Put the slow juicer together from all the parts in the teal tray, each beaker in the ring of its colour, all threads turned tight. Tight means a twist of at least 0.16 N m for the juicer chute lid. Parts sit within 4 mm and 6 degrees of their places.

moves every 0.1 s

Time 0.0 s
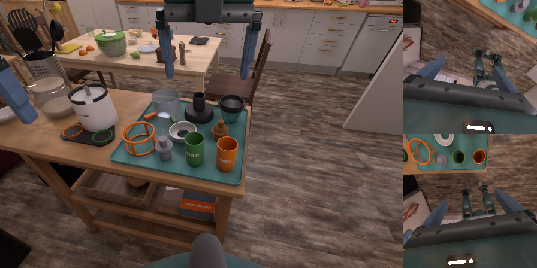C543 R503535323500600500600500498110e571493293 L426541302500600500600500497110e380495244

hold
B500501500
B501503499
B503506499
B504509498
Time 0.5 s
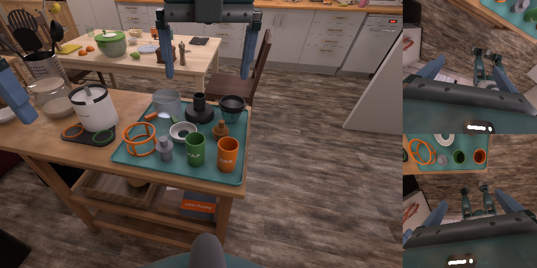C543 R503535323499600500600501498110e571493293 L426541302500600500600500497110e380495244

B505512497
B506514496
B508517496
B509520496
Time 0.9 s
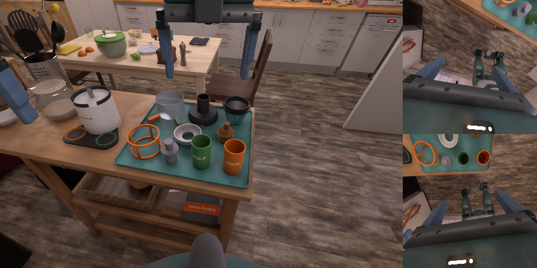C543 R503535323499600500600501498110e571493293 L426541302500600500600500497110e380495244

B510523495
B511525494
B512527494
B513529494
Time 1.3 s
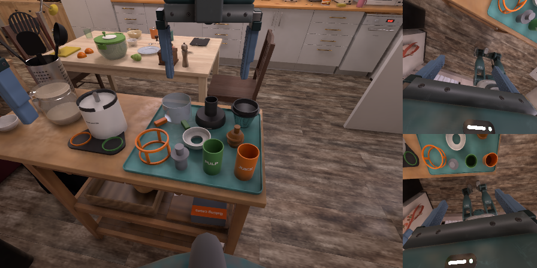C543 R503535323499600500600501498110e571493293 L426541302500600500600500497110e380495244

B513531493
B514532492
B515534492
B516536492
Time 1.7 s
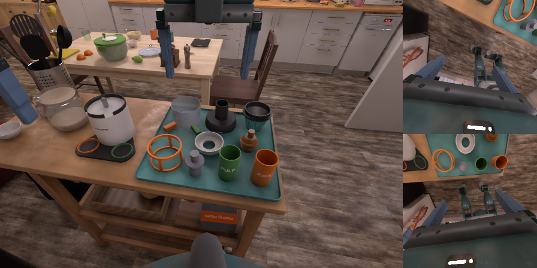C543 R503535323499600500600501498110e571493293 L426541302500600500600500497110e380495244

B516537492
B517538491
B517538491
B517538491
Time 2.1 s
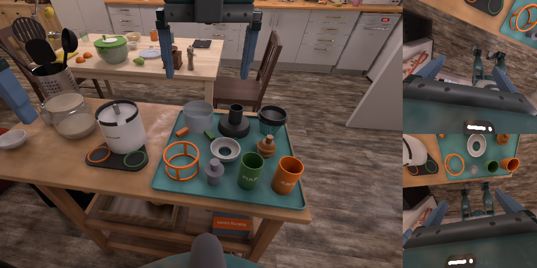C543 R503535323500600500600500498110e571493293 L426541302500600500600500497110e380495244

B517539491
B518540491
B517539491
B517539491
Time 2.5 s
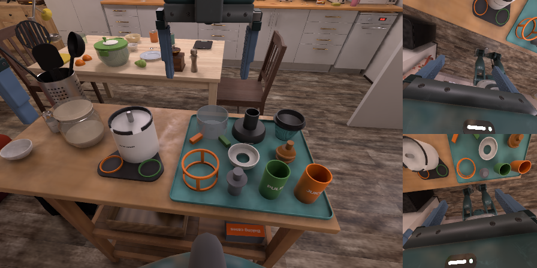C543 R503535323500600500600500498110e571493293 L426541302500600500600500497110e380495244

B517538491
B517537492
B516536492
B515535492
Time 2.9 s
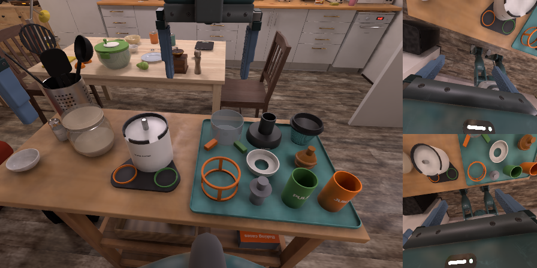C543 R503535323500600500600500498110e571493293 L426541302500600500600500497110e380495244

B515534492
B514532493
B513530493
B512528494
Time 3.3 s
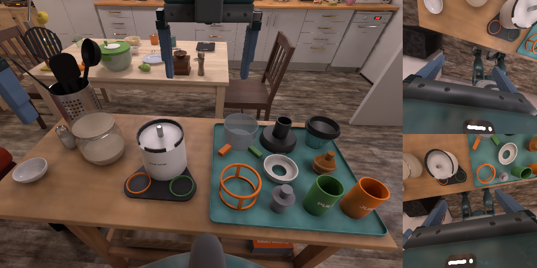C543 R504535323500600500600500498110e571493293 L426541302500600500600500497110e380495244

B512526494
B511524494
B509521495
B508519496
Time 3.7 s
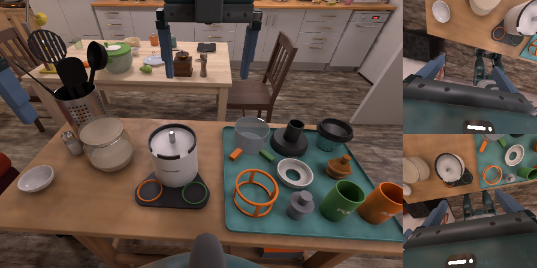C543 R504535323500600500600500498110e571493293 L426541302500600500600500497110e380495244

B507516497
B506513497
B505510497
B503508498
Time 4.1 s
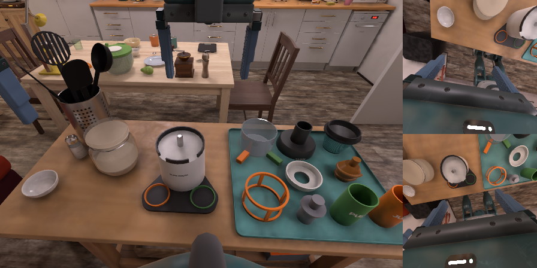C543 R504535323500600500600500498110e571493293 L426541302500600500600500497110e380495244

B502505499
hold
hold
hold
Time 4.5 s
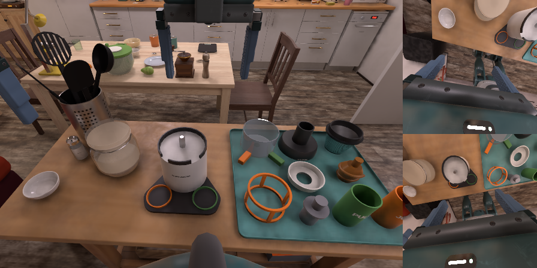C543 R503535323500600500600500498110e571493293 L426541302500600500600500497110e380495244

hold
hold
R502501499500500500468
R506503498
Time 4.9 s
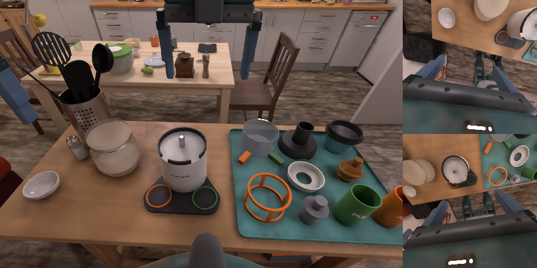C543 R504535323500600500600500498106e571493293 L426541302500600500600500497110e380495244

R516508496500499500500
R526513493500498500500
R536519489500498500500
R543522487500497500500
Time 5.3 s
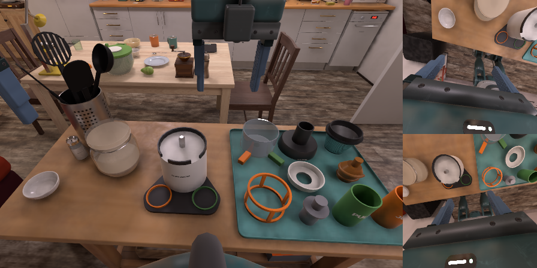C543 R514540320500600501600500500078e583496291 L426541302500600500600500497110e380495244

R547523486499497500500e546513485
R547524486499497500500e545514482
R547524486500497500500e544518480
R547524485499497499500e543521477
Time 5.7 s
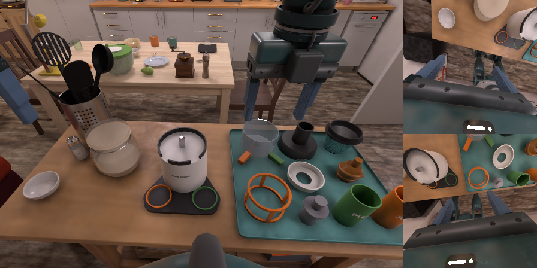C543 R532550315499600501600501504078e603503284 L426541302500600500600500497110e380495244

R547524485499497499500e540522474
R547524486500497499500e538523471
R547524486500497500500e536525467
R547524486499497500500
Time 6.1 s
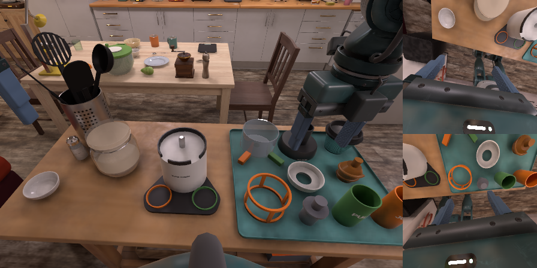C543 R555562308499600501600501509078e620513271 L426541302500600500600500497110e380495244

R547524486
R547524485500497499500
R547524485500497499500
R546524486500497499500
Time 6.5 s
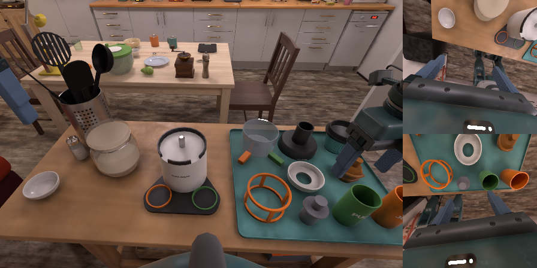C543 R576572302500600500599500513078e632527253 L426541302500600500600500497110e380495244

R541527488499497500500
R534528490
R523526493500499499500
R513522496
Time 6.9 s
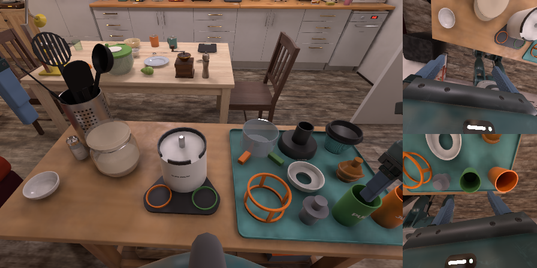C543 R590584297500600500599500517078e635536238 L426541302500600500600500497110e380495244

R505514498
R501507500
hold
hold
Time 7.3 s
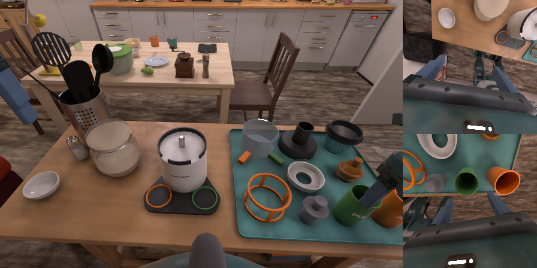C543 R592588297500600500599500517078e636537236 L426541302500600500600500497110e380495244

hold
R500500502
R499502505
R498507510
R497512514
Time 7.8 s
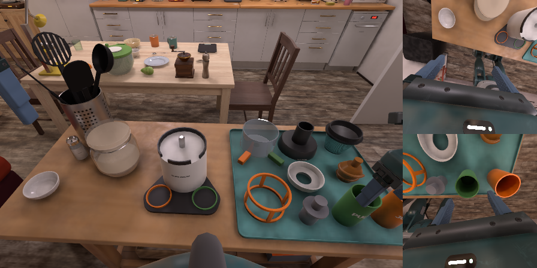C543 R591590299500600500599500517078e635536239 L426541302500600500600500497110e380495244

R497518513
R498522510
R499521506
R500517502
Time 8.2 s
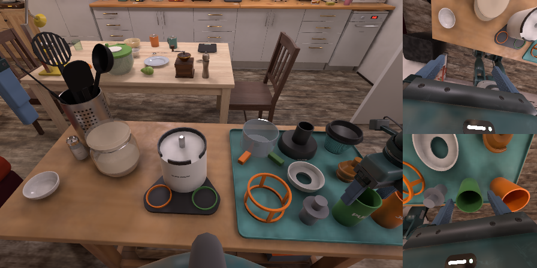C543 R590598304500600499599500517078e635536244 L426541302500600500600500497110e380495244

R500511501
R500506500
hold
hold
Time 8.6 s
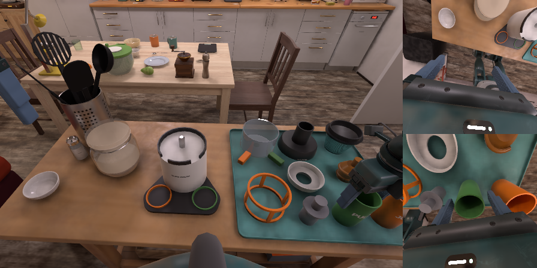C543 R590601304500600500599500517078e635536244 L426541302500600500600500497110e380495244

hold
R500500500500500500474
hold
hold
hold
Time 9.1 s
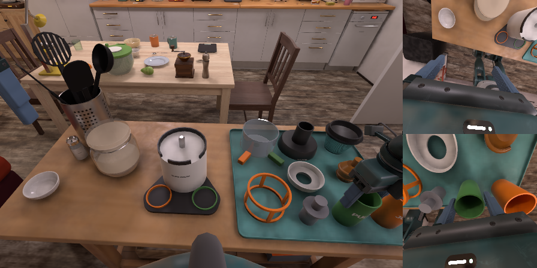C543 R590601304500600500599500517058e635536244 L426541302500600500600500497110e380495244

hold
hold
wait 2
R500497500
R500493500
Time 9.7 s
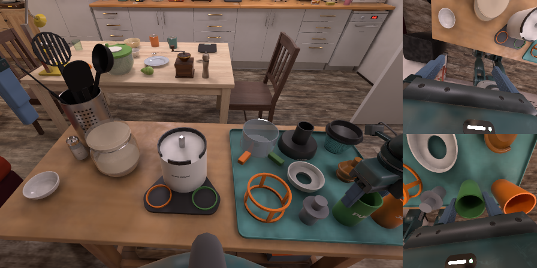C543 R590600304500600500599500517057e635536244 L426541302500600500600500497110e380495244

R500483500
R499473501
R496461501e499490500
R491454501
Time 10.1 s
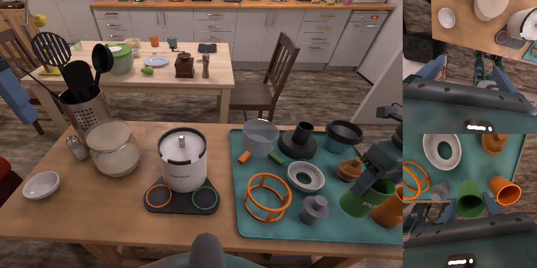C543 R589587304500600500599500517057e635534244 L426541302500600500600500497110e380495244

R481455502
R470461503
R459472505
R452484506500500501500e484475536
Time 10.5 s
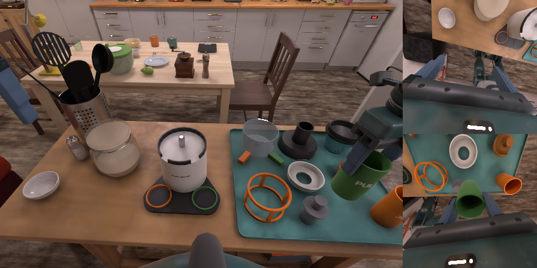C543 R575572305501600500599500517057e631526254 L426541302500600500600500497110e380495244

R448495506
R448501506
R447504505
R447505506e468484540
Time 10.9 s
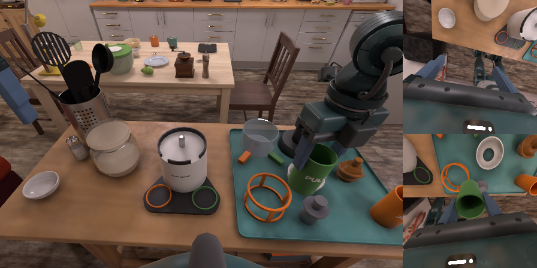C543 R552572308500600500599500517057e621517272 L426541302499600500600501497110e380495244

R448505506e464485538
R448505506e460488537
R447505506501500500500e457491535
R448505506e456493531
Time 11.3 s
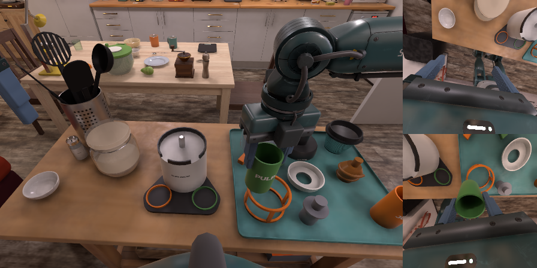C543 R529574310501600500599499517057e603511288 L426541302499600500600501497110e380495244

R448505506e453496528
R450506506e455499524
R456514505e460502519
R464523504
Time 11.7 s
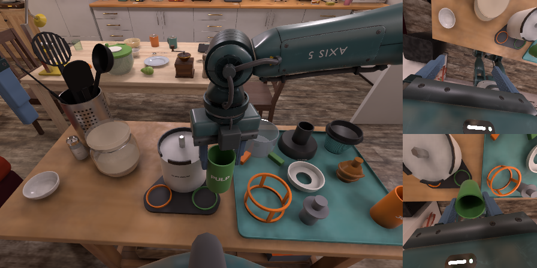C543 R509579312500600500599500517057e583511299 L426541302500600500600500497110e380495244

R478531503
R491535501
R498531500
R500523500
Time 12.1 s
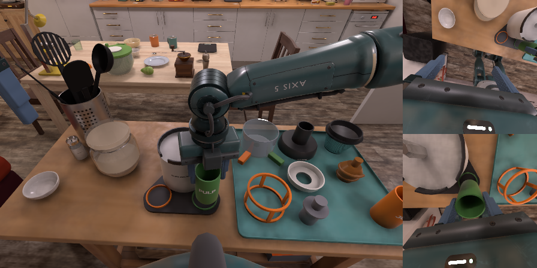C543 R504593313500600500599500517057e576518304 L426541302500600500600500497110e380495244

R500514500
R500507500
hold
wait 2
R500501501
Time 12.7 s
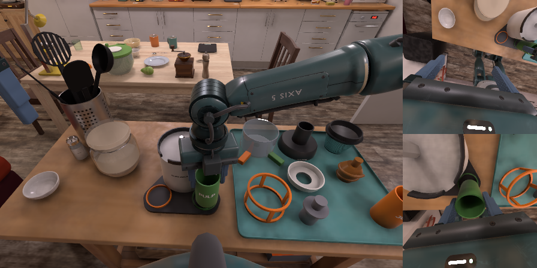C543 R504596313500600500599500517057e576520305 L426541302500600500600500497110e380495244

R499502502
R499503503
R499503503
R498503502
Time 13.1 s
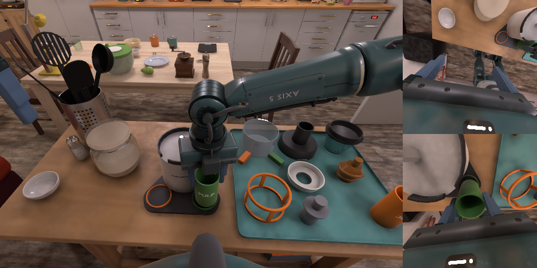C543 R504597314500600500599500517057e575521305 L426541302500600500600500497110e380495244

R498503502
R498503502
R498502503
R499502502
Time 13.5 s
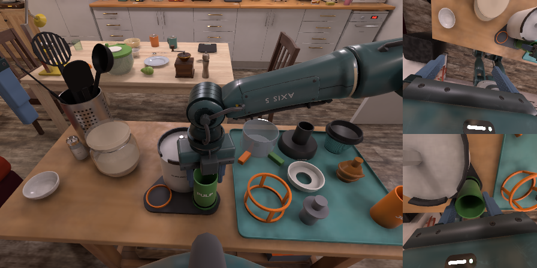C543 R503598315500600500599500517057e574521305 L426541302500600500600500497110e380495244

R500503501
R500504500
R500504500
R500504500
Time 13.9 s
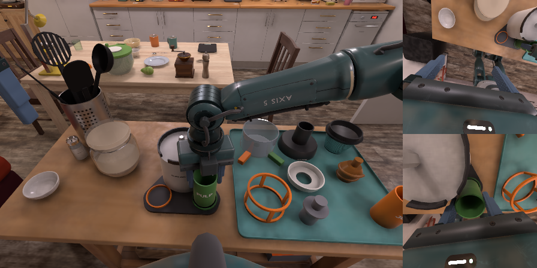C543 R503600315500600500599500517057e574522306 L426541302500600500600500497110e380495244

R500504500
R500504500
R500500500
hold
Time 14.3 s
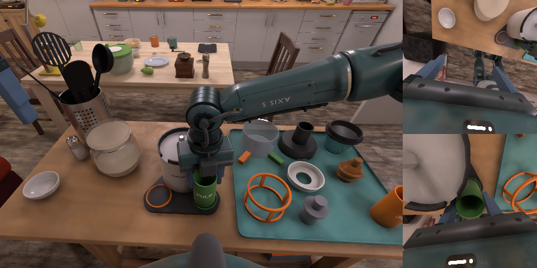C543 R503600315500600500599500517057e574523306 L426541302500600500600500497110e380495244

hold
hold
hold
hold
R501500500500500500515
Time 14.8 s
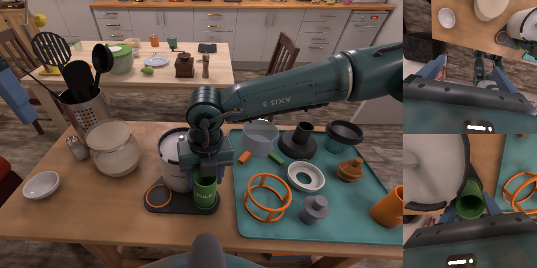C543 R503600315500600500599500517057e574523306 L426541302500600500600500497110e380495244

hold
hold
hold
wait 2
R500497500
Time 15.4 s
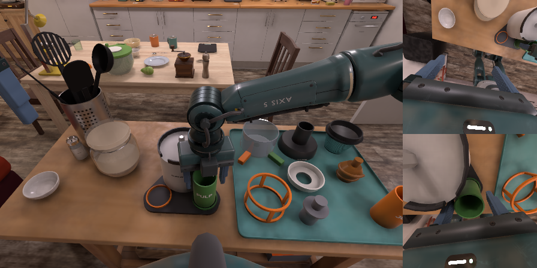C543 R503600315500600500599500517072e574523306 L426541302500600500600500497110e380495244

R499492500
R499481500
R501469499
R505458499
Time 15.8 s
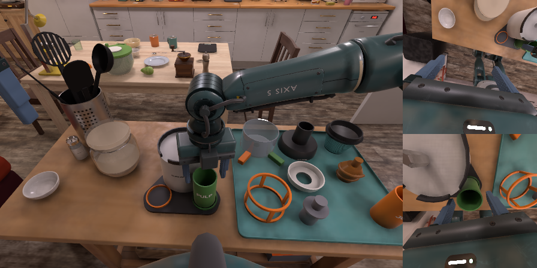C543 R503592315500600500599500517072e575519304 L426541302500600500600500497110e380495244

R510454498500501500506
R523462496500503500500
R537474494500505500500e536485482
R548488493500506500500e545493478
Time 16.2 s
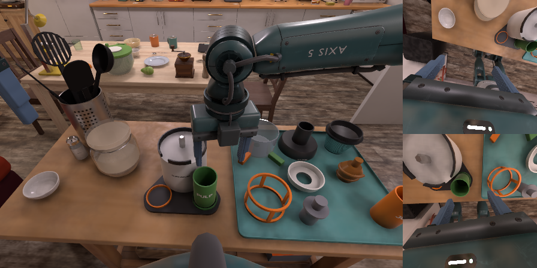C543 R513576313500600501599500513078e586511298 L426541302500600500600500497110e380495244

R554497491499507500500e549501474
R555502491499507500500e549507471
R555503491500507499500e547509468
R555503491500507499500e545511464
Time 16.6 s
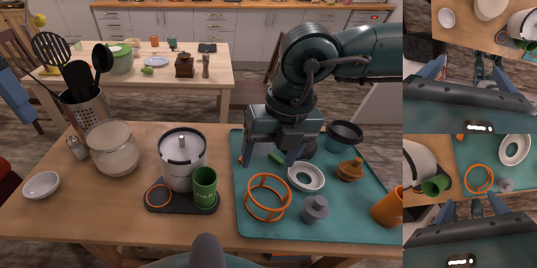C543 R537576309499600501600501502078e608513286 L426541302500600500600500497110e380495244

R556503491499507499500e543514460
R556502491499508500500e540516455
R556502490500508500500
R556503491500507499500
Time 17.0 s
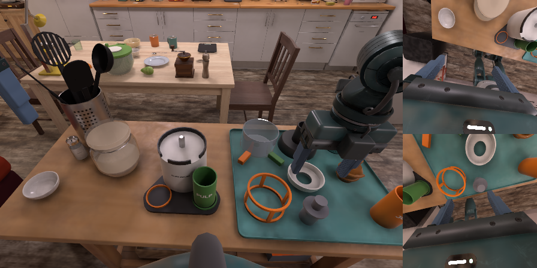C543 R558577306499600500600501492078e625520266 L426541302500600500600500497110e380495244

R556503491499507499500
R556503491500507499500
R556504491500507499500
R556505491500507499500
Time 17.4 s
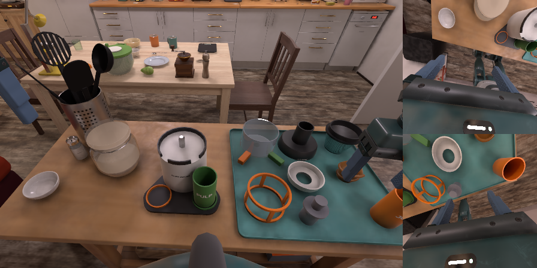C543 R585578301499600501598501480078e634531245 L426541302500600500600500497110e380495244

R555508492500507499500
R551512493500507499500
R545515493499506499500
R533518495499504499500
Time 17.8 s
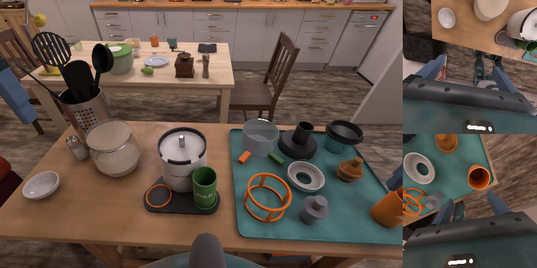C543 R605582298500600500596501471078e636539229 L426541302500600500600500497110e380495244

R519519497500502500500
R509514499
R503507500
hold
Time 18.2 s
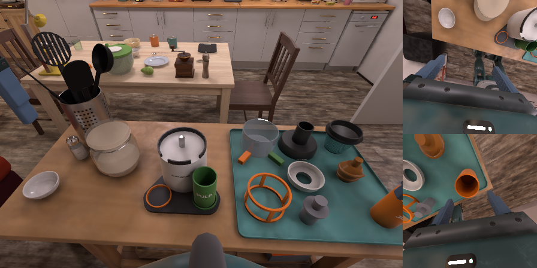C543 R613589297499600500595501469078e636541226 L426541302500600500600500497110e380495244

hold
hold
R500500502
R501501504
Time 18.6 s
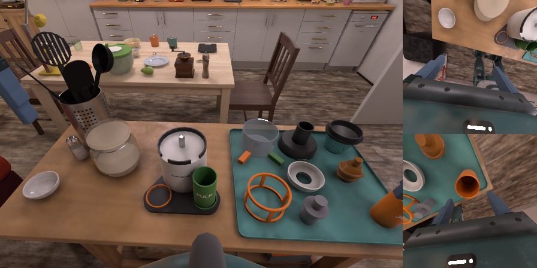C543 R613589298500600500595500469078e636541226 L426541302500600500600500497110e380495244

R502506509500501499500
R504511512
R504517511
R503521508
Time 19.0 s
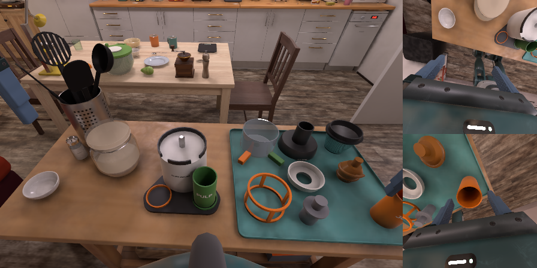C543 R614595302500600500595500468078e636539230 L426541302500600500600500497110e380495244

R501520504
R501516502
R501510500
R500504500
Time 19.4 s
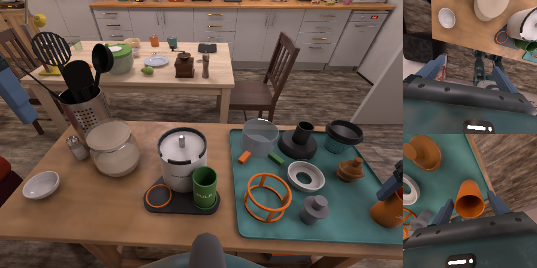C543 R614601303500600500595500468078e636539231 L426541302500600500600500497110e380495244

hold
hold
R500500500
hold
R500500500500500500474
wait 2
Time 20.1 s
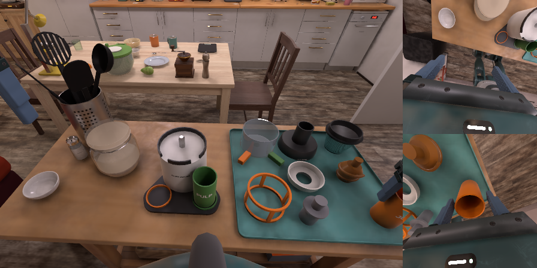C543 R614601303500600500595500468069e636539231 L426541302500600500600500497110e380495244

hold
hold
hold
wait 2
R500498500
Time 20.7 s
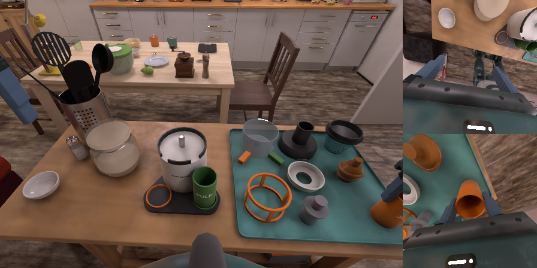C543 R614601303500600500595500468058e636539231 L426541302500600500600500497110e380495244

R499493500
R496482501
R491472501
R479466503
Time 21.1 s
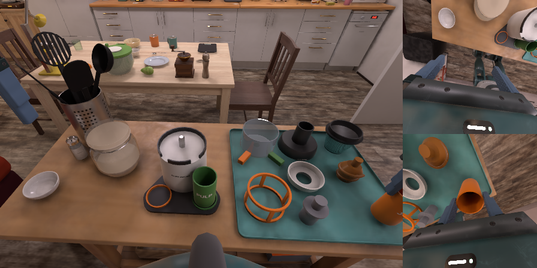C543 R612594303500600500595500468058e636539232 L426541302500600500600500497110e380495244

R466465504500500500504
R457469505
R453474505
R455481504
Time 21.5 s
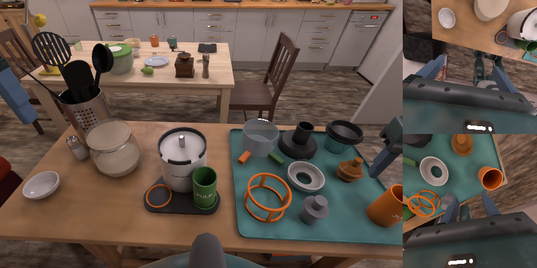C543 R593579305501600501595499468052e635534242 L426541302500600500600500497110e380495244

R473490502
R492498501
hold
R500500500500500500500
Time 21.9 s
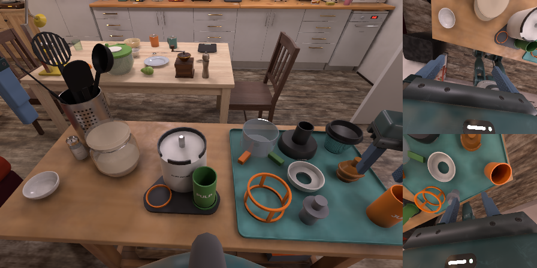C543 R588578305501600500595500468052e634532247 L426541302500600500600500497110e380495244

R500499500500500500526
R502501499
R506503497
R515508494
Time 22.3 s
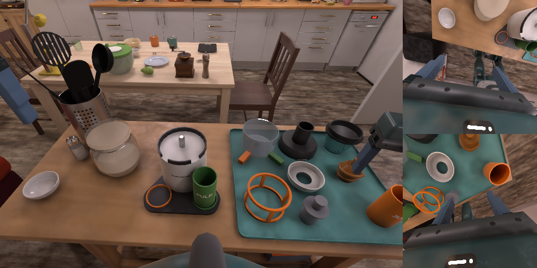C543 R590579304501600501595500468078e634533246 L426541302500600500600500497110e380495244

R525513490
R533518487
R538520486
R533517487500500501500
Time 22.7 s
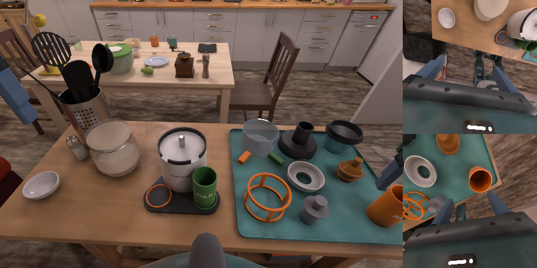C543 R604586299500600500595500468078e636538233 L426541302500600500600500497110e380495244

R525512490
R515507495
R507504498
hold
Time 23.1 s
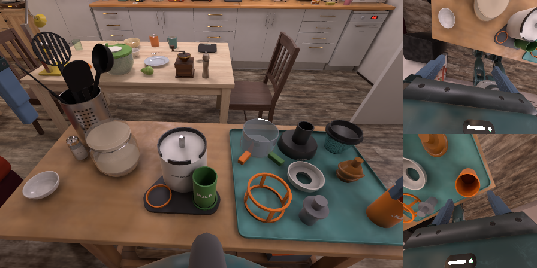C543 R610589297499600500595501468078e636540227 L426541302500600500600500497110e380495244

R501500500
hold
R500500500
hold
R500500501
R501501504
R502505509
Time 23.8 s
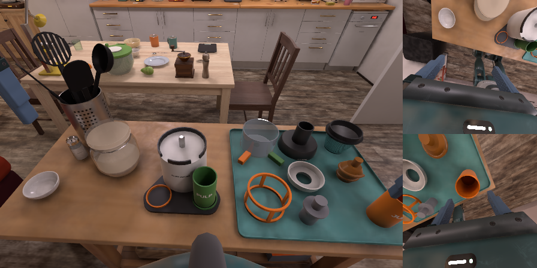C543 R611590298500600501595501468078e636540227 L426541302500600500600500497110e380495244

R503510513499500499500
R503516512
R503521509
R502520505
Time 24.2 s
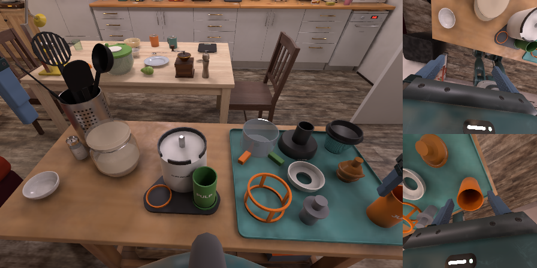C543 R612597303500600499595499468078e636539232 L426541302500600500600500497110e380495244

R501517502
R500511500
R500505500
hold
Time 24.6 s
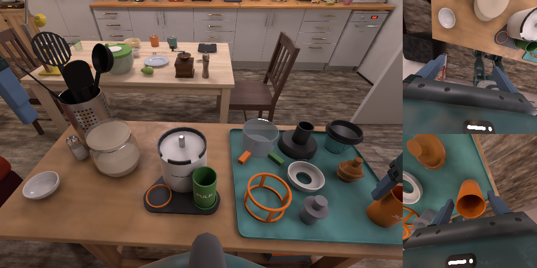C543 R612601303500600500595500468078e636539233 L426541302500600500600500497110e380495244

hold
R500500500500500500474
hold
hold
hold
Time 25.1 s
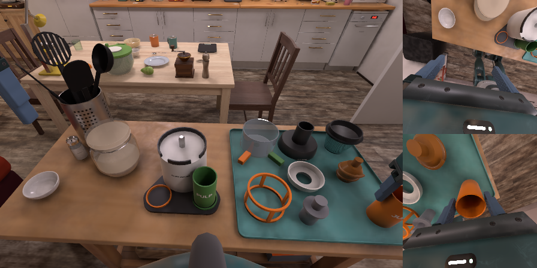C543 R612601303500600500595499468060e636539233 L426541302500600500600500497110e380495244

hold
hold
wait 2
R500498500
R500493500
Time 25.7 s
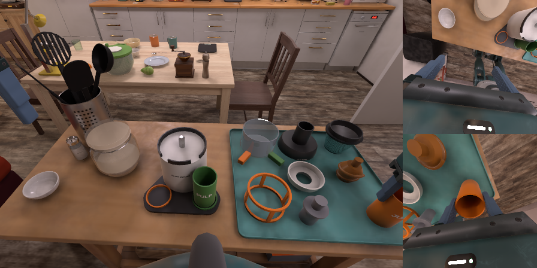C543 R612600303500600499595499468057e636539233 L426541302500600500600500497110e380495244

R498482500
R493471501
R483462502
R473459503
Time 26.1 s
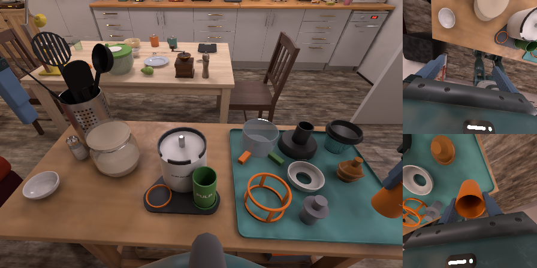C543 R607587304501600500595499468057e636538234 L426541302500600500600500497110e380495244

R463464504
R456470504e496487527
R451477505e494483533
R449482505e491481536
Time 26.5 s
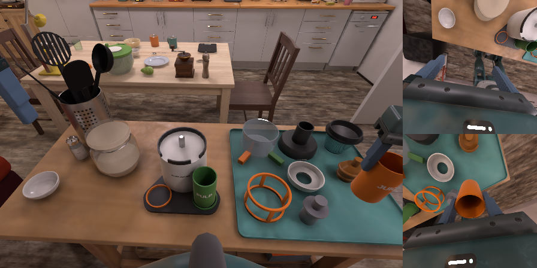C543 R587575305501600500595499468057e634532246 L426541302500600500600500497110e380495244

R447486505500500501500
R447488505
R446491505
R446493505e475481542
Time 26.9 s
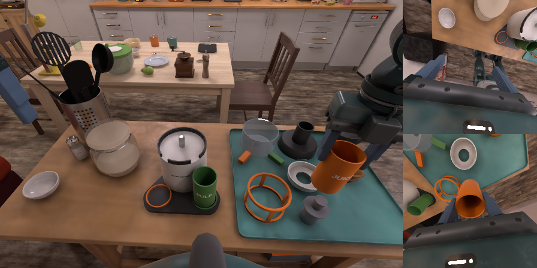C543 R564570307501600500595499468057e627524264 L426541302499600500600501497110e380495244

R446494506e471480541
R446494506e467482540
R445495505e463483538
R445495505
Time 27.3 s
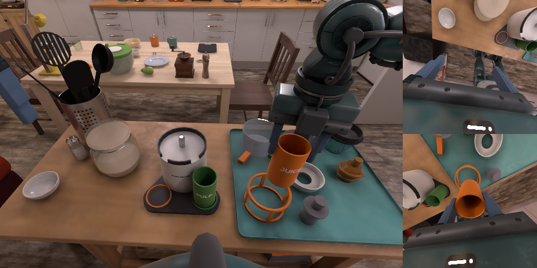C543 R540568310500600499595499468057e612516282 L426541302499600500600501497110e380495244

R446494505501500500500
R446494505
R446494505
R446494505e451490521
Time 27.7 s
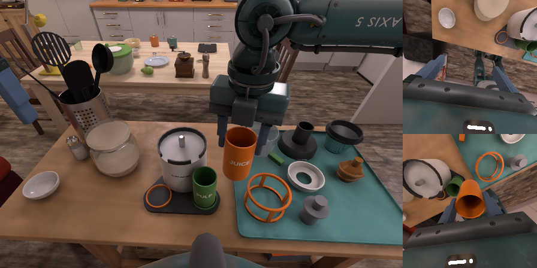C543 R516565312501600500595499468057e592511296 L426541302499600500600501497110e380495244

R446495505e450490516
R446495505e450493513
R446494506e449496510
R447494506501500501500e449497506
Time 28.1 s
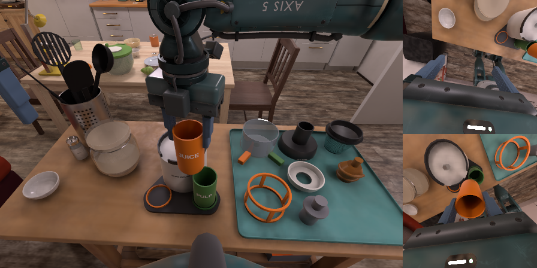C543 R493562314501600500595499468057e569508302 L426541302499600500600501497110e380495244

R449497505
R453502504
R464515503
R475529503
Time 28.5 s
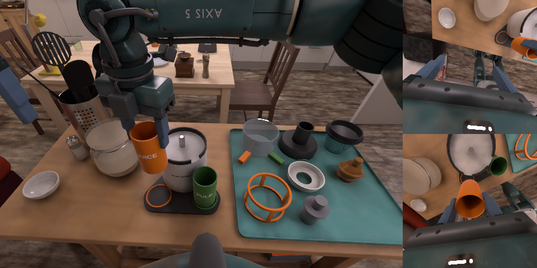C543 R474566316500600500595500468057e549510303 L426541302500600500600500497110e380495244

R488541503
R497549501
R501550500
R501546500
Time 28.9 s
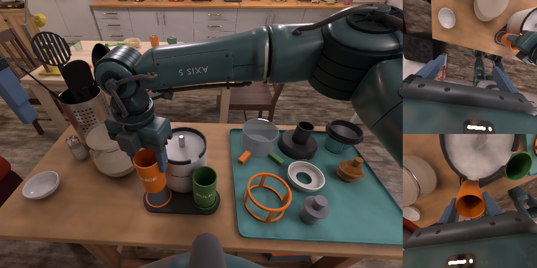C543 R472587316500600500595500468057e546520306 L426541302500600500600500497110e380495244

R500537500e497515503
R500526500
R500515500
R500507500
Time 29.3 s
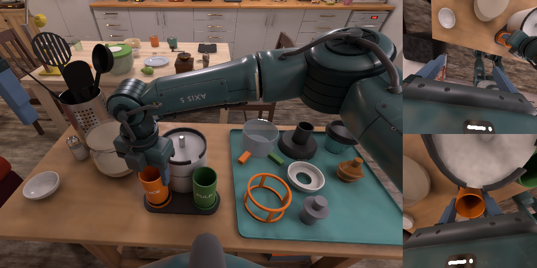C543 R472597316500600500595500468057e545525307 L426541302500600500600500497110e380495244

hold
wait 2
R501500501
R501502502
R501503501
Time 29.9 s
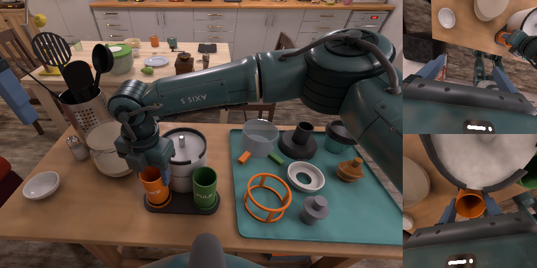C543 R472598316500600500595500468057e545526307 L426541302500600500600500497110e380495244

R500503500500499499500
R500504500
R500504500
R500504500
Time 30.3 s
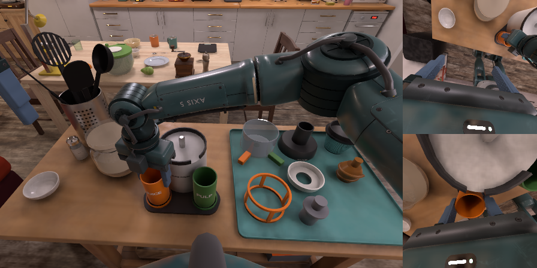C543 R473599317501600500595499469057e544527307 L426541302500600500600500497110e380495244

R500504500
R500503500
R500500500
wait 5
R500500500500500500515
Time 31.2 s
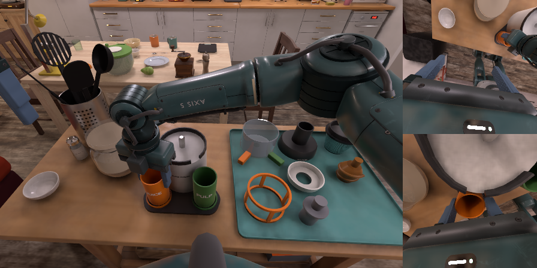C543 R473600317501600500595500469057e544527307 L426541302500600500600500497110e380495244

hold
hold
hold
hold
hold
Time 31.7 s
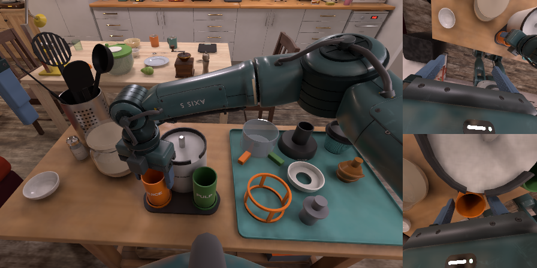C543 R473600317500600500595500469072e544527307 L426541302500600500600500497110e380495244

R500497500
R500493500
R500482500
R500470500
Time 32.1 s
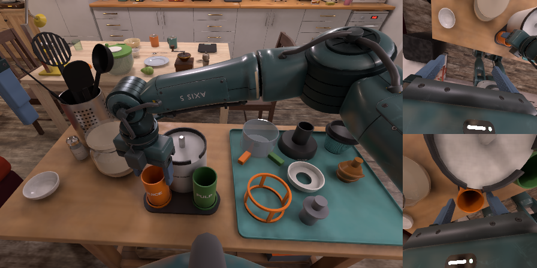C543 R473595317500600500595500469072e545525306 L426541302500600500600500497110e380495244

R503459502
R508455504500500500497
R520461509500499500500
R532471514500498500500
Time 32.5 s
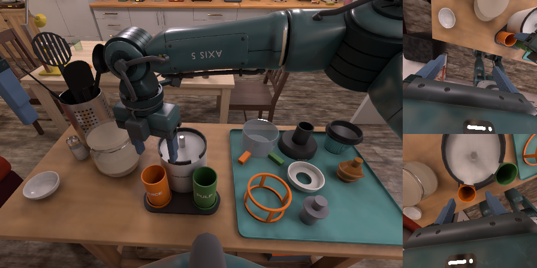C543 R477579319500600501595500469069e550517305 L426541302500600500600500497110e380495244

R542485519500497500500
R548495521500496500500
R550501522499496500500
R550502523499496500500e540502495
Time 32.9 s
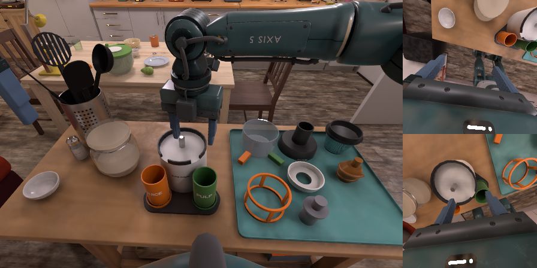C543 R497575327500600500597500474069e568516305 L426541302500600500600500497110e380495244

R550502523500496500500
R550501523500496500500
R550502522500496499500
R549503522500496499500
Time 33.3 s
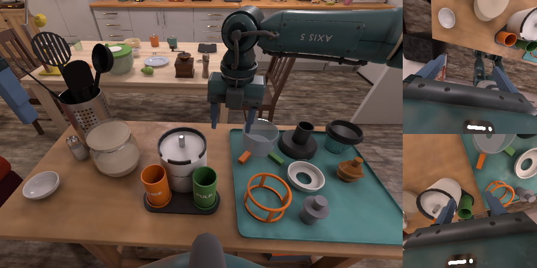C543 R519575337500600500598501481069e584518301 L426541302500600500600500497110e380495244

R549506522500496500500
R548510521500496500500
R544516519500497500500
R536521517500498499500e515510494
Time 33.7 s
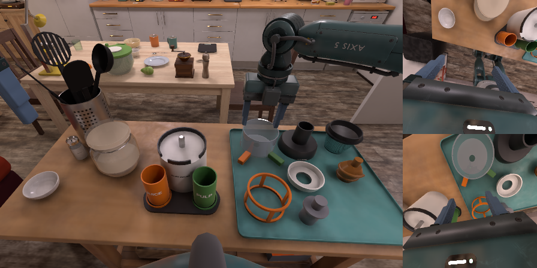C543 R541581347499600500599501487069e596522297 L426541302500600500600500497110e380495244

R524523511500498499500e508507497
R512521506e504508499
R504514502
R501507501
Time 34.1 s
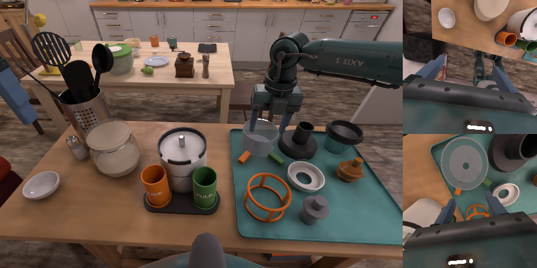C543 R546588350500600500599500488069e598526297 L426541302500600500600500497110e380495244

hold
hold
hold
R500501501
R501502504
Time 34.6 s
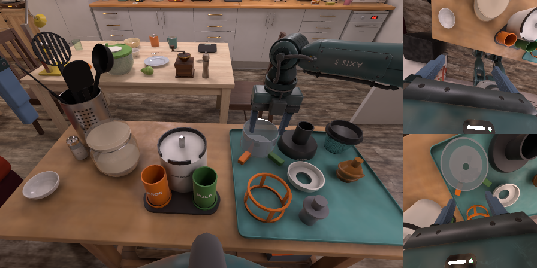C543 R546589350500600500599500488069e598526297 L426541302500600500600500497110e380495244

R502506512
R503511520
R503516525500499500500
R504520526
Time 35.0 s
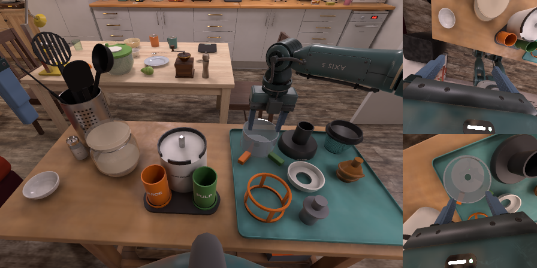C543 R547593358500600500599500488069e594530300 L426541302500600500600500497110e380495244

R503523521
R502524514
R501521507
R501517503
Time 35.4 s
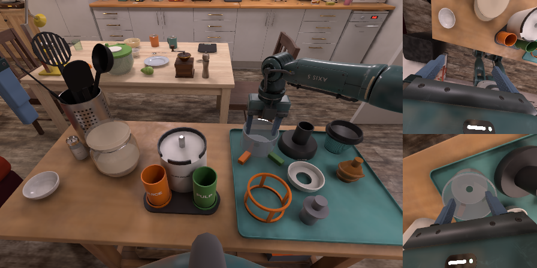C543 R548604365500600500599500489069e588536303 L426541302500600500600500497110e380495244

R500511502
R500505501
R500502500
hold
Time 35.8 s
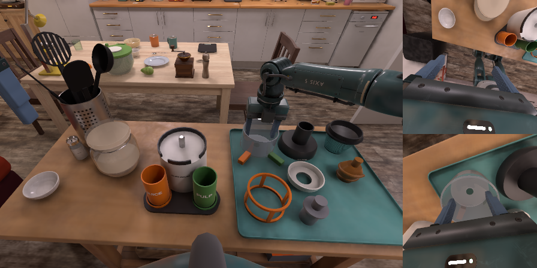C543 R548606365500600500599500489069e588537303 L426541302500600500600500497110e380495244

hold
hold
R500499500500500500523
R500498500
R500498500
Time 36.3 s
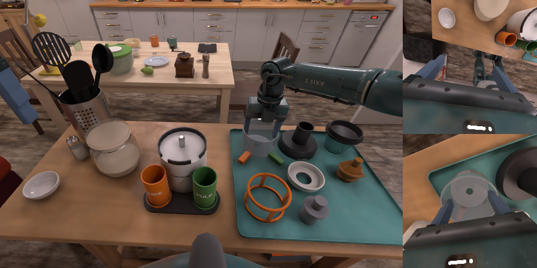C543 R548606365500600500599500489084e588537303 L426541302500600500600500497110e380495244

R500498500
hold
hold
hold
R500497500
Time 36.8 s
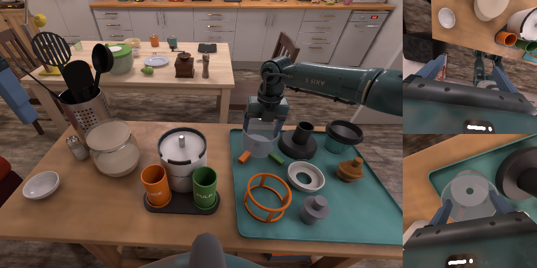C543 R548606365500600500599500489087e588537303 L426541302500600500600500497110e380495244

R500493500
R499482499
R497470499
R493459497
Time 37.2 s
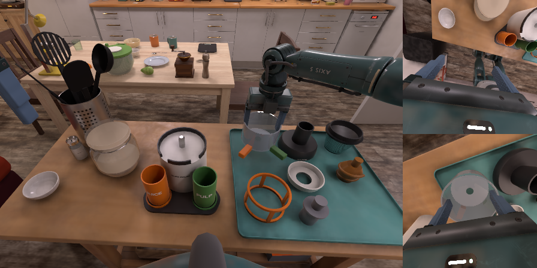C543 R548596365500600500599500489087e589533302 L426541302500600500600500497110e380495244

R488453494
R481453490e495475499
R473455487e491474499
R466461484
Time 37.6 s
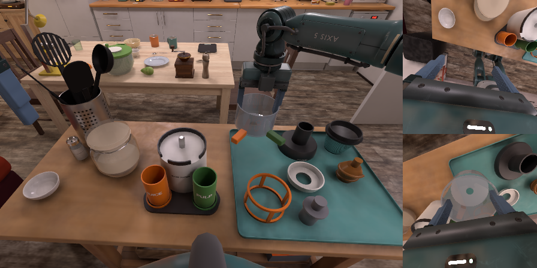C543 R538576360500600500599500489087e587523302 L426541302500600500600500497110e380495244

R462467482
R459474480
R456478478
R455482478
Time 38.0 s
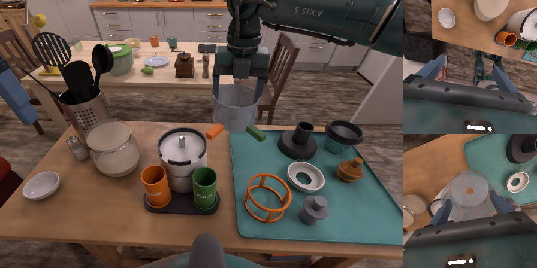C543 R520565351500600500599500489087e579516303 L426541302500600500600500497110e380495244

R453486477
R453489477
R453491477e469490501
R456496478e470492500
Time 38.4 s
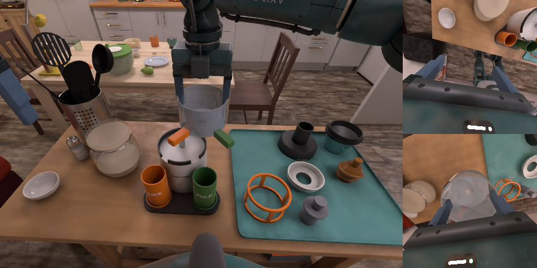C543 R499561341500600500599500489087e566512304 L426541302500600500600500497110e380495244

R461502481
R472508486
R484513492
R494511497
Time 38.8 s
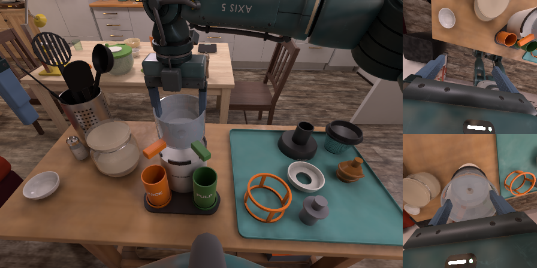C543 R489565335500600500599500489087e557513305 L426541302500600500600500497110e380495244

R499506499
hold
R500500500
hold
R500499500500499500500
hold
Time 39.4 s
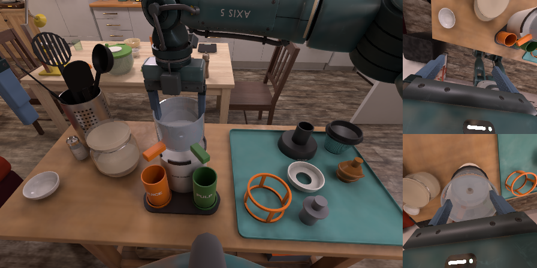C543 R489566335500600500599500489087e557513305 L426541302500600500600500497110e380495244

hold
R500500500
R500501501500501500500
R500502501
R500503500
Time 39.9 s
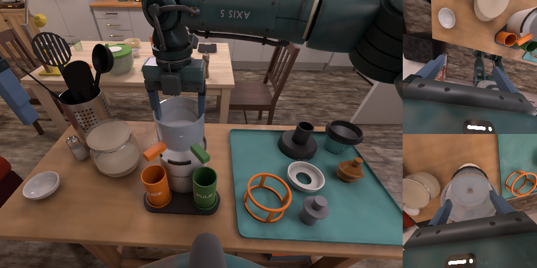C543 R489567336500600500599500489087e557514305 L426541302500600500600500497110e380495244

R500505500
R501505500
R501505500
R500505500
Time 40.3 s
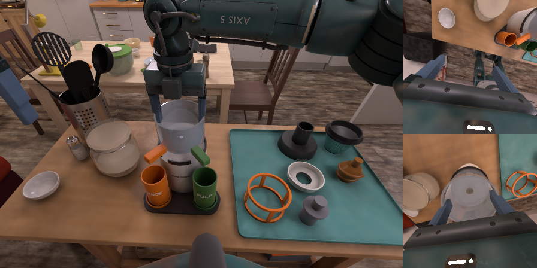C543 R489569336500600500599500489087e557515305 L426541302500600500600500497110e380495244

R500506500
R500505500
R500505500
R500505499
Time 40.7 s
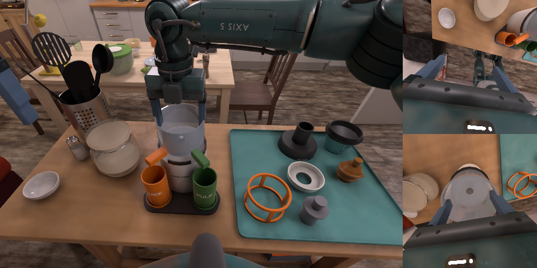C543 R489571336500600500599500489087e557516306 L426541302500600500600500497110e380495244

R500505499
R500505500
R500505500
R500505500
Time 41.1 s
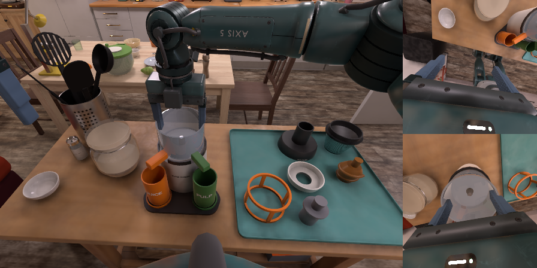C543 R489574335500600500599500489087e557517306 L426541302500600500600500497110e380495244

R500505500
R500505500
R500504500
R500503500
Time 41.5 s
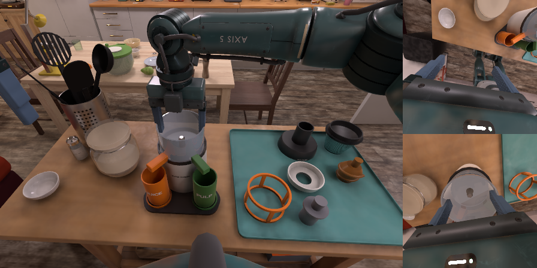C543 R489576336500600500599500489087e558518306 L426541302500600500600500497110e380495244

R500502500
R500500500
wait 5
R500500500500500500490
R500500500500500500490
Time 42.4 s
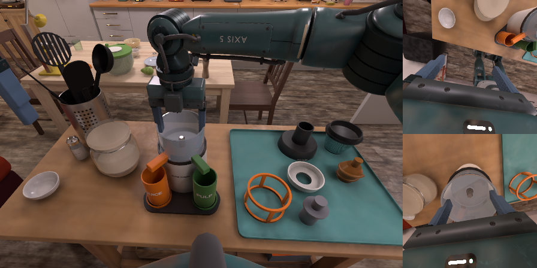C543 R489576336500600500599500489085e558518306 L426541302500600500600500497110e380495244

R500500500500500500490
hold
hold
hold
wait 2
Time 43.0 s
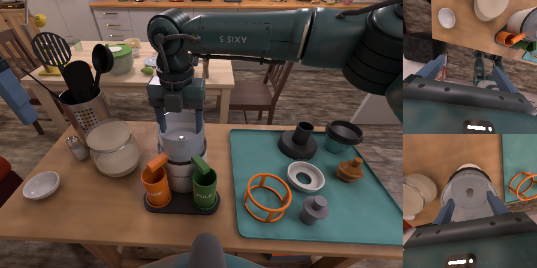C543 R489576336500600500599500489075e558518306 L426541302500600500600500497110e380495244

R500498500
R500494500
R501484499
R504475497
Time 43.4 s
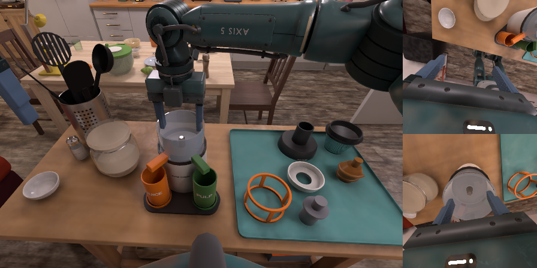C543 R489571335500600500599500489075e558517306 L426541302500600500600500497110e380495244

R513470493
R522471488500500500483
R532481483
R539494478
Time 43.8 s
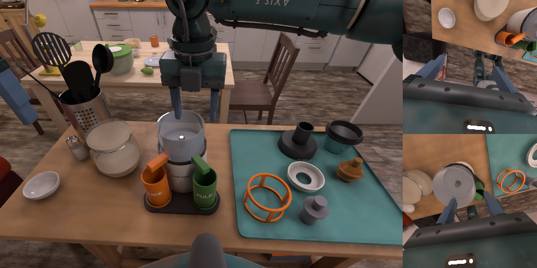C543 R500561329500600500599500489058e568511303 L426541302500600500600500497110e380495244

R544504476
R544512476e548502487
R543518476
R542522476
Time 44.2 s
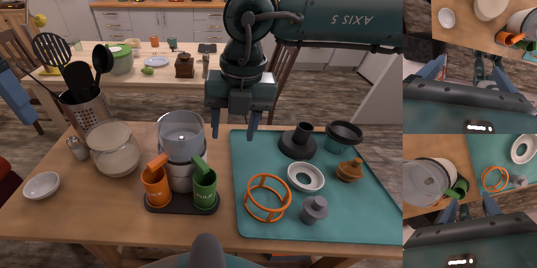C543 R519567319500600501599500489058e588512298 L426541302500600500600500497110e380495244

R540526477
R538529479
R534534481
R530538484e529517483
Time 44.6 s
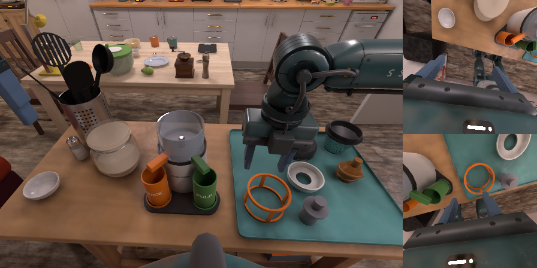C543 R535581310500600501599500489058e605519290 L426541302500600500600500497110e380495244

R522539488
R514538492
R507532496
R503523499
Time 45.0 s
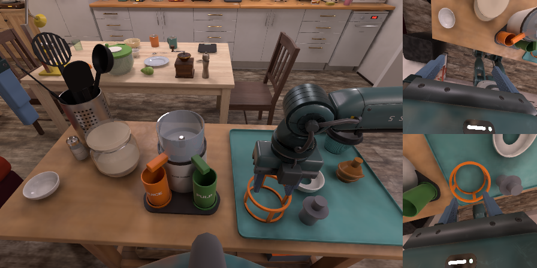C543 R540596307500600500599500489058e611527287 L426541302500600500600500497110e380495244

R501514499
R500507500
hold
hold
hold
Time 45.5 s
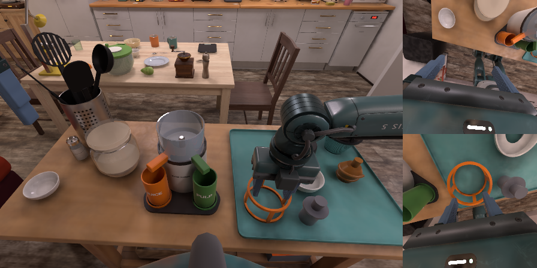C543 R540599307500600500599500489058e611529287 L426541302500600500600500497110e380495244

R501500502
R502502505
R504509510
R505516513
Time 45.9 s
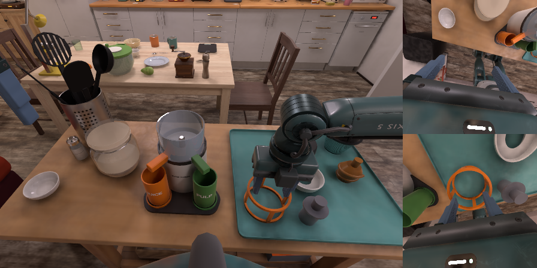C543 R542601310500600500599500489058e611530287 L426541302500600500600500497110e380495244

R503521510
R502521505
R501515501
R500507500
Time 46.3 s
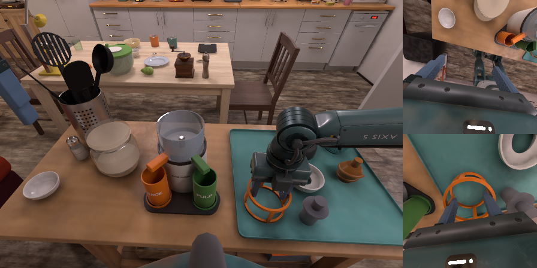C543 R542609312500600500599500489058e611534288 L426541302500600500600500497110e380495244

hold
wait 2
R500499500500500500520
hold
R500498500
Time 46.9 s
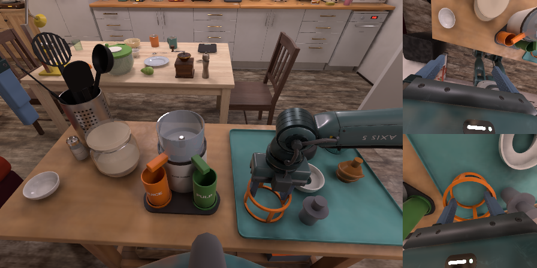C543 R542609312500600500599500489067e610534288 L426541302500600500600500497110e380495244

R500498500
hold
hold
R500497500
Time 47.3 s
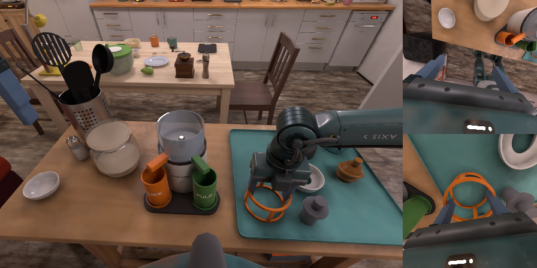C543 R542608312500600500599500489073e611534288 L426541302500600500600500497110e380495244

R500494500
R500484500e501489498
R499473501e502485497
R497462502e501482497
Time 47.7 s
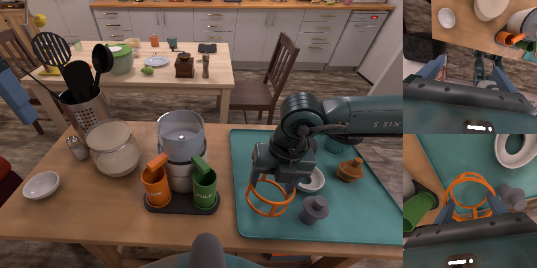C543 R542601312500600500599500489073e611530288 L426541302500600500600500497110e380495244

R495454502e500479497
R492451504499501500500e496476499
R488450506
R483452508500500500500
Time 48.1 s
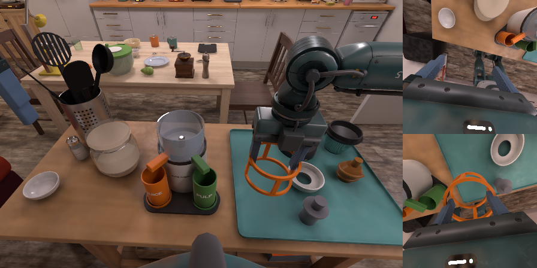C543 R538578314500600500599500488073e609520287 L426541302500600500600500497110e380495244

R479455510
R474458512
R469463514e468478513
R463469517
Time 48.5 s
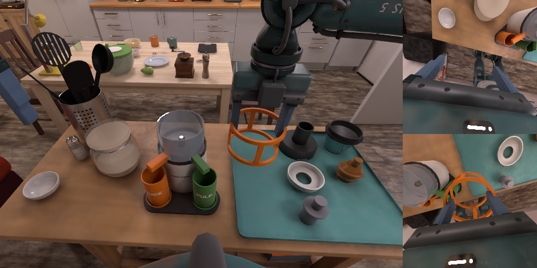C543 R526560320500600500599500488073e598511292 L426541302499600500600501497110e380495244

R460474518
R457480519
R455484520
R454489521
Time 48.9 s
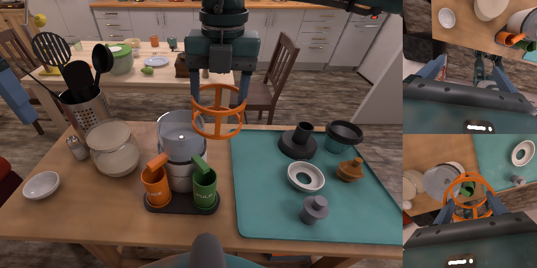C543 R507551328500600499599500488073e578506299 L426541302499600500600501497110e380495244

R456493520e451496508
R461502518
R468509515
R479516510
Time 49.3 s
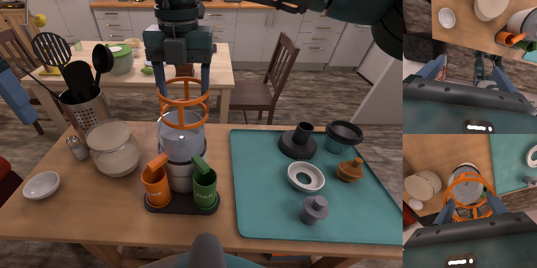C543 R491553335500600499599500488073e559507302 L426541302500600500600500497110e380495244

R490518505
R497513502
R500506501
hold
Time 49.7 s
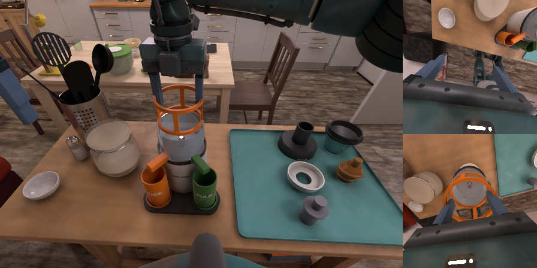C543 R489558336500600500599500488073e556510303 L426541302500600500600500497110e380495244

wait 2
R500501499
R499503498
R499504498
R499504499
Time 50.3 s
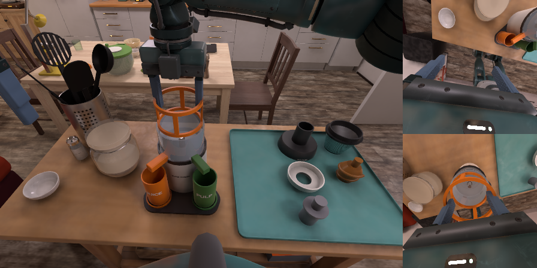C543 R489559335500600500599500488073e556510304 L426541302500600500600500497110e380495244

R500504500
R500504500
R500504500
R500504500
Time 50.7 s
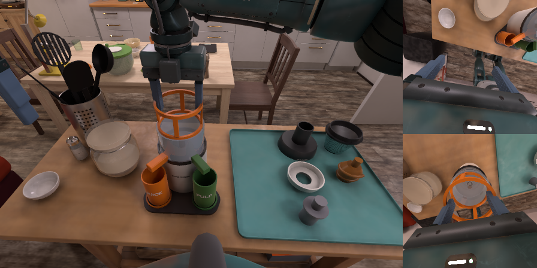C543 R489560335500600500599500488073e557511304 L426541302500600500600500497110e380495244

R500503500
hold
hold
hold
R500503500
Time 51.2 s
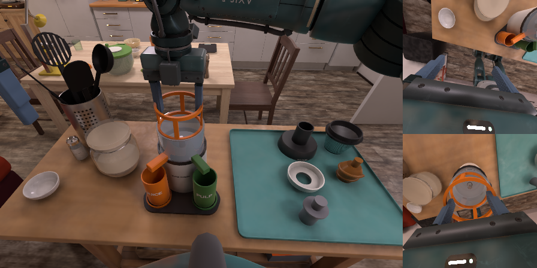C543 R489561335500600500599500488073e557511304 L426541302500600500600500497110e380495244

R500507500
R500514500
R500520500
R500524500
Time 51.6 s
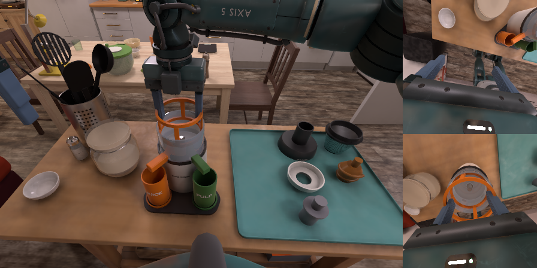C543 R489567335500600500599500488073e557514305 L426541302500600500600500497110e380495244

R500523500501500500500
R500520500
R500515500
R500509500
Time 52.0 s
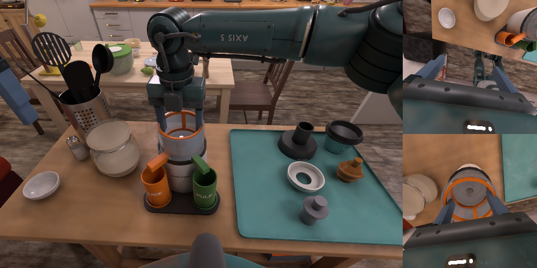C543 R489576335500600501599500488073e558518306 L426541302500600500600500497110e380495244

R500504500
R500502500
hold
hold
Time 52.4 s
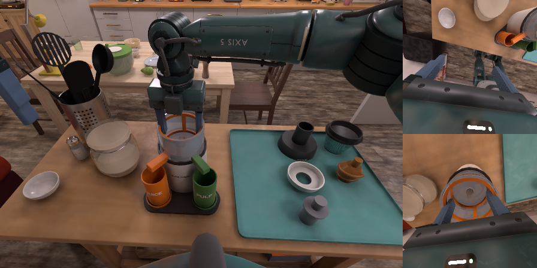C543 R489577336500600501599500488073e558519306 L426541302500600500600500497110e380495244

R500500500500499500490
hold
R500500500500500500500
hold
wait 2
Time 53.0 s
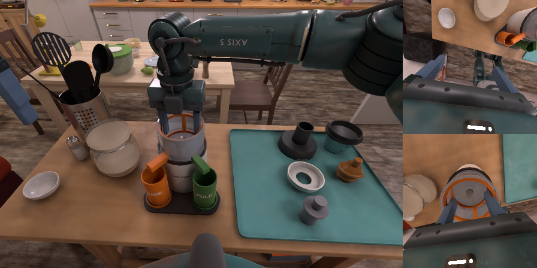C543 R489577336500600500599500489063e558519306 L426541302500600500600500497110e380495244

R500497500
R500493500
R502483500
R506473501500501500500e504484495
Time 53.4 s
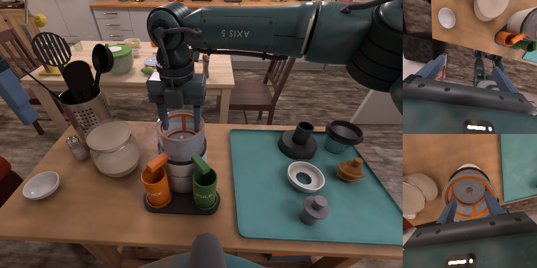C543 R490572335500600501599500489063e558517306 L426541302500600500600500497110e380495244

R518467504500502500500
R531468506500503500540
R543476508500504500540
R550487509499504500539
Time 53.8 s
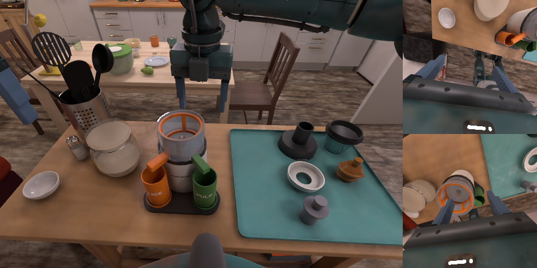C543 R504560338500600501599500484081e568510303 L426541302500600500600500497110e380495244

R553496509499504500500
R552502509500504500500
R553507509500505499500e538504489
R553510509499505499500e536505487
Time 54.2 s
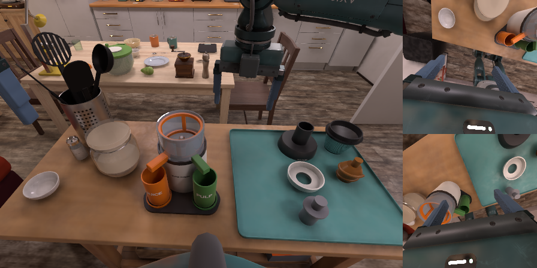C543 R525561342500600500598500478107e586512299 L426541302500600500600500497110e380495244

R552512509500505500500e534508487
R552513509500504500500e532510486
R552513509500504499500e529510486
R552513509500505499500e527510485
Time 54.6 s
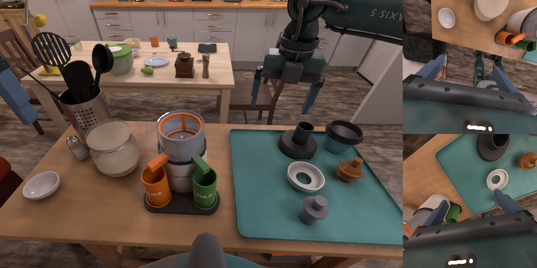C543 R550567346500600500596500471107e600516293 L426541302500600500600500497110e380495244

R552514509500505500500e524510486
R552514509500504500500e522511486
R552513509500504500500e519510487
R552513509500505499500e516509488
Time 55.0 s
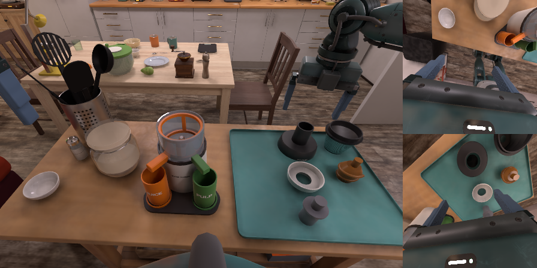C543 R573573350500600500593500464107e610521286 L426541302500600500600500497110e380495244

R551514508500505499500e513508490
R551515508500504500500
R550517509500504500500
R549519509500504500500
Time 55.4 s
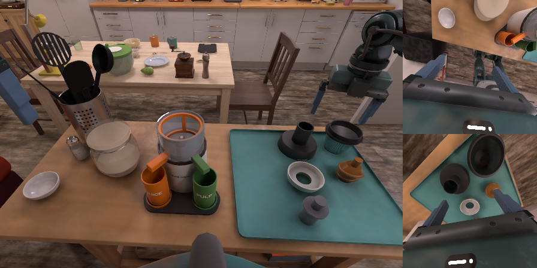C543 R593579353500600500591500459107e615525282 L426541302500600500600500497110e380495244

R544522507500504499500
R537523506500504499500
R525522504
R514520503
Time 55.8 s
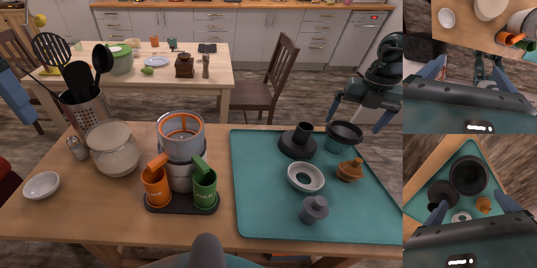C543 R609590356500600499589500454107e616530282 L426541302500600500600500497110e380495244

R506513501
R501506500
R499502500
hold
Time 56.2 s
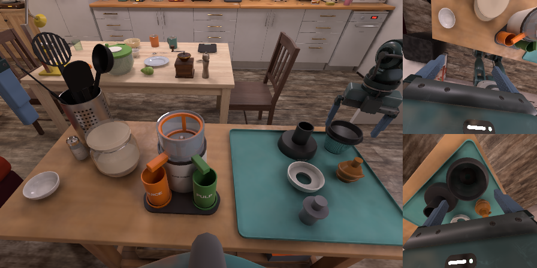C543 R610592356500600500589500454107e616531282 L426541302500600500600500497110e380495244

hold
R501500502500501500500
R503501505
R506506510
R508510514501500500500
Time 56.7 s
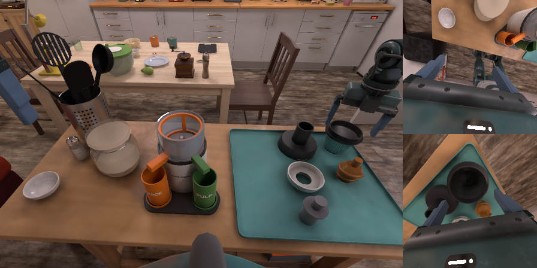C543 R612593359500600500588500453107e614532284 L426541302500600500600500497110e380495244

R507514513
R505515508
R502512504
R501506501
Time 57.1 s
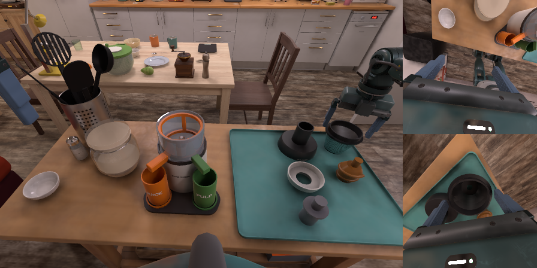C543 R614599363500600500588500453107e611536288 L426541302500600500600500497110e380495244

hold
hold
hold
R500500500500500500478
hold
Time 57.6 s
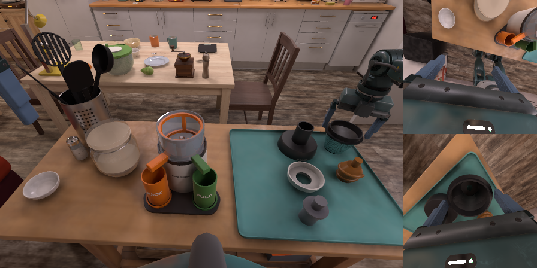C543 R614600363500600500588500453103e611536288 L426541302500600500600500497110e380495244

hold
hold
hold
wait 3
R500497500
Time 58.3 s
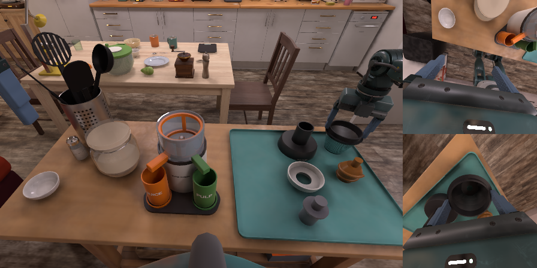C543 R614600363500600500588500453091e611536288 L426541302500600500600500497110e380495244

R500493500
R498482500
R495470499
R488460498
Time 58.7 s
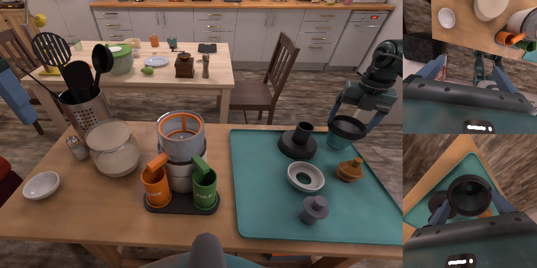C543 R613592362500600501588500453091e611533287 L426541302500600500600500497110e380495244

R479455496e500476497
R470457494
R463462492
R458468491
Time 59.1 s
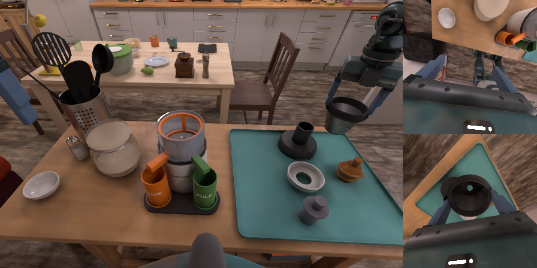C543 R600574360500600501589500453091e612523286 L426541302500600500600500497110e380495244

R454472490
R451476490
R450480490
R450483490
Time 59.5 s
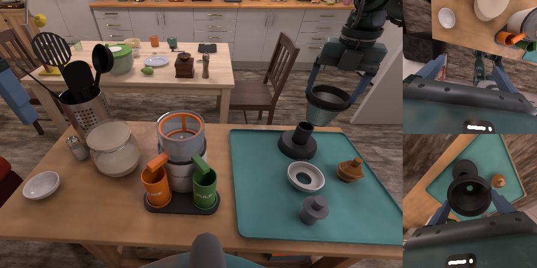C543 R580563355501600501589500454091e609518287 L426541302500600500600500497110e380495244

R449485489e485487508
R448485489e482486509
R448487489e481490510
R447487489e478490511
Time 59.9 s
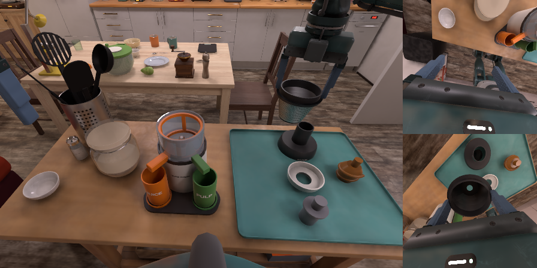C543 R557557350501600500589500454091e601513291 L426541302500600500600500497110e380495244

R448488489e475489511
R448487489e472489511
R448487489e470489511
R448487489500500501500e468489510
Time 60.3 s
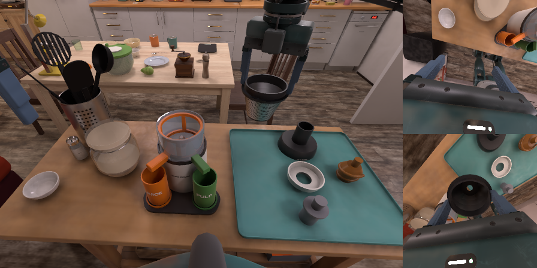C543 R534551345501600500589499454091e589508296 L426541302500600500600500497110e380495244

R448488489e465490509
R448487489e462490508
R448487489e460490506
R449488489
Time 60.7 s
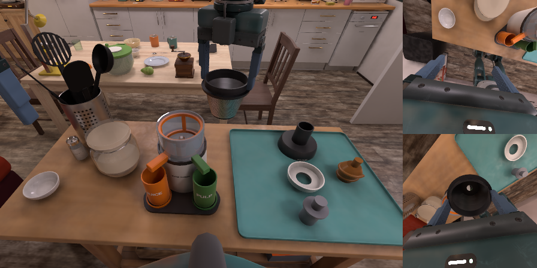C543 R511546341500600500589500453091e572503299 L426541302500600500600500497110e380495244

R451490490
R456497491
R463507492
R477522495
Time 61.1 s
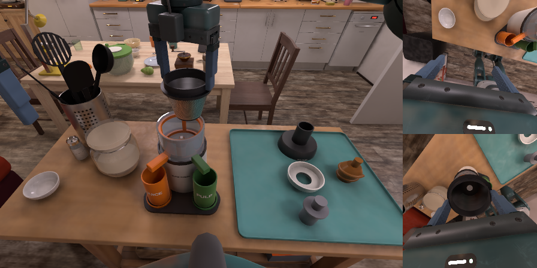C543 R492545336500600500589500454091e556503300 L426541302500600500600500497110e380495244

R489532498
R496532499
R499525499
R500515500
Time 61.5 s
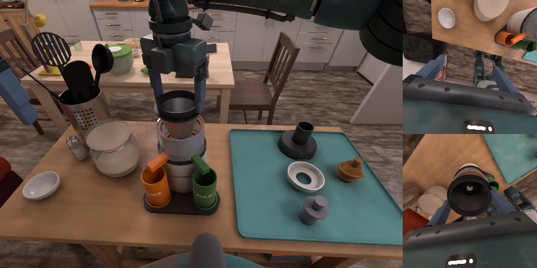C543 R489557336500600500589500454091e556508303 L426541302500600500600500497110e380495244

R501507500
R501502500
hold
hold
R500501500
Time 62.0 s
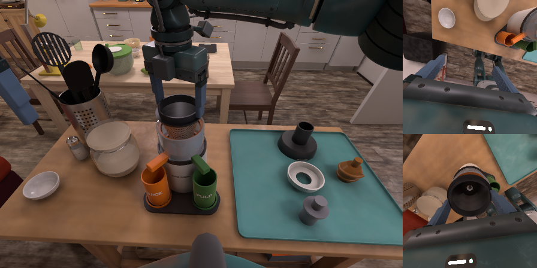C543 R489560336500600500589500454091e556509303 L426541302500600500600500497110e380495244

R500502499
R500503499
R500504499
R500505500
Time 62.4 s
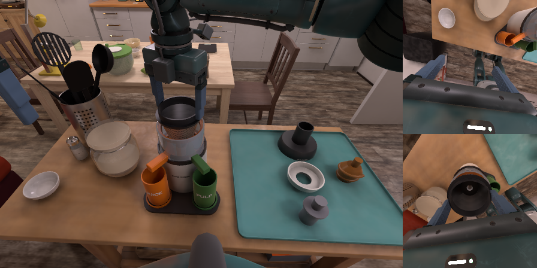C543 R489561335500600500589500454091e557509303 L426541302500600500600500497110e380495244

R500506500
R500506500
R500505500
R500505500
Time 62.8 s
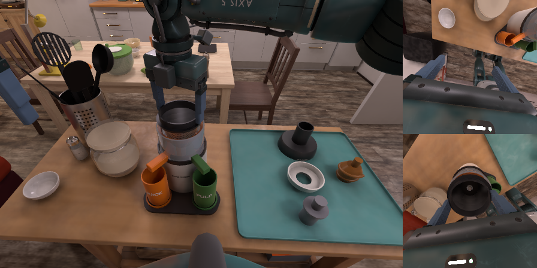C543 R489564336500600500589500454091e557511304 L426541302500600500600500497110e380495244

R500505500
R500505500e499497499
R500505500e499497499
R500505500e500502501
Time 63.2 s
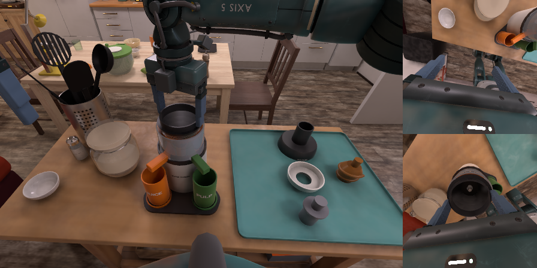C543 R489566336500600500589500454091e557510304 L426541302500600500600500497110e380495244

R500506500
R500505500
R500505500
R500504500
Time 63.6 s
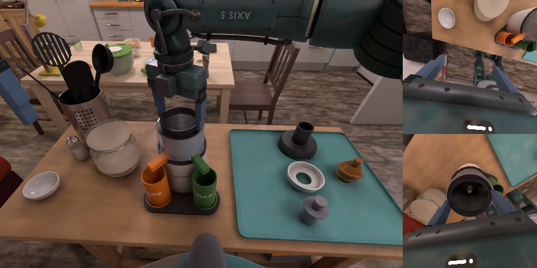C543 R489568336500600500589500454091e557512304 L426541302500600500600500497110e380495244

R500500500
hold
hold
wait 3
R500500500500500500513
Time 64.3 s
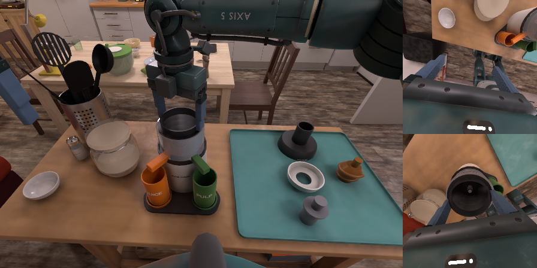C543 R489568336500600500589500454091e557512304 L426541302500600500600500497110e380495244

hold
hold
hold
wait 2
R500497500
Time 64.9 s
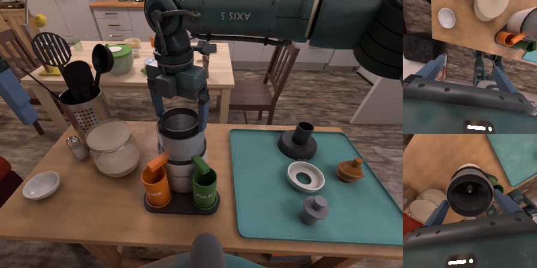C543 R489568336500600500589500454104e557512304 L426541302500600500600500497110e380495244

R501493500
R506485499
R513479499500499499460
R528480498500498499460
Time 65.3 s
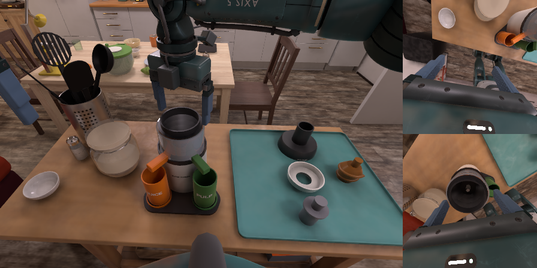C543 R492562335500600500589500454101e559509303 L426541302500600500600500497110e380495244

R541487497500498500460
R550495497500498501460
R554502496500498500460
R554507496499498499500e547503487
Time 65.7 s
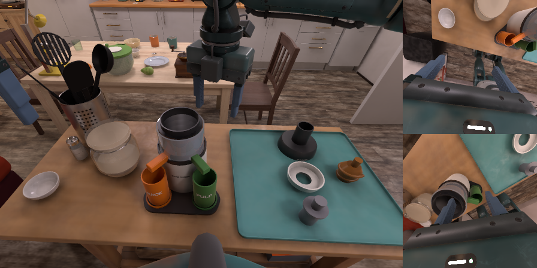C543 R512560334500600501590501457065e579508300 L426541302500600500600500497110e380495244

R553509496499497499500e546505484
R553511496e545508482
R554514496500498500500e543511480
R553515497500498500500
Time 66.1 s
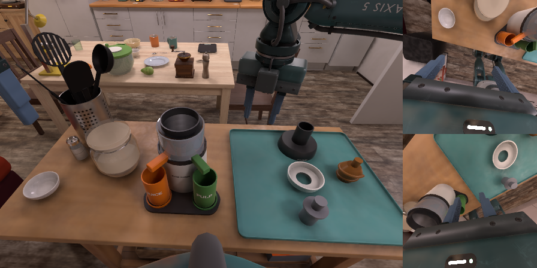C543 R536564332500600501592500460043e599512292 L426541302500600500600500497110e380495244

R552514496499497500500
R553514496
R553515496500498499500
R553515496500498499500e529512472
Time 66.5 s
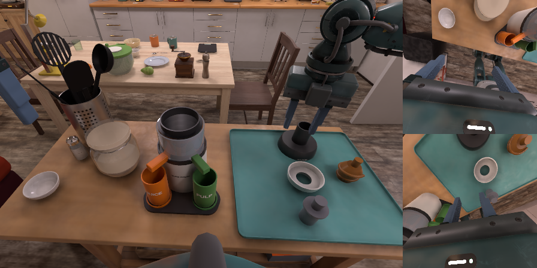C543 R559571330500600500593500463043e615518281 L426541302500600500600500497110e380495244

R552515496500497499500e526511471
R552515497e523514472
R552516496500498500500e521514471
R552518496500498500500
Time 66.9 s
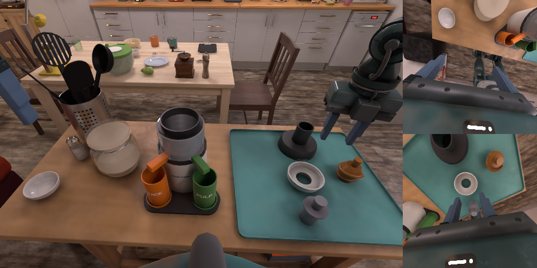C543 R582578329500600500594500467043e625524268 L426541302500600500600500497110e380495244

R550520496500498500500
R544523497500498499500
R538524498500498499500
R526523498
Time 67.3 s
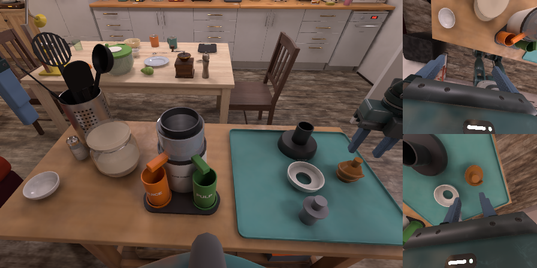C543 R601587328500600501595500470043e630530259 L426541302500600500600500497110e380495244

R515520498
R506513500
R501507500
hold
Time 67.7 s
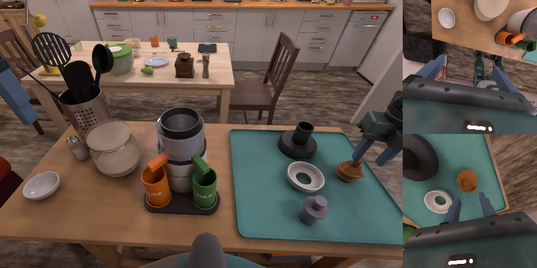C543 R605594327500600501595500470043e631532257 L426541302500600500600500497110e380495244

hold
R500500500
hold
R500500501
R501500503
R502502505
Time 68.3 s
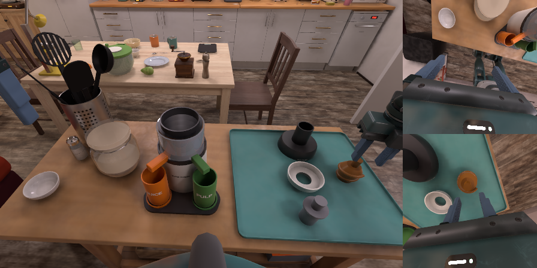C543 R605594328500600501595500470043e631532258 L426541302500600500600500497110e380495244

R503509510
R504515514499499500500
R504519512
R502520506
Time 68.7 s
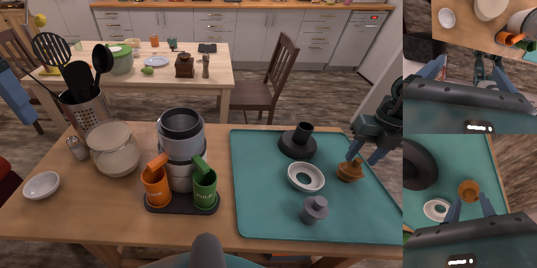C543 R607601333500600499596500471043e629533262 L426541302500600500600500497110e380495244

R501514502
R501507501
R500502500
hold
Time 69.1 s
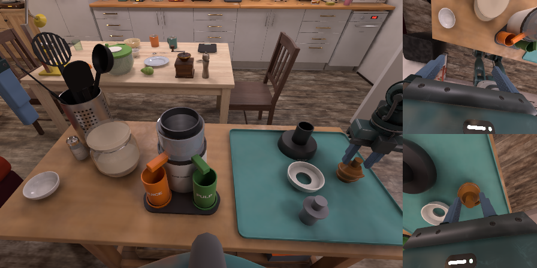C543 R607604333500600500596500471043e629534263 L426541302500600500600500497110e380495244

hold
hold
R500500500500500500471
hold
hold
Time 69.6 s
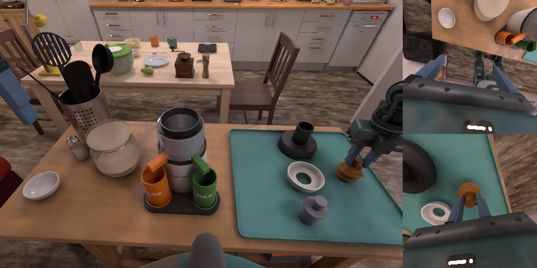C543 R607603333500600500596500471025e629534263 L426541302500600500600500497110e380495244

hold
hold
hold
R500500500500500500494
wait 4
R500497500
R500493500e500495499
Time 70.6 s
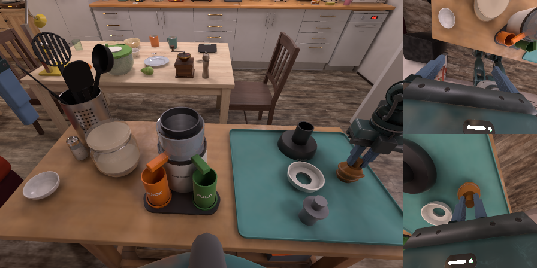C543 R607603333500600500596499471019e629534263 L426541302500600500600500497110e380495244

R495482501e499491501
R488470501
R477463501
R467461501
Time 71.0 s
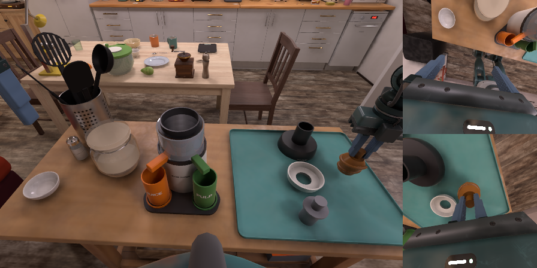C543 R602592333500600500596500470019e628530264 L426541302500600500600500497110e380495244

R459463502500501501500
R455466502
R452470501e485483520
R451472501e482481522
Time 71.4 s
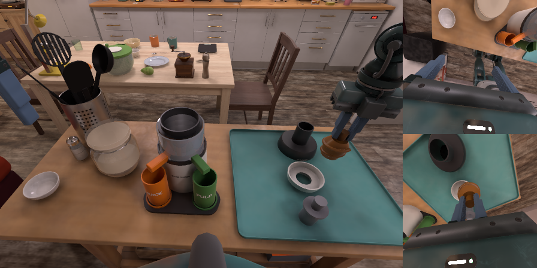C543 R583577334500600500595500470019e623524271 L426541302500600500600500497110e380495244

R450474502
R450476502
R450477502
R449477502
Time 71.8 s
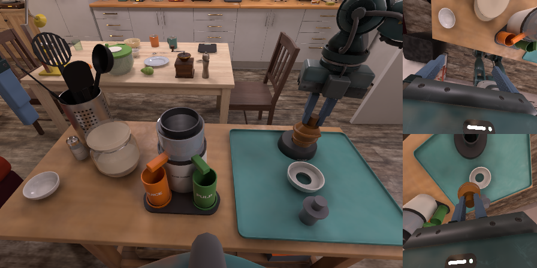C543 R561566334500600500595500470019e613517281 L426541302500600500600500497110e380495244

R449477501e468481522
R448477501e466480520
R448477501e463482519
R449478502e461484518
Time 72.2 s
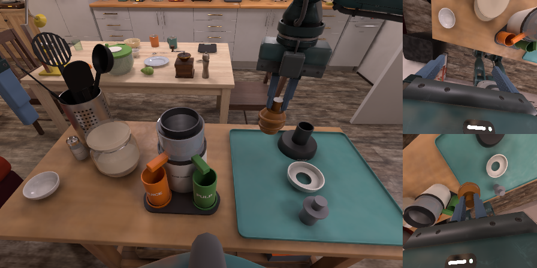C543 R538556335500600499595500470019e598509291 L426541302500600500600500497110e380495244

R449478502
R449477501
R449477501501500500500
R449478501
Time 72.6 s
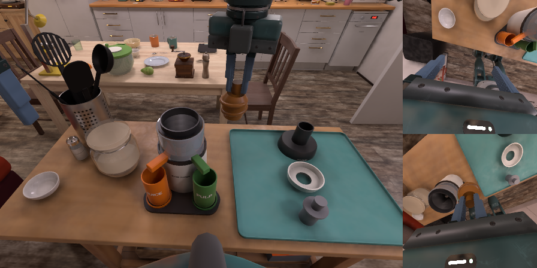C543 R516547335500600500595500470019e579503297 L426541302500600500600500497110e380495244

R449482501
R451489501e453494503
R458504501e462500502
R467520501e473508504
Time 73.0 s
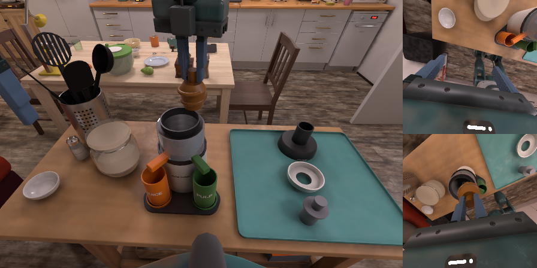C543 R495543336500600500595500470019e559501299 L426541302500600500600500497110e380495244

R480535501e488514507
R491541501
R497537500
R500527500
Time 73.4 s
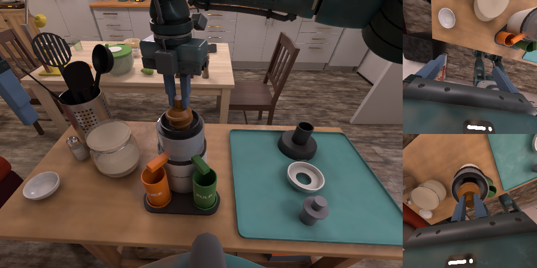C543 R489559336500600500595500470019e556508303 L426541302500600500600500497110e380495244

R500515500
R500507500
R500503500
hold
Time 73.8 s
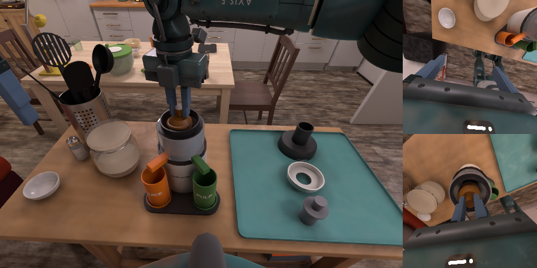C543 R489563336500600500595500470019e557510303 L426541302500600500600500497110e380495244

hold
hold
R501500499
R501501498
R500503499
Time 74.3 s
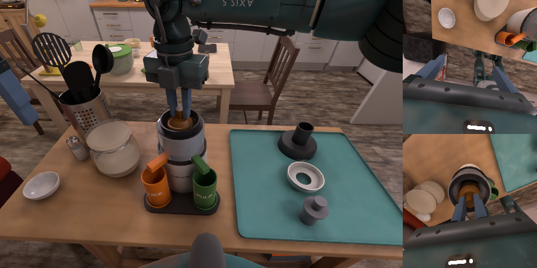C543 R489564336500600500595500470019e557510303 L426541302500600500600500497110e380495244

R500505499
R500505500
R500504500
R500504500
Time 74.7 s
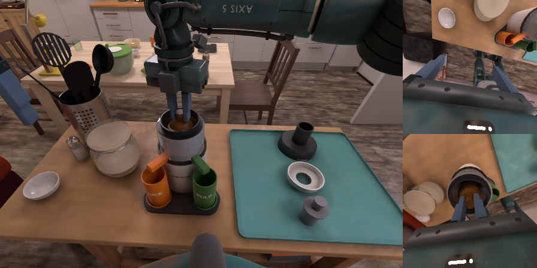C543 R489566336500600500595500470019e557511304 L426541302500600500600500497110e380495244

R500505500
R500505500
R500504500
R500504500
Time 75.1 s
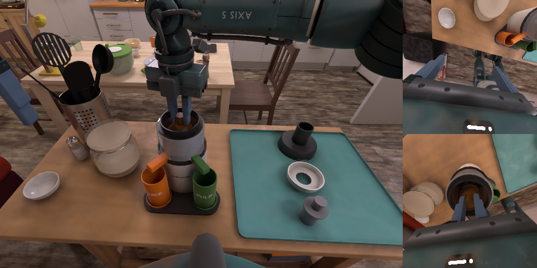C543 R489568336500600500595500470019e557512304 L426541302500600500600500497110e380495244

R500505500
R500505500
R500505500
R500505500
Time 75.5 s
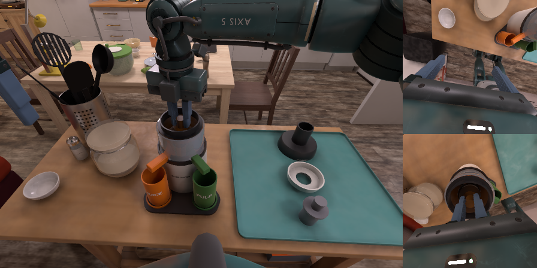C543 R489571336500600500595500470019e557513305 L426541302500600500600500497110e380495244

R500504500
R500503500
hold
R500500500
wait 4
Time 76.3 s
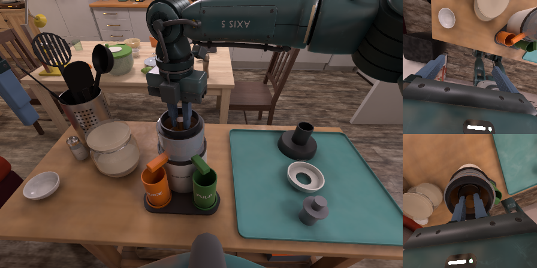C543 R489571336500600500595500470019e557513305 L426541302500600500600500497110e380495244

hold
R500500500500500500515
hold
hold
hold
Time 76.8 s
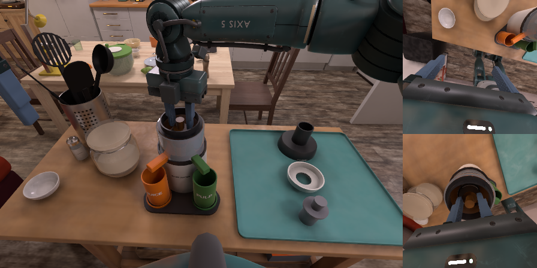C543 R489571336500600500595500470033e557513305 L426541302500600500600500497110e380495244

hold
hold
R500497500
R501493500
R504482501
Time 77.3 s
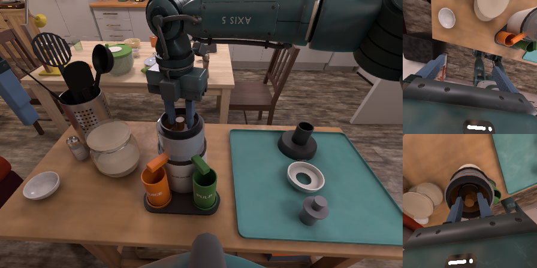C543 R490569336500600500595500470034e557513305 L426541302500600500600500497110e380495244

R509473502500501500500
R522472506500502500500
R536477510500502500536
R547488512500502500500
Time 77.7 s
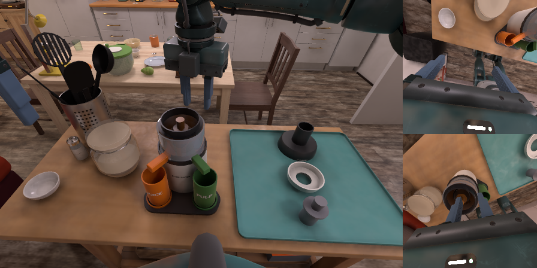C543 R501558339500600500595500467040e565508303 L426541302500600500600500497110e380495244

R552498513500503500500
R554507513500503500500
R554512513500503500500e538506492
R553515514500503499500e534507491
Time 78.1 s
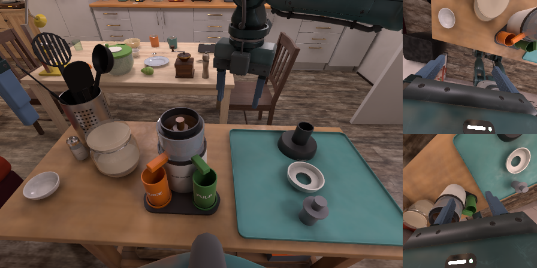C543 R525561344499600501593501463070e582510299 L426541302500600500600500497110e380495244

R552516514500503499500e532511491
R552518513500503500500e531512490
R551518513500503500500e528511489
R551519513500503500500
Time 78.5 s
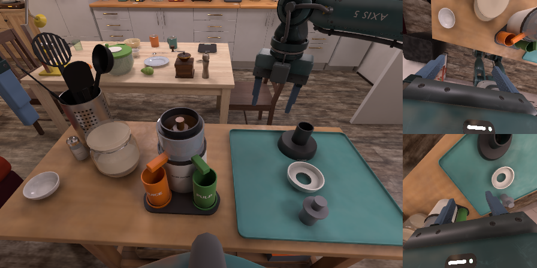C543 R547569350499600501591501459070e596515295 L426541302500600500600500497110e380495244

R551520512500503499500
R550522512500502499500
R548523513500502500500
R544526511500503500500
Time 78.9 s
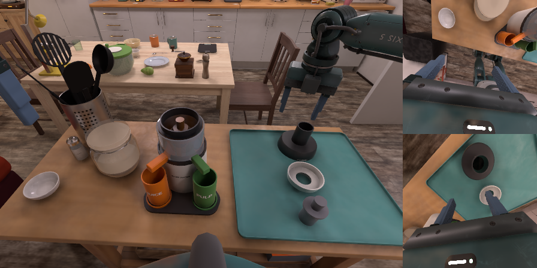C543 R569579356499600500590501456070e605522291 L426541302500600500600500497110e380495244

R539527509
R526525506500501499500
R515522504500501499500
R506515502
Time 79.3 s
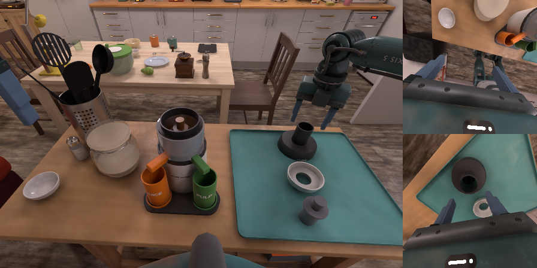C543 R579589358500600500589500454070e608527290 L426541302500600500600500497110e380495244

R502507501
R500502500
hold
R499500500
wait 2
R501500501
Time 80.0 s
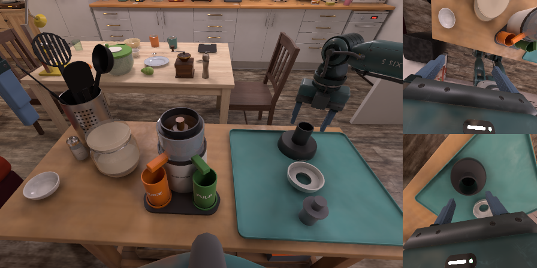C543 R579591358500600500589500454070e608528290 L426541302500600500600500497110e380495244

R502502504
R505507508
R507512512
R506518510e493506506
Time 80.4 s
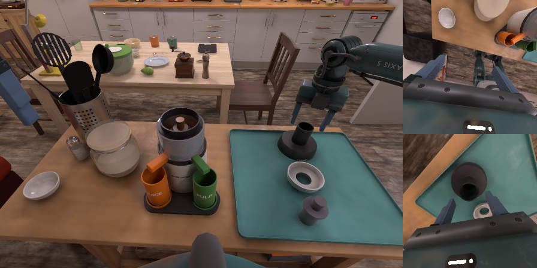C543 R581593361500600500589500454070e606530292 L426541302500600500600500497110e380495244

R503522506
R501521503500500501500
R501518501
R501511501
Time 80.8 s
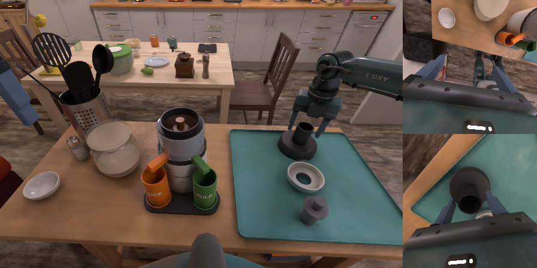C543 R582602363499600500589501454070e605534293 L426541302500600500600500497110e380495244

R500506500
hold
hold
hold
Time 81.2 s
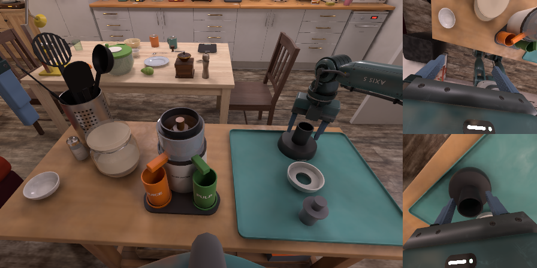C543 R582604363499600500589501454070e604534293 L426541302500600500600500497110e380495244

R500499500500500500466
hold
R500500500
hold
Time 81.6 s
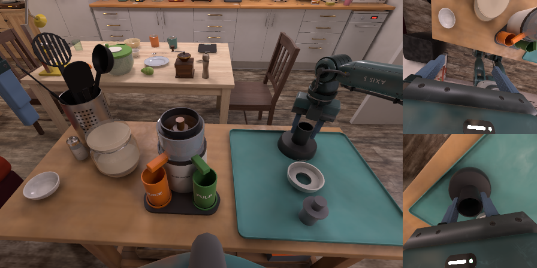C543 R582604363499600500589501454048e604534293 L426541302500600500600500497110e380495244

hold
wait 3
R500498500
R500493500
R499481500
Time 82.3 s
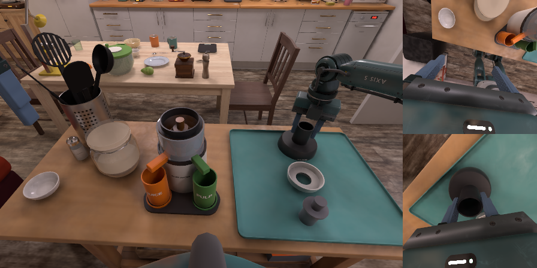C543 R582603363499600500589501454048e605534293 L426541302500600500600500497110e380495244

R496469499
R491459498
R486452496
R478452494
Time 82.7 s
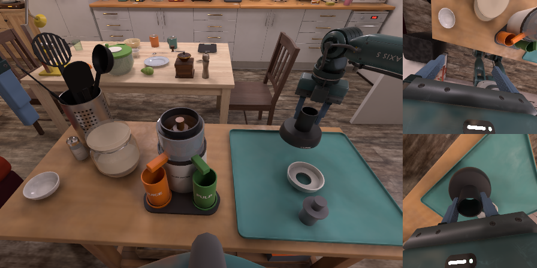C543 R578586362499600500589501454048e605527292 L426541302500600500600500497110e380495244

R472455492e492476500
R465459490
R461463488
R458468487
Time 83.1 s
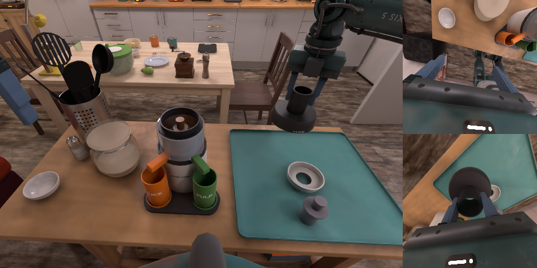C543 R564568358500600500589500454048e601517293 L426541302500600500600500497110e380495244

R455471487500500500500
R453475486
R452478486
R451480486e475484506
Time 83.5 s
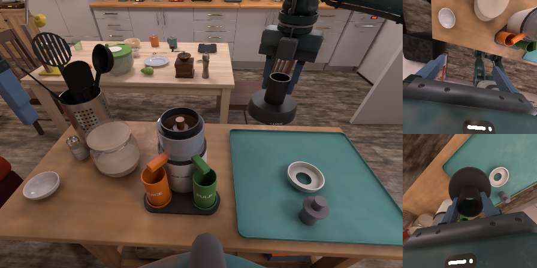C543 R544556352500600500589500454048e592511295 L426541302500600500600500497110e380495244

R450482485
R451483485
R450483485
R450484485
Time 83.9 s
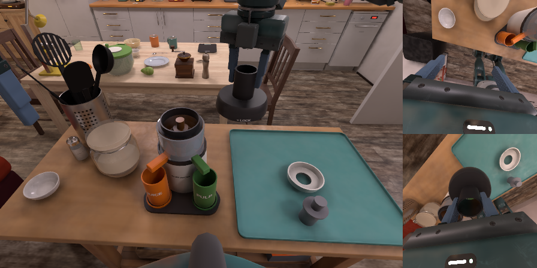C543 R525550346500600500589500454048e579505298 L426541302500600500600500497110e380495244

R449486485
R449490485500500500500e461490502
R450495485
R455504486
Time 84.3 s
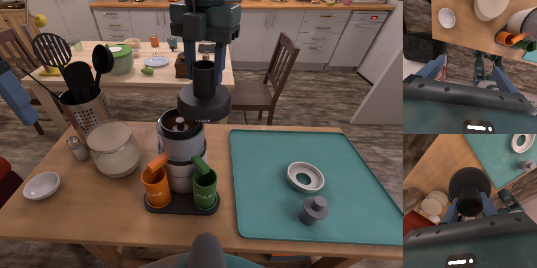C543 R500545339501600500589499454048e562501300 L426541302500600500600500497110e380495244

R464514489
R478520493
R490520497
R497514499
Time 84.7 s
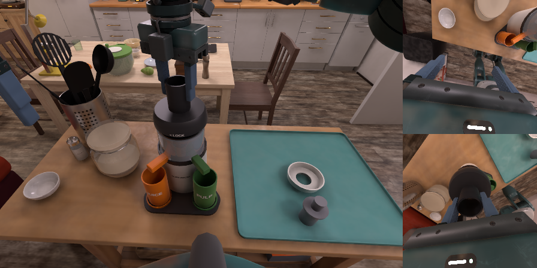C543 R489552335500600500589500454048e555504301 L426541302500600500600500497110e380495244

R499507500
R500503500
hold
hold
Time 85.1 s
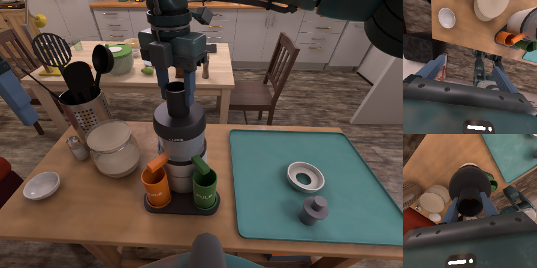C543 R489554335500600500589500454048e555505301 L426541302500600500600500497110e380495244

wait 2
R501499500
R501500500
R501502500
R500504500
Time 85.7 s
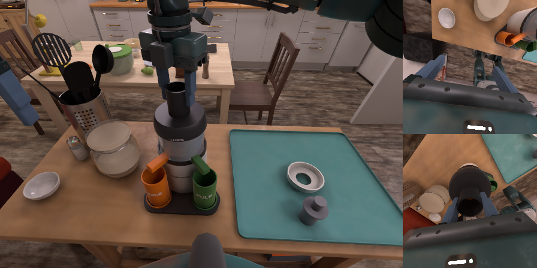C543 R489554335500600500589500454048e555505302 L426541302500600500600500497110e380495244

R500505500
R500505500
R500504500
hold
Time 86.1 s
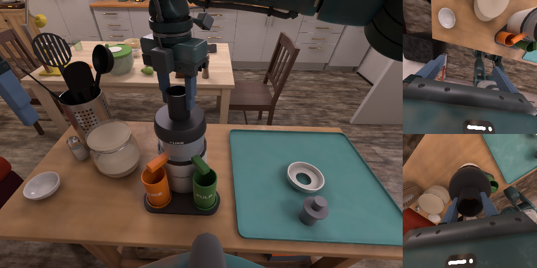C543 R489556335500600500589500454048e556506302 L426541302500600500600500497110e380495244

R500502500
R501502500500500500500
hold
hold
R501502500500505500500
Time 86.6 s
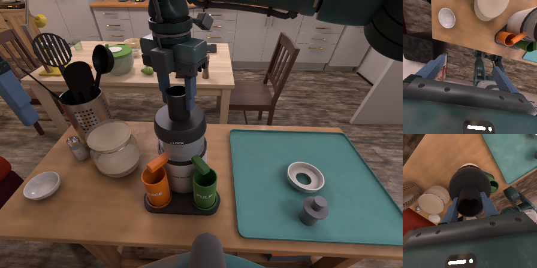C543 R489556335500600500588500453048e556506302 L426541302500600500600500497110e380495244

R501502500500515500500
R501503500500526500500
R501503500500538500500
R500503500501544500500
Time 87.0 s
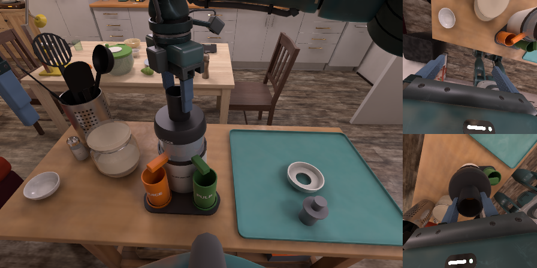C543 R489557335500600500559500419048e556505302 L426541302500600500600500497110e380495244

R500503500501546500500
R500503501501547500500
R500503501501547500500
R501503501501547500500
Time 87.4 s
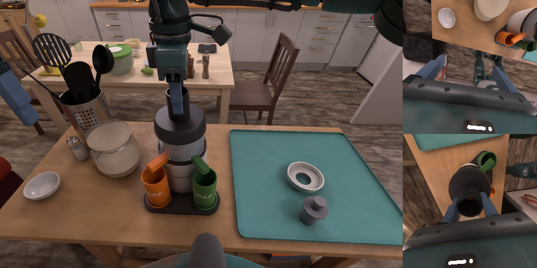C543 R489557335500600499503499400048e555502300 L426541302500600500600500497110e380495244

R501503501501547499500
R500504501501547499500
R501504501501547499500
R501503502501547499500
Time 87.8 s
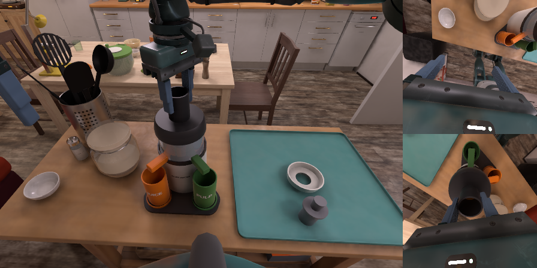C543 R489557335500600499431499427048e554500299 L426541302500600500600500497110e380495244

R501503502501546499500
R501503502501543499500
R501503502501538499500
R501504502501531499500
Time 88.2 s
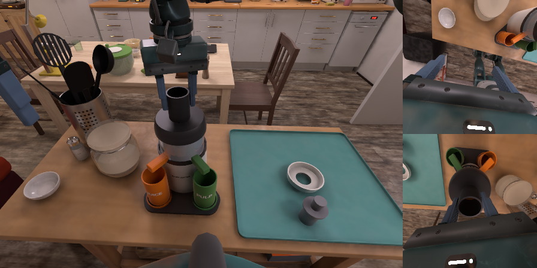C543 R489557335499600499402499479048e553497297 L426541302500600500600500497110e380495244

R501504502501525499500
R501504502501522498500
R501504502501520498500
R502503502501518499500
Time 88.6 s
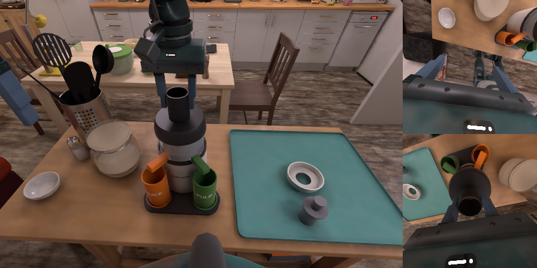C543 R489558335499600499401499510048e552495296 L426541302500600500600500497110e380495244

R502504502501517499500
R502504502501516498500
R501503502501514499500
R501503502501511499500
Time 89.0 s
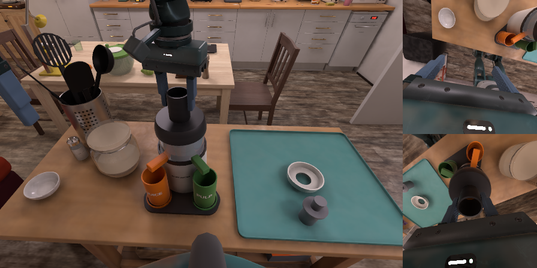C543 R489558335499600500405499531048e551494295 L426541302500600500600500497110e380495244

R501504502501507499500
R501504502500506499500
R501504502500506499500
R502504501500506499500
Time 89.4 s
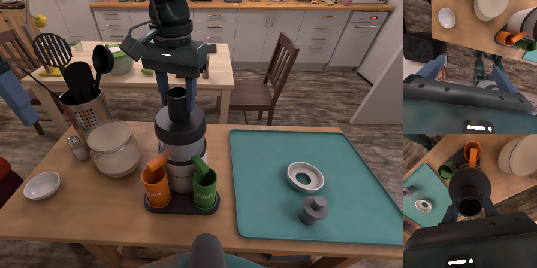C543 R489558335499600500407499538048e551493295 L426541302500600500600500497110e380495244

R502504501500506499500
R500500501500498500500
hold
hold
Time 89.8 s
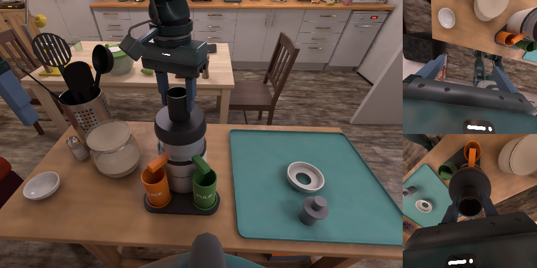C543 R489558335499600500407500537048e551493294 L426541302500600500600500497110e380495244

hold
hold
R500501501500500500519
hold
hold
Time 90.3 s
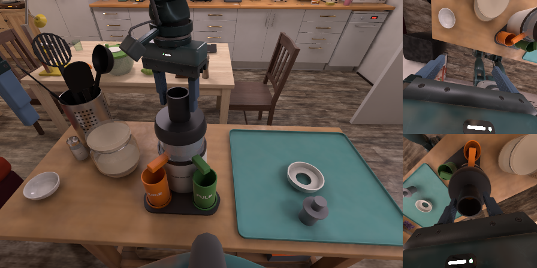C543 R489558335499600500407500538064e551493294 L426541302500600500600500497110e380495244

hold
hold
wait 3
R500497500
R500492500500499500500
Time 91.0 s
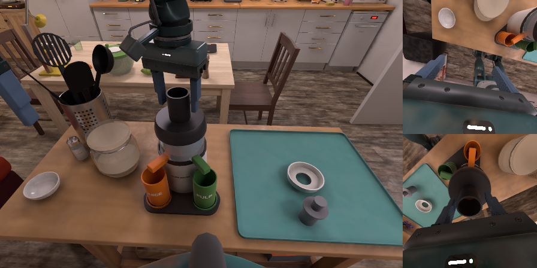C543 R489558335499600500407500537067e551493294 L426541302500600500600500497110e380495244

R501481500500498500500
R504470499500496500500
R512463498500487500500
R521463497500477500540
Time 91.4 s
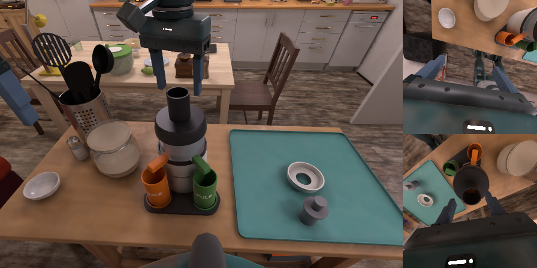C543 R491546335500600500404500528067e553490292 L426541302500600500600500497110e380495244

R532475497500466500540
R540491495500457500538
R544506494499451500500
R546515494499449500500e547512500
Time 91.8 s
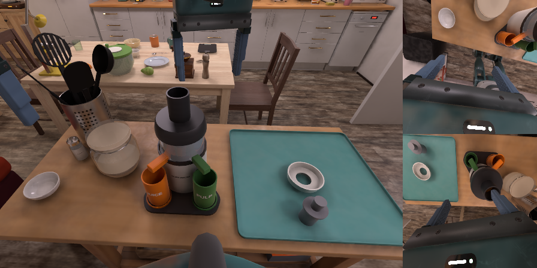C543 R507540333499600500405499468099e570490291 L426541302500600500600500497110e380495244

R546523495500449499500e547516499
R545527494500449500500e547521498
R545530494499449500500e546525496
R546532494499449500500e544527493
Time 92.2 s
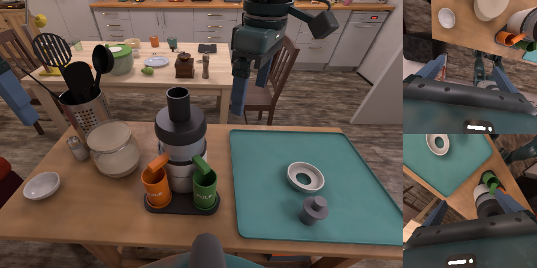C543 R527551330500600500455500411110e591499290 L426541302500600500600500497110e380495244

R545533494500450500500e541527490
R544533494500450500500
R544534494500450500500
R543535494500451500500
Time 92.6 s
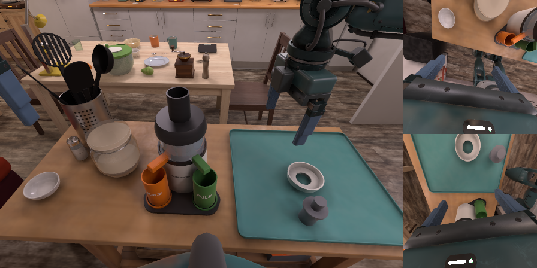C543 R547566328499600500528501404110e608512284 L426541302500600500600500497110e380495244

R541537495500454500500e529525481
R539540495499456499500e525523481
R535543495499460499500e521523482
R531545495500465500500e517521483
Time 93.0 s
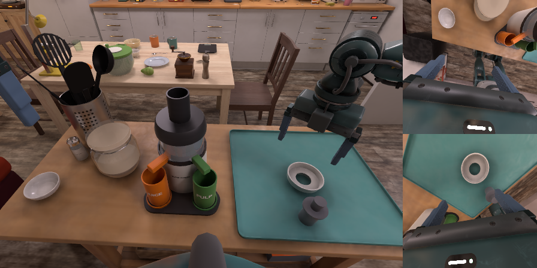C543 R562581326500600500577500436110e620523276 L426542302500600500600500497110e380495244

R524545496500473500500
R517543498500481500500
R510537499500488500500
R505528499
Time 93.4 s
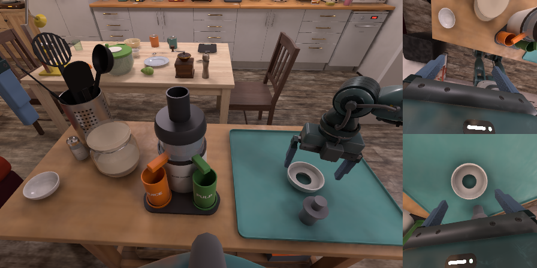C543 R572602324499600500595500469110e623531273 L426541302500600500600500497110e380495244

R501516500
R499507500500500500500
R499503500
R500501500
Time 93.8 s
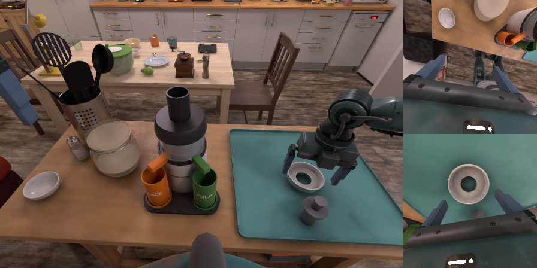C543 R572606324500600500595500470110e623532273 L426541302500600500600500497110e380495244

hold
hold
R501500502
R502501505
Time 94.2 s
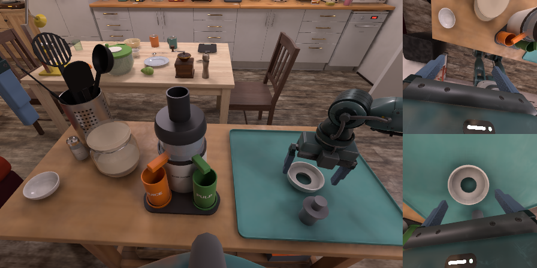C543 R572607325500600500595500470110e623532273 L426541302500600500600500497110e380495244

R504506509
R505512513501500499500
R504516510
R502517505
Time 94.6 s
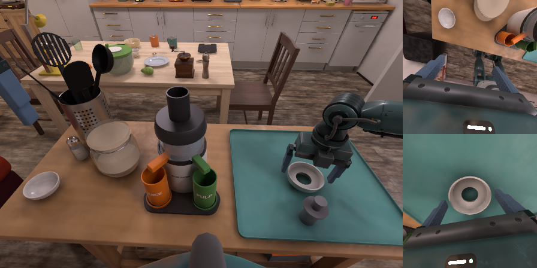C543 R574612329500600500595500470110e622534276 L426541302500600500600500497110e380495244

R502512502
R501506501
R500502500
hold
hold
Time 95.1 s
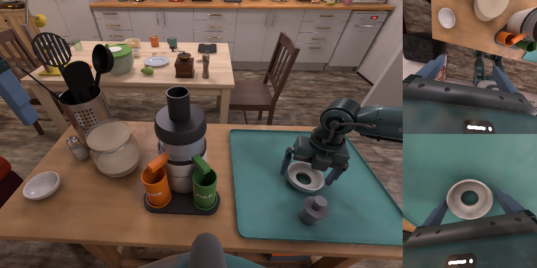C543 R574614330500600501595500470110e621535276 L426541302500600500600500497110e380495244

R500500500500500500479
hold
hold
hold
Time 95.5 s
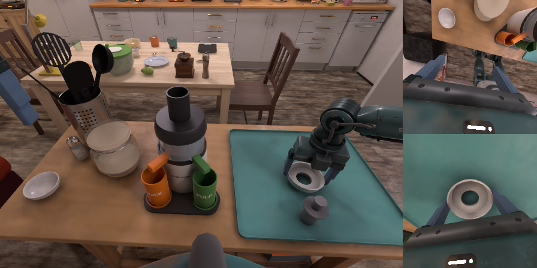C543 R574614330500600501595500470095e621535276 L426541302500600500600500497110e380495244

hold
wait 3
R500498500
R499493500
R498482500
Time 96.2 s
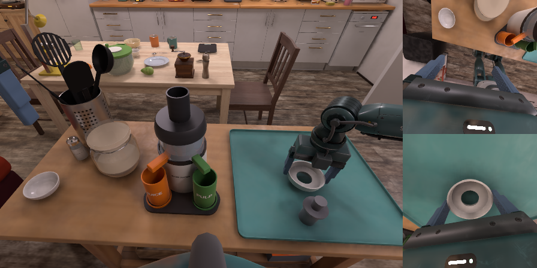C543 R574612329500600501595500470095e621535276 L426541302500600500600500497110e380495244

R496470500
R490460501e498483501
R483454502e494479505
R475452503
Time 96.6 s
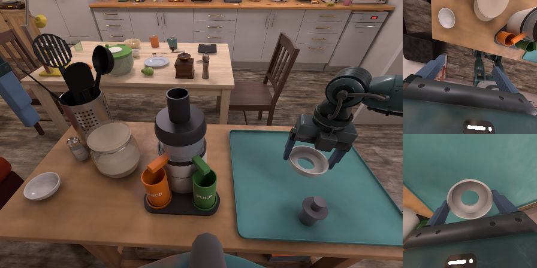C543 R569595330500600501595500470095e621529277 L426542302500600500600500497110e380495244

R470455502
R467457503
R464459503
R462461503e475478518
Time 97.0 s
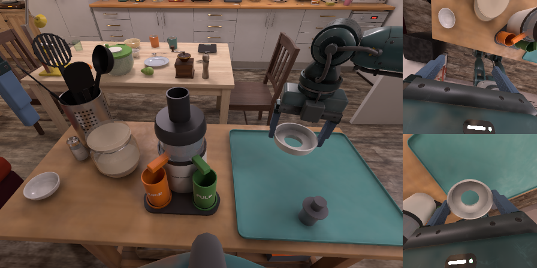C543 R554576331501600501595500470095e613521283 L426542302500600500600500497110e380495244

R460463503e472477518
R459465504e470480518
R458466504e467481517
R456467503500500501500e465481515
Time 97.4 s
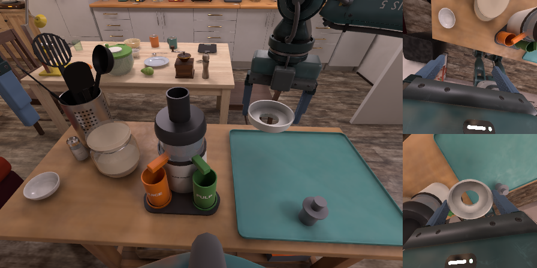C543 R536561332501600500595499470095e600511291 L426541302500600500600500497110e380495244

R455468503e463482514
R456468503e461483512
R456468504e458483510
R456470504e456484507
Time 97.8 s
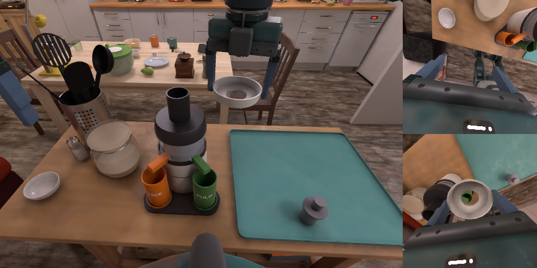C543 R519548334500600500595500470095e583503296 L426542302500600500600500497110e380495244

R455471503
R454474503
R456479503
R461491503
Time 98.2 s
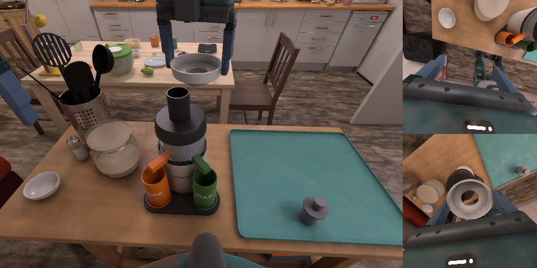C543 R497536335500600500595500470095e562499298 L426541302500600500600500497110e380495244

R468503502
R480513502
R491517501
R498514500
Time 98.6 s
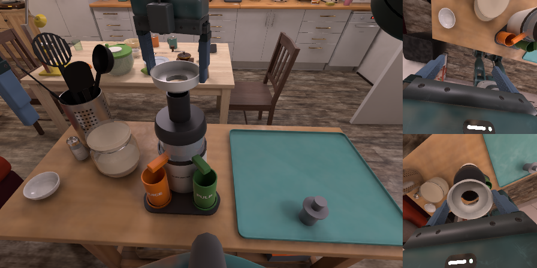C543 R489542336500600500595500470095e553501299 L426541302500600500600500497110e380495244

R500508500
hold
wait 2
R500500500
R500501500500501500500
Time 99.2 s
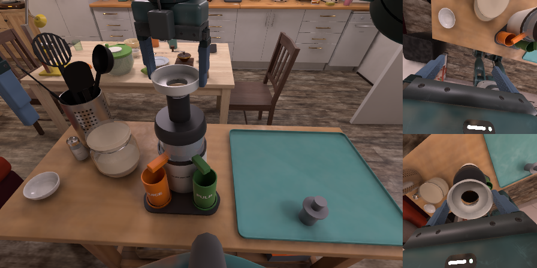C543 R489543336500600500595500470095e553502300 L426541302500600500600500497110e380495244

R499502500
R500504500
R500505500
R500505500
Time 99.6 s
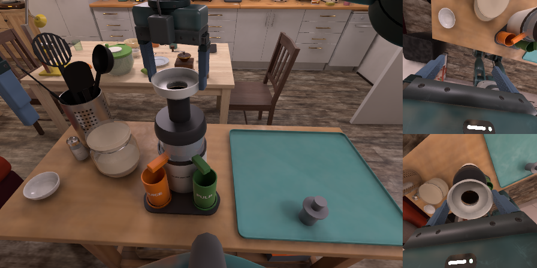C543 R489545336500600500595500469095e554502300 L426541302500600500600500497110e380495244

R500505500
R500505500
R500505500
R500505500
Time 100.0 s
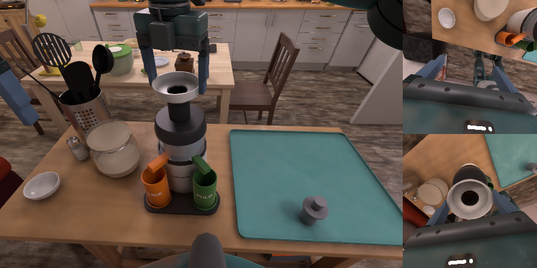C543 R489547336500600500595500469095e554503300 L426541302500600500600500497110e380495244

R500504500
hold
hold
R500502500500500500515
hold
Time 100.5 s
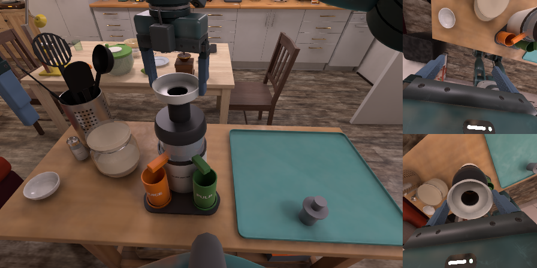C543 R489548336500600500595500469099e554504301 L426541302500600500600500497110e380495244

hold
hold
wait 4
R500497500
R500492500
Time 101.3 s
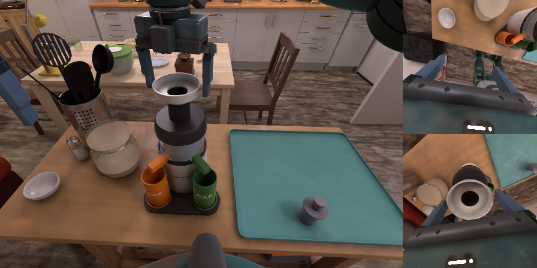C543 R489548336500600500595500469110e554504301 L426541302500600500600500497110e380495244

R502482499
R506473497e502486492
R517472491
R529477486499500500460
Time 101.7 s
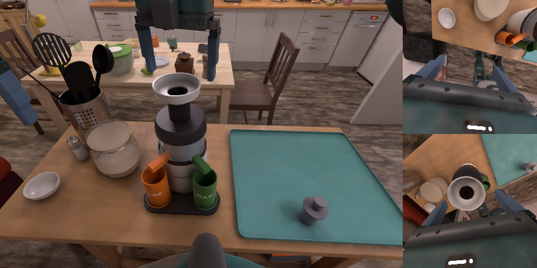C543 R493538334500600500595500469110e557498298 L426541302500600500600500497110e380495244

R538490481499500500460
R545503477500500500460
R546513476500500500460
R546519476499500500461e553507487
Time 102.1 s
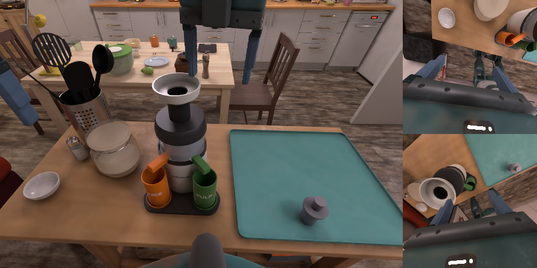C543 R511537324500600501595500469078e578498295 L426541302500600500600500497110e380495244

R545524476e551510485
R544525477e548513483
R544527477
R543528477
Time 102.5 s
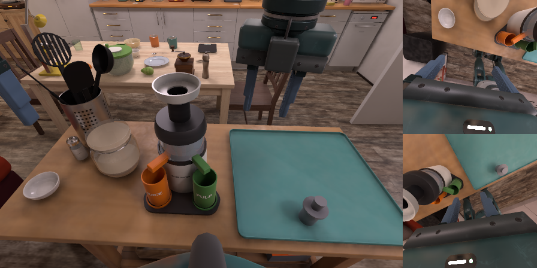C543 R530548314500600500595500469048e600503287 L426541302500600500600500497110e380495244

R543528478
R542529478499499500500
R540532479e537522470
R539535480
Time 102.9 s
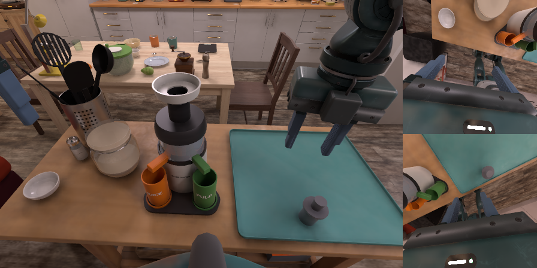C543 R549562305499600500595501470048e617513275 L426541302500600500600500497110e380495244

R535538482
R531542484
R524544487
R517543491
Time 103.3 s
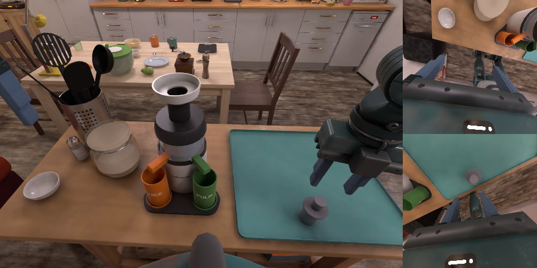C543 R562580298499600500595501470048e628526263 L426541302500600500600500497110e380495244

R510536495
R504526498
R501516499
R501508500
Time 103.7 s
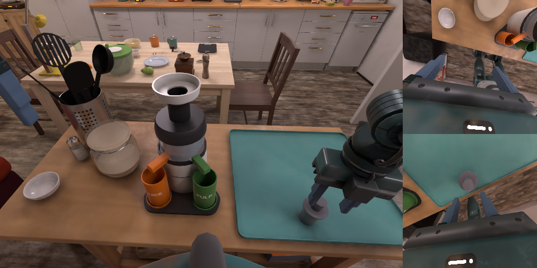C543 R565592296500600499595500470048e630531260 L426541302500600500600500497110e380495244

hold
hold
hold
R501500503e499496501
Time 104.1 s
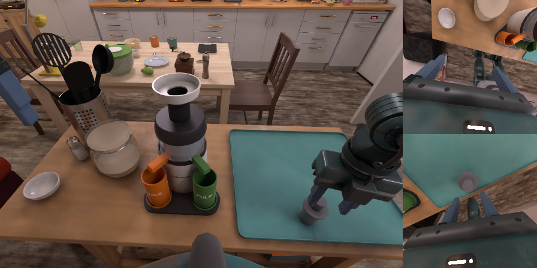C543 R565593296500600499595500470048e630531260 L426541302500600500600500497110e380495244

R502502506
R504510510501500499500
R505517513
R504521510
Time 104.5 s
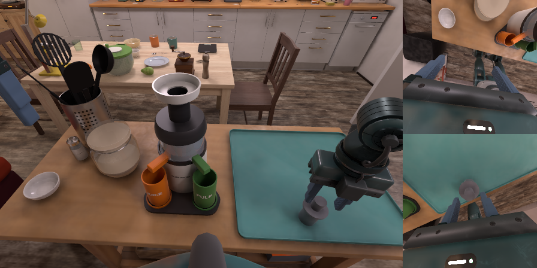C543 R566597301500600500595500470048e629531262 L426541302500600500600500497110e380495244

R502521505
R501514501
R500507500
R500503500
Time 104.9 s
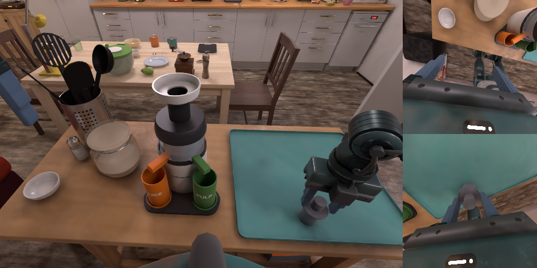C543 R567603302500600500595500470048e629533263 L426541302500600500600500497110e380495244

hold
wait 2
R500500500500500500464
hold
hold
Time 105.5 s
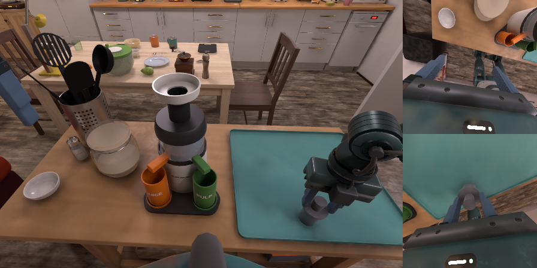C543 R567603302500600500595500470039e629533263 L426541302500600500600500497110e380495244

hold
hold
hold
hold
hold
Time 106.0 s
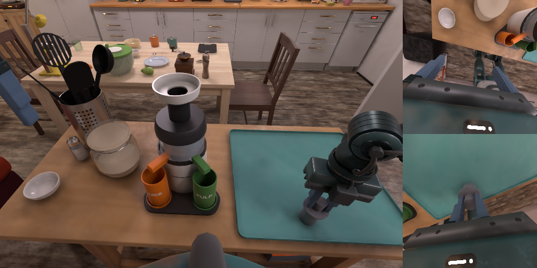C543 R567603302500600500595500470024e629533263 L426541302500600500600500497110e380495244

R500497500
R500493500
R499483500
R498471501
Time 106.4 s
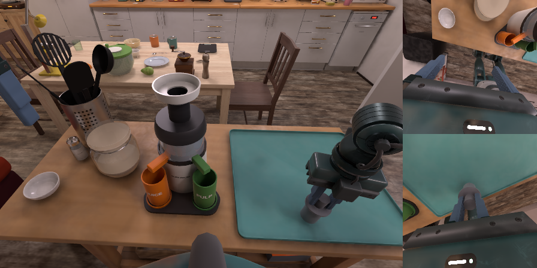C543 R567598302500600500595500470024e629532262 L426541302500600500600500497110e380495244

R494459503
R490452505e494480507
R485451507e490476513
R480451509e486475518
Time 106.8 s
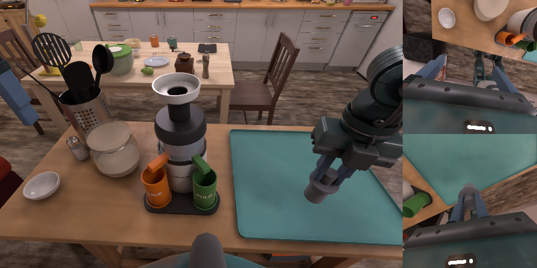C543 R562577304500600500595500470024e627525265 L426541302500600500600500497110e380495244

R476454510e482474521
R473456512
R469458514
R467460515
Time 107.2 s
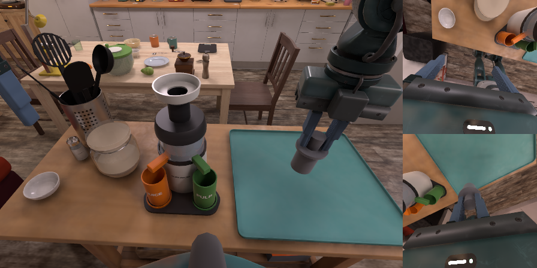C543 R549558310501600500595499470024e617513275 L426541302500600500600500497110e380495244

R465462515
R464464515
R462466517e463475518
R461467518
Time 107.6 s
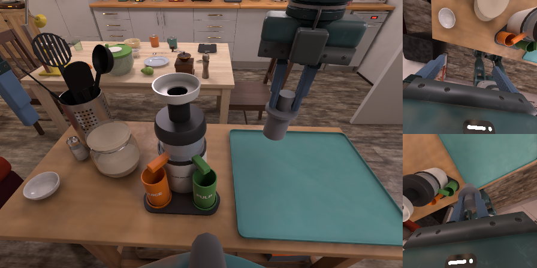C543 R533542316501600500595499470024e602503285 L426541302499600500600501497110e380495244

R461469517
R460470517
R460470518
R460470518
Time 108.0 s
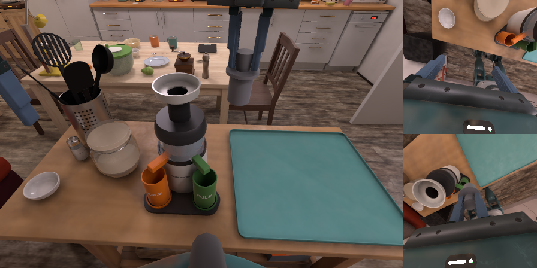C543 R516529324501600499595499470024e582495292 L426541302499600500600501497110e380495244

R459472518501501501500
R458475518e446485499
R458483518e444486495
R461492517
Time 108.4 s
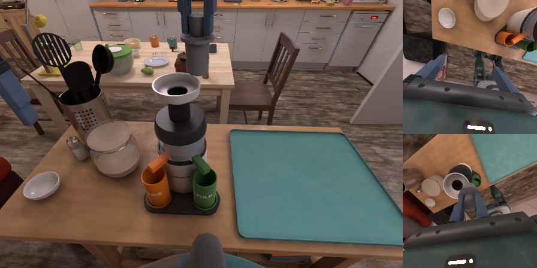C543 R498520332500600499595500470024e559490292 L426541302499600500600501497110e380495244

R469507514
R479520511
R489525507
R496522503
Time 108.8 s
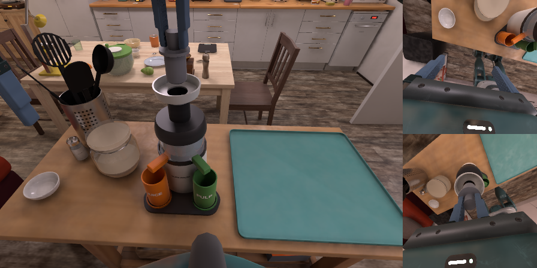C543 R490527335500600500595500469024e548494294 L426541302500600500600500497110e380495244

R499514500
R500507500
hold
hold
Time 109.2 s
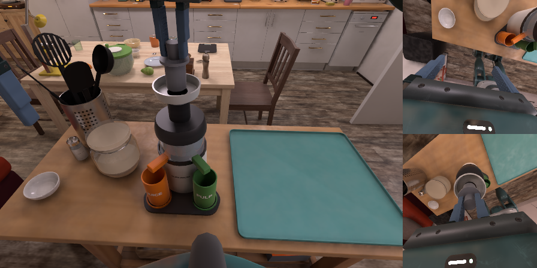C543 R489531336500600500595500469024e549495295 L426541302500600500600500497110e380495244

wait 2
R500501499
R500503499500499499500
R500504500
R500504500500500500500
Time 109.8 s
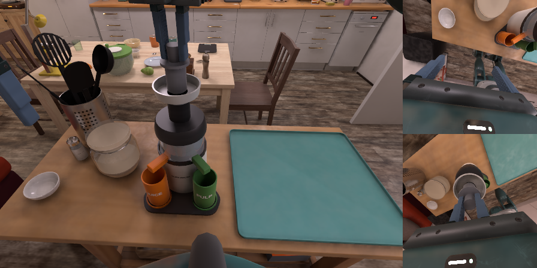C543 R489532335501600500595499470024e549495296 L426541302500600500600500497110e380495244

R500504500
R500504500
R500504500
R500503500
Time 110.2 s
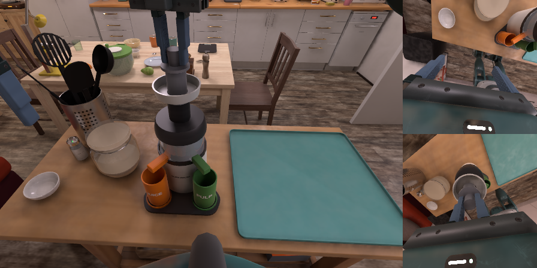C543 R489534335500600500595500470024e550496296 L426541302500600500600500497110e380495244

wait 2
R500500500
hold
R500501500
R500503500
R500507500
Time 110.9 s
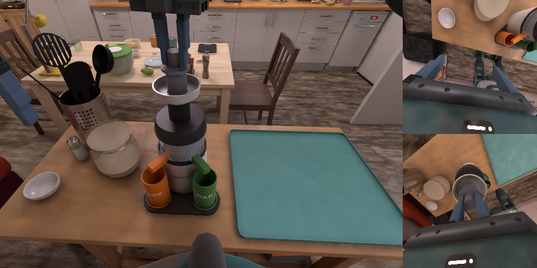C543 R489534335500600500595500470024e551496296 L426541302500600500600500497110e380495244

R500513500
R500518500
R500519500
R500517500
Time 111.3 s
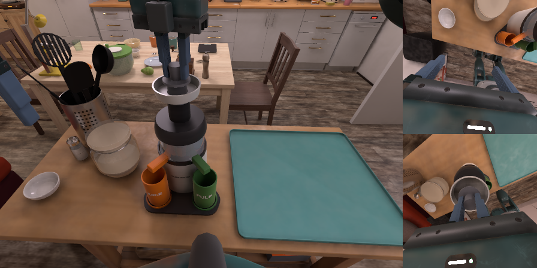C543 R489541335500600500595500470024e553499298 L426541302500600500600500497110e380495244

R500513500e503502501
R500509500
R500504500
hold
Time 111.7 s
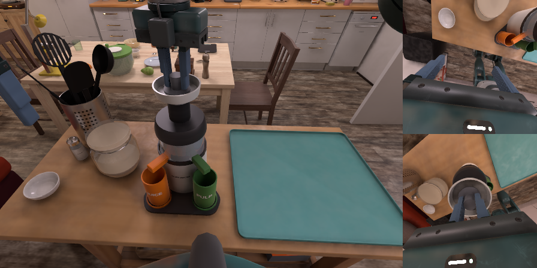C543 R489546335500600500595500470024e553500299 L426541302500600500600500497110e380495244

hold
R500500500500500500516
hold
hold
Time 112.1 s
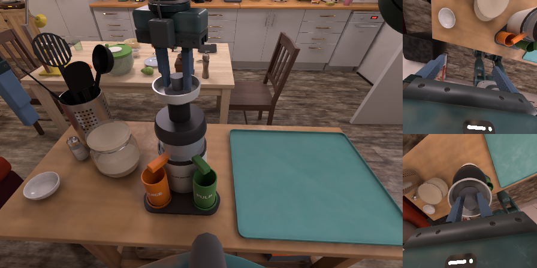C543 R489546335500600500595500470038e554500299 L426541302500600500600500497110e380495244

hold
hold
hold
R500497500
R500493500
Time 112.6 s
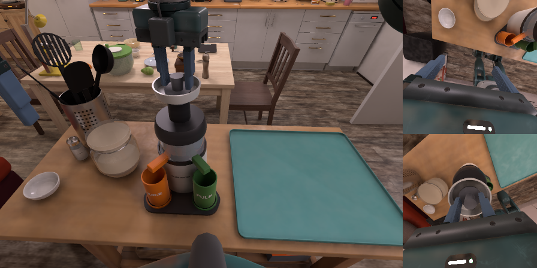C543 R489545335500600500595500470040e553500298 L426541302500600500600500497110e380495244

R501484500
R503476499500500500540
R512476494
R524480489
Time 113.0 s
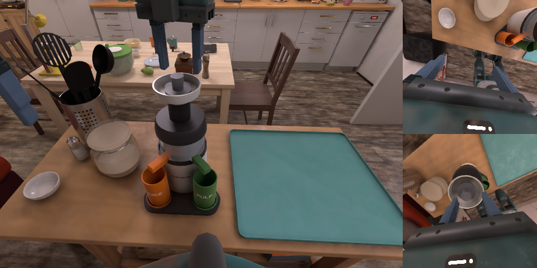C543 R493536334500600500595500470059e555496297 L426541302500600500600500497110e380495244

R537489484
R545497481e551492490
R546501481e551495488
R542501482e545499487
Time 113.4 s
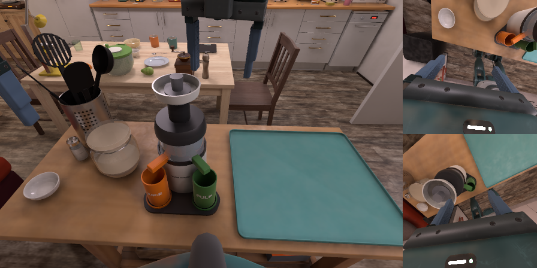C543 R511534326500600501595500470080e574493292 L426541302500600500600500497110e380495244

R533501485
R524501489
R514501494
R507500497
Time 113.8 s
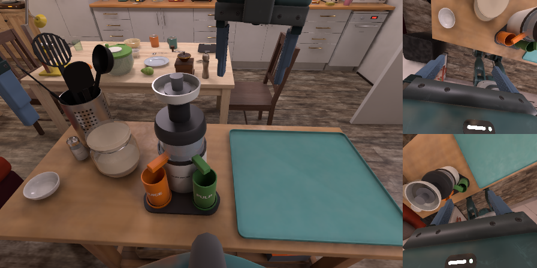C543 R521535322500600501595500470080e586494289 L426541302500600500600500497110e380495244

hold
hold
hold
hold
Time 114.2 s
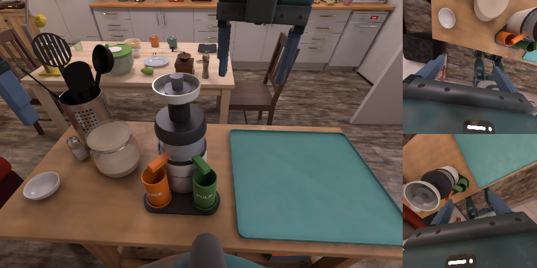C543 R521534322500600500595500470080e586494288 L426541302500600500600500497110e380495244

hold
hold
hold
hold
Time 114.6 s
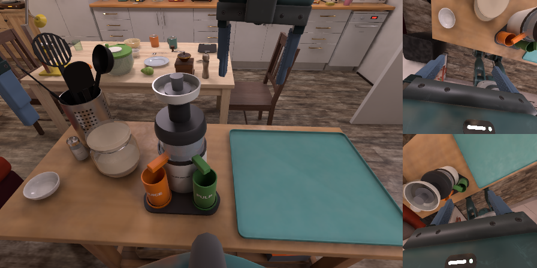C543 R521535322500600500595500470080e586494288 L426541302500600500600500497110e380495244

done
